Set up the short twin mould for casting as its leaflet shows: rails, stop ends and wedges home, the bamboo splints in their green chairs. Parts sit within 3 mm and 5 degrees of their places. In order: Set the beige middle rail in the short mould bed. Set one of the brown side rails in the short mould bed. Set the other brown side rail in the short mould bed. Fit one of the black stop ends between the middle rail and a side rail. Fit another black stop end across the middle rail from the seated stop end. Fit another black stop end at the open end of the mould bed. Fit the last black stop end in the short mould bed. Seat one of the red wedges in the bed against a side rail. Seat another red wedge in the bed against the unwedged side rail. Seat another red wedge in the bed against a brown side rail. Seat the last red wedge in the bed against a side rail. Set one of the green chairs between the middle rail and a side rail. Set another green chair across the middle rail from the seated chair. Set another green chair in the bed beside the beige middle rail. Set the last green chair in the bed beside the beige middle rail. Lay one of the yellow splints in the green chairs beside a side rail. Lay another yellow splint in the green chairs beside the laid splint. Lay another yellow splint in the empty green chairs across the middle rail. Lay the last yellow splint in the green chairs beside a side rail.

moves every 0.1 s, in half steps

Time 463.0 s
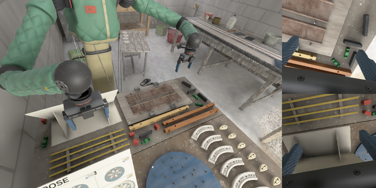C546 R461608313500600500588500548110e355601364 L587629443500600500588500548110e598587569

R496498503 L497496501
B500503500
B501510500
B501519500
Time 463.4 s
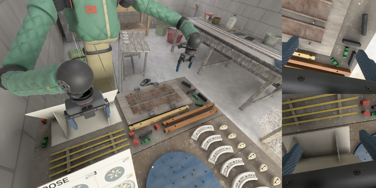C546 R463608314500600500588500548110e357601365 L589629444500600500588500548110e600587569

B502529500
B502537500
B502542500
B503546500
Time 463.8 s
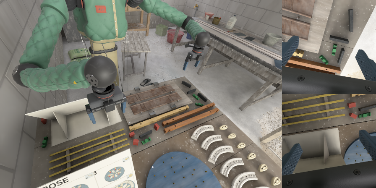C546 R479608322500600500588500548110e371601372 L605629451500600500588500548110e613587576

R496496500 B503549501
B503548501
B503547500
B503541500
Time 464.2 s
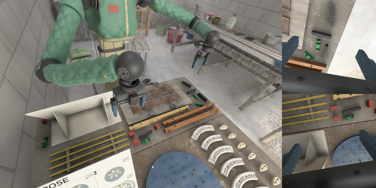C546 R498608330499600500588500548110e390601380 L624629460500600500588500548110e632587585

B502535501
B501526501
B501517500
B501508500
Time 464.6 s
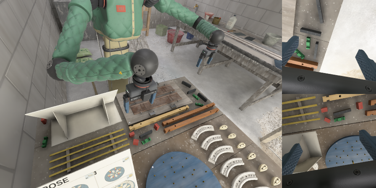C546 R507608335499600500588501548110e400601385 L633629464500600500588500548110e643588589

hold
hold
hold
hold
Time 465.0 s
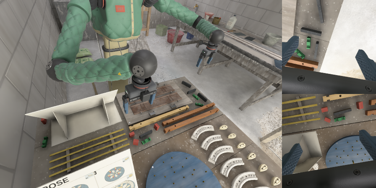C546 R506608334500600500588500548110e401601386 L632629464500600500588500548110e643588590

hold
hold
hold
hold
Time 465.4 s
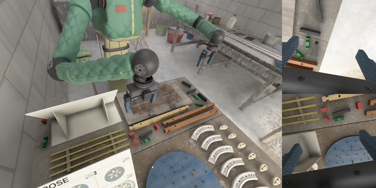C546 R507608335500600500588500548110e401601385 L633629465500600500588500548110e643587590

R492496498500504500500e507490495
R491492495500512500500e501480489
R485484487500526500500e491464483
R476478477500542500500e481450480
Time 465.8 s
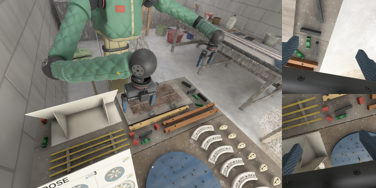C546 R505606332499600500594501535110e399597384 L632629464500600500588500548110e643588590

R472472473501552498500e474434476
R468472471499558497500e468424475
R466472467498558499500e470420476
R466470467500558500500e473416478
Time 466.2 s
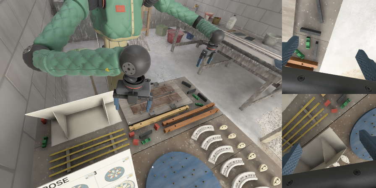C546 R499601325499600500600501492110e389581379 L632629464500600500588500548110e643587590

R469472469501558498500e482428483
R468470468501560498500e490450490
R468472471500558500500
R469472469498556499500e503478495
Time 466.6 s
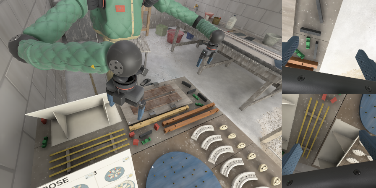C546 R492595318500600500586501449110e384570377 L633629464500600500588500548110e643587590

R468472468498558499500e499466493
R467472470500558500500e503474495
R470474472500554500500e509488496
R475476475501546498500
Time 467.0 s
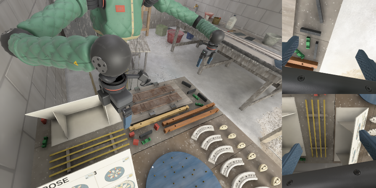C546 R486590311500600500558500418110e381564376 L632629464500600500588500548110e643587590

R482484483500532500500
R489490491498516499500
R494496499498506499500
hold
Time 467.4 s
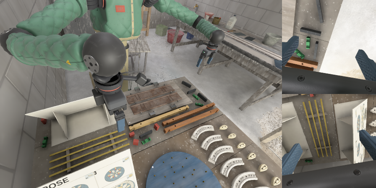C546 R484588309500600500548500412110e380563376 L633629464500600500588500548110e643587590

hold
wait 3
R496494503
hold
hold
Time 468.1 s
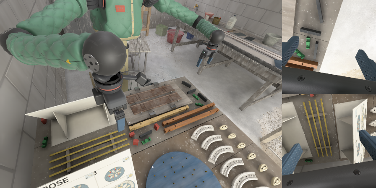C546 R484588309500600500548500412110e380563376 L633629464500600500588500548110e643587590

hold
R504496509502498497500 L498496495500506500460
R518496517501494489500 L502496485500514500460
R534494529505484471500 L512496463500530500460
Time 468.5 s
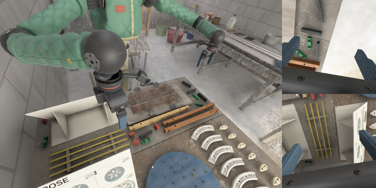C546 R486587311504600500550499413110e380564377 L633629463500600500590500543095e643588588

R545492542509470455500 L523496442501548498460
R549492552509460448500 L527496423501560498460
R549492564507452447500e489550515 L525496411498566499470
R549492576502446451500e494548515 L507496398498568499500
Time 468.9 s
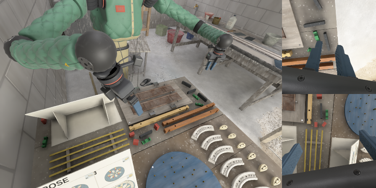C546 R496586320533594510566485427110e375574380 L638629449500600501600500508026e644593572

R549492587499442453500 L488496387498568499500
R549496601495438456500 L467496378498568499500
R548498610491438456500 L452496377498568499500
R544502617491444454500 L438494390498568499500
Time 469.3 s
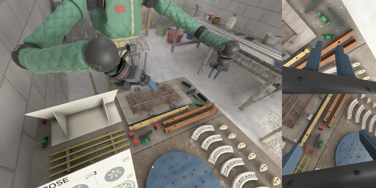C546 R509586343555578530582454467110e373585384 L633629421499600500588501452026e641597545

R537506622491448454500 L429494410499568497500
R529512624494456453500 L420496434499566497500
R525516627497462452500 L411496450498562499500
R520522624499470456500 L410496461499546502500
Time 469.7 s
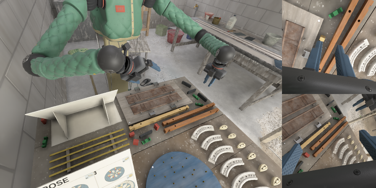C546 R516589369566558547567426496110e371601392 L616629404501600500554500416026e636597528

R513526620502478460500 L411498462499528502500
R506534620503482463500e487582557 L408500460500514500500
R500538615503488465500e482576561 L411498459e474494428
R496542610503492470500 L411496459e479478431
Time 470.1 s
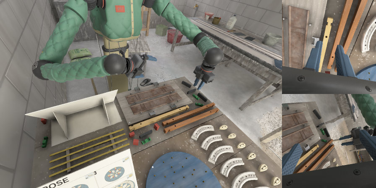C546 R518596394573538557544410503110e366618405 L597629395500600501542500409026e631598515

R489546613502496471500 L410498461e470490431
R486548611501498478500 L409512462
R484550606501500482500 L411526462
R482554605499502486500 L410552461
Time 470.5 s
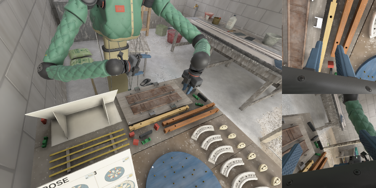C546 R515607418578524558527404503110e357631421 L577632386500600501542500409026e624599501

R479556603498504487500 L410574461
R476558599497506489500 L412584460
R476560599498506492500 L415586464
R475558598497506494500 L430582470
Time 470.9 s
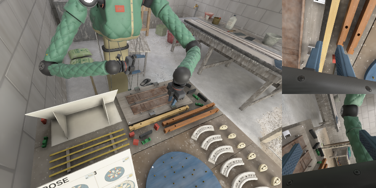C546 R510621440582518555519402504110e346638439 L557650376500600501542501409026e610608490

R473560597496506495500 L446584479
R473562597497506498500 L467584489
R474564600497506498500 L487580495
R472564599497506498500 L497558501
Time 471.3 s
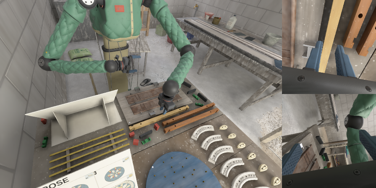C546 R504634461585517550516401506110e334640456 L549669373500600501542501409026e601616488

R471564596497504498500 L501532503
R471558589497502501500 L501512503
R474554584497502501500 L501504503
R482536556
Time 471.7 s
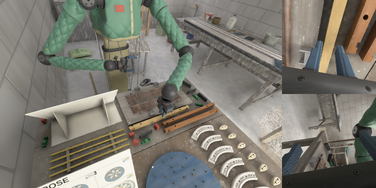C546 R497648480587517547516401507110e325639472 L549674373500600500542500409026e600618488

R490520534
R497508514
hold
hold
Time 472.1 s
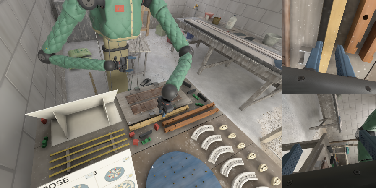C546 R496651484587517547516402508110e324638475 L549674373500600500542500409026e600618488

hold
hold
hold
R503498504 L502494505
R504498505 L503494506
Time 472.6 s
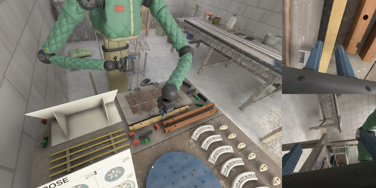C546 R496651484586517547516402508110e324639475 L549674373500600500542500409026e600618488

hold
L501496503
hold
hold
L503512502
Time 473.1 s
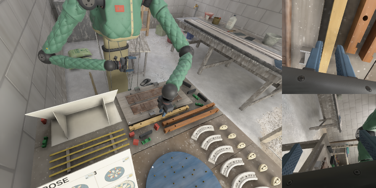C546 R496651484586517547516402508110e324639475 L549674373500600500542500409026e601618488

L504528500
L503536502
L503534502497498501500
L502526501e491504495
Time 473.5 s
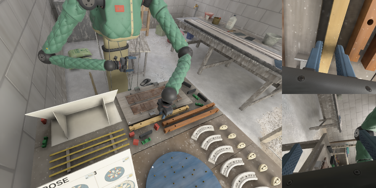C546 R496651484586517547516402508110e324639475 L550681373500600500543500410026e599620489

L501516503
R501498503
hold
hold
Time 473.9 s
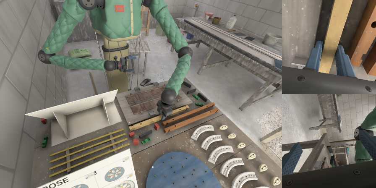C546 R496651484586517547516402508110e324639475 L550684373500600500543500410026e599620489

L499498502500500500474
hold
L501496503
hold
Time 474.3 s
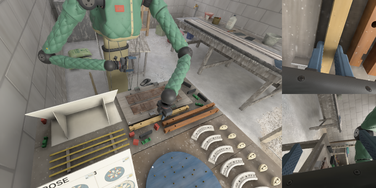C546 R496651484586517547516402508110e324639475 L550684373500600500543500410022e599620489

L501488503
L501474503
L501452503
L501424503
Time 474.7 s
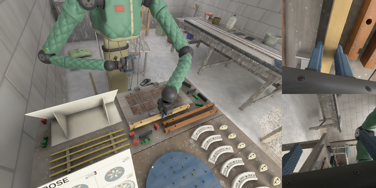C546 R497651484586517547516402508110e324639475 L550677373500600500543500410021e600619489

L499418506
L497432517
L493458542
L485476572
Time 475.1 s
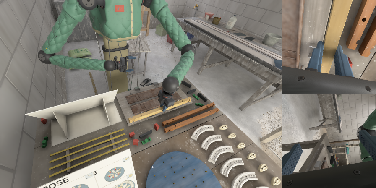C546 R496651484586517547516402508110e324639475 L548665379500600499543499410021e605615491

L481494599502502501500
L477498615
L476498617
L475500619
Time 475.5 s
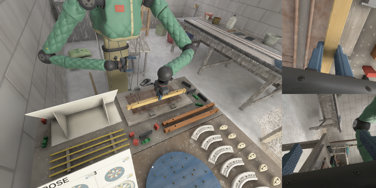C546 R497651484586517547516402508110e324639475 L543664403500600499542499409021e612620506

L478506600
L485518576e515510543
L490528547
L496532523
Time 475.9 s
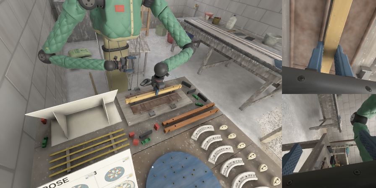C546 R496651484586517547516402508110e324639475 L540669417500600500542500409021e616623517

L498522508
L501508503
hold
hold
L499500502
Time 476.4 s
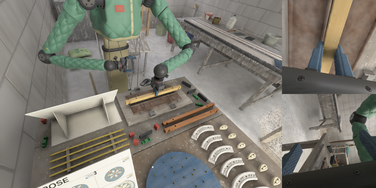C546 R497651484586517547516402508110e324639474 L540672417500600500542500409021e615624518

L497504501
L499512502
L501518503
L501520503
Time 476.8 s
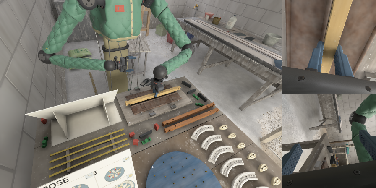C546 R496651484586517547516402508110e324639474 L540675417500600500542500409021e615625518

L499520502
L498518503
L500512504
L501506503
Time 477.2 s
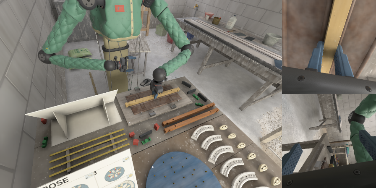C546 R497651484586517547516402508110e324639474 L539679417500600500542500409021e614626519

hold
hold
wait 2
L501500503500500500517
hold
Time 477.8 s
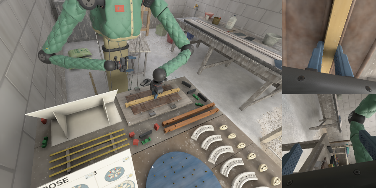C546 R496651484586517547516402508110e324639474 L539679417500600500542500409021e614626519

hold
L501498503
L501488503
L501474503
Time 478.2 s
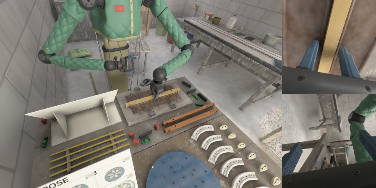C546 R497651484586517547516402508110e324639474 L539679417500600500542500409038e614626519

L502454501
L503428502
L517426494
L543444481
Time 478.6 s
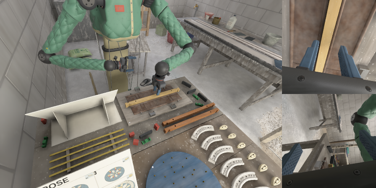C546 R496651484586517547516402508110e324639474 L542665416500600500542500409038e616622517

L570468468
L592484458
L603496452
L606498450
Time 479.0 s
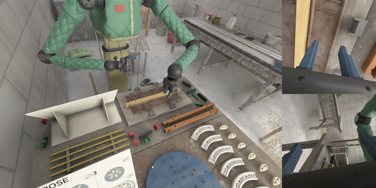C546 R497651484586517547516402508110e324639474 L562662405500600501542501409038e621616517

L606496450498500499500
L603496452
L606496450
L604500450
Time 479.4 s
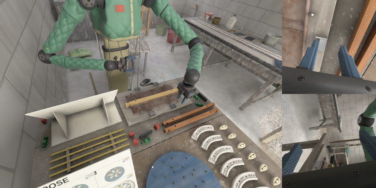C546 R497651484586517547516402508110e324639475 L583662396500600500542501409038e624610515

L601514451
L592540455
L573552468
L542542482
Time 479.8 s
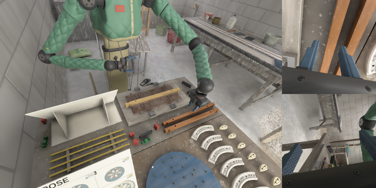C546 R497651484586517547516402508110e324639475 L603670386499600501542501409038e623608510

L518526492
L505508498
hold
hold
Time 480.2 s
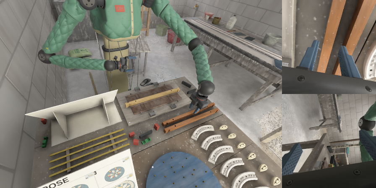C546 R497651484586517547516402508110e324639475 L606674384500600500542500409038e622609510

hold
hold
L499498502
L497498501
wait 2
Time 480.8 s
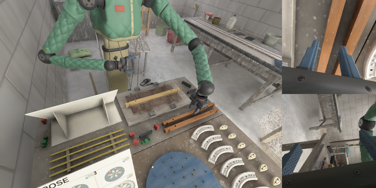C546 R497651484586517547516402508110e324639475 L605674384500600500542500409038e622609509

hold
L501512503
L503528504
L502536505
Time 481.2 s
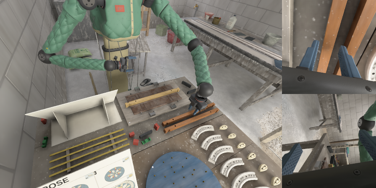C546 R497651484586517547516402508110e324639475 L605677384500600500542500409038e621610509

L500534504e488508489
L499526502
L501516503
hold
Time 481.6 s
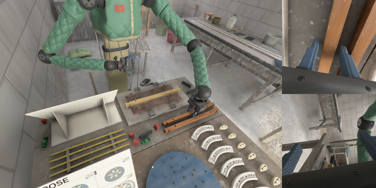C546 R497651484586517547516402508110e324638475 L606684384500600500542500409038e620611509

hold
hold
hold
L499498502500502500462
hold
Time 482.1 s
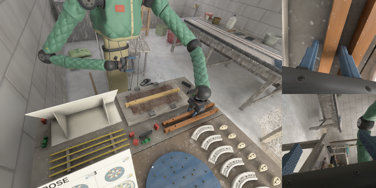C546 R497651484586517547516402508110e324639475 L606684384500600500541500409028e620612509

hold
hold
L499494502
L499482502
L500464500
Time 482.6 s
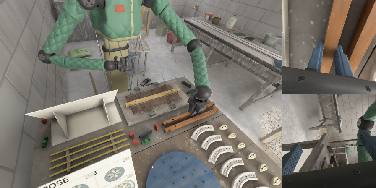C546 R497651484586517547516402508110e324639475 L605683384500600500541500409022e620611509

L501436503
L500414504
L492410509
L477424517500500500500
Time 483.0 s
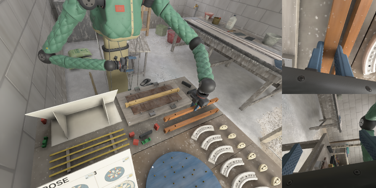C546 R497651484586517547516402508110e324638475 L605667385500600500541500409022e624606510

L453454535
L428480554
L412496567e504518530
L404498572e502518529
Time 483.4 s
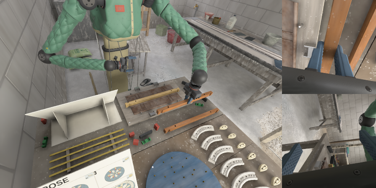C546 R497651484586517547516402508110e324639475 L591661395501600499542499409022e627607517

L403498574
L402498573
L402498573
L403498571
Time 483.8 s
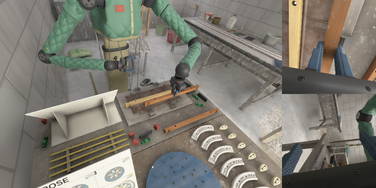C546 R497651484586517547516402508110e324639475 L570661411501600499542499409022e626612523

L402500573
L402498573
L401498575
L403498574
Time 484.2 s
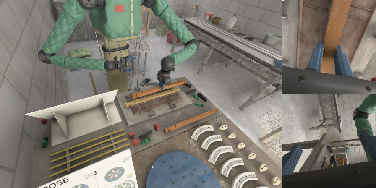C546 R497651484586517547516402508110e324639474 L548661426501600500542499409022e623619527

L407498572
L415502562
L440522546
L467540525
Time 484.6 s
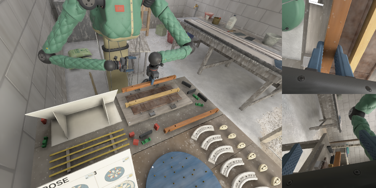C546 R496651484586517547516402508110e324639474 L531664439501600500542499409022e618625528

L486544513
L497534505
L501516503
hold
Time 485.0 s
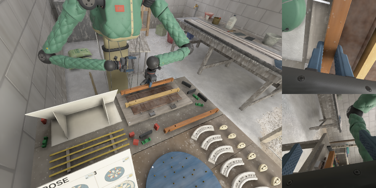C546 R497651484586517547516402508110e324639474 L529672440500600500542500409022e616628530

L501496503
hold
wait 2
L501500503
L501504503
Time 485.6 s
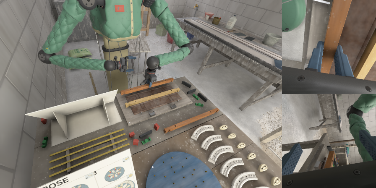C546 R497651484586517547516402508110e324639474 L529672440500600500541500409022e616628530

L503510504
L503518504
L501522503
L499520502
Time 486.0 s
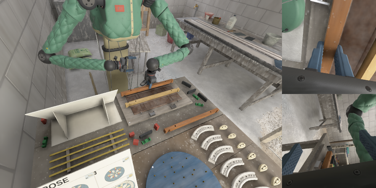C546 R497651484586517547516402508110e324639474 L529676441500600500541500409022e616629531

L499516502
L501512503
L501506503
hold
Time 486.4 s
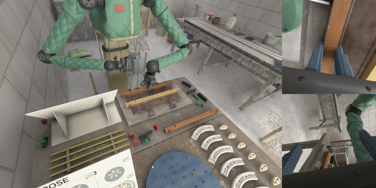C546 R496651484586517547516402508110e324639474 L529679441500600500541500409022e615630532

L501498503
hold
L501500503500500500519
hold
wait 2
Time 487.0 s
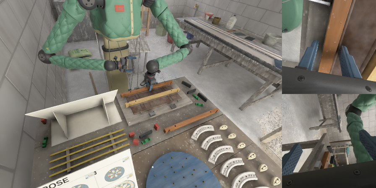C546 R497651484586517547516402508110e324639474 L529680441500600500541500409041e615630532

L501494503
L501480503
L502462501
L503438502500498500500
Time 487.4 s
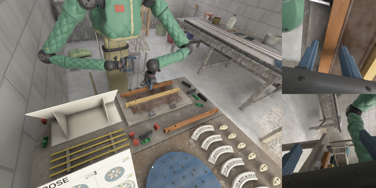C546 R497651484586517547516402508110e324639474 L529676441500600500541500409041e616629531

L507420504500492500500
L523434513500474500500
L543462522500454500500
L568484527500438500500
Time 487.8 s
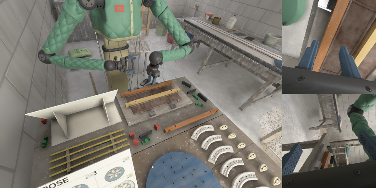C546 R496651484586517547516402508110e324639474 L533663442500600500554500416041e619627534

L587494524500430500500
L604498506500426500500
L618498482500424500500e520486546
L622498463500424500500
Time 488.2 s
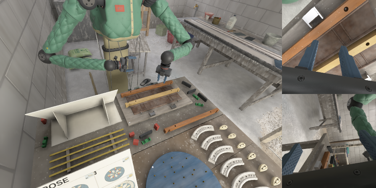C546 R497651485586517547516402508110e324639474 L556662443500600500593500462041e624625548

L620498450500424500500
L600498441501426498500
L582498431499424497500
L560498421498426499500
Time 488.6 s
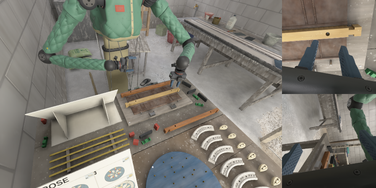C546 R497651484586517547516402508110e324639474 L579662430500600501598500520041e623626547

L545496415498426499500
L538496411499426497500
L537498410499426497500
L537498410498424499500
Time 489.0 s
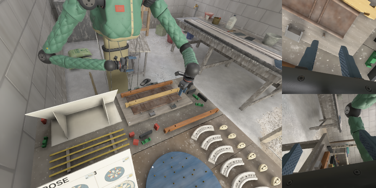C546 R497651484586517547516402508110e324639474 L590663411500600501572500570041e614631532

L536496412498426499500e457508416
L538496411499426497500
L539496410499426497500
L539498410498424499500
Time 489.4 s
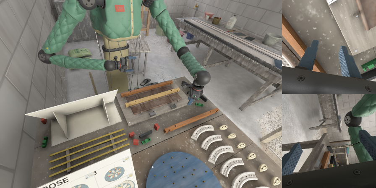C546 R497651484586517547516402508110e324639475 L599663391499600501522499598041e605633515

L536502415499426497500
L532524422499428497500
L526546434499438497500e454492431
L517550457497456498500e466496454
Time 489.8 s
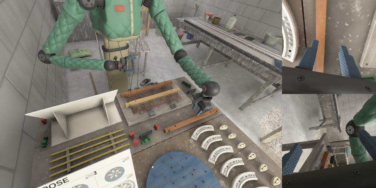C546 R497651484586517547516402508110e324639475 L606667376499600501474499597041e595632499

L508536477497474498500
L501518494
L498502499
hold
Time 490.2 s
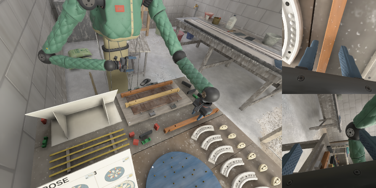C546 R497651484586517547516402508110e324639475 L607674371499600500458500591041e592632496

hold
L501514503
L501528503
L500536504501502498500
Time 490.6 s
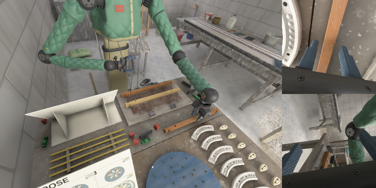C546 R496651484586517547516402508110e324639475 L607677371500600500458500591041e591633496

L501532503
L500526504
L500516504
L501506503
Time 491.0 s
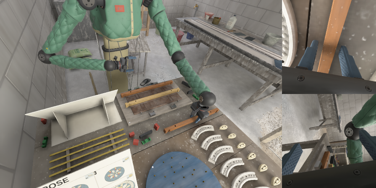C546 R497651484586517547516402508110e324639475 L607683371501600501459500591041e590634497

hold
hold
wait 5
L501496503499500502460
hold
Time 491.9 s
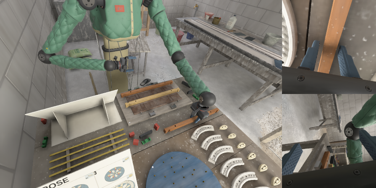C546 R496651484586517547516402508110e324639475 L607684371500600500459500591026e590634497

hold
hold
L500488504
L500474504
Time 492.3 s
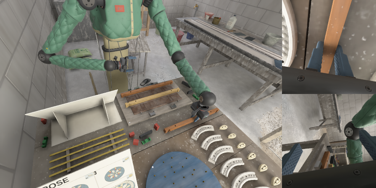C546 R497651484586517547516402508110e324639475 L607683372500600500459500591022e590634497

L501448503
L501418503e517476486
L501408503500502500500
L501416503500506500500
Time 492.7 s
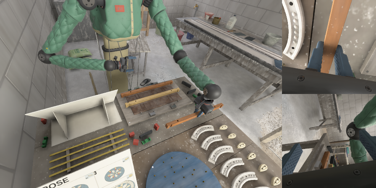C546 R497651484586517547516402508110e324639475 L607666372500600500460500592022e593631497

L497438501500516500500
L496470500500528500500
L494492499500538500500
L492494498500542500500
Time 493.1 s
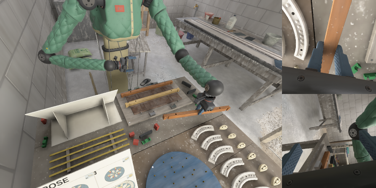C546 R497651484586517547516402508110e324639475 L606661371501600500484500599022e596628496

L487494495500542500500
L481496494500542500500
L474496492500542500500e504482484
L471496491499542502500e504482481
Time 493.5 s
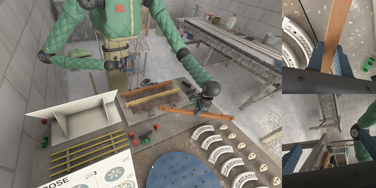C546 R496651484586517547516402508110e324639475 L601661369501600500517500599022e598625494

L467494489499544502500
L464496491500544500500
L463496493498544499500
L461496496499542502500
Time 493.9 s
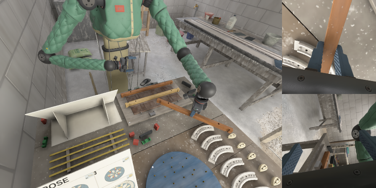C546 R496651484586517547516402508110e324639475 L594661366501600499545500589022e599623492

L458494502499542502500
L455494507500544500500
L455496511500544500500
L453496515500542500500
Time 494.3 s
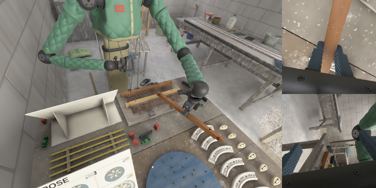C546 R496651484586517547516402508110e324639475 L583661367500600499575500566022e599623492

L451496518500542500500e504494497
L450496520500544500500
L452496521500544500500
L451496523499544502500
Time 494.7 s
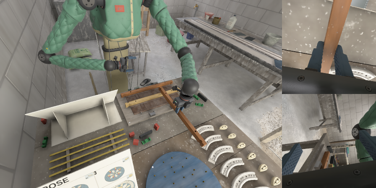C546 R496651484586517547516402508110e324639475 L572661371500600499593500537022e600623494

L452494524499544502500
L454496525500544500500
L459496525500542500500
L462496527502542501500
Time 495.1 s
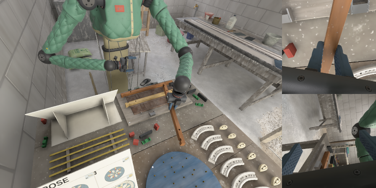C546 R496651484586517547516402508110e324639475 L563661375500600499600500508022e602623495

L467496530502544501500
L473496531500544500500
L478496536500542500500
L479496537500542500500
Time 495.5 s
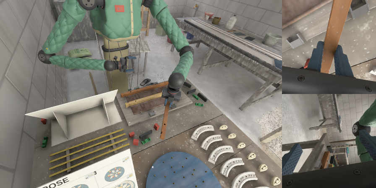C546 R496651484586517547516402508110e324639475 L557661382500600499597500474022e605622498

L482496536500544500500
L485496535500542500500
L487496532500542500500
L488496530500544500500e519482504
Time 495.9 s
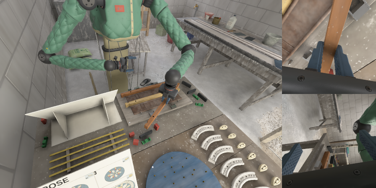C546 R496651484586517547516402508110e324639475 L553661390500600499580500440022e609620502

L490494526500544500500
L493496521500542500500
L494496515500542500500
L496496511500542500500
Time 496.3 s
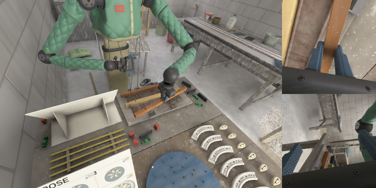C546 R497651484586517547516402508110e324639475 L551661393500600499555500417022e613616503

L498510508500534500500
L500532504500520500500
L501544503500510500500
L500542504
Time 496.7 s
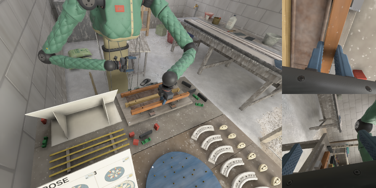C546 R496651484586517547516402508110e324639474 L551668394500600500543500410022e613616503

L500526504
L501508503
hold
hold
L499498502500502500500
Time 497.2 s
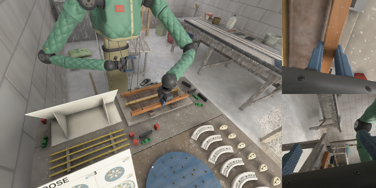C546 R496651484586517547516402508110e324639475 L551672394500600500543500410022e613618504

L499502502
L499510502
L501518503
L501522503
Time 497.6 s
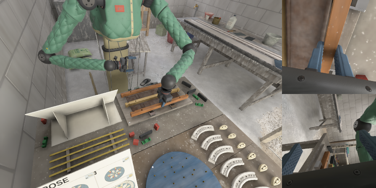C546 R496651484586517547516402508110e324639474 L550674394500600500542500409022e612619504

L501520503
L501516503
L501510503
L501504503
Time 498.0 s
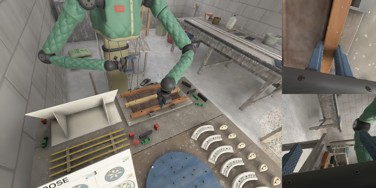C546 R497651484586517547516402508110e324639475 L550679394500600500542500409022e611620505

L501500503
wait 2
L501498503500502500510
L501498503500502500509
hold
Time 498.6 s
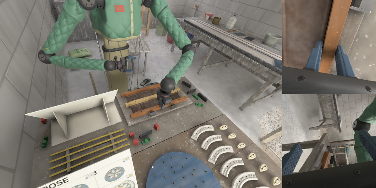C546 R496651484586517547516402508110e324639474 L550679394500600500542500409032e611620504

hold
L501490503
L501474503
L503450502
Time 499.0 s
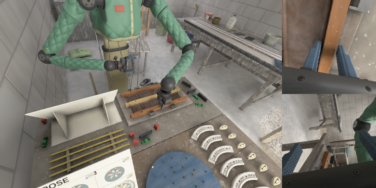C546 R497651484586517547516402508110e324639474 L550677394500600500541500409031e611620504

L503426502
L512424507500506500500
L532444513500514500500
L560470524500526500500
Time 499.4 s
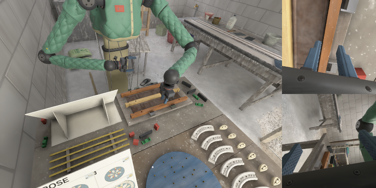C546 R496651484586517547516402508110e324639474 L554664395500600500536500407031e616614505

L591488535500540500500
L606496544500548500500
L614498546500552500500
L611496544502550501500
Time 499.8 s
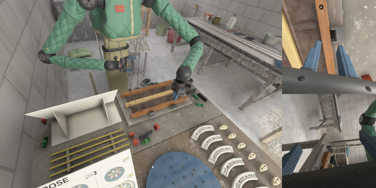C546 R497651484586517547516402508110e324639475 L572662402500600500508500400031e628606518

L612496542500550500500e547454559
L613496543500552500500
L611498544500552500500
L612496545500552500500
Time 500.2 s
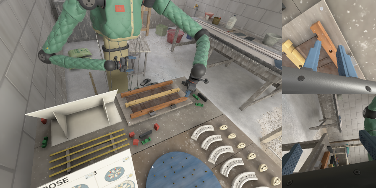C546 R497651484586517547516402508110e324639475 L597662411500600500469500405031e638596532

L611496544500552500500
L612498542500550500500
L611500544500550500500
L607514542500550500500
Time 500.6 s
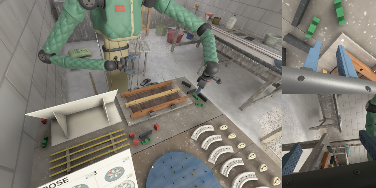C546 R497651485586518547516402508110e324639474 L626663421500600500431500427031e644588545

L598540539500548500500
L579552531499538497500e503498515
L548544520499522497500
L520524509500512500500
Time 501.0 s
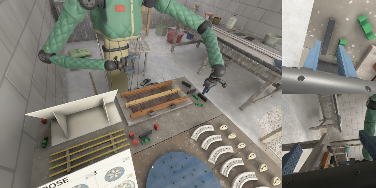C546 R497651485586518547516402508110e324639474 L643672428500600500414500449031e646587551

L504508505500504500500
hold
hold
hold
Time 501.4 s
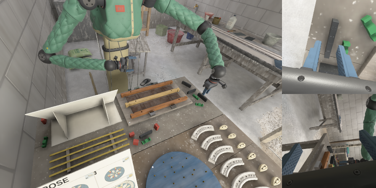C546 R497651485586518547516402508110e324639474 L644674428500600500413500450031e645587551

hold
L494498499
hold
L496496500
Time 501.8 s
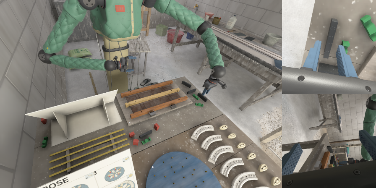C546 R497651485586518547516402508110e324639474 L643674428500600500413500450031e645587551

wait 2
L496498500500500500495
L496502500
L496512500
L496522500499500497500
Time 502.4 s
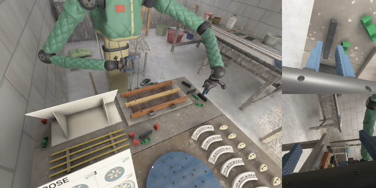C546 R497651485586518547516402508110e324639474 L643675428500600500413500450026e645588550

L496530500
L497532501
L499524502
L499516502
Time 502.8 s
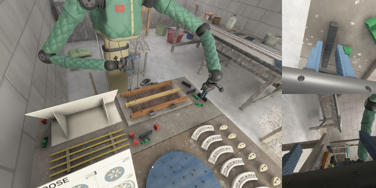C546 R497651484586518547516402508110e324639474 L643683428501600500413500450026e644591549

hold
hold
hold
hold
L497496501500500500475
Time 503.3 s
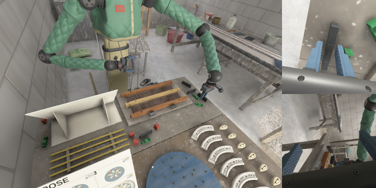C546 R497651485586518547516402508110e324639474 L643684428501600500413501450026e644592549

hold
hold
hold
L497494501
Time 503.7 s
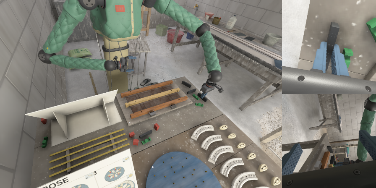C546 R497651485586518547516402508110e324639474 L643684428500600500413500450011e643592549

L497482501
L497466501
L497438501
L495416502
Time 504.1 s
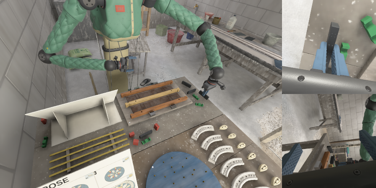C546 R497651484586518547516402508110e324639474 L643674428501600500413500450011e645589550

L476416502
L453430501500502500500
L424462501502504501500e501494487
L396484501502506501500e496506479
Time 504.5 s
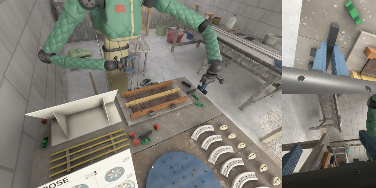C546 R497651485586518547516402508110e324639474 L630663428500600500412500452011e646584552

L380494501500506500500e491516475
L379496503500506500500e489520471
L380498501501506503500
L389500502501506503500
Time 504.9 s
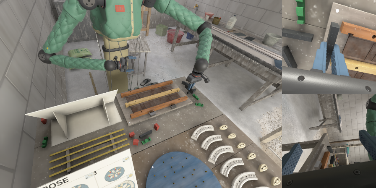C546 R497651484586517547516402508110e324639474 L605663428500600500410500456011e645588547

L413512504
L442526502500502500500
L471532502500502500500
L490528501
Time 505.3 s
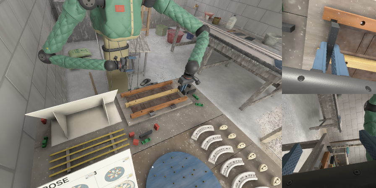C546 R497651484586517547516402508110e324639474 L594669428500600500409500458011e642593543

L499516502
hold
hold
hold
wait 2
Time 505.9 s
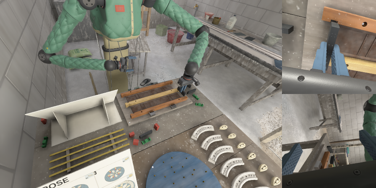C546 R497651484586517547516402508110e324639475 L594670428500600500409500458011e642594543

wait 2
L497502501
L497508501
L497506501
L499502502
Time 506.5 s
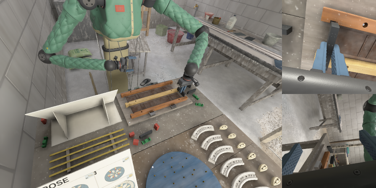C546 R497651484586517547516402508110e324639474 L594672428500600500409500458011e641594543

L501500503
L503502504
L504502505
L504502505
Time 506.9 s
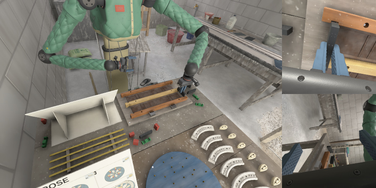C546 R497651484586517547516402508110e324639474 L594672428500600500409500458011e641595543

L502502501
L502504501
L501502503
hold
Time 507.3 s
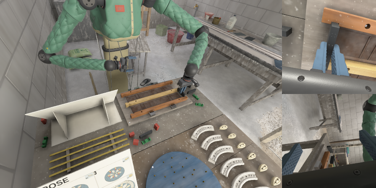C546 R497651484586517547516402508110e324639474 L595673428500600500409500458011e641595543

L501498503
hold
L501500503
L501508503
L501516503
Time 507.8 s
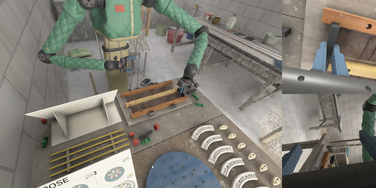C546 R497651484586517547516402508110e324639474 L594675428500600500409500458011e641595543

L502520501
L501518503
L499514502
L499510502
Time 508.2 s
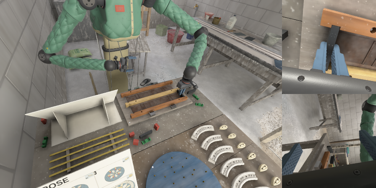C546 R497651484586517547516402508110e324639474 L595679428500600500409500458011e640597543

L499506502
L498502503
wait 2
L498502503500500500521
hold
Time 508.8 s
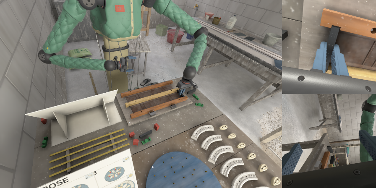C546 R497651484586517547516402508110e324639474 L595679428500600500409500458011e640597543

hold
hold
L500488500
L500474500
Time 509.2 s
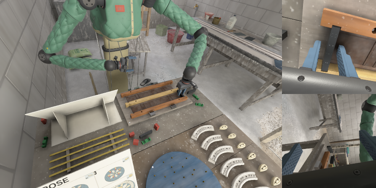C546 R497651484586517547516402508110e324639474 L595679428500600500409500458032e640597543

L500454500
L501434503
L509436517500496500500
L522458538500488500500
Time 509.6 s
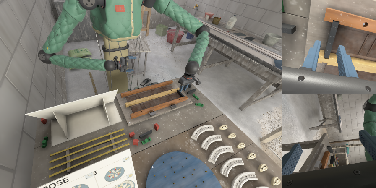C546 R497651484586517547516402508110e324639474 L596668430500600500410500456032e643592545

L534482563500480500500
L549492585500474500500
L557496594500470500500e518464590
L559498595500470500500
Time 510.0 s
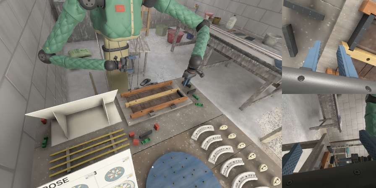C546 R497651485586518547516402508110e324639474 L606665446500600499420500441032e647586563

L556508591500470500500
L552526587502472501500
L539536570502478501500
L523532541500488500500
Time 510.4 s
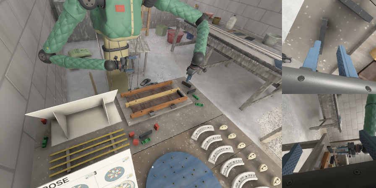C546 R497651485586518547516402508110e324639474 L616670463500600500432500427032e647580581

L508522518500494500500
L501508507
hold
hold
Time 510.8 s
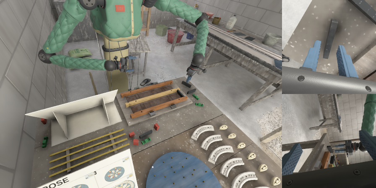C546 R497651484586518547516402508110e324639474 L619674467500600500435500424032e647580583

L497496501
hold
hold
L496498500
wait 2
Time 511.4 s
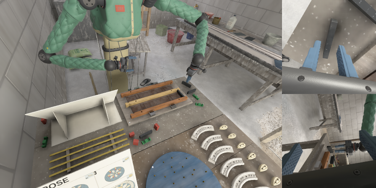C546 R497651485586518547516402508110e324639474 L619674466500600500435500424032e647580583

hold
L497510501501500498500
L497526501
L497534501
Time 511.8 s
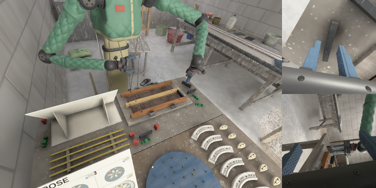C546 R497651485586518547516402508110e324639474 L619677466500600500435500424032e647581582

L497534501
L496526500
L497514501
L497504501498500499500
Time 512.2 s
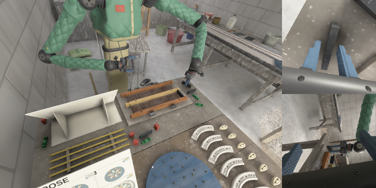C546 R497651485586518547516402508110e324639474 L618683466500600501435501424032e646584581

hold
hold
hold
L500498500500500500468
hold
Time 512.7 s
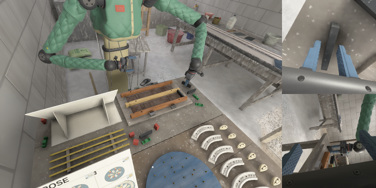C546 R497651485586518547516402508110e324639474 L618684466500600500435500424032e646584581

L497496501
hold
hold
hold
L497488501
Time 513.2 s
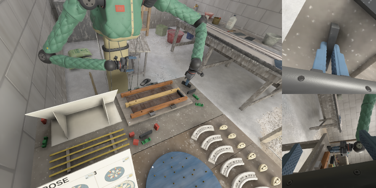C546 R497651485586518547516402508110e324639474 L618684466500600500435500424011e646584581

L497474501
L497450501
L497424501
L484416496500504500500
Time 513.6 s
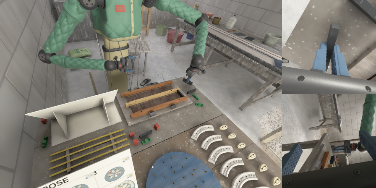C546 R497651485586518547516402508110e324639474 L618674466500600500435500424011e647580583

L464422487501512498500
L436448475503522499500e505504459
L409476463502532501500e499524436
L393492454500538500500e493542423
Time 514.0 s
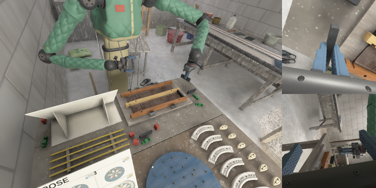C546 R497651485586518547516402508110e324639474 L605663461501600500424501435011e648580576

L390498454500538500500e490544416
L402506461500532500500
L430520474500524500500
L458528485499514502500
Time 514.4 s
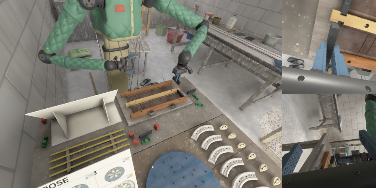C546 R497651484586517547516402508110e324639474 L586665452501600500410501456011e645589561

L481530496
L496524503
hold
hold
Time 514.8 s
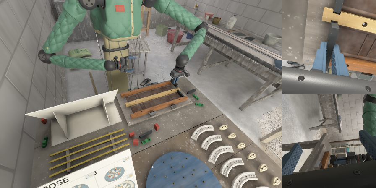C546 R497651485586518547516402508110e324639474 L583670452500600500409500458011e644592559

hold
hold
L496502500
L494508499
L494508499
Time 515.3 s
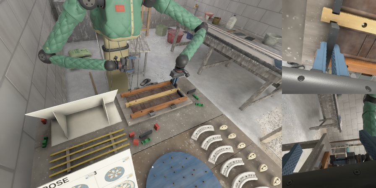C546 R497651484586518547516402508110e324639474 L583671451500600500409500458011e644593559

L498502499
L501500503
L503500504
L503500504
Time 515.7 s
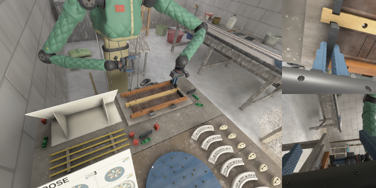C546 R497651484586517547516402508110e324639474 L583672451500600500409500458011e644593559

L503502504
L501506503
L499506502
hold
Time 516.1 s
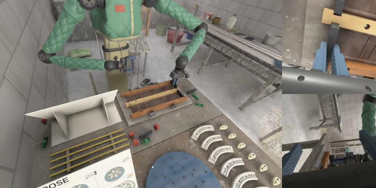C546 R497651484586518547516402508110e324639474 L584673452500600500409500458011e644593559

L499498502
hold
hold
L499508502
L499518502
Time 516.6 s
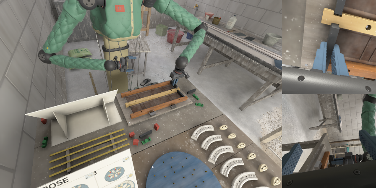C546 R497651484586517547516402508110e324639474 L584674452500600500409500458011e643593559

L499520502
L497518501
L497514501
L497508501
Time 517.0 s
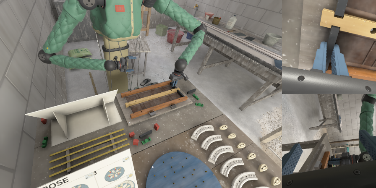C546 R497651484586518547516402508110e324639474 L584679452500600500409500458011e643595559

L497502501
L497500501
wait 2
L497500501500500500515
hold
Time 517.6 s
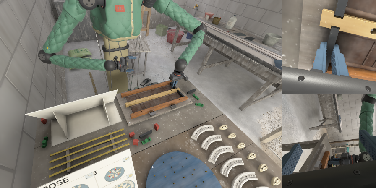C546 R497651485586518547516402508110e324639474 L584679451500600500409500457011e643596559

hold
hold
L499488502
L499474502
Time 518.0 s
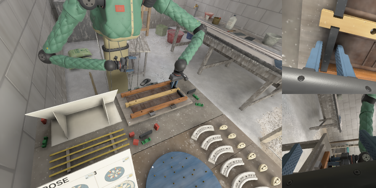C546 R497651484586518547516402508110e324639474 L583679451500600500409500458026e643596559

L500452500
L500432500501498498500
L504434500501486498500
L515460497500468500500
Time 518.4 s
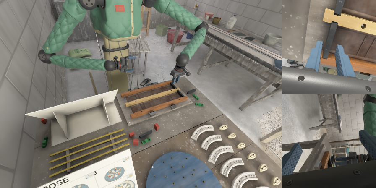C546 R497651485586517547516402508110e324639474 L584667451501600500412501453026e644591559

L531482494500452500500
L549492491500438500500
L563496490500430500500
L573498488500426500500
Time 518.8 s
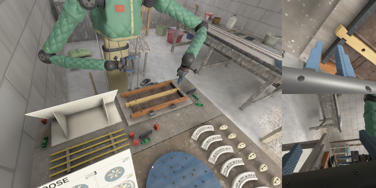C546 R497651484586518547516402508110e324639474 L595665449501600500440501420026e645591563

L574498487498426499500
L575498485498426499500e502496505
L574496487498426499500
L571494487498428499500
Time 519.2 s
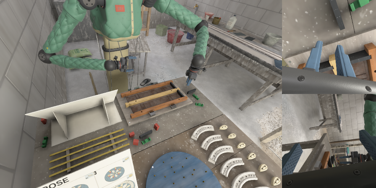C546 R497651485586518547516402508110e324639474 L611665446500600500492500400026e645590566

L564508488500430500500
L550526489500434500500
L531536494501448498500
L517532498499468497500
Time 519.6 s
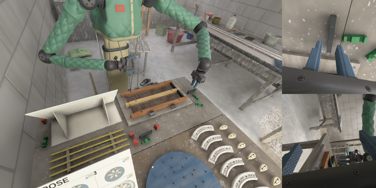C546 R497651485586518547516402508110e324639474 L623670444500600500540500408026e644593566

L504522500498484499500
L500508500
hold
L497496501
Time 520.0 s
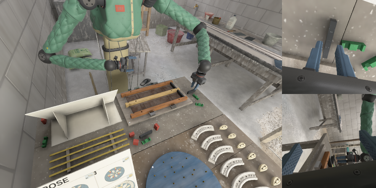C546 R497651485586518547516402508110e324639474 L624674443500600500546500411026e643594566

hold
L497506501
L497520501
L496532503
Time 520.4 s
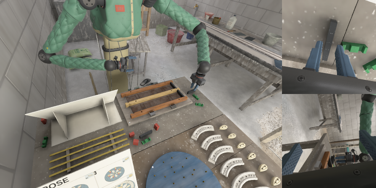C546 R497651485586518547516402508110e324639474 L624677443500600500546500411026e643595566

L496534503
L497530501
L497520501
L497510501
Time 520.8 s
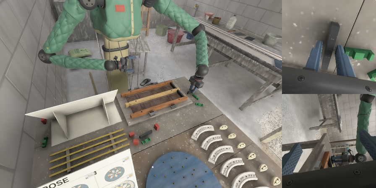C546 R497651485586518547516402508110e324639474 L624684444500600500546500411026e642598565

hold
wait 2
L499496502500500500474
hold
hold
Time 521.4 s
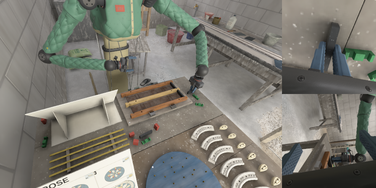C546 R497651485586518547516402508110e324639474 L624684444500600500546500411011e641598565

hold
L497488501
L497474501
L498448499
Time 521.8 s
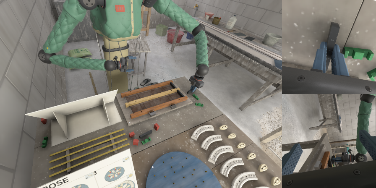C546 R497651484586518547516402508110e324639474 L624682444500600500546500411011e642597565

L497420501e514470496
L491410500502502501500
L481422496502506501500
L458444490500514500500
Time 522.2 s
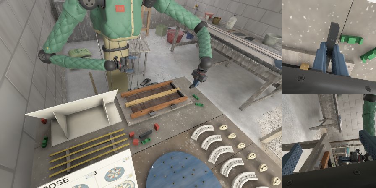C546 R497651485586518547516402508110e324639474 L623665443500600500544500410011e645591566

L422472479500524500500
L396492474501534498500
L380498469500538500500
L378496468500538500500
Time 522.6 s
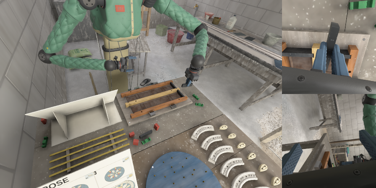C546 R497651484586518547516402508110e324639474 L602662437500600500522500402011e642595556

L379496471500540500500e479528424
L379496471502540501500e477526418
L375498469501540503500
L378498468499540502500
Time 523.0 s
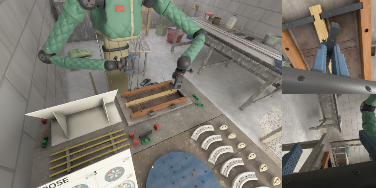C546 R497651484586517547516402508110e324639474 L576662431500600501492501400011e638602540

L375496469500542500500
L377496470500542500500
L380496469499540502500
L377498470499540502500
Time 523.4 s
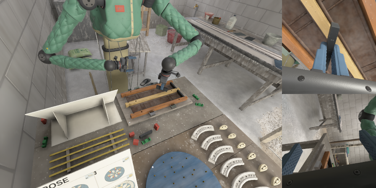C546 R497651484586517547516402508110e324639474 L549662423500600501461500408011e628607520

L380498472500538500500
L379496471500540500500
L381496470500540500500
L380498469499540502500
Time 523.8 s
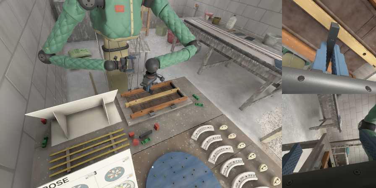C546 R496651484586517547516402508110e324639474 L522662416500600501435501424011e615611500

L379498471499540502500
L385496472499538502500
L380496472499540502500
L399506475498534499500
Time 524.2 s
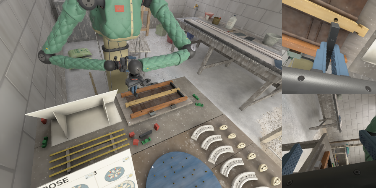C546 R496651484586517547516402508110e324639474 L495662409500600501415500447011e598612481

L427522482498524499500
L457534492499514502500
L484536500499506502500
L499524502
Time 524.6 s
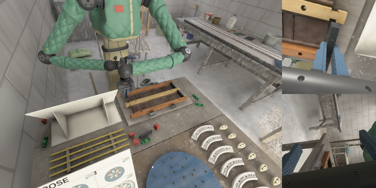C546 R496651484586517547516402508110e325639474 L484669406500600501409501458011e590614475

hold
hold
hold
hold
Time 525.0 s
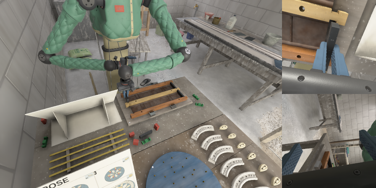C546 R497651484586517547516402508110e324639474 L484671406500600500409500458011e590614475

hold
L504498505
L506498506
hold
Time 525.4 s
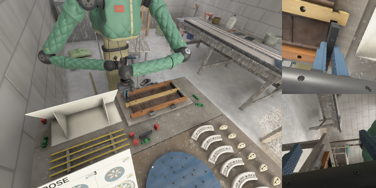C546 R496651484586517547516402508110e324639474 L485671406500600500409500458011e590614476

hold
hold
L501502503
L504506505
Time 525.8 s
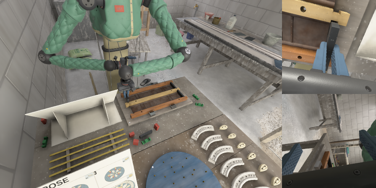C546 R496651484586517547516402508110e324639474 L485671406500600501409500458011e590615476

L504504505
L501502503
L497500501
L496500500
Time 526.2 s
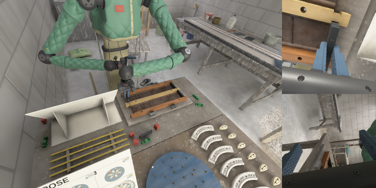C546 R497651484586517547516402508110e324639474 L485672406500600500409500458011e590615476

L496502500
L497500501
L499502502
L501504503
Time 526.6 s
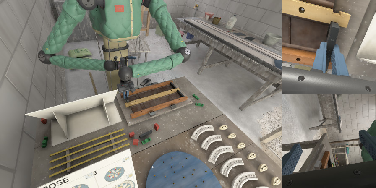C546 R497651484586517547516402508110e324639474 L485673406500600501409501458011e589615475

hold
L501500503
hold
hold
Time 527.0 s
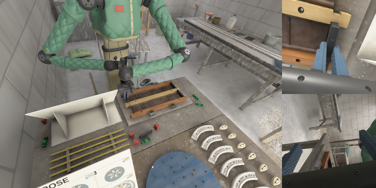C546 R496651484586517547516402508110e324639474 L485674406500600501409500458011e589616476

L501506503
L501518503
L501520503
L501516503
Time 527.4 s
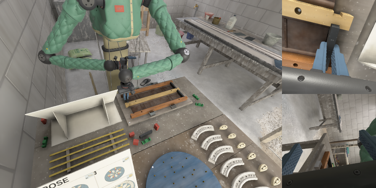C546 R496651484586517547516402508110e324639474 L485678406500600501409500458011e589617477

L501512503
L503508504
L503502504
hold
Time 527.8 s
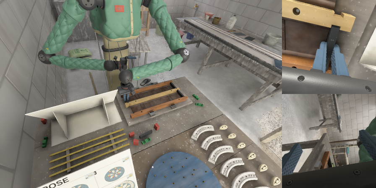C546 R496651484586517547516402508110e324639474 L485679406500600500409500458011e589618477

hold
L501502503502500501510
L501502503502500501509
hold
hold
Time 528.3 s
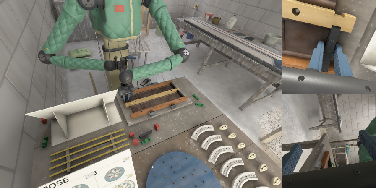C546 R497651484586517547516402508110e325639474 L485680406500600501409500458020e589618477

L501486503500500500500
L501468503498500499500
L501444498
L502420497500496500500
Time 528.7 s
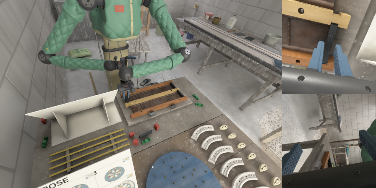C546 R496651484586517547516402508110e324639474 L485674406500600500409500458020e590615476

L514422478500482500500
L531450449500460500500
L546476423500442500500
L556490405500430500500
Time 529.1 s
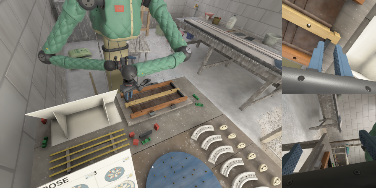C546 R496651484586517547516402508110e324639474 L492662392500600500429500430020e590612473

L560496398500424500500
L561498396498422499500
L561498392498422499500
L561498395498424499500
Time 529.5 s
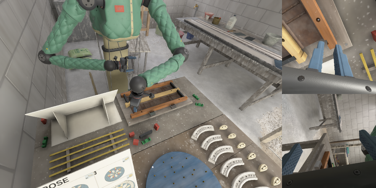C546 R497651484586517547516402508110e324639474 L504663371500600501473501404020e583613469

L561496396498422499500
L561496396498422499500
L558512402497428498500
L550538416497436498500
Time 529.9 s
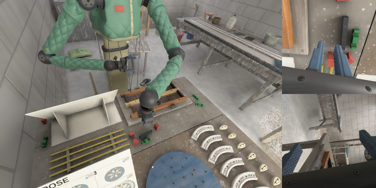C546 R496651484586517547516402508110e324639474 L518665346500600501535501407020e573611462

L535552442498454499500
L517546473498478499500
L506528494
L501510503
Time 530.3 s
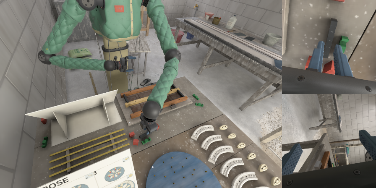C546 R496651484586517547516402508110e324639475 L522674340500600501550501413020e566612459

L501498503498500499500
hold
hold
L502512501
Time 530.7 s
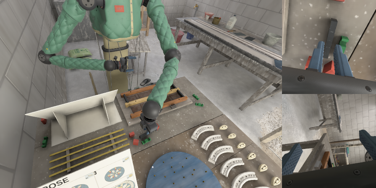C546 R496651484586517547516402508110e324639475 L522674340500600500550500413020e566612459

L502528501497498501500
L501534503e481502494
L500532504
L501524503
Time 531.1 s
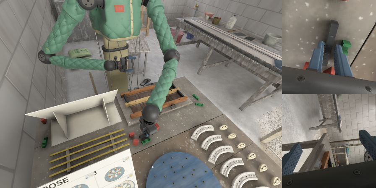C546 R496651484586517547516402508110e324639475 L522682340500600500550500414020e564613459

L502518505
L501506503
hold
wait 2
L501496503500500500480
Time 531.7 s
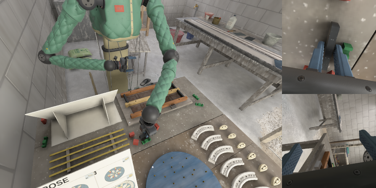C546 R496651484586517547516402508110e324639475 L522684340500600499550500414020e563614459

hold
hold
hold
L500488504
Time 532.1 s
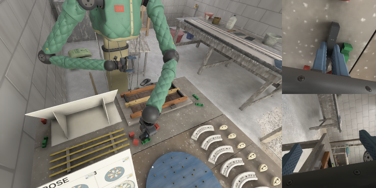C546 R496651484586517547516402508110e324639475 L522684340500600500550500414011e563614459

L501472503
L501446503
L501418503
L499410506500506500500
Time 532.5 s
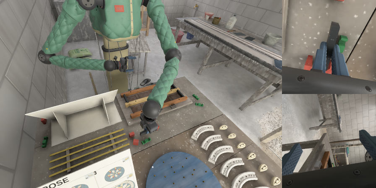C546 R496651484586517547516402508110e324639475 L522673340500600499550499414011e567611459

L496420511500516500500
L486446524502532501500
L476474544502552501500
L465492563500568500500e527500513
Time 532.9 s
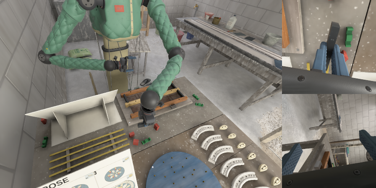C546 R496651484586517547516402508110e324639475 L518662346500600500522500402011e573609460

L459496573500574500500e532500516
L455496580502578501500
L455498580502578501500
L452498581502578501500
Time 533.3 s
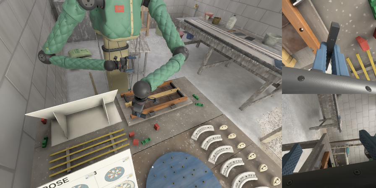C546 R497651484586517547516402508110e324639475 L508662363500600500464500407011e581609465

L451498583502578501500
L451498578502578501500
L458498571500576500500
L468506558500566500500
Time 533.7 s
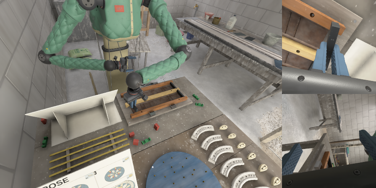C546 R496651484586517547516402508110e324639475 L498662379500600499419500441011e587608468

L479522541502550501500
L489536524502530501500
L495536509500512500500
L500526504
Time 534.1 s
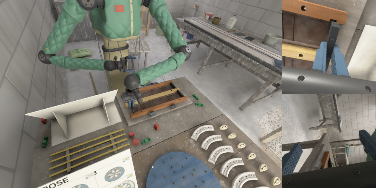C546 R497651484586517547516402508110e324639474 L496670383500600501409501458011e587609469

hold
L501498503
hold
hold
L503502504
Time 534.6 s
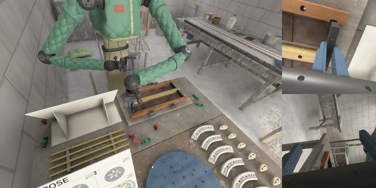C546 R496651484586517547516402508110e324639474 L496671383500600500409500458011e587610470

L506508506500498500500
L504508505
L501502503
L497500501
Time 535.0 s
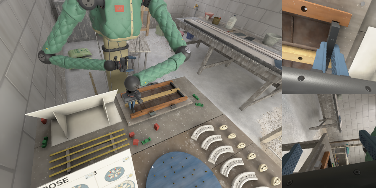C546 R497651484586517547516402508110e324639475 L496672383501600500410501457011e587611470

L496500500
L496502500
L497502501
L498502503
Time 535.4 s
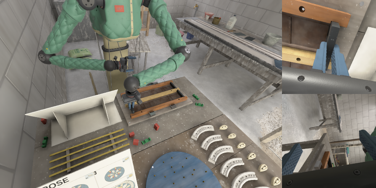C546 R496651484586517547516402508110e324639474 L496673383501600501410501457011e586611470

L498504503
hold
L499498502499498502500
hold
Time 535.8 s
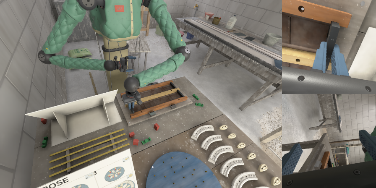C546 R497651484586517547516402508110e324639474 L496674383500600501410501457011e586611470

hold
L499508502
L499518502
L498520503
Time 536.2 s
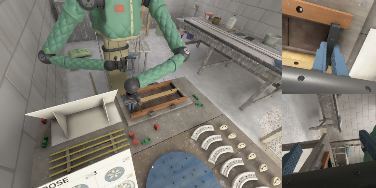C546 R496651484586517547516402508110e324639474 L496676383500600501410501457011e586612470

L501516503
L501514503
L501510503
hold
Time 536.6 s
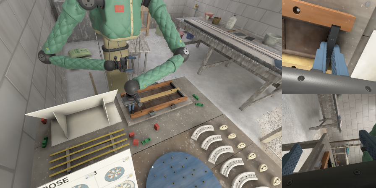C546 R496651484586517547516402508110e324639474 L496680383500600500410500457011e585614471

hold
hold
L501502503500500500535
hold
hold
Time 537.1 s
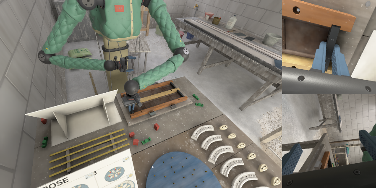C546 R496651484586517547516402508110e324639474 L496680383500600500410500457013e585614471

hold
hold
hold
L501486503
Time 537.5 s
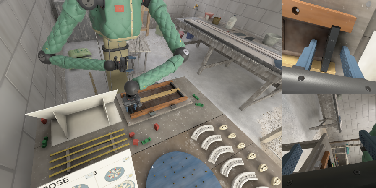C546 R496651484586517547516402508110e324639474 L496680383500600500410500457046e585614471

L501468503
L501444498498502499500
L503422495
L508422473498510499500
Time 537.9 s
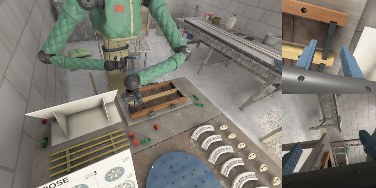C546 R496651484586517547516402508110e324639474 L496667381501600499409500458046e587609469

L515444437494520499500
L518472407490530497500
L521488388488536498500
L526494377486540497500
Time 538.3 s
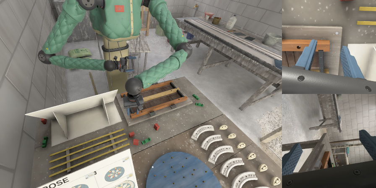C546 R496651484586517547516402508110e324639474 L500662359501600492402500481046e583600461

L525496374485540498500
L523506378484540500500
L523528385484538500500
L521540406487532499500
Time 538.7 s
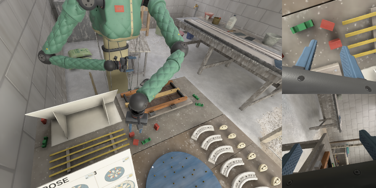C546 R496651484586517547516402508110e324639475 L505667333498598483401500510046e572595452

L512538445491518500500
L505528475493508501500e464504487
L503512495
hold
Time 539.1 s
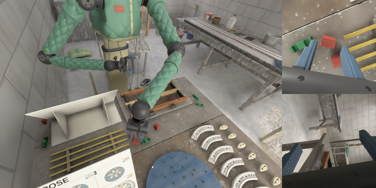C546 R496651484586517547516402508110e325639475 L506672327497598480401500516046e566595449

L501496503
hold
L499504502
L499516502
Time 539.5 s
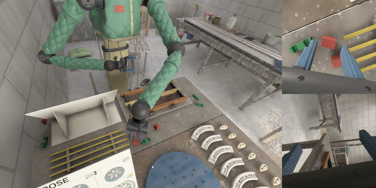C546 R496651484586517547516402508110e324639475 L506673327497598479401500516046e566595449

L501524503
L503526504
L503522504
L501516503
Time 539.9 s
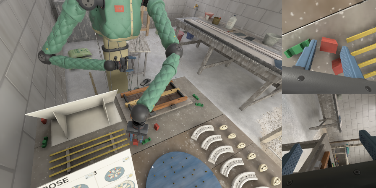C546 R496651484586517547516402508110e324639475 L506679327497598479401500516046e563598450

L501508503
hold
hold
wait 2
L501496503500502500460
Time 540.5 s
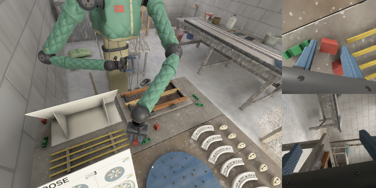C546 R496651484586517547516402508110e324639475 L506680327497598479401500516046e563599450

L501496503500502500460
L501496503500500500460
L501496503498500499461
hold
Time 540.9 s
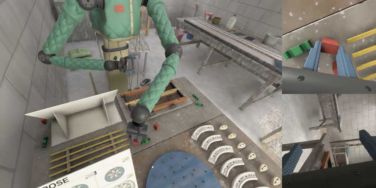C546 R496651484586517547516402508110e324639475 L506680327497598479401500517029e563599450

L501496503500500500500
L501494503
L500480504
L500460504
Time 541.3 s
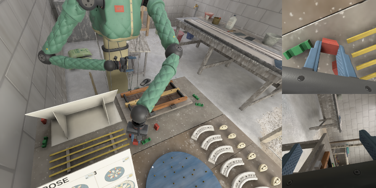C546 R496651484586517547516402508110e325639475 L506679327497598479401500517029e563598450

L503430504
L502410505
L500414521500496500500
L499432543500494500500
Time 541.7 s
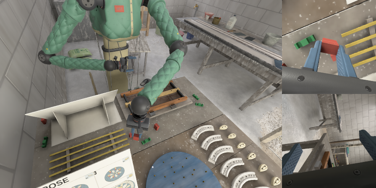C546 R496651484586517547516402508110e325639475 L506664327497598479401501517029e570592450

L502464579502488501500e554498526
L500486610502482501500
L502498627500480500500
L501500633502480501500
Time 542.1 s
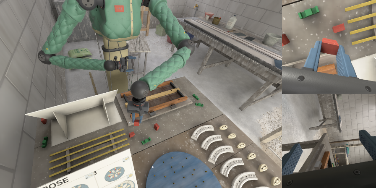C546 R497651484586517547516402508110e324639475 L506658349500597478400501504029e586594459

L499500632502480501500
L499500628502480501500
L498502634502480501500
L498500630503480499500
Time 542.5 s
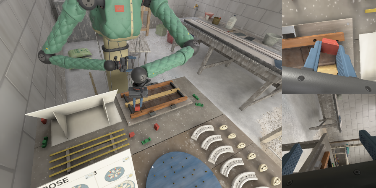C546 R496651484586517547516402508110e324639475 L506658374502598478400500491029e600599473

L499500632503480499500
L500502631502480501500
L500502635502480501500
L500500635502480501500
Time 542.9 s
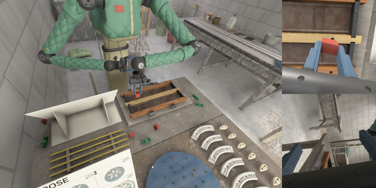C546 R496651484586517547516402508110e324639474 L506658402505598479403500476029e609605486

L500500631503480499500
L500504626501480498500
L499516605500484500500
L500530578502488501500
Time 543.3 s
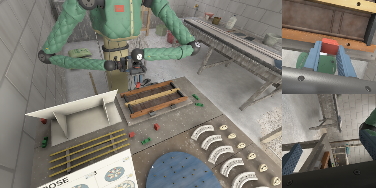C546 R496651484586517547516402508110e324639474 L506659431508598480408500461029e614611498

L500538541
L501536514
L500520504
hold
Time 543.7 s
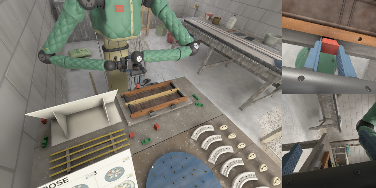C546 R497651484586517547516402508110e324639474 L506666436509598481409500458029e614615502

L501498503
hold
L501498503
L499508502
L498518503500498500500
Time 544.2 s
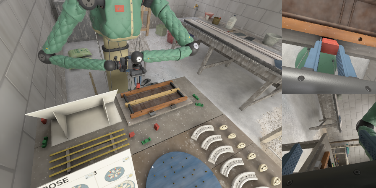C546 R497651484586517547516402508110e324639474 L506667436509598481409500459029e614615502

L500520504
L501516503
L503510504
L504502505
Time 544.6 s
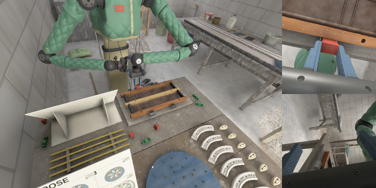C546 R496651484586517547516402508110e324639474 L506671436509598481409500458029e613616503

L504506505
L503510502
L501506503
hold
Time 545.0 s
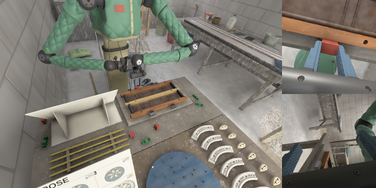C546 R497651484586517547516402508110e324639474 L506673436509598481409500458029e613617504

hold
L501496503
L501498503
L500504500
L500510500
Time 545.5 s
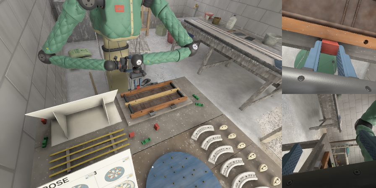C546 R496651484586517547516402508110e324639474 L506673436509598481409500458029e613617504

L499512502
L501512503
L501508503
L501504503
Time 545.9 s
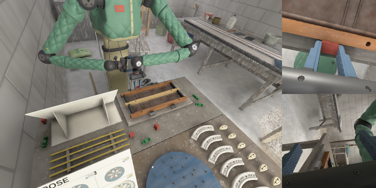C546 R497651484586517547516402508110e324639474 L506676436509598481409500458029e613618504

L501504503
hold
hold
L501504503500500500519
hold
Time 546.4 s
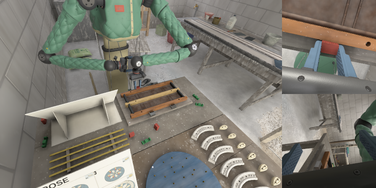C546 R496651484586517547516402508110e324639474 L506676436510598481409501458033e612618504

hold
hold
L501488503
L501472503
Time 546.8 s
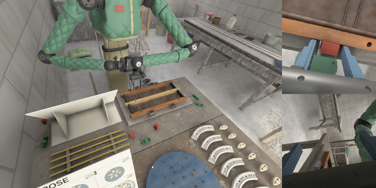C546 R497651484586517547516402508110e324639474 L506676436509598481409500458048e613618504

L500450500
L501430498
L499436481e496482475
L498460451502500501500
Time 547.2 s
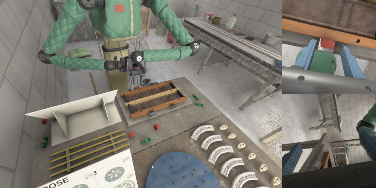C546 R496651484586517547516402508110e324639474 L506663434509598481409500458048e613614500

L495486424506498501500
L494494400506498501500
L494496389505500503500
L493496386504500505500
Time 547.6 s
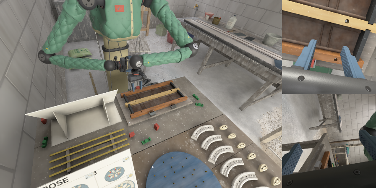C546 R496651484586517547516402507110e324639474 L505662413508599486410501457048e606611488

L494498389505498503500
L495496387505498503500
L495496387504498505500
L493496386504500505500
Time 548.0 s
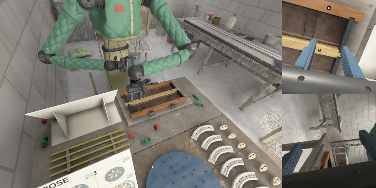C546 R496651484586517547516402508110e324639474 L503662387505599491410501456048e596607475

L493496386505500503500
L495498387505498503500
L494498384503498502500
L494498389503500502500
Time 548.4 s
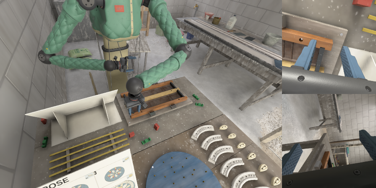C546 R496651484586517547516402508110e324639475 L501662362503600496411501455048e581603461

L493510390503500504500
L496534397503498504500
L497546420503498502500
L499540453
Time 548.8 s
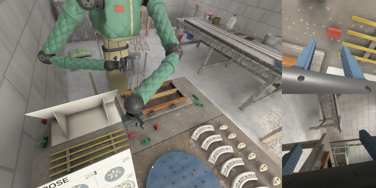C546 R496651484586517547516402508110e325639475 L500669339500600500411501455048e561599450

L500524479
L504510497
hold
hold
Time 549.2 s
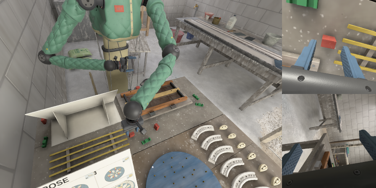C546 R497651484586517547516402508110e325639475 L500672336501600500411500454048e558599448

hold
L499510502
L501522503500498500500
L501528503
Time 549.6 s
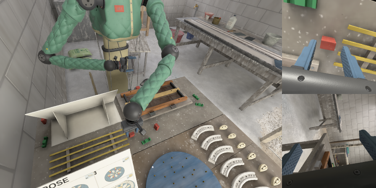C546 R496651484586517547516402508110e324639475 L500675336501600500411500454048e556601449

L503526502499498502500
L503518504
L503512504
hold
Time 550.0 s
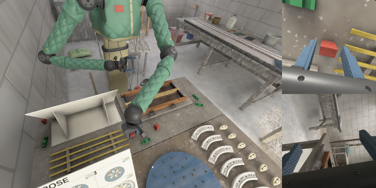C546 R496651484586517547516402508110e325639475 L500680336500600500412500453048e555603449

hold
hold
hold
L501496503500500500460
L501496503500500500460
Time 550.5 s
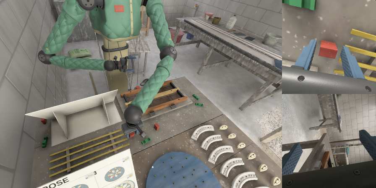C546 R496651484586517547516402508110e325639475 L500681336500600500412500453044e554603449

L501496503500500500460
L500496504500500500467
L500494504
L503482504
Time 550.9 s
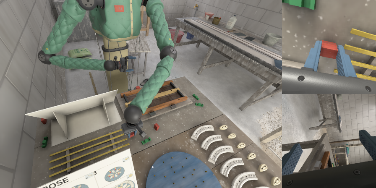C546 R496651484586517547516402508110e325639475 L500680336500600500412500453029e554603449

L503464504
L503436504
L509414509
L529412526e547470501
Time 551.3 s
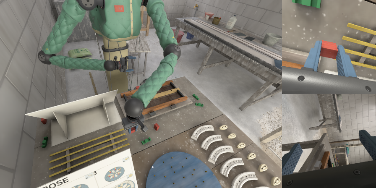C546 R496651484586517547516402508110e325639475 L501666337500600499412500453029e560599449

L552430546
L577456564500502500500
L589484578
L595498581502502501500
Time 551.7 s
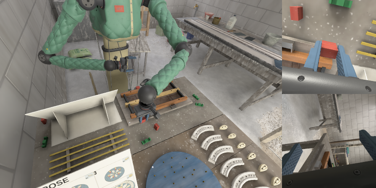C546 R497651484586517547516402508110e325639475 L518658351500600499411500454029e581598458

L596498582
L595498581502502501500
L596500582503502499500e583500572
L598500583503502499500e581496573
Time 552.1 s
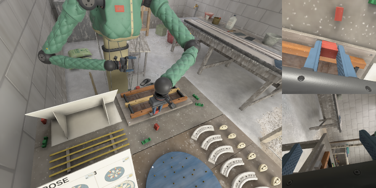C546 R496651484586517547516402507110e324639475 L539658368501600499410500456029e602600475

L596498582e576496577
L597500584502502501500
L593498580
L595500581500502500500
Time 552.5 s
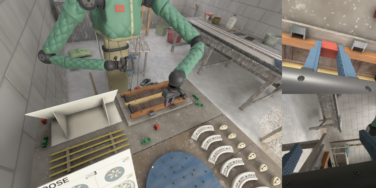C546 R497651484586517547516402508110e324639475 L560658386500600500410500457029e619598494

L589502575
L571516561
L549530544502502501500
L524536523
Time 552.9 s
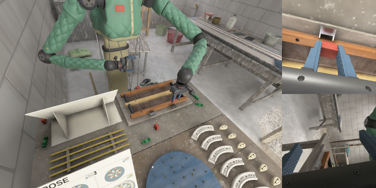C546 R497651485586517547516402508110e324639475 L573663397500600500409500458029e629598509

L508530507
L502516501
L499504502
hold
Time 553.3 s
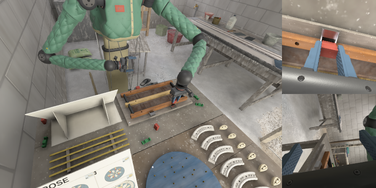C546 R497651484586517547516402508110e324639474 L574667397500600500409500458029e628599511

hold
L501496503
hold
L501504503
L501514503
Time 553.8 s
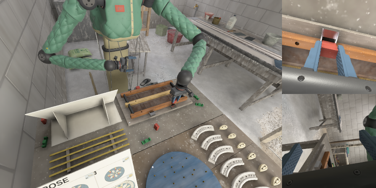C546 R497651484586517547516402508110e324639475 L574667397500600500409500458029e628600511

L501518503
L501516503
L499512502
L497504501
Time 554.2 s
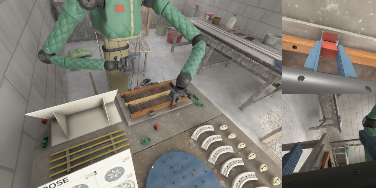C546 R497651484586517547516402508110e324639475 L574671397500600500409500458029e628601511

L497502501
L498506503
L498506503
hold
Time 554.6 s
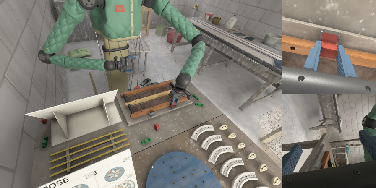C546 R497651484586517547516402508110e324639475 L573673397500600500409500458029e627602511

hold
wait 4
L497496501
hold
hold
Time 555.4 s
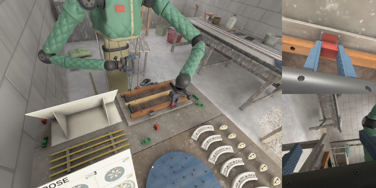C546 R497651484586517547516402508110e324639475 L573673397500600501409501458029e627602510

L499502502
L498510503
L498514503
L499512502
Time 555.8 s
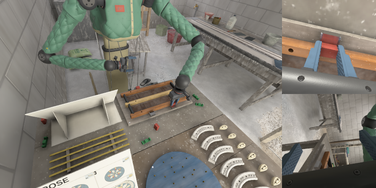C546 R497651484586517547516402508110e324639475 L573676398500600500409500458029e627603511

L499508502
L499504502498500499500
hold
L499502502
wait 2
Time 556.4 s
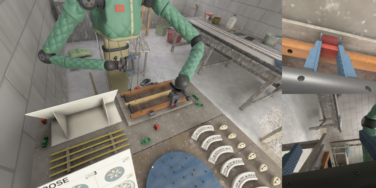C546 R497651484586517547516402508110e324639474 L573676398501600500409501458029e626603510

L499502502499500502519
hold
hold
L501498503
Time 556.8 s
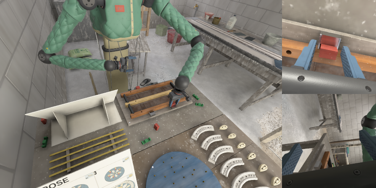C546 R497651484586517547516402508110e324639474 L573677397500600500409500458048e626604511

L501486503
L499470502499500497500
L500448500499498497500
L498428499501496498500
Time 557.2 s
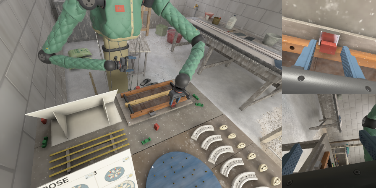C546 R497651484586517547516402508110e324639475 L573671397501600500410501457048e627601510

L492434493502484501500
L480460479503464504500
L467484461504444505500e465514448
L455496445506430506500
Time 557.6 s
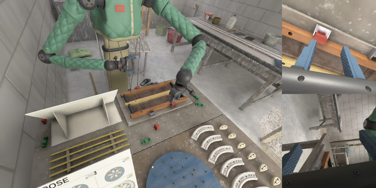C546 R497651484586517547516402508110e324639475 L569662392499600502423501436048e625600504

L448496434505426507500
L442498431505426507500
L441496430502424508500
L442496431500426509500
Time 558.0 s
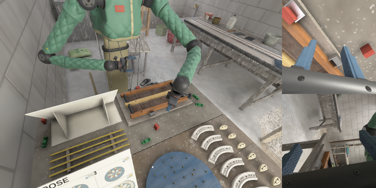C546 R496651484586517547516402507110e324639474 L557662377491600503470501405048e612607491

L443496429500424509500
L444496427500424509500
L449498432497426510500
L455498438495428509500
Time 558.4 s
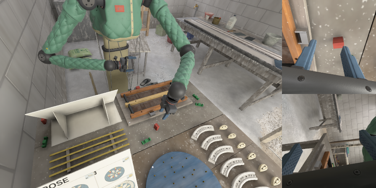C546 R496651484586517547516402508110e324639475 L545662361484599496527501404048e598613481

L468510455494440506500
L481530476495462502500e467518489
L493544492497480501500e476516493
L501538498e481512496
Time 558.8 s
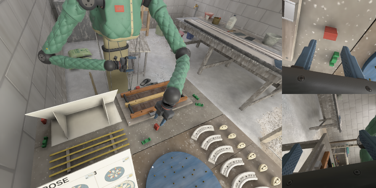C546 R496651484586517547516402508110e324639475 L540668353484598489556500417048e591618479

L501528503
hold
hold
L499496502
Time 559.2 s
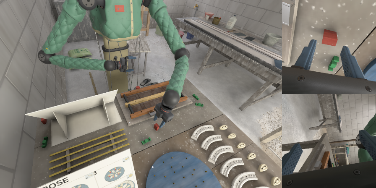C546 R497651484586517547516402508110e324639475 L540672353484598489556500417048e590619479

hold
L501504503
L503516504499500502500
L503526504499502502500
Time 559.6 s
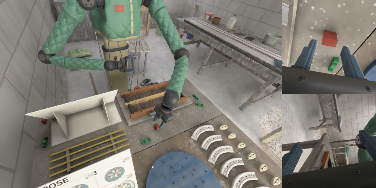C546 R496651484586517547516402508110e324639475 L540674353483598488556500417048e589620480

L503528504
L501524503
L501516503
L501508503
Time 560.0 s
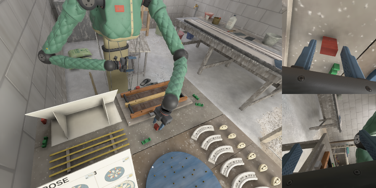C546 R496651484586517547516402508110e324639475 L540680353483598488556500417048e588621480

hold
hold
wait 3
L503496504
hold
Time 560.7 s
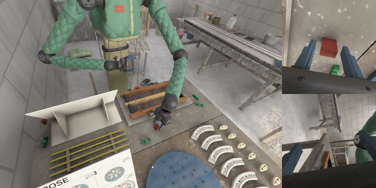C546 R496651484586517547516402508110e324639475 L540680353483598488556500417048e588622480

hold
hold
L501498503500500500460
L501498503500500500460
L501496503500500500460
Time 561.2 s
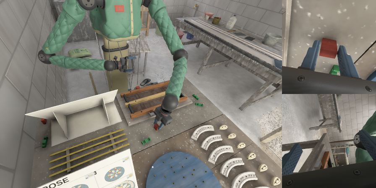C546 R496651484586517547516402508110e324639475 L540680353483598489556500417029e588622480

L501496503500500500465
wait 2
L501488503
L501474503
L501450503
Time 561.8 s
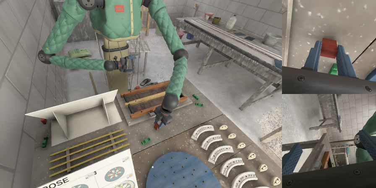C546 R496651484586517547516402508110e324639475 L540678353483598489556500417029e589621480

L501422503
L501406510499496502500
L500408525499492502500
L503426552500480500500e535492524
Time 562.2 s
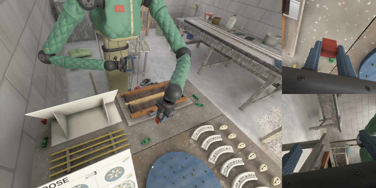C546 R496651484586517547516402508110e324639475 L540660355483598487558500419029e594617481

L507460586500468500500
L508486612502458501500
L508496621502454501500
L509498622502452501500
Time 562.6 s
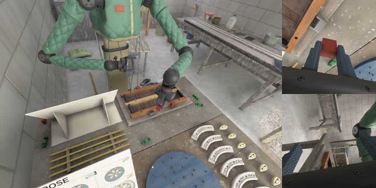C546 R497651484586517547516402508110e324639475 L541655377487598483579499439029e604623498

L507502626502450501500
L507500626502450501500
L507500626502452501500
L509502627502452501500
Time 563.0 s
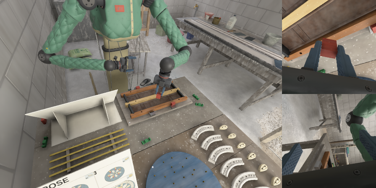C546 R496651484586517547516402508110e324639474 L543654404494598479596500472029e609631520

L509502627502450501500
L510500625500450500500
L508500628500450500500
L508500624502452501500
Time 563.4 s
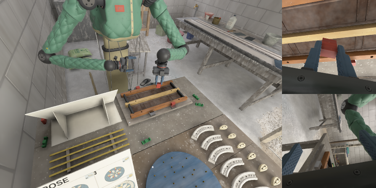C546 R497651484586517547516402508110e324639474 L545655427500598478600501504029e611637543

L508504624503452499500
L506518607503458499500
L505542581502470501500
L504552550500482500500
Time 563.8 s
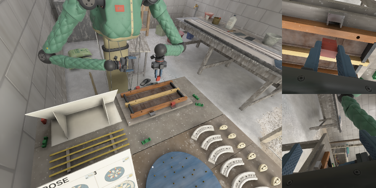C546 R497651484586517547516402508110e324639474 L546657452507598480593501537029e610641563

L502546522
L500528504500498500500
L499512502
hold
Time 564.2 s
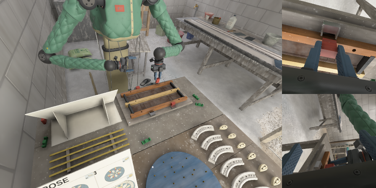C546 R497651484586517547516402508110e324639474 L547666456508598481591501542029e609642569

hold
hold
hold
L499498502
L497500501
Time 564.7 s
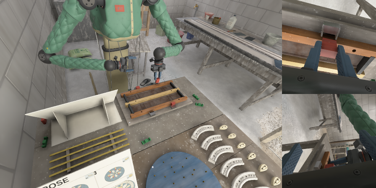C546 R497651484586517547516402508110e324639474 L547666456508598481591501542029e609642569

hold
hold
hold
L499508502
L499520502
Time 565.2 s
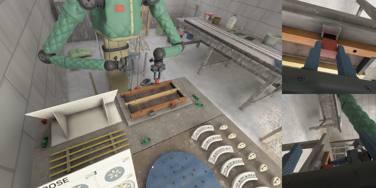C546 R497651484586517547516402508110e324639474 L546667456508598481591501542029e609642569

L499520502
L501514503
L503508504
L503502504
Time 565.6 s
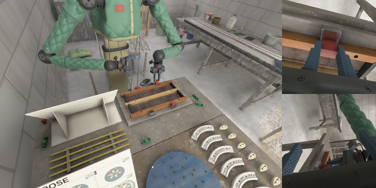C546 R497651484586517547516402508110e324639474 L547671456508598481591501542029e608642570

L501504503
L499506502
L499504502
hold
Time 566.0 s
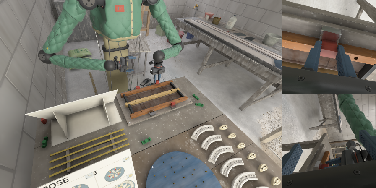C546 R497651484586517547516402508110e324639474 L547672456508598481591501542029e608643571

hold
hold
L499504502
L500512500
L500514500e502498497
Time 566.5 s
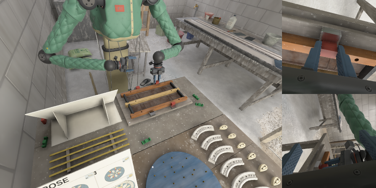C546 R497651484586517547516402508110e324639474 L547674456508598481591501542029e608643571

L500510500
L500508500
L499506502
hold
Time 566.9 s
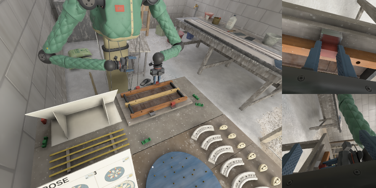C546 R497651484586517547516402508110e324639474 L547676455508598480591501542029e608643571

hold
L501504503500500500519
hold
hold
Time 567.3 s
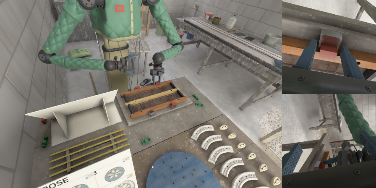C546 R497651484586517547516402508110e324639474 L547677455509598480591500542048e608643571

hold
L499490502
L499476502
L499456502
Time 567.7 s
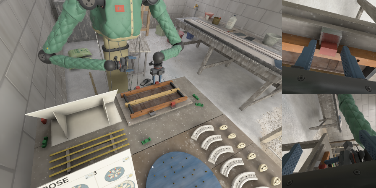C546 R497651484586517547516402508110e324639474 L547675455508598480591501542048e608642571

L497436501
L489422496500506500500
L472416489502516501500
L447416480506528501500
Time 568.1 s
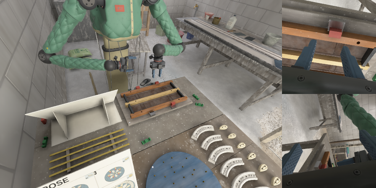C546 R497651484586517547516402508110e324639474 L542657454506598481594501534048e609642563

L424418469509540500500
L407422462509552500500
L402434459509556500500e474492359
L401456460509554500500e466490369
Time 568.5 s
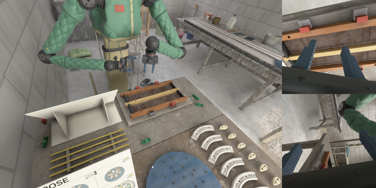C546 R497651484586517547516402508110e324639474 L522642445500599486600499496048e605641535

L402478461509554500500
L406492463509554500500
L408496464508554498500
L409496465506554497500e478450384
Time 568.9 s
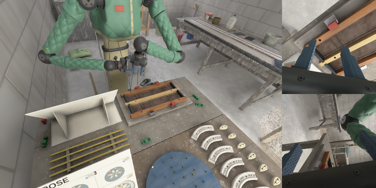C546 R496651484586517547516402508110e324639474 L504640437497600493592500461048e595639510

L408498467506552497500e502412370
L410498472506550497500e504392367
L412498490506546497500e494388375
L421496502505540498500e489396393
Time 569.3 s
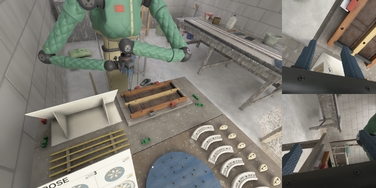C546 R497651484586517547516402507110e324639474 L481641431500600499568499426048e594618482

L448496510503524499500e491432435
L475494511500510500500e497464469
L492496509
hold
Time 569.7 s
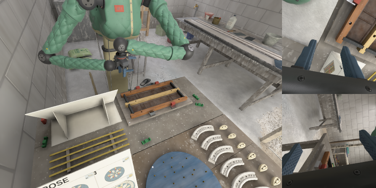C546 R496651484586517547516402508110e325639474 L476641432501600500562499421048e593608472

hold
hold
hold
hold
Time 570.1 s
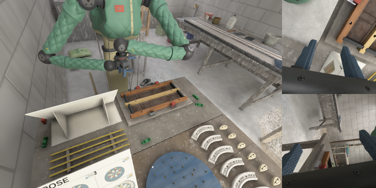C546 R496651484586517547516402508110e324639474 L476641432500600500562500421048e592608472

Re506512522 L501496503500502500500
Re513524551
Re517532567
Re520532571
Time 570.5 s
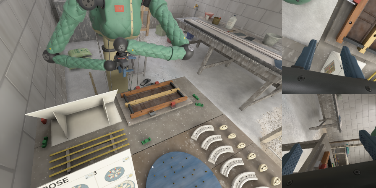C546 R496651484586517547516402508110e326643484 L476641432500600500561500421048e593608472

Re523530573
Re528530573
Re531530572
Re535528572
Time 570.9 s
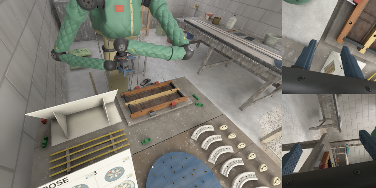C546 R496651484586517547516402508110e331649501 L476641432500600500561500421048e592608472

Re537526573
Re542526572
Re547526575
Re549524571
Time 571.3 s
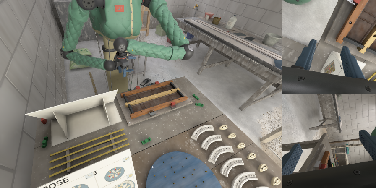C546 R496651484586517547516402507110e339654519 L476640432500600500561500421048e592608472

Re553522569
Re558520569 L501498503
Re560518566
Re565516568
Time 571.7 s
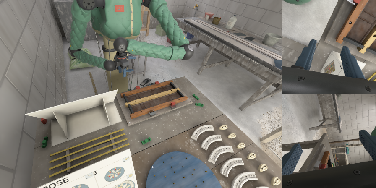C546 R496651484586517547515401508110e351658535 L476641432500600500561500421048e592608472

Re562514558
hold
hold
hold
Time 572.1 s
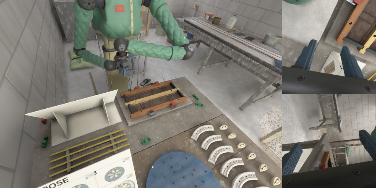C546 R497651484586517547516402508110e358659544 L476641432500600500561500421048e592608472

hold
hold
hold
Le508480493
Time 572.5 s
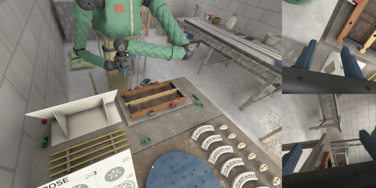C546 R496651484586517547516402508110e358659543 L476641432500600500561500421048e592608472

Le516450479
Le520434472
Le518430471
Le517428473
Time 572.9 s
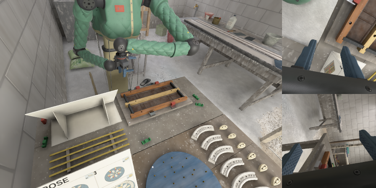C546 R497651484586517547516402508110e358659543 L476641432501600500561499421048e596595467

Le515424474
Le509426475
Le507428476
Le504428477
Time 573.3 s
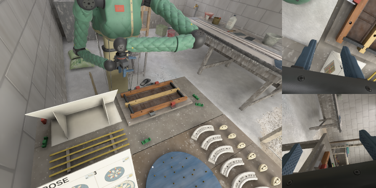C546 R496651484586517547516402508110e358659544 L476641432501600500561499421048e597579461

Le501426478
Le497424477
Le496426479
Le489422478
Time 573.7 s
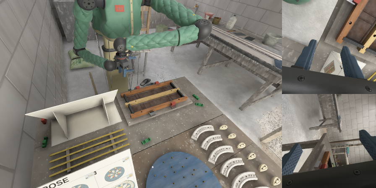C546 R497651484586517547516402508110e358659544 L476641432501600500561499421048e596562455

Le490422481
Le485426482
Le482426483
Le486442488
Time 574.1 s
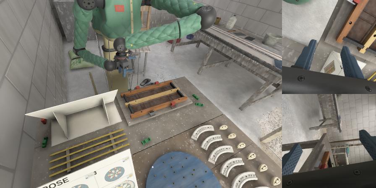C546 R496651484586517547516402508110e358659544 L476641432501600500561499421048e593545451

hold
hold
hold
hold
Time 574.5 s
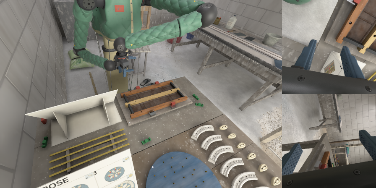C546 R497651484586517547516402508110e358659544 L476641432500600500561500421048e592541450

hold
hold
B502496498
B504489493
B507481489
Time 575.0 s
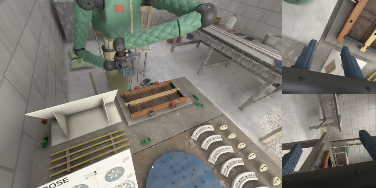C546 R495651483587518546516402508110e356659543 L474640431500600500560500420048e589542447

B510473484
B512465480
B513460476
B515455473
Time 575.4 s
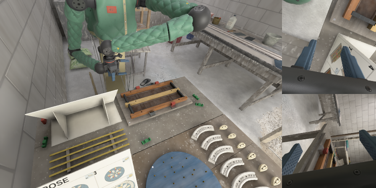C546 R480651469589517541516402506110e345659537 L456641418500600500556500417048e572542428

B517450471
B518447469
B518446468
B518446468
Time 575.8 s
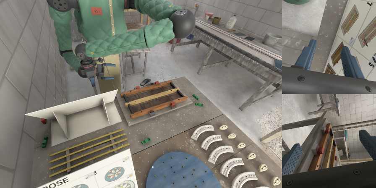C546 R456651450593517533517402505110e328659531 L427641401500600500548500412048e544541401

B517448470
B517450471
B516454473
B514459476
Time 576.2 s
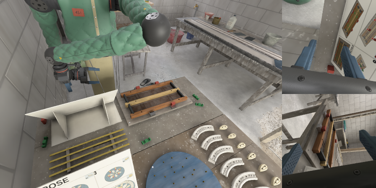C546 R430651434595517524517401503110e311659526 L398641388501600500540500408048e515541377

B511466480
B509473484
B507481489
B504489494
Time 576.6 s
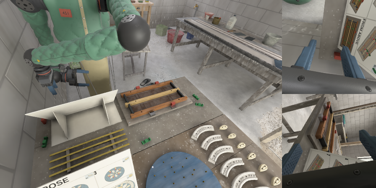C546 R416651426597517520517401503110e301659524 L382641382501600500535500406048e498541365

hold
hold
hold
hold
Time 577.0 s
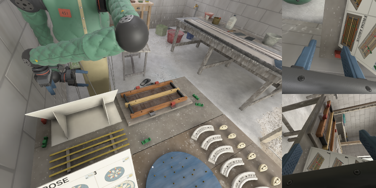C546 R415651425597518519517402503110e300659523 L380640382500600500535500406048e496541364

hold
E505500
L502498502 E526500
E555501
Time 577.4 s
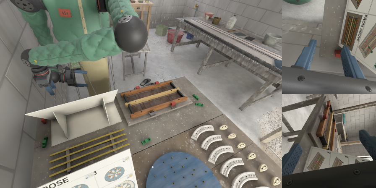C546 R414651425597517519517402502110e300659523 L379641381501600500535500406048e495542364

E579501
E584502
E566501
hold
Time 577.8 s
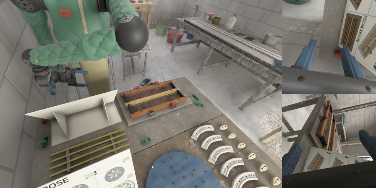C546 R415651425597517519517402503110e300659523 L380641381500600500535500406048e496541364

hold
hold
hold
hold
hold
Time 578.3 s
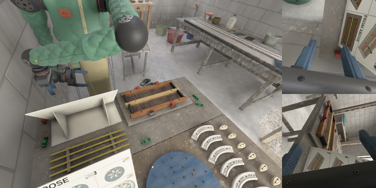C546 R415651425597517519517402503110e300659523 L380641381500600500535500406048e496541364

hold
L494504495
L482514487501498498500
L469528475505498494500
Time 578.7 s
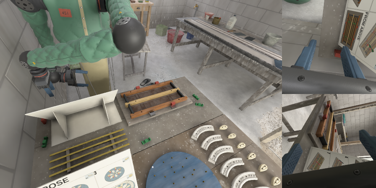C546 R415651425597517519517402503110e300659523 L377643379502600501535500406048e493543363

L460538464507502490500
L454548455497514493500
L453554449488524499500e435522490
L456556451488516499500
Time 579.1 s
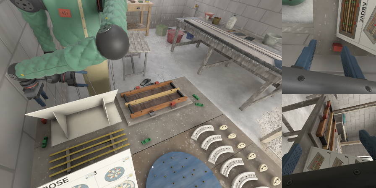C546 R415651425597517519517402502110e300659523 L366655368506600498525497403048e480548361

L459556454
L468552459498496499500
R503498502 L477548464504490498500
L491544471507486497500
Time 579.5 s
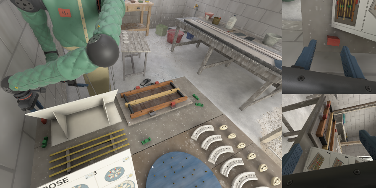C546 R415651425597517519517402503110e300659523 L360665360508600499528497404048e470557361

L499542477508486496500e482540504
L503526485505490496500e486522502
L502512494
L503504500
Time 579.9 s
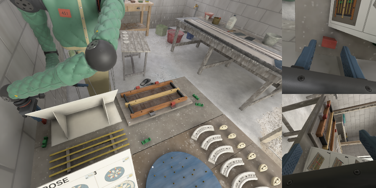C546 R415651425597517519517402503110e300659523 L360672356510599504535500406048e467562361

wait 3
L502496501
hold
L502496501
L502496501
hold
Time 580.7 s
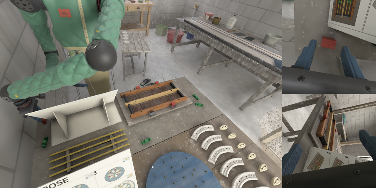C546 R415651425597517519517402503110e300659523 L360672356510599504535500406048e467562361

hold
L502508504
L504522505
L504528505
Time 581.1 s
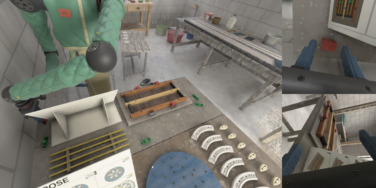C546 R415651425597517519517402503110e300659523 L360676356510599504535500406048e467564362

L503526502
L503520502
L502512501
L500504503
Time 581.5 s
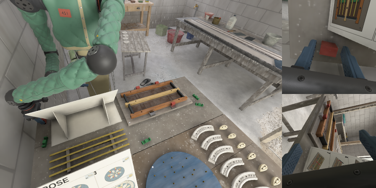C546 R415651425597517519517402503110e300659523 L361680356510599504535500406048e467568362

hold
hold
hold
L502496501500500503460
L502496501500500503460
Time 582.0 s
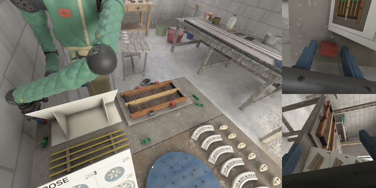C546 R415651425597517519517402503110e300659523 L361680356509600504535500406035e467568362

L503498502500500500460
L502498504500500500471
hold
hold
L502494501
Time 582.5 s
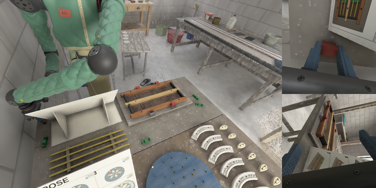C546 R415651425597517519517402503110e300659523 L361680356509600504535501406029e468568362

L502490501
L502476501e495484496
L500458503
L500444503
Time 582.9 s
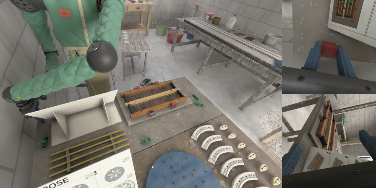C546 R415651425597517519517402503110e300659523 L360674356509600504535500406029e468564362

L504440505500502500500
L505436504500506500500
L508438506500508500500e512464497
L513438507500512503500e517462497
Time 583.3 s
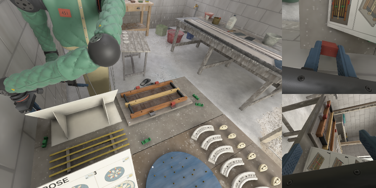C546 R415651425597517519517402503110e300659523 L362661357509600503530500405029e471556361

L516436509500516503500e526462499
L523438509500518503500e532464501
L529434511500522503500e540456502
L541430512502526504500e548454505
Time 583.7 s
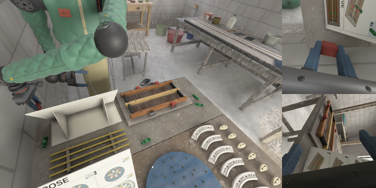C546 R415651425597517519517402503110e300659523 L367647358507600502515501401029e479546361

L551428515502528504500
L565424512502526504500
L575424512502524501500
L583420511502522501500
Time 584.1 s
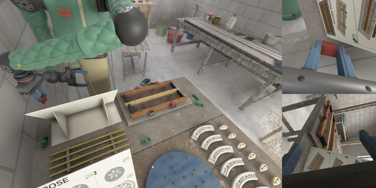C546 R415651425597517519517402502110e300659523 L382631360505600502495502400029e495535364

L589420510502522501500e594444533
L592422509503520500500e591446538
L597422508503518500500e599448547
L603426508501518498500
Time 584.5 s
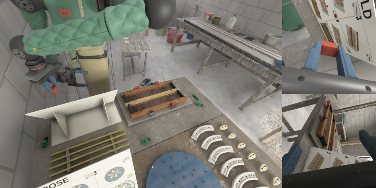C546 R415651425597517519517402503110e300659523 L402614362504600502480503402029e516523373

L606432507501516498500
L607436506502516497500
L608442504502518497500e594470568
L610448505501518498500e594476575
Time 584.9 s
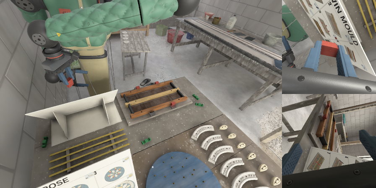C546 R415651425597517519517402503110e300659523 L426601363506600502467504406029e538515387

L611456503501520498500e593486579
L614462503502522497500e585490581
L615470504502522497500e584498585
L618480504502524497500e582506588
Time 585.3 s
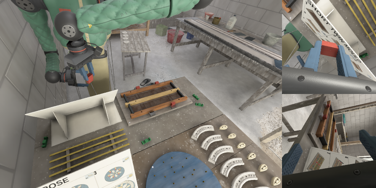C546 R415651425597517519517402503110e300659523 L451594363507600503452506413029e558512406

L622490502502526497500e578514590
L618502504501528496500e569518589
L617514505500528497500e565528591
L610526508500526497500e561530590
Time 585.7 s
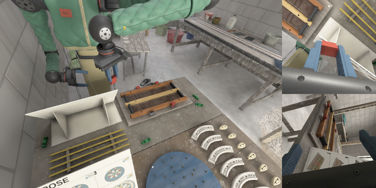C546 R415651425597518519517402503110e300659523 L478596364509600502435507425029e575516427

L606536510500526497500e551534583
L601550514497526498500e549540587
L596558517497522498500e540542581
L590570523497520500500e538546584
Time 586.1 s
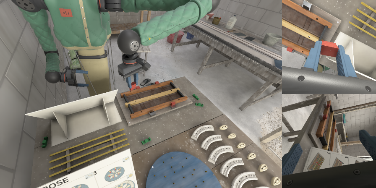C546 R415651425597518519517402503110e300659523 L501608367510600499422507438029e586524447

L584576524497520500500e533544581
L577582523494518501500e525544572
L573588525496516502500e523540571
L565590527496514502500e517540562
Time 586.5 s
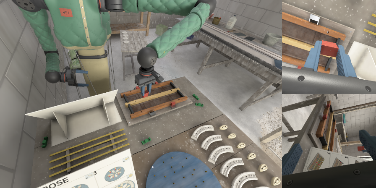C546 R415651425597518519517402503110e300659523 L518627372507600495414504449029e592534464

L559596528496512502500e511538550
L553600526496510502500e510534541
L549604525496510502500e502532531
L538604522496508502500e502528514
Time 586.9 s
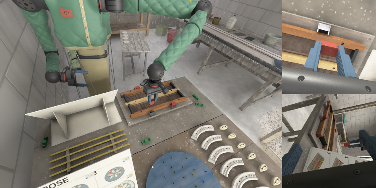C546 R415651425597518519517402503110e300659523 L529648377505600493411501455029e594541473

L527600517496504502500e500526500
L515580511
L504550505
L499522502500502500500e499514494
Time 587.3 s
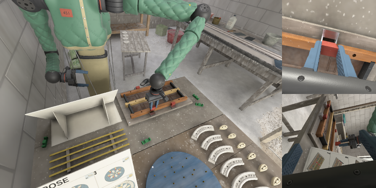C546 R415651425597518519517402503110e300659523 L533666379504600491410500457029e593546472

L498504503
hold
hold
hold
hold
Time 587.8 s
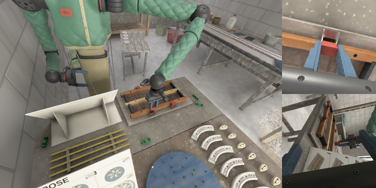C546 R415651425597518519517402503110e300659523 L533667379504600491409499458029e593547472

hold
L493498500
hold
hold
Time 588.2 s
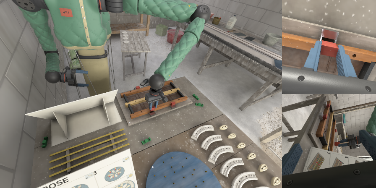C546 R415651425597518519517402503110e300659523 L533667379504600491409500458029e593547472

hold
L497506500
L496514499498498499500
L498516499
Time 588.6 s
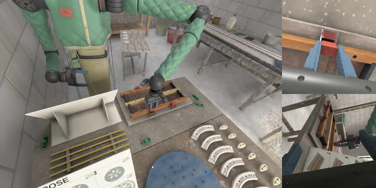C546 R415651425597518519517402503110e300659523 L532669379504600491410500457029e593548471

L500514500
L500508503
L501502506
L501504506500500500500
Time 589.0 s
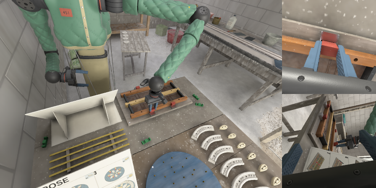C546 R415651425597518519517402503110e300659523 L533671379504599490410499457029e593549470

L499508504
L497504500
hold
hold
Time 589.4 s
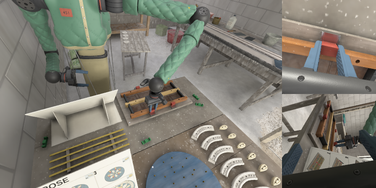C546 R415651425597518519517402503110e300659523 L533673379504599491410499457029e593549470

hold
hold
hold
L497504500
L496510502
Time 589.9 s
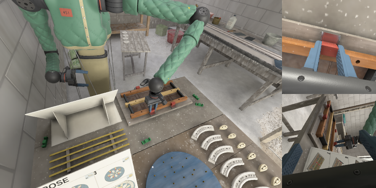C546 R415651425597518519517402503110e300659523 L533674379504599491410499457029e593550469

L496512502
L496510502
L496506502
L499504502
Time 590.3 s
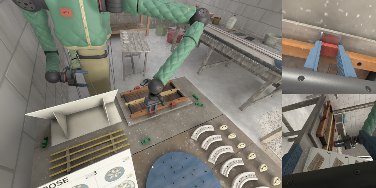C546 R415651425597518519517402503110e300659523 L532676379504599491410500457029e592551468

hold
hold
hold
L499502502500500500510
L499502502500500500509
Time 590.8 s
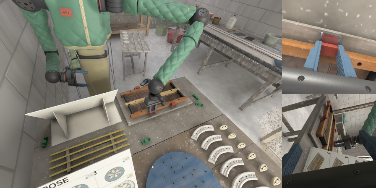C546 R415651425597518519517402503110e300659523 L532676379504599491410500457029e592551468

hold
hold
L497488500
L496474502498500499500
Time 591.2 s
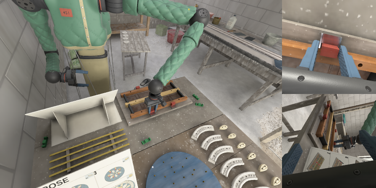C546 R415651425597518519517402503110e300659523 L533676379504600491410500457038e592551468

L489454495502500501500
L476430482508498506500
L459418465516494512500e494474461
L440420447524492518500e483474424
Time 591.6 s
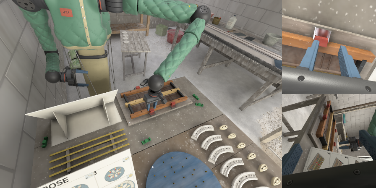C546 R415651426597518519517402503110e300659523 L528663375499600497411498455038e592547466

L427432437528488520500e476480406
L419434432528484520500e467486395
L416438432527480517500e465488398
L415444434525476513500e459494399
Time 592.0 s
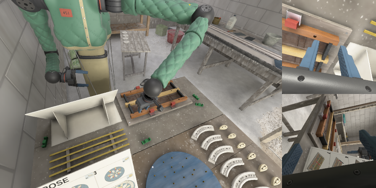C546 R415651425597518519517402502110e300659523 L514651362486598514416496446038e586543445

L411452436521470508500e455496401
L406458435518464503500e451494403
L402468434516458499500e445494401
L399476435516452492500
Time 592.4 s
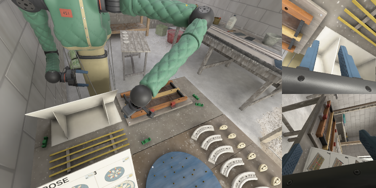C546 R415651425597518519517402503110e300659523 L491640345476594525435503424038e576541424

L397486438515446486500
L394496441516442482500e424496401
L395504447516438477500e413488398
L396510452517438473500e405492399
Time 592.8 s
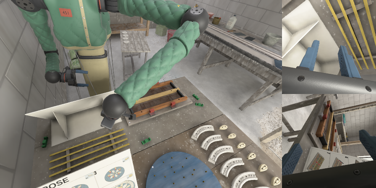C546 R415651425597518519517402503110e300659524 L468640331478594526475521405038e559538403

L396518457519438470500e395494402
Re504508491 L393524460522438466500e380500399
L392530465523440465500e373508406
L397534468523444465500e369518415
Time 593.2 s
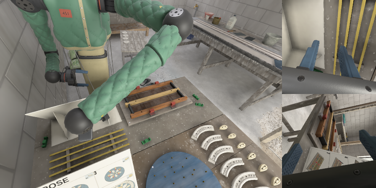C546 R415650425597517519517402503110e300659523 L446645322487593534527536411038e534537382

L397542475523446465500e362530421
L394542480526446464500e355542430
L395542486527448465500e354550442
L394546493526448467500e366564457
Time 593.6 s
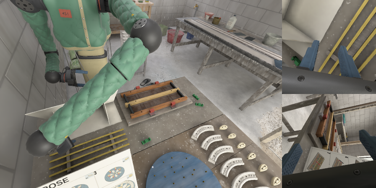C546 R415651425597517519517402503110e300659524 L422656317495587549569539439038e504545367

L394542497521446471500e379566470
L395544506519444474500e395566481
L396538511515442479500e418572490
L398538518510442480500e441572500
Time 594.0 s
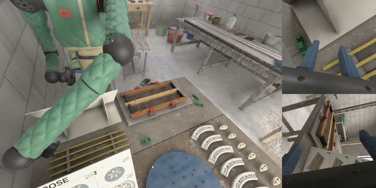C546 R415651425597517519517402503110e300659524 L401664317491580559592530474038e483558362

L413530518506446482500
L424528519502452484500
L437526519499458487500
L451520517498466489500e474510499
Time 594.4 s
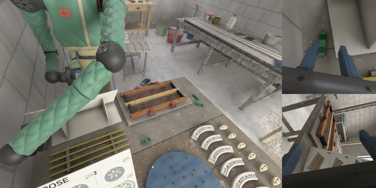C546 R415651425597517519517402502110e300659524 L381672321478580556597515516038e476565362

L469518512497476493500
L483512507498486496500
L495506504
hold
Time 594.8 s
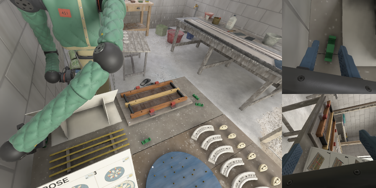C546 R415651425597517519517402503110e300659524 L376676322475582552595511528038e473565362

hold
hold
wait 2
L504496505
L505496506
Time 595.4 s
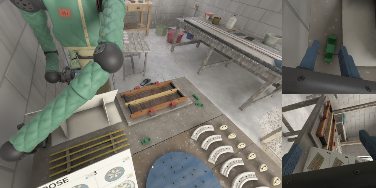C546 R415651425597517519517402503110e300659524 L376676322475582552595512528038e474565362

hold
hold
hold
L502510504
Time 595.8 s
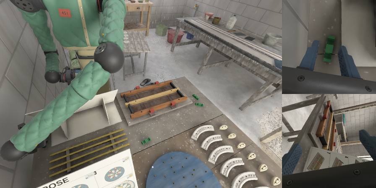C546 R415651425597517519517402503110e300659524 L376676323475582552595512527038e474565362

L502522504502500501500
L502528504
L503526502
L503520502
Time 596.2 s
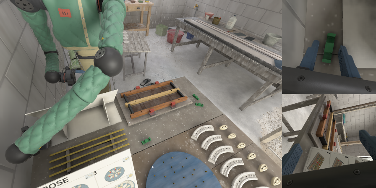C546 R415651425597517519517402503110e300659524 L377682323474581553595512528038e473570363

L500514503e483516503
L502504501
hold
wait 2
L502496504500500500462
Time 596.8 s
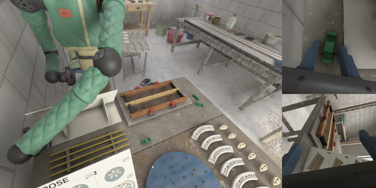C546 R415651425597517519517402503110e300659524 L377684323475581553595512528038e472571363

hold
L502498501
L502498501
hold
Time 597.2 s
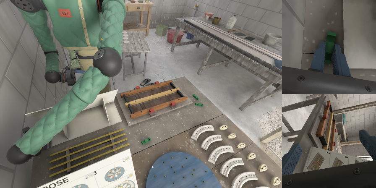C546 R415651425597517519517402503110e300659524 L377684323475581553595512528015e472571363

hold
L500496503
L500490503
L500476503
L503458502
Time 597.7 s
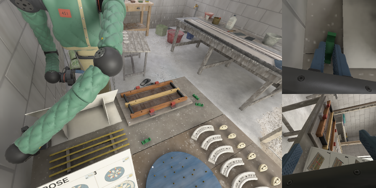C546 R415651425597517519517402502110e300659524 L376681323475581553595512528015e473570363

L510450500499494502500e520474497
L525454493499484504500e542476500
L541464488501476506500
L552476483501470508500e579518517
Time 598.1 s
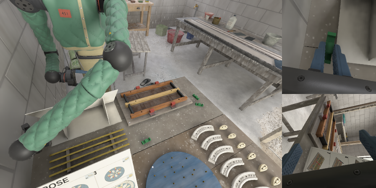C546 R415651425597517519517402503110e300660524 L381673321468581549592514537015e483563363

L561480480500462510500e599530527
L571482480499458512500e605522532
L581480480499456512500e609508537
L586478480499456512500e607506543
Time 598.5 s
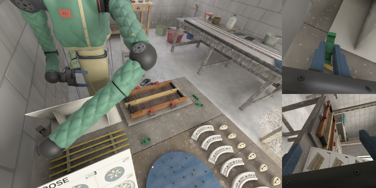C546 R415651425597517519517402503110e300659524 L396670316448578536575521563015e507565370

L589480483498458513500e605508549
R500498503 L591482487498460513500e602508554
L599482492498462513500e603506559
L603480500498464513500e603506566
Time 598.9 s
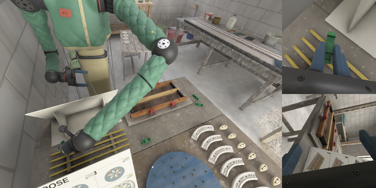C546 R415651425597517519517402503110e300659524 L416666313433572517550528582015e531564382

L609478509496470512500e601508572
L607478523497480510500e594510578
L603480535499488512500e584512578
L594480543500496510500
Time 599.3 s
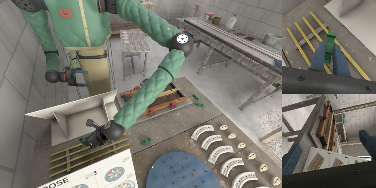C546 R415650425597518519517402503110e300659524 L443661318425566503532533589015e553564399

L592480554500506507500
L588480566501514508500e557508568
L588478573503520507500e550502563
L585478581504528505500e544498559
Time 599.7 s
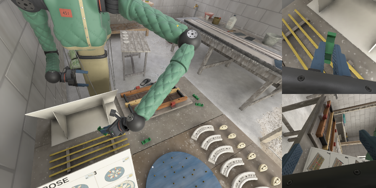C546 R415651425597518519517402503110e300659523 L463657333422562512540534585015e568564416

L582480588505534504500e535494550
L580480594506540502500e528488540
L578482598507546500500e520480527
L575484601508552496500
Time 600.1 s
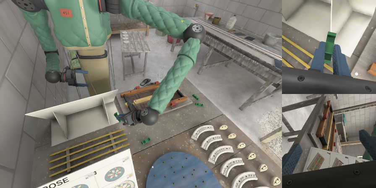C546 R415651425597518519517402503110e300659523 L481654353429560537563532570015e576561427

L573488604507560487500
L571494610504568481500e502470497
L561502613501562474500e506460502
L550510615497546470500e515464521
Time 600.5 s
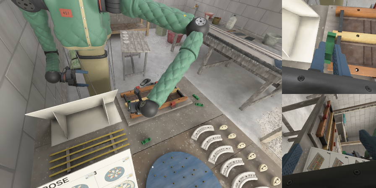C546 R415651425597518519517402503110e300659523 L495654374456566561589522540015e579554431

L542518616492528470500e524478545
L536522617490510473500e534484569
L531524614488494479500e537490586
L526528610488484482500e537496599
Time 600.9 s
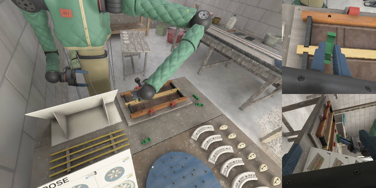C546 R415650426597518519517402503110e300660523 L504660403476578558594505532015e587549447

L521536597491482486500e527506586
L516552573493484490500e515514558
L509554546496488492500e506518529
L500540520e500526510
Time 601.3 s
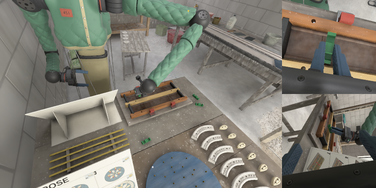C546 R415651425597518519517402503110e300660523 L507670416476582552591500542015e591552461

L498520503
hold
hold
hold
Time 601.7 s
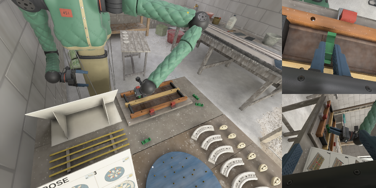C546 R415651425597518519517402503110e300659523 L507673416476582552591500542015e591554462

hold
hold
L496498499
hold
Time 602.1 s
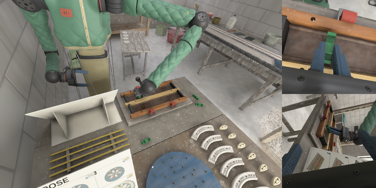C546 R415651425597518519517402503110e300659523 L507673416476582552591500542015e591554462

hold
hold
L496502502
L496508502
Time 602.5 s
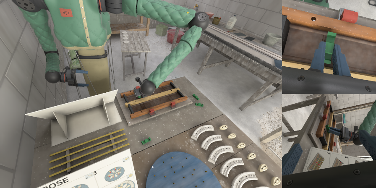C546 R415651425597518519517402503110e300659523 L507673416476582552591500542015e591554461

L496516502
L497520500
L497518500
L499512502
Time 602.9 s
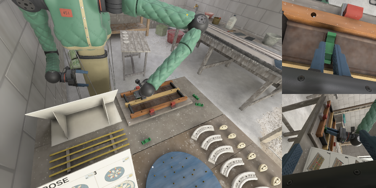C546 R415651425597518519517402503110e300659523 L507678416476582552591500542015e590556459

L499506502
hold
hold
hold
L498502503500500500521
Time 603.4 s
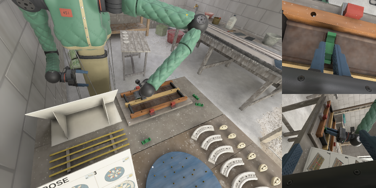C546 R415651425597518519517402503110e300659523 L507678416476582552591500542015e590556459

hold
hold
hold
L499492502
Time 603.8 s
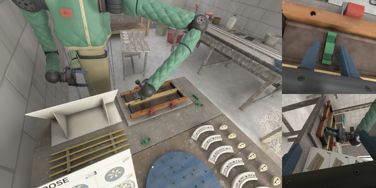C546 R415651425597518519517402503110e300659523 L507679416476582552591500542036e590557459

L497480500
L497462500
L497438500
L498422496499502502500e508470523
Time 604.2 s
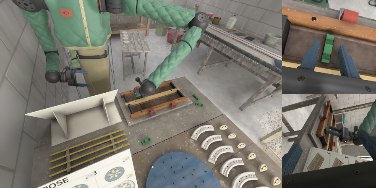C546 R415651425597518519517402503110e300659523 L507671416476582552591500542036e591554462

L502432480496510499500
L509458457491522496500
L515480424486540495500
L522494398479552495500e476486416
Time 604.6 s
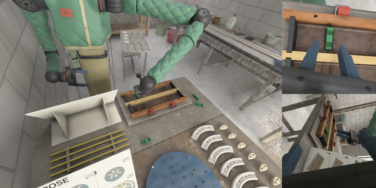C546 R415651426597518519517402503110e300659523 L509661406486586549597501526036e590549458

L524500384476558495500
L522500380474560499500
L521500382474562501500e475490435
L523498383475560504500e477490444
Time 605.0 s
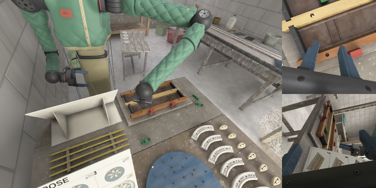C546 R415651425597518519517402502110e300659523 L514662383503593537599502487036e585547442

L522498378474562506500e476496448
L519500378474562508500e480498459
L515502380476560512500e481500462
L514508377478560516500e481510464
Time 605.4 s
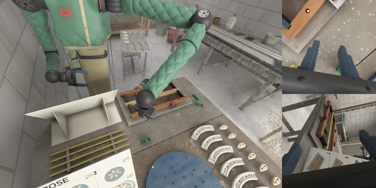C546 R415651425597518519517402503110e300659523 L519662353509599514579501439036e580546433

L515528387481556516500e478524462
L511550402484550516500e475536460
L507552431489536512500e477538466
L503534465493518507500e485528479
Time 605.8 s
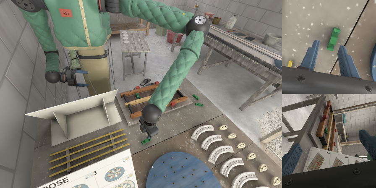C546 R415651425597518519517402502110e300659523 L522671332501600502552501415036e575551425

L501516488496508502500
hold
hold
hold
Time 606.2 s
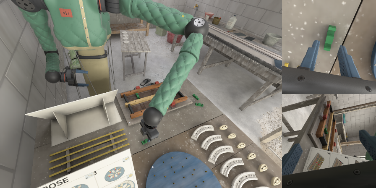C546 R415650425597518519517402503110e300659524 L522674330500600500549500413036e575553424

L497516500
L498536499
L497542500498500499500
L499540502
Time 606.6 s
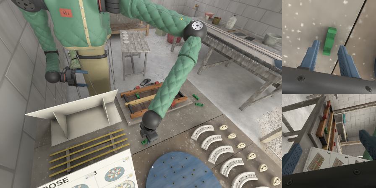C546 R415651425597518519517402503110e300659523 L522679330500600500549500413036e573556422

L498530503
L499520502e489514487
Le493502490
hold
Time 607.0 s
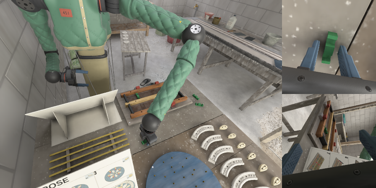C546 R415651425597518519517402503110e300659524 L522686330500600500549500413036e572559421

L497496500
hold
L496498502500500500464
L498496503
hold
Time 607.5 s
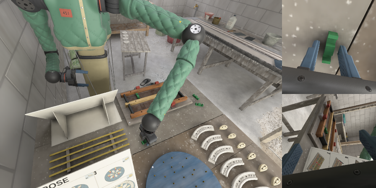C546 R415651425597518519517402503110e300659523 L522686330500600500549500413035e572559421

hold
L497496500
hold
L497494500
L499482502
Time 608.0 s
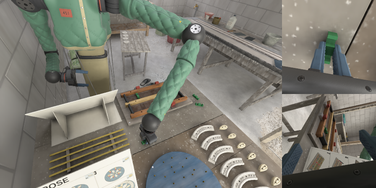C546 R415651425597518519517402503110e300659523 L522686330500600500549500413015e572559421

L499466502
L498438503500498500500
L496416509500494500500e514464515
L496410529500480500500e524456532
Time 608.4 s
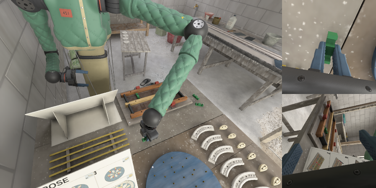C546 R415651425597518519517402503110e300659524 L522674330500600499551499414015e575553425

L494414553502464501500
L493440581502446501500
L492466603503432500500
L492488610503428500500e533498573
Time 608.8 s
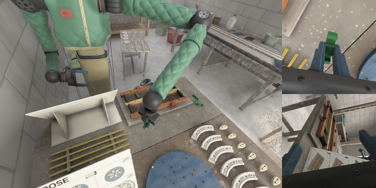C546 R415650425597518519517402503110e300660523 L521661347500600500580500439015e583547440

L491496609500428500500e531498574
L489500611500428500500e526504573
L489500611502428501500e526510580
L489498611502428501500e523508581
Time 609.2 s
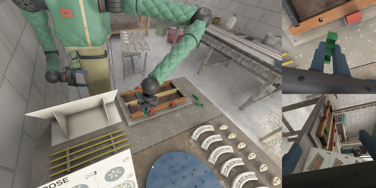C546 R415651425597518519517402503110e300659523 L520661368500600499599500483015e590548457

L491498609502428501500
L492500593502436501500
L493510571500450500500
L495538541500470500500
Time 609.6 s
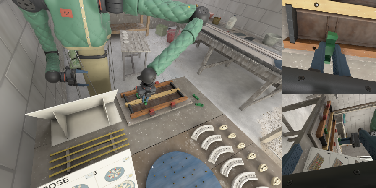C546 R415650426597518519517402503110e300660523 L518662391500600500593500537015e593550473

L496562516500488500500e494520481
L496558505e493518473
L497536500500500500500e496512482
L499514502500500500500
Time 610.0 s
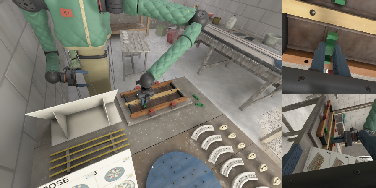C546 R415651425597518519517402502110e300660523 L518674393500600500591500542015e592553470

L499500504
hold
hold
L497504500
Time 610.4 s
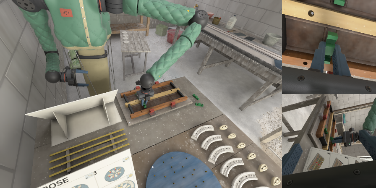C546 R415650426597518519517402503110e300659523 L518674393500600500591500542015e592554470

L498512499
L497518500
L497518500
L496516502
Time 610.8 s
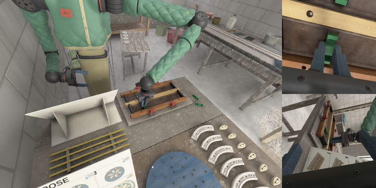C546 R415651425597518519517402503110e300660523 L518678393500600500591500542015e592555468

L496512502
L499506502
hold
hold
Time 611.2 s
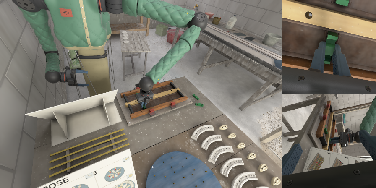C546 R415651425597518519517402503110e300659523 L518680393500600500591500542015e592556467

hold
L499502502500500500521
hold
hold
hold
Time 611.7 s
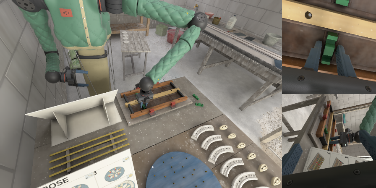C546 R415651425597518519517402503110e300660523 L518681393500600500591500542036e592556467

hold
hold
L497486500
L497470500
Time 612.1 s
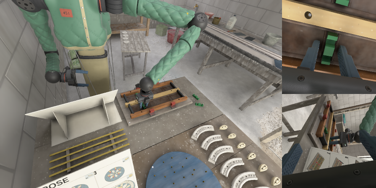C546 R415651425597518519517402503110e300659523 L518680393500600500591500542036e592556467

L497446500
L497422500e509468526
L510422507
L534446515
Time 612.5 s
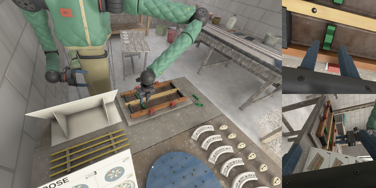C546 R415651425597518519517402503110e300659523 L519666393500600500591500542036e593550474

L564472524500498500500
L595486532500496500500
L612494539500494500500
L617498540
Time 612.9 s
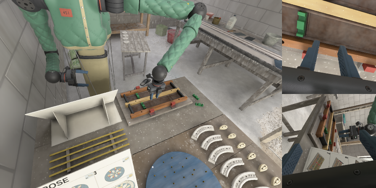C546 R415651425597518519517402503110e300659523 L538662399500600500590501545036e595548495

L614498540501496498500
L617496540501496498500
L615496539498496499500
L614498540500494500500
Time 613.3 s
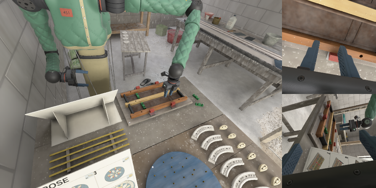C546 R415651425597518519517402503110e300659523 L564662408499600500588501547036e594546513

L618498541501494498500
L618496538500496497500e490500552
L617496540500496497500e488504548
L618496541500496500500e490502537
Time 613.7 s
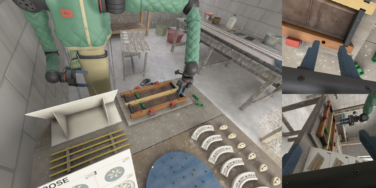C546 R415651425597518519517402503110e300660523 L590663416500600500586500550036e592545526

L617496540500496500500e494498523
L617498540501494498500e496500516
L612512539
L609538537498496499500
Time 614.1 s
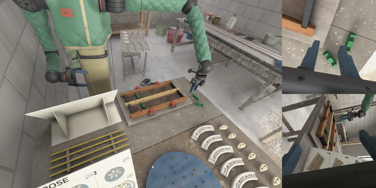C546 R415651425597518519517402503110e300660523 L613663424499600500585500553036e591545530

L583550528
L550542519501498498500
L525526510
L505508504
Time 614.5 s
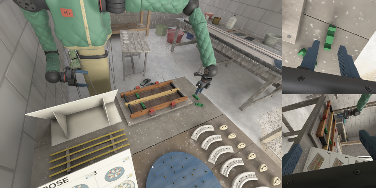C546 R415651425597518519517402503110e300660523 L630674429499600500584500555036e592545525

hold
hold
hold
hold
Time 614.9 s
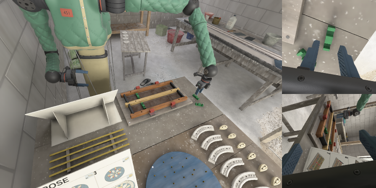C546 R415651425597518519517402503110e300659523 L630674429500600500584500555036e592545525

hold
hold
L497496500
hold
hold
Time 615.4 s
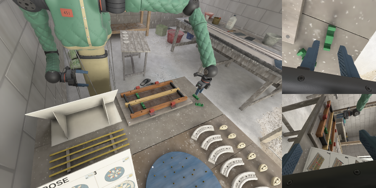C546 R415651425597518519517402503110e300660523 L630674429500600500584500555036e592545524

L496514502498500499500
L496532502
L499540502
L499540502
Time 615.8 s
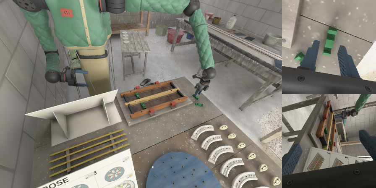C546 R415651425597518519517402503110e300660523 L630680429500600500584500555036e593546521

L498530503
L496518502
L496506502
hold
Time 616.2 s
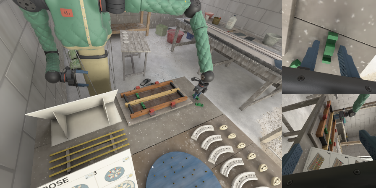C546 R415651425597518519517402503110e300659523 L630686429500600500584500555036e593547517

hold
hold
hold
hold
L499496502500500500464
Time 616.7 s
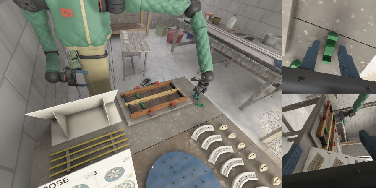C546 R415651425597518519517402503110e300660523 L630686429500600500584500555036e593547517

hold
hold
hold
hold
hold
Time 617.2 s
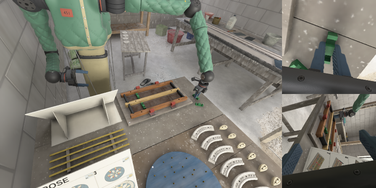C546 R415651425597518519517402503110e300660523 L630686429500600500584500555015e593547517

L497488500
L497474500
L496450502
L494424501
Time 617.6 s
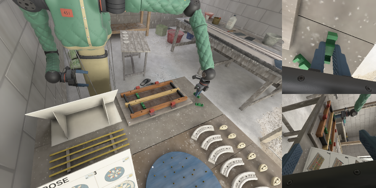C546 R415651425597518519517402503110e300660523 L630679429500600500584500555015e593546521

L476410500
L446408493500502500500
L417426485500506500500
L395456478502508501500
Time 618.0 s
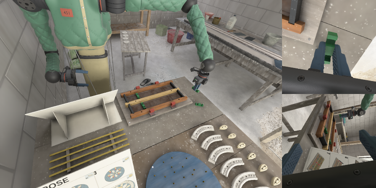C546 R415650426597517519517402503110e300660523 L617662427501600499585500552015e590543532

L383482478502508501500
L380494478502508501500e499506494
L379498480502508501500
L379498480499510502500
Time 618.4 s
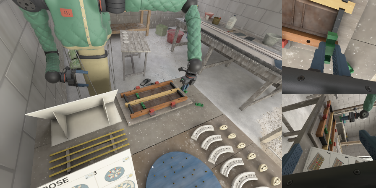C546 R415651425597518519517402503110e300660523 L591661421501600500588499547015e590544532

L384500483499508502500
L400504485499506502500
L431522490500506500500
L466552495
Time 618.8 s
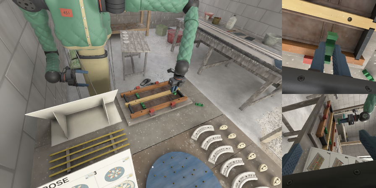C546 R415651425597518519517402503110e300660523 L573665418501600500591500542015e592544525

L487560498
L494546501
L499524502
L498506503
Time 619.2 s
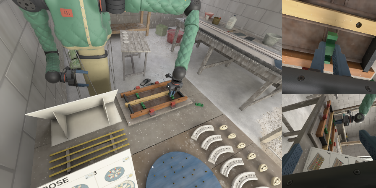C546 R415651425597518519517402503110e300660523 L572675418500600500591500542015e593546518

hold
hold
hold
L498504499
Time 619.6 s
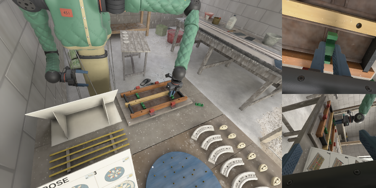C546 R415651425597518519517402503110e300660523 L572674418500600500591500542015e593546518

L500510500
L500516500
L499518502
L498516503
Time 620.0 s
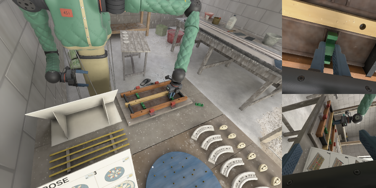C546 R415651425597518519517402503110e300660523 L572678418500600500591500542015e594547515

L498512503
L496506502
hold
hold
hold
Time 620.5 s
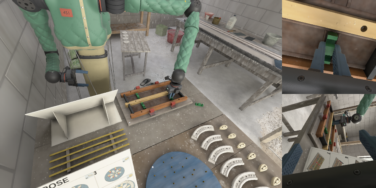C546 R415651425597518519517402503110e300660523 L572680418500600500591500542015e594547515

L497502500500502500521
hold
L497502500500500500500
hold
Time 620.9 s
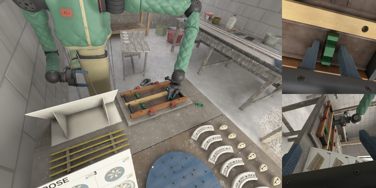C546 R415651425597518519517402503110e300660523 L572681418500600500591500542036e594547514

L499494502
hold
L496486502
L497472500
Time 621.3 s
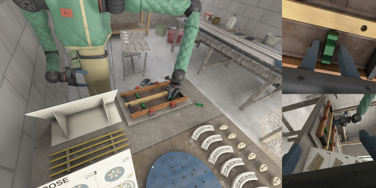C546 R415651425597518519517402503110e300660523 L572679418500600500591500542036e594547515

L499450502500498500500
L499424502
L510422500500494500500
L527440497500486500500
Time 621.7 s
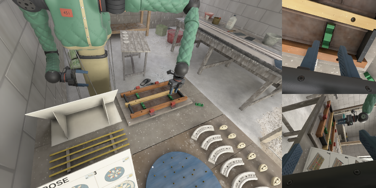C546 R415650425597517519517402503110e300660523 L574665418500600500589500545036e592544523

L557468492500472500500e495502514
L590486484500458500500e498504499
L609496482500450500500e501506486
L614496481500446500500
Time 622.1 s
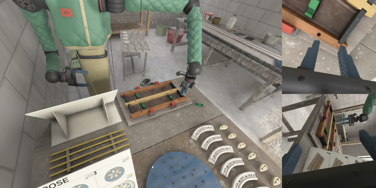C546 R415651425597518519517402503110e300660523 L594663414500600500570500571036e592544524

L613498483500446500500
L616496483500444500500
L613512483501444498500
L605538484500450497500
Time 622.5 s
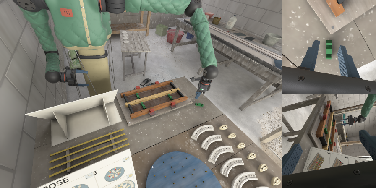C546 R415651425597518519517402503110e300659523 L617664411499600500539500592036e594545517

L585550485500460497500
L553544491498476499500
L522526496498488499500
hold
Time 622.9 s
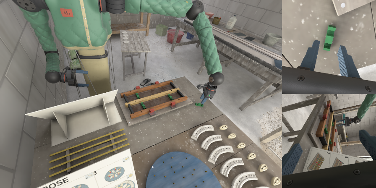C546 R416651425597518519517402502110e300659523 L631674408499600500519500598036e595548507

hold
hold
hold
L499518502
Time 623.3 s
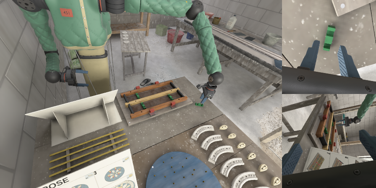C546 R415651425597518519517402503110e300659523 L630674408500600500519501598036e595548507

L499536502501502498500
L497542500
L497540500e501508464
L498530503
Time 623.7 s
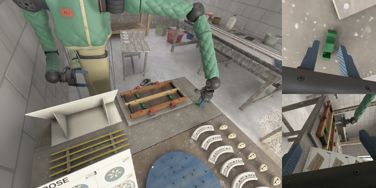C546 R415651425597518519517402503110e300659523 L630684408500600500519500598036e595550501

L497516500
L498506503
hold
hold
hold
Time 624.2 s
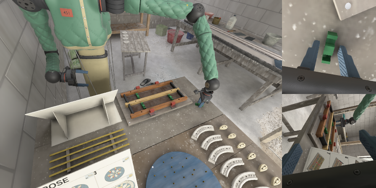C546 R415651425597518519517402503110e300659523 L631686408500600500519500598036e595550499

hold
hold
L496494502
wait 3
L499496502500500500464
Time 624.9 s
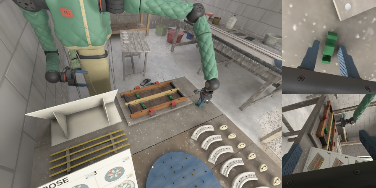C546 R415651425597518519517402503110e300659523 L630686408500600500519500598036e595550499

hold
hold
L496496502
hold
hold
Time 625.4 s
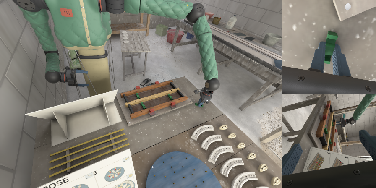C546 R415651425597518519517402503110e300659523 L630686408500600500519500598015e595550499

L499488502
L499474502
L496450502
L496424502
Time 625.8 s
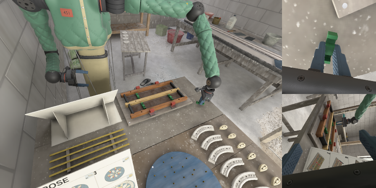C546 R415651425597518519517402503110e300659523 L630679408500600500519500598015e595549503

L493408503
L487406508500504500500
L466428517500512500500
L436458530500524500500
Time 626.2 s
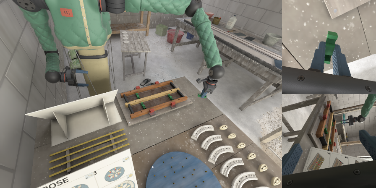C546 R415651425597518519517402503110e300659523 L625662411501600500526500597015e594545515

L411482542500534500500
L395492550500540500500e484498560
L390496554502542501500e486500557
L390498554502542501500e487498552
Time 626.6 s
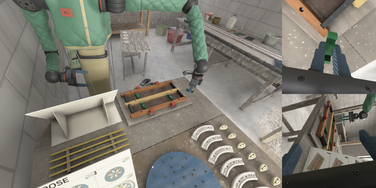C546 R415650425597518519517402503110e300659523 L603660422501600500554499584015e591544530

L390500554502542501500
L388498553500542503500
L388496553499542502500
L389498555500544500500e488492538
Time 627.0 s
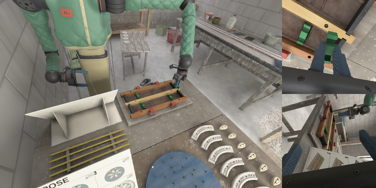C546 R415651425597518519517402503110e300660523 L579661433501600499578500563015e588542540

L397500551502540501500e491496530
L408502545502534501500e495498521
L433522531500526500500
L466552517499514502500
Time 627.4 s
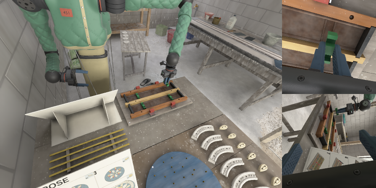C546 R415651426597517519517402503110e300660523 L562665441501600500590499543015e586541544

L488562506
L497548500
L498526503
L496506502
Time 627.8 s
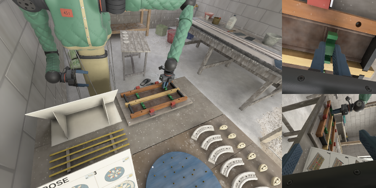C546 R416651425597518519517402502110e300660522 L562674441500600500591500542015e589542537

hold
hold
hold
L500504500
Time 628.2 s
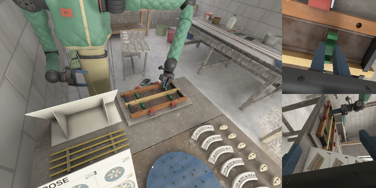C546 R415651425597518519517402503110e300660523 L561674441500600499591500543015e589542537

L500510500500502500500
L499516502
L498520503
L498518503
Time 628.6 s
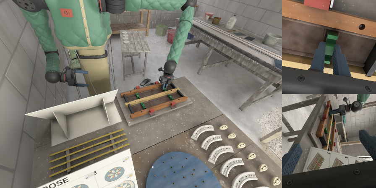C546 R415651425597518519517402503110e300660523 L561679441500600500591500542015e590543534

L499512502
L497504500
L497500500
hold
hold
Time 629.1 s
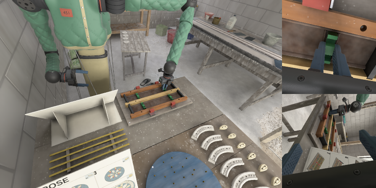C546 R415651425597518519517402503110e300660523 L561680441500600500591500542015e590543532

L499500502500500500510
L499500502500500500509
hold
L497498500
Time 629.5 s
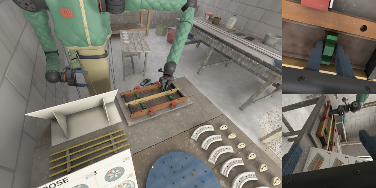C546 R415651425597518519517402503110e300660523 L562680441500600500591500542024e590543532

L497486500
L497468500
L496446502e486494537
L496422502e483492554
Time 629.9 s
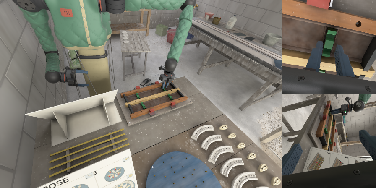C546 R415651425597518519517402503110e300660523 L561672441500600500591500542024e589542537

L487422491500504500500e488496538
L471446472501510498500
L451470445501518498500
L433490422500526500500
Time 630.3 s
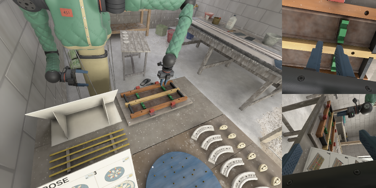C546 R415650426597518519517402503110e300660523 L554662433501600500595499532024e589542536

L422498410500532500500
L414498404500534500500
L413496408500532500500
L412494407500532500500e513520359
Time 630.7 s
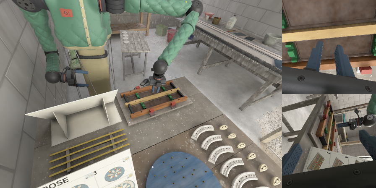C546 R415651425597518519517402502110e300660523 L536662412501600500600499508024e595548509

L414496411500532500500e505518360
L418496409499532502500e497516364
L417498410499532502500e488514363
L416496408500532500500
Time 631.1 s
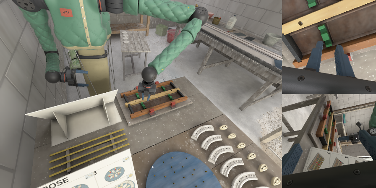C546 R415650425597518519517402503110e300659523 L517662391500600500598500483024e594551478

L415496409500532500500
L417496410500532500500
L415496406499532502500e457510368
L415498409499532502500e450502371
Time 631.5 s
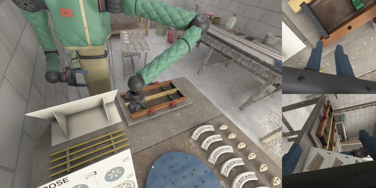C546 R415651425597518519517402503110e300659523 L502662373500600501593500462024e586554448

L415496406498532499500
L416496408498532499500
L416496408500532500500
L416496408500532500500e428508391
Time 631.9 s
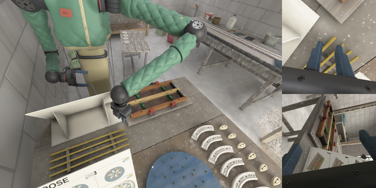C546 R415651425597518519517402503110e300659523 L483662352500600501580500440024e573556422

L415496409499532502500e423502395
L415496406497532500500
L418496409498532499500
L415496409500532500500
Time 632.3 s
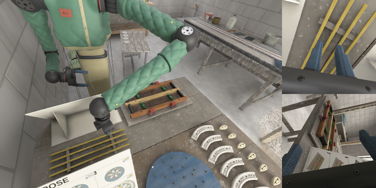C546 R415651425597518519517402503110e300659523 L463662328500600501561501420024e556557401

L415512409499532502500e406520418
L423540415497530500500
L437552433498524499500
L460546459498514499500
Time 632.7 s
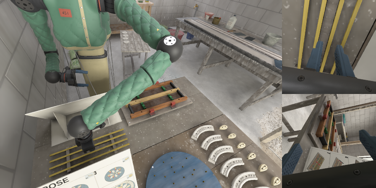C546 R415651425597517519517402502110e300659524 L447671311501600501544501410024e537563385

L486528482497506500500
L498512496
L500498503
L500496503
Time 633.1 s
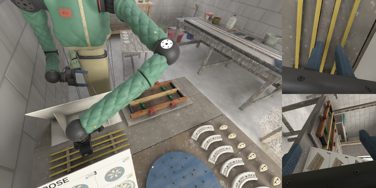C546 R415650425597517519517402503110e300659524 L446674310500600500542500409024e534565384

L500498503500500500500
L503498502500500500495
L511498505
L522498514e511494505
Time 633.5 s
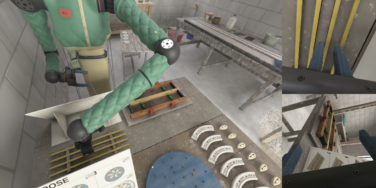C546 R415651425597517519517402502110e300659524 L447674310500600500542500409019e535566384

L540498524e527494517
L542496523
L532496518
L516498509
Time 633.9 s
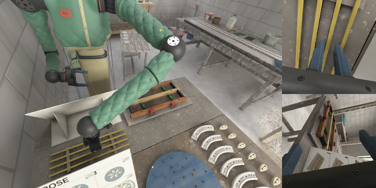C546 R415650425597518519517402503110e300659524 L456674314500600500542500409019e541564389

hold
hold
hold
hold
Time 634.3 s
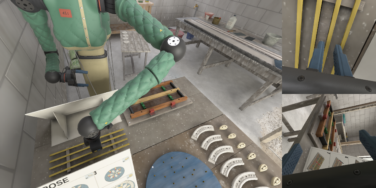C546 R415651425597517519517402503110e300659523 L456674314500600500542500409019e541564389

hold
hold
L501496506
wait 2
L499498502
hold
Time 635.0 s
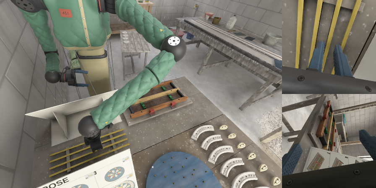C546 R415651425597517519517402503110e300659523 L456674315500600500542500409019e542564389

L497498500
L490496497
L480496493
L477496491
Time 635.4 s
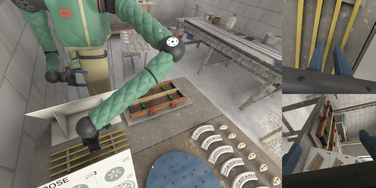C546 R415651425597518519517402503110e300659524 L453674314500600500542500409019e540564388

L477496491
L486496495
hold
L500498503
hold
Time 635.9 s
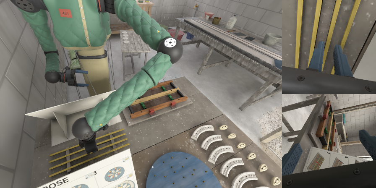C546 R415651425597517519517402503110e300659524 L451674312500600500542500409019e538565387

hold
hold
L491496499
L482496494
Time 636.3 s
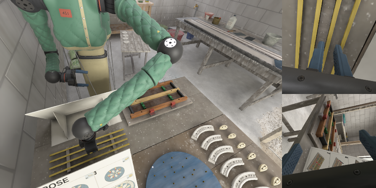C546 R415651425597518519517402503110e300659524 L451674312500600500542500409019e537565386

L469498488e466504478
L458498482
L463496486
L477498494
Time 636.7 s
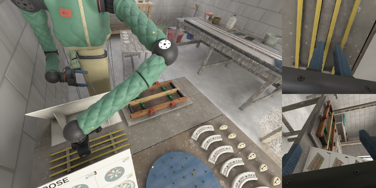C546 R415651425597517519517402502110e300659524 L443674309500600500542500409019e531566382

L491496499
hold
hold
hold
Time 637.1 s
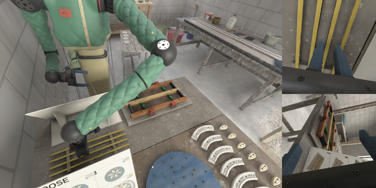C546 R415651425597517519517402503110e300659524 L442674308500600500542500409019e530566382

L491498499
L483498493
L468498487
L456496483
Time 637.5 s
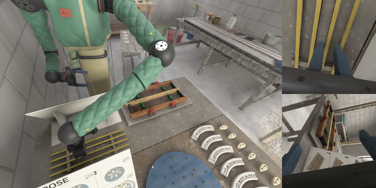C546 R415651425597517519517402503110e300659524 L439674306500600500542500409019e527567380

L463496486e461506479
L477496494
L492496497
hold
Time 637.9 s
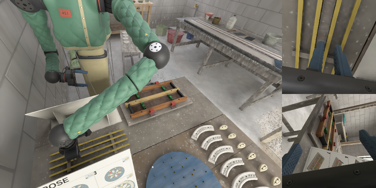C546 R415651425597517519517402503110e300659524 L433674304500600500542500409019e522567377

L500498503
hold
hold
hold
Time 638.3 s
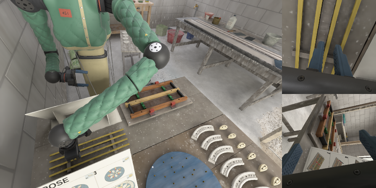C546 R415651425597517519517402503110e300659524 L433674304500600500542500409019e522567377

L500512503
L502528501498502499500
L500536503
L500534503
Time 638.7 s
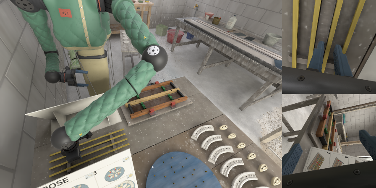C546 R415651425597517519517402503110e300659524 L433680304501600500541500409019e520571377

L502526501
L502516501
L500506503
hold
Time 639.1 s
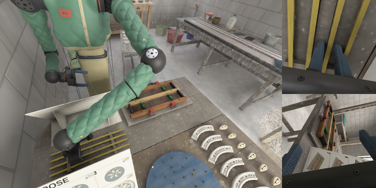C546 R415651425597517519517402503110e300659524 L433684304501600500541499409019e519574378

hold
hold
L502496501500500500481
hold
hold
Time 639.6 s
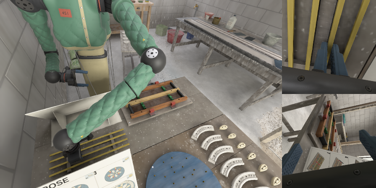C546 R415651425597517519517402503110e300659524 L433684304501600500541500409008e519574378

hold
L500488503e495496496
L500474503e498490496
L502450504e510476500
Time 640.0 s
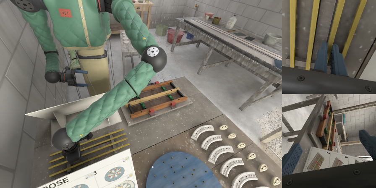C546 R415651425597517519517402503110e300659524 L433681304501600500541499409008e520572377

L509424511e522458501
L527412527
L553420550502500501500
L575442571
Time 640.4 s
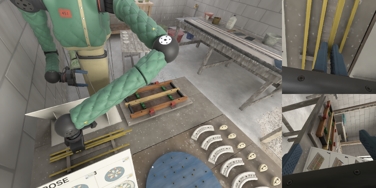C546 R415651425597517519517402503110e300659524 L441664312500600499541499409008e531561382

L586472582e590478560
L591492583e585484564
L591500583e583490570
L590500584e579490572
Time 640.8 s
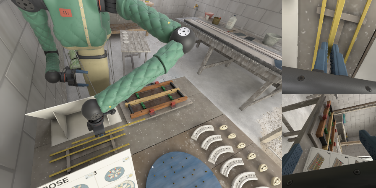C546 R415651425597518519517402503110e300659524 L458662327500600499541500409008e551556396

L590498587e580488580
L590498587500498500500e575490584
L587498585
L589500586
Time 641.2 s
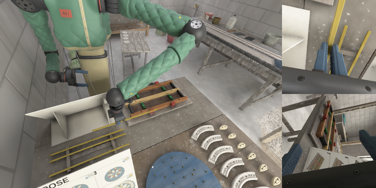C546 R415651425597518519517402503110e300660523 L481662348500600499542499409008e569553416

L587498585
L588498583e558486598
L588498583
L588496583
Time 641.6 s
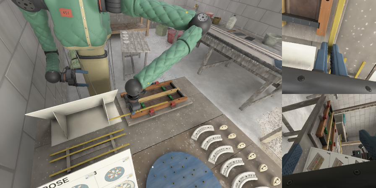C546 R415651425597518519517402503110e300659523 L501662367500600499542499409008e583551439

L588498586
L585498584e539486614
L587498585
L585496581
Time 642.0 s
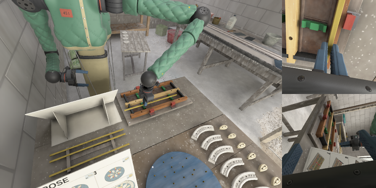C546 R415651425597518519517402503110e300660523 L521662385500600499542499409008e592549466

L580498577
L560514558
L538540537
L516550516
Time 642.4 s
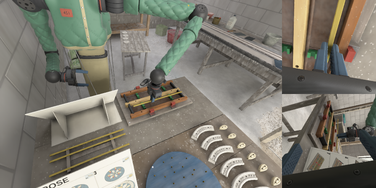C546 R415650426597518519517402503110e300660523 L532667395500600499542500409008e595549484

L502544504e498506479
L499528502500500500500
hold
hold
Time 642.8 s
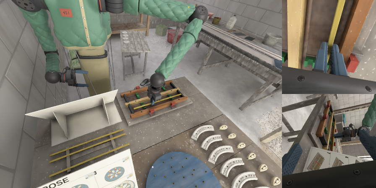C546 R415651425597518519517402502110e300659523 L533674396499600500542500409008e594550482

L498494503
hold
hold
hold
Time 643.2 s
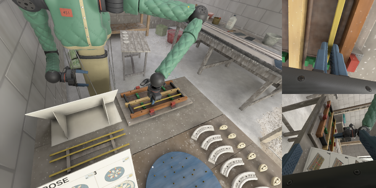C546 R415651425597518519517402503110e300659523 L533674396500600500542500409008e594550482

L497498498
hold
L496496499
L496496502
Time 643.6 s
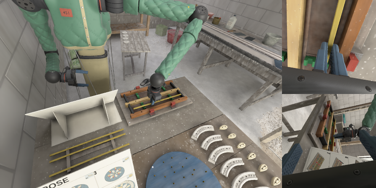C546 R415651425597518519517402503110e300659523 L533674395500600500542500409008e594550481

hold
L499498502
L499502502501500498500
L500508503
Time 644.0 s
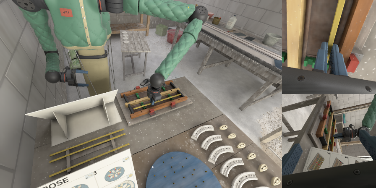C546 R415651425597518519517402503110e300659523 L533674395500600500542500409008e594550481

L500516503501500498500
L499520502
L499516502
L499512502
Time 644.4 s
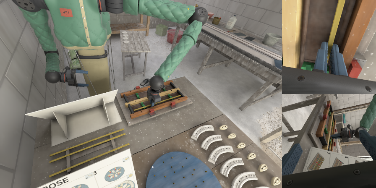C546 R415651425597518519517402503110e300659523 L533679395500600501542500409008e594552479

L498506503
hold
hold
L496498502500500500511
hold
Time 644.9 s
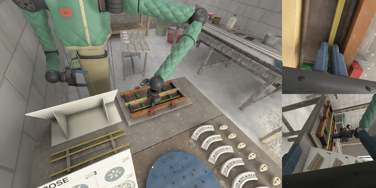C546 R415651425597518519517402503110e300659523 L533679396501600500542500409008e594552478

hold
L499498502
L499496502
L499484502
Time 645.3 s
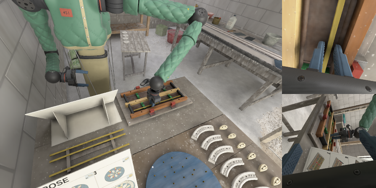C546 R415651425597518519517402503110e300659523 L533680396500600501542500409019e594552478

L499466502
L499440502
L497422498
L483432486
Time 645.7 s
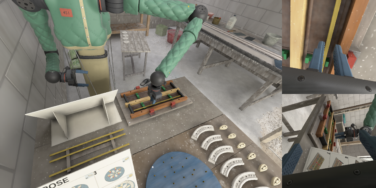C546 R415651425597518519517402503110e300659523 L533668395500600500542500409019e595549484

L469454468e497488463
L448476443e491492417
L430492423
L420498413
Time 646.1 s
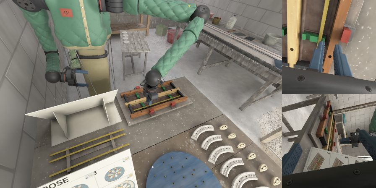C546 R415651425597518519517402503110e300660523 L523662384500600501542500409019e593548469

L418496412
L418496416
L419496417e455508381
L416496412e447506378
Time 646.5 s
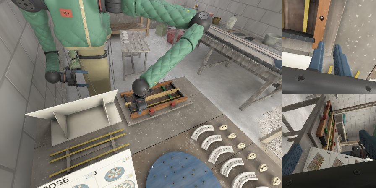C546 R415651425597518519517402503110e300660523 L508663367500600501542501409019e585550443

L417494410e443508385
L420496413e442512396
L418496412e438514401
L420498416e433514405
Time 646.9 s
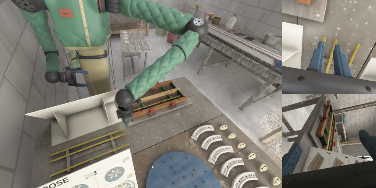C546 R415651425597518519517402503110e300659523 L488663344500600501542501409019e572552419

L420496413e429516410
L420496413e424514411
L417496413
L417498413
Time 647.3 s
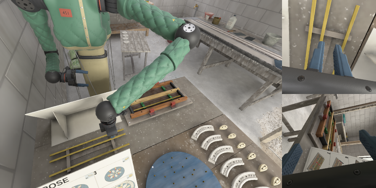C546 R415651425597518519517402503110e300659524 L471663325500600501542501409019e556555400

L418502412
L422524417e407532428
L429550424e407542438
L450552447e426544456
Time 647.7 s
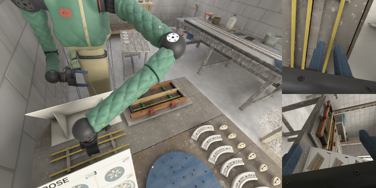C546 R415651425597517519517402503110e300659524 L454668306500600501542501409019e537561385

L474538471e455534477
L491518491497500500500e478518489
hold
hold
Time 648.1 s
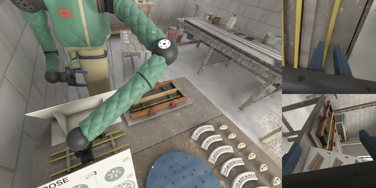C546 R415651425597517519517402503110e300659524 L450674302500600501542500409019e531565382

hold
hold
hold
L500498503
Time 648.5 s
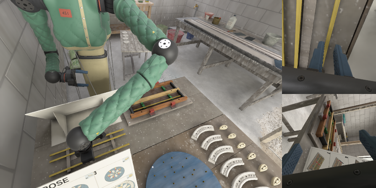C546 R415651425597517519517402503110e300659524 L450674302500600500542500409019e531565382

L502498504
hold
hold
hold
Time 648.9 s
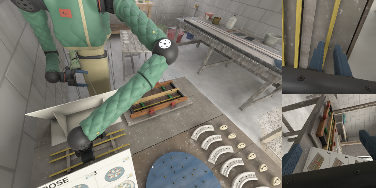C546 R415651425597517519517402503110e300659524 L451674302500600500542500409019e532565382

L498514503
L498530506
L499536504
L500534503
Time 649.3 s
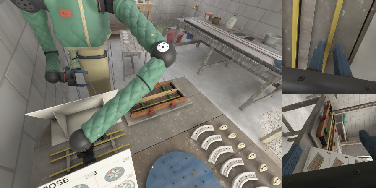C546 R415651425597517519517402503110e300659524 L450681303500600501542500409019e531568382

L499528502
L499516502
L498506503
hold
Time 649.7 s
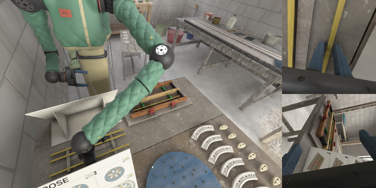C546 R415651425597517519517402503110e300659524 L450684303500600500542500409019e529571382

hold
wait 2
L500496503500500500481
hold
hold
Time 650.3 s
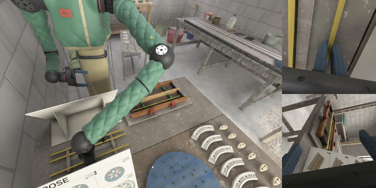C546 R415651425597517519517402503110e300659524 L450684303500600500542500409009e529571383

hold
L499494502
L499482502e495490494
L500462503
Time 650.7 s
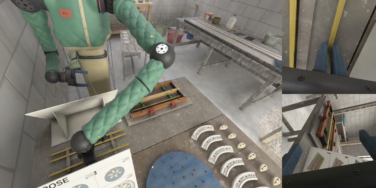C546 R415651425597517519517402503110e300659524 L450682303500600500542500409008e530570382

L506432509
L518410520
L540416546e560454533
L562434572e579456552
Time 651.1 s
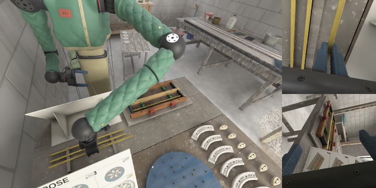C546 R415650425597517519517402503110e300659524 L456665310500600500542500409008e539560387

L576462589e585468564
L585486598e587484575
L581498596502500501500e580492577
L583500597e578490583
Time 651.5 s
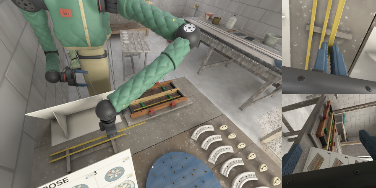C546 R415651425597518519517402503110e300659524 L474662330500600500542500409008e559554403

L584500600e576490589
L582498598e573490594
L580498597e564490593
L582498596
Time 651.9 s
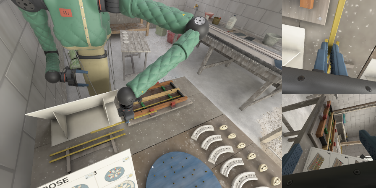C546 R415651425597518519517402503110e300659523 L493662351500600500542500409008e575552425

L580498594
L581498596
L580498594e547490613
L582498598e542488619
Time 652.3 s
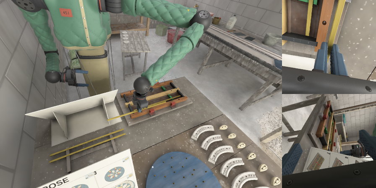C546 R415651425597518519517402503110e300659523 L512663372500600500542500409008e587550450

L582496598e536490625
L580496594e529494627
L580498597500500500500e523494635
L580498597e515494637
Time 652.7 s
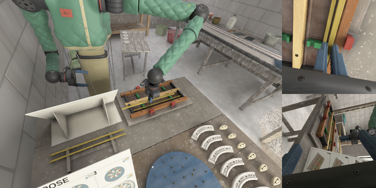C546 R415651425597518519517402503110e300660523 L530662394499600500542500409008e594548480

L578496591
L568504583
L547526558
L527546531
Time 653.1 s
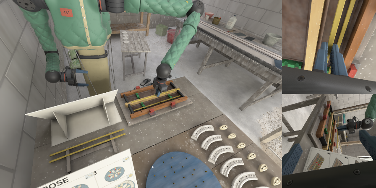C546 R415650426597518519517402503110e300659523 L543667409499600500542500409008e595547503

L509548511
L500538503
L497518500
hold
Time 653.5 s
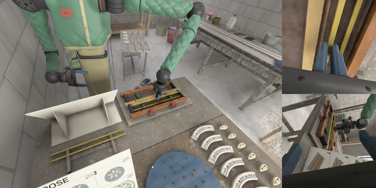C546 R415651425597518519517402502110e300659523 L544674409499600500542500409008e595549500

hold
hold
hold
hold
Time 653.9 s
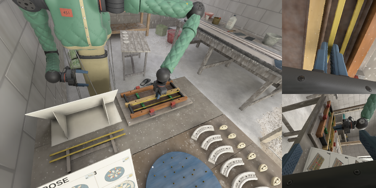C546 R415651426597518519517402503110e300659523 L544674410499600500542500409008e595549501

L497498498
L497496498
hold
hold
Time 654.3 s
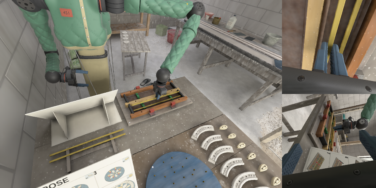C546 R415651425597518519517402503110e300659523 L544674409499600500542500409008e595549500

hold
L496502502501500498500
L496510502
L496518502
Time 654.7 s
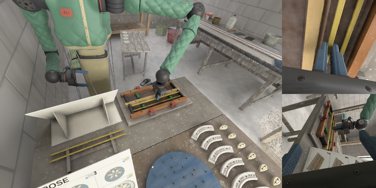C546 R415651425597518519517402503110e300659523 L543676409500600500542500409008e595549499

L499520502
L499516502
L498512503
hold
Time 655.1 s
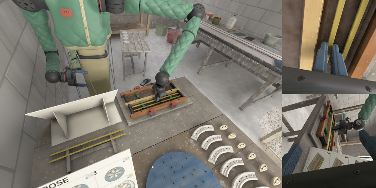C546 R415651425597518519517402503110e300659523 L543679409500600501542501409008e595550496

hold
L497498500
hold
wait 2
L499498502498500499511
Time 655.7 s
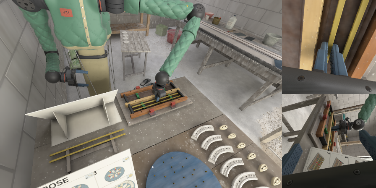C546 R415651425597518519517402503110e300659523 L543680409500600500542500409008e595550496

hold
hold
hold
hold
hold
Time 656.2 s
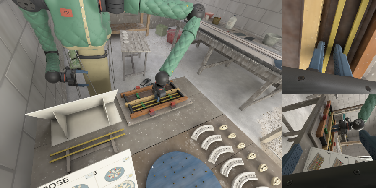C546 R415651425597518519517402503110e300659523 L544680409500600500542500409019e595550496

L496486502
L496472502
L497450500
L495422496
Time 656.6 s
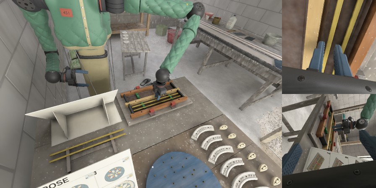C546 R415651425597518519517402503110e300659523 L543674409500600500542500409019e595549500

L477422484
L454448462
L433474439
L416488422
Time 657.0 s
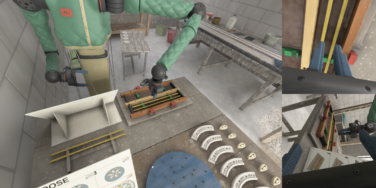C546 R415651425597518519517402503110e300659523 L532662399501600500542500409019e595549493

L407496416
L406498418e483512367
L406496422500500500500e475508366
L407494421
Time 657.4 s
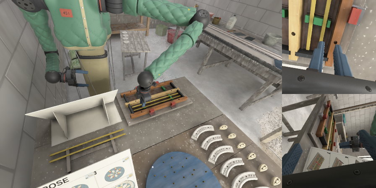C546 R415651425597518519517402503110e300659523 L512662380501600500542500409019e591552464

L407496421
L405496419
L408496419e448514381
L406498418e442508382
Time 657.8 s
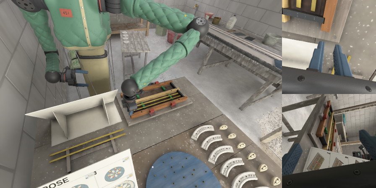C546 R415651425597518519517402503110e300659523 L492662362501600501542500409019e582555437

L403496415
L406496418
L408496419
L405496419e422514402
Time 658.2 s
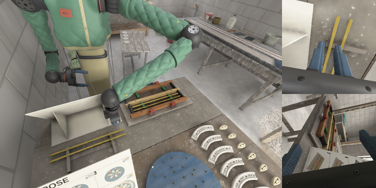C546 R415651425597518519517402503110e300659523 L471662343501600501542500409019e567559414

L407498421e419510407
L406498418e415512412
L408512419
L413538422
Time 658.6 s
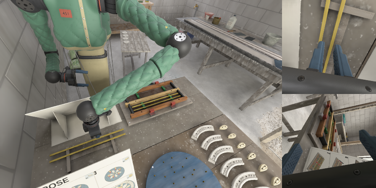C546 R415651425597517519517402503110e300660523 L451665325501600501542500409019e548562394

L432550441
L456546466
L481528486
L497510498
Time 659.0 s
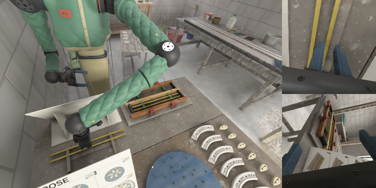C546 R415651425597517519517402502110e300660523 L443674317501600501542500409019e536569386

hold
hold
hold
hold
hold
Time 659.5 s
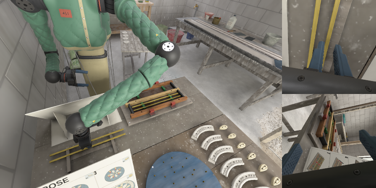C546 R415651425597517519517402503110e300660523 L443674317501600500542500409019e536569386

L501498506e497496498
hold
hold
hold
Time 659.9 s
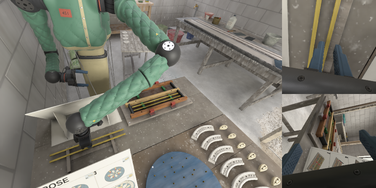C546 R415651425597517519517402503110e300659524 L443674318500600500542500409019e536568386

hold
L500512503
L500530503499500502500
L499538502
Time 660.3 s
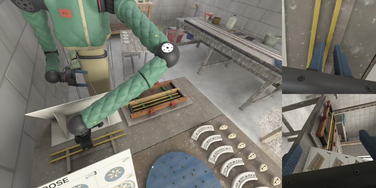C546 R415651425597517519517402503110e300659523 L443679318500600500542500409019e536571387

L499534502
L499526502
L500518503
hold
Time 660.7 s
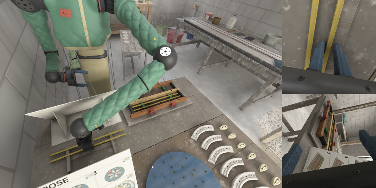C546 R415651425597517519517402503110e300659524 L443684318500600500542500409019e534575387

hold
hold
hold
L499498502500500500481
hold
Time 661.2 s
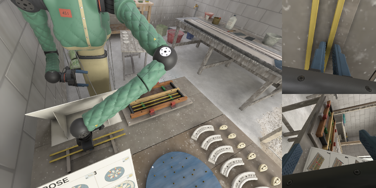C546 R415651425597517519517402503110e300659524 L443684318500600500542500409009e534575387

hold
hold
L500494503
L500482503
L500464503e502484497
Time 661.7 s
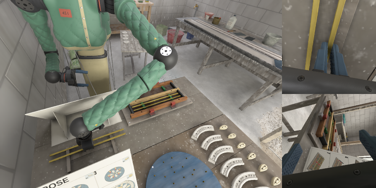C546 R415651425597517519517402503110e300659523 L443682318500600500542500409008e535574387

L506438505e513464499
L517416510e527454507
L547412524e553454529
L578432539e569458545
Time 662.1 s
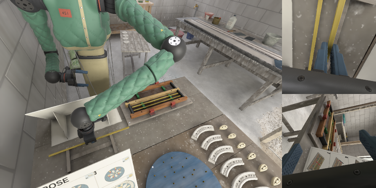C546 R415651425597517519517402503110e300659524 L451666321500600499542499409008e543565390

L601456548
L607482553
L612496553e574488575
L609500551e568488576
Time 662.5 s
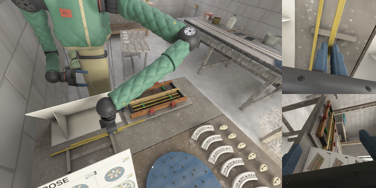C546 R415650425597518519517402503110e300659523 L472662331499600500542500409008e561559406

L607498553e564486578
L606498554501500498500
L606496552
L609498554
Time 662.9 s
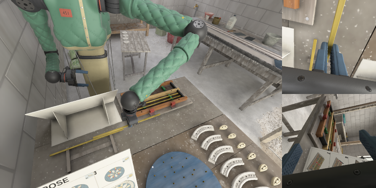C546 R415651425597518519517402503110e300659523 L499663344500600500542500409008e575556426

L607496553e549486587
L607496553e542484585
L606496552e539488587
L607498553e535492589
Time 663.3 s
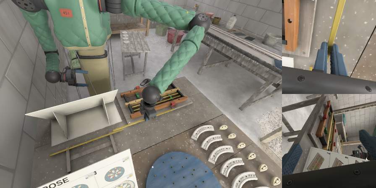C546 R415651425597518519517402503110e300659523 L523662355500600500542500409008e586553446

L609498554e530490588
L607496553e525490585
L606496552e520490578
L602496554
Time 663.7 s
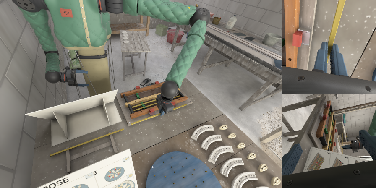C546 R415651425597518519517402503110e300659523 L545663365500600500542500409008e592550467

L582494561
L553496573
L509496587
L472498603
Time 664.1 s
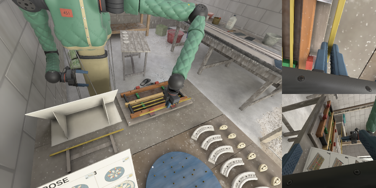C546 R415651425597518519517402503110e300659523 L556662384500600500542500409008e595549486

L452498611
L446496609
L445498611
L448498610
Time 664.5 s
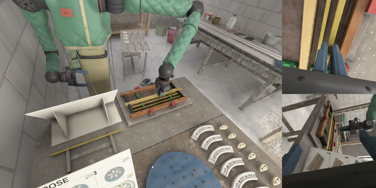C546 R415651425597518519517402503110e300659523 L544662408500600500542500409008e595548504

L450498604
L455502593
L470526562
L483548534
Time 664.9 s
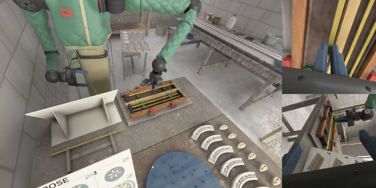C546 R415650426597518519517402503110e300660523 L537667425500600500542500409008e594546516

L492548511
L496536502
L496518502
hold
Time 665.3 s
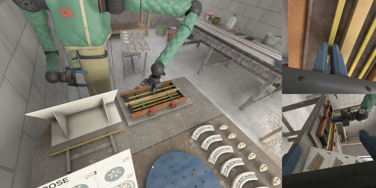C546 R415651425597518519517402502110e300660523 L536674426500600500542500409008e594548512

hold
hold
hold
L500498500
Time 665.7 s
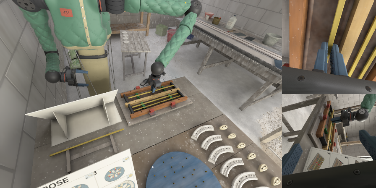C546 R415651426597518519517402503110e300660523 L536673426500600500542500409008e594548512

hold
L498496499
hold
hold
hold
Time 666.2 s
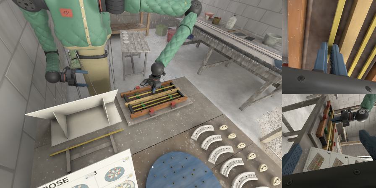C546 R415651425597518519517402503110e300660523 L536673426500600500542500409008e594548512

L497504500
L496512499
L497518500
L497520500
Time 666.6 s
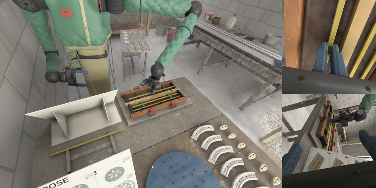C546 R415651425597518519517402503110e300660523 L536677425500600500542500409008e594549510

L499518502
L498512503
Le503498490
L497498500
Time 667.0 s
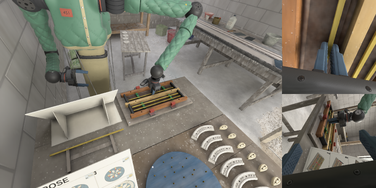C546 R415651425597518519517402503110e300659523 L536679425500600500542500409008e595550508

hold
hold
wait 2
L499498502500500500511
hold
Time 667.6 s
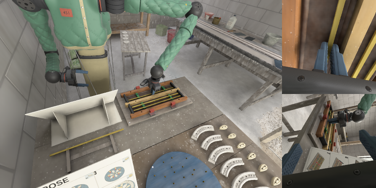C546 R415651425597518519517402503110e300659523 L536680425500600500542500409010e595550507

hold
hold
L497492500
L497480500
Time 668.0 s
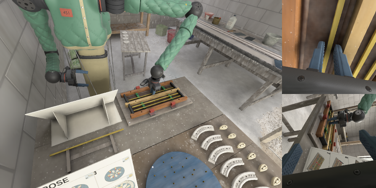C546 R415651425597518519517402503110e300659523 L536679425500600500542500409019e595550507

L493464493500502500500
L486444475499504504500
L473446446502508511500
L460466415504512515500
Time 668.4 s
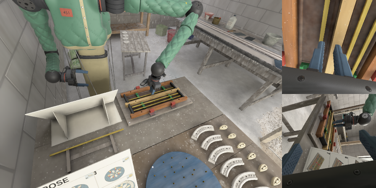C546 R415650426597518519517402503110e300659523 L533670419496600501539502408019e595549507

L450484395504512518500
L447492393503512520500e498510383
L446494397503510517500
L443494397504508515500
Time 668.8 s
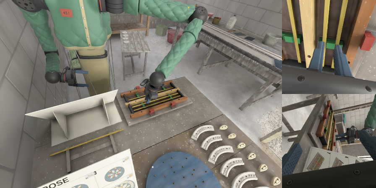C546 R415651425597518519517402502110e300659523 L521668392481598505529511405019e594551482

L437498403505504514500
L434498400503500510500
L431498404503496507500e470514385
L429500407502492504500e464510385
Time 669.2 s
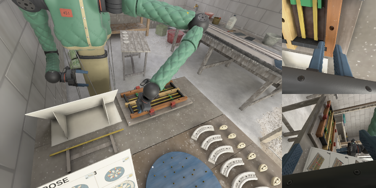C546 R415651425597518519517402503110e300659523 L507668371474596508529516405019e589555457

L423500408502488501500
L417502413500486497500
L415502419497482493500
L411502421495478489500e443512395
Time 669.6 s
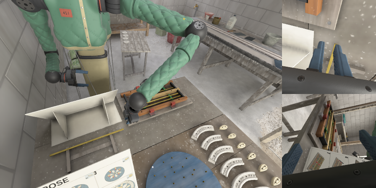C546 R415651425597518519517402503110e300659523 L491669353476597506538515409019e579559433

L408504429492478484500e437508396
L403504433488480479500e430510395
L402504444486486478500e425510399
L402500452488494479500e420510403
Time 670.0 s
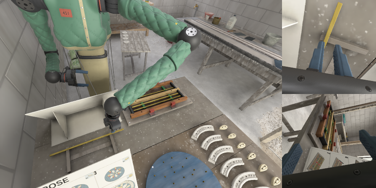C546 R415651425597518519517402503110e300659523 L468671337491599496552501415019e564560411

L408498461493502483500e418510412
L408496463499508487500e416508418
L415498468504512491500e419508427
L417502468506514495500e419508432
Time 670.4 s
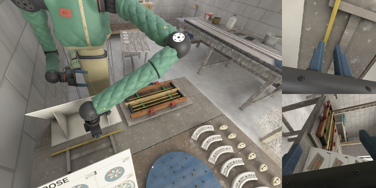C546 R415651425597517519517402503110e300659523 L449672329499600497547497412019e547561393

L433508476507512497500
L464508489506508499500
L487506498
L499502502
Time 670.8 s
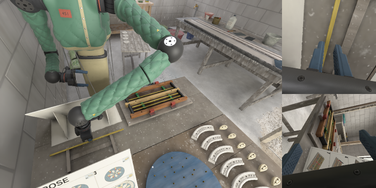C546 R415651425597517519517402503110e300660523 L442674326500600500542500409019e538563386

hold
hold
hold
hold
hold
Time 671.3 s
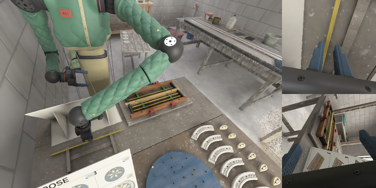C546 R415651425597517519517402503110e300660523 L442674326500600500542500409019e538563386

L498496503
hold
hold
hold
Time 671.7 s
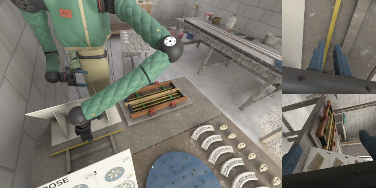C546 R415651425597517519517402503110e300660523 L441674326500600500542500409019e538563386

L500514503
L500532503
L499540504
L499534502
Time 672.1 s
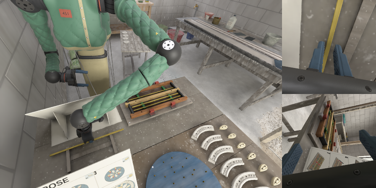C546 R415651425597517519517402503110e300660523 L442681327500600500542500409019e537567386

L500528503
L500518503
L499506502
L499500502e490496493
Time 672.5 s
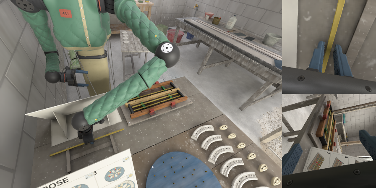C546 R415651425597517519517402503110e300660523 L442684327500600500542500409019e536570386

Le490496493
hold
L500498503501500498481
hold
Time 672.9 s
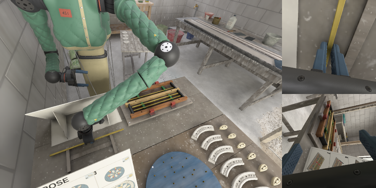C546 R415651425597517519517402503110e300659523 L442685327501600500542500409008e535569386

hold
hold
L499494502
L499480502
L499462502
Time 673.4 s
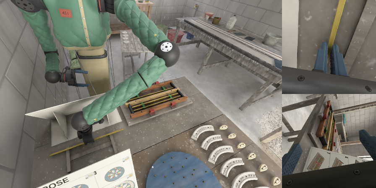C546 R415651425597517519517402503110e300659523 L442683327501600500542500409008e535568386

L500436503
L504414505
L517416510e528456513
L539432521e541460525
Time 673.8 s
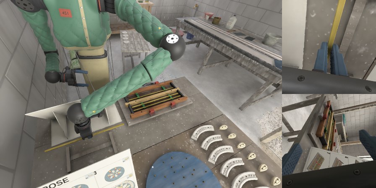C546 R415651425597517519517402503110e300659524 L443667327501600500542500409008e541560388

L570458536e560470543
L598486549e574482561
L613496552e583490577
L612498553e577488578
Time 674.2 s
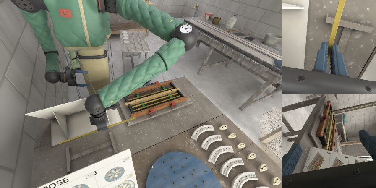C546 R415651425597517519517402503110e300659523 L463662336500600500542500409008e557554401

L614498557e575486584
L612498556e572488589
L610496552e563488587
L609498554e561492593
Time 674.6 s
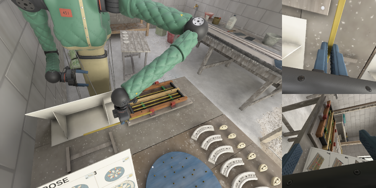C546 R415651425597518519517402503110e300659523 L488662348500600500542500409008e573551421

L612498553e558494598
L611496555e552492599
L611498555e544490596
L612498553e540490598
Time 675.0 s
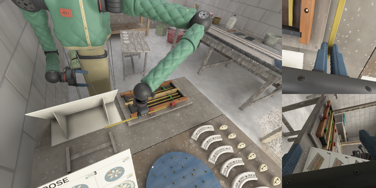C546 R415651425597518519517402503110e300659523 L513663360500600500542500409008e585548444

L609496551e534492596
L612496553e531494601
L612496556e527494603
L610496557e519494593
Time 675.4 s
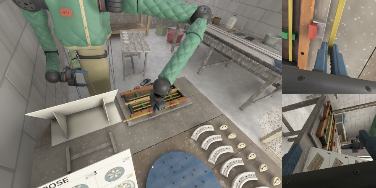C546 R415650425597518519517402503110e300659523 L535662370500600500542500409008e592547467

L596498562
L571496566
L528496584
L482496600
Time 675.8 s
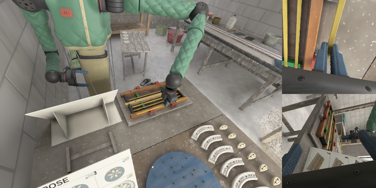C546 R415651425597518519517402503110e300659523 L553663387500600500542500409008e595546488

L455496610
L447496615
L444496615
L445498613
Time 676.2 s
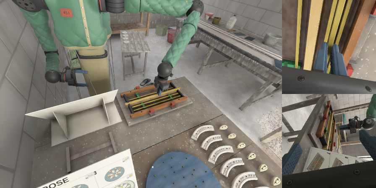C546 R415651425597518519517402503110e300659523 L543662411501600500542500409008e595547508

L447500607
L454504595
L468524565
L482546536
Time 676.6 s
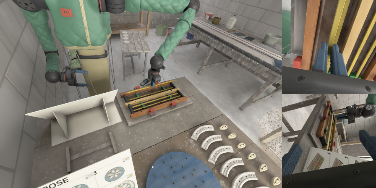C546 R415650426597518519517402503110e300660523 L534664430501600500542500409008e593546521

L492550514
L495538504
L496518502
hold
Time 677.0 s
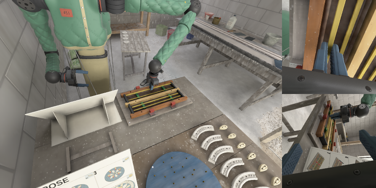C546 R415651425597518519517402502110e300660522 L533674433500600501542500409008e594547516

hold
hold
hold
hold
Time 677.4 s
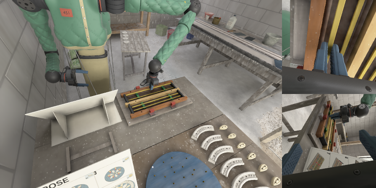C546 R415651426597518519517402503110e300660523 L533673433501600500542500409008e594547516

L498498499
L498498499
hold
L497496500
hold
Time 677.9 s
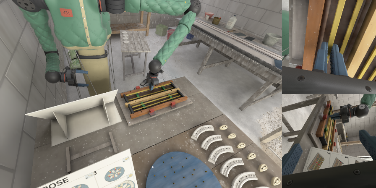C546 R415651425597518519517402503110e300660523 L533674433501600500542500409008e594548515

hold
L502498504
L505498506
L505498506
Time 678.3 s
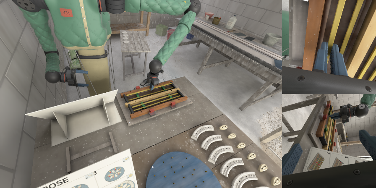C546 R415651425597518519517402503110e300660523 L534674433500600500542500409008e594547516

L506496505
hold
hold
hold
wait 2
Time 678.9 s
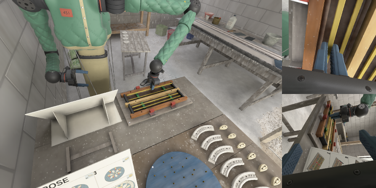C546 R415651425597518519517402503110e300660523 L535674433501600500542500409008e593547517

L496498505
hold
hold
L497496500500502500500
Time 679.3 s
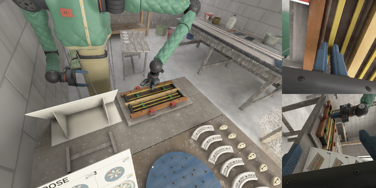C546 R415651425597518519517402503110e300660523 L534674434500600500542500409008e593547518

hold
hold
L499504502
L498510499
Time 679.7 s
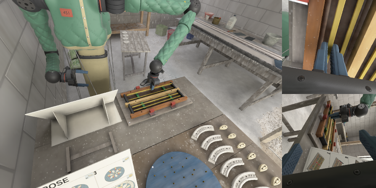C546 R415651425597518519517402503110e300660523 L535675434500600501541500409008e593547517

L498516499
L497520500
L496518502
L498512503
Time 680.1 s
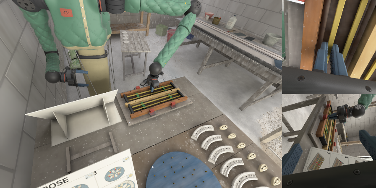C546 R415651425597518519517402503110e300660523 L534679433500600501541500409008e594548513

L499504502
hold
hold
L497498500500500500511
hold
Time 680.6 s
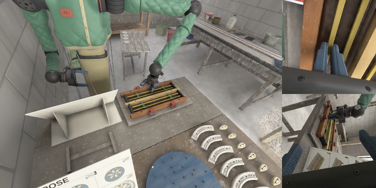C546 R415651425597518519517402503110e300660523 L535680433500600501541500409008e594549513

hold
L498496503
L498494503
L499478502
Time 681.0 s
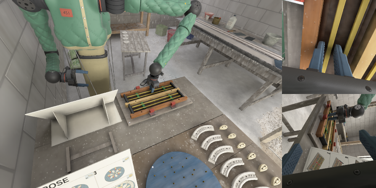C546 R415651425597518519517402503110e300660523 L535680433500600501541500409019e594549513

L497458500
L498430499
L502408494
L513396472
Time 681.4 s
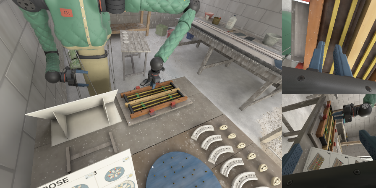C546 R415651425597518519517402503110e300660523 L535669433500600500541500409019e592545522

L526396450
L551396446
L575400460
L591414497e477492577
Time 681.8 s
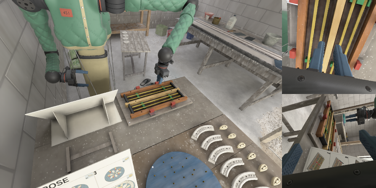C546 R415651425597518519517402502110e300660522 L544646423500600501541500409019e591543530

L595434529e472496593
L569464535
L538488522
L517498507
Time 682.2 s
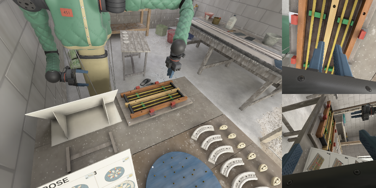C546 R415650426597518519517402503110e300659523 L561635428500600500541500409019e586542544

hold
hold
hold
hold
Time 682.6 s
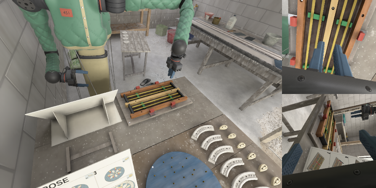C546 R415651425597518519517402502110e300660522 L562635428500600501541501409019e586542545

hold
hold
L498496503
hold
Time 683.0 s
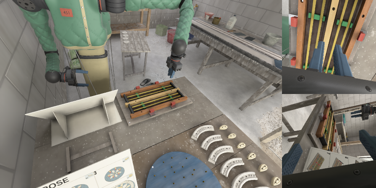C546 R415651425597518519517402503110e300660523 L562635428500600501541500409019e586542545

hold
hold
L496496502
hold
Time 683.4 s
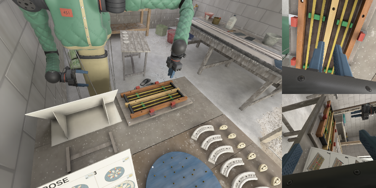C546 R415651425597518519517402503110e300660523 L562635428500600501541500409019e586542545

hold
hold
hold
hold
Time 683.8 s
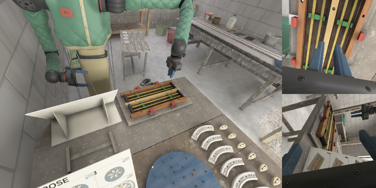C546 R415651425597518519517402503110e300660523 L562635428500600501541500409019e586541545

done
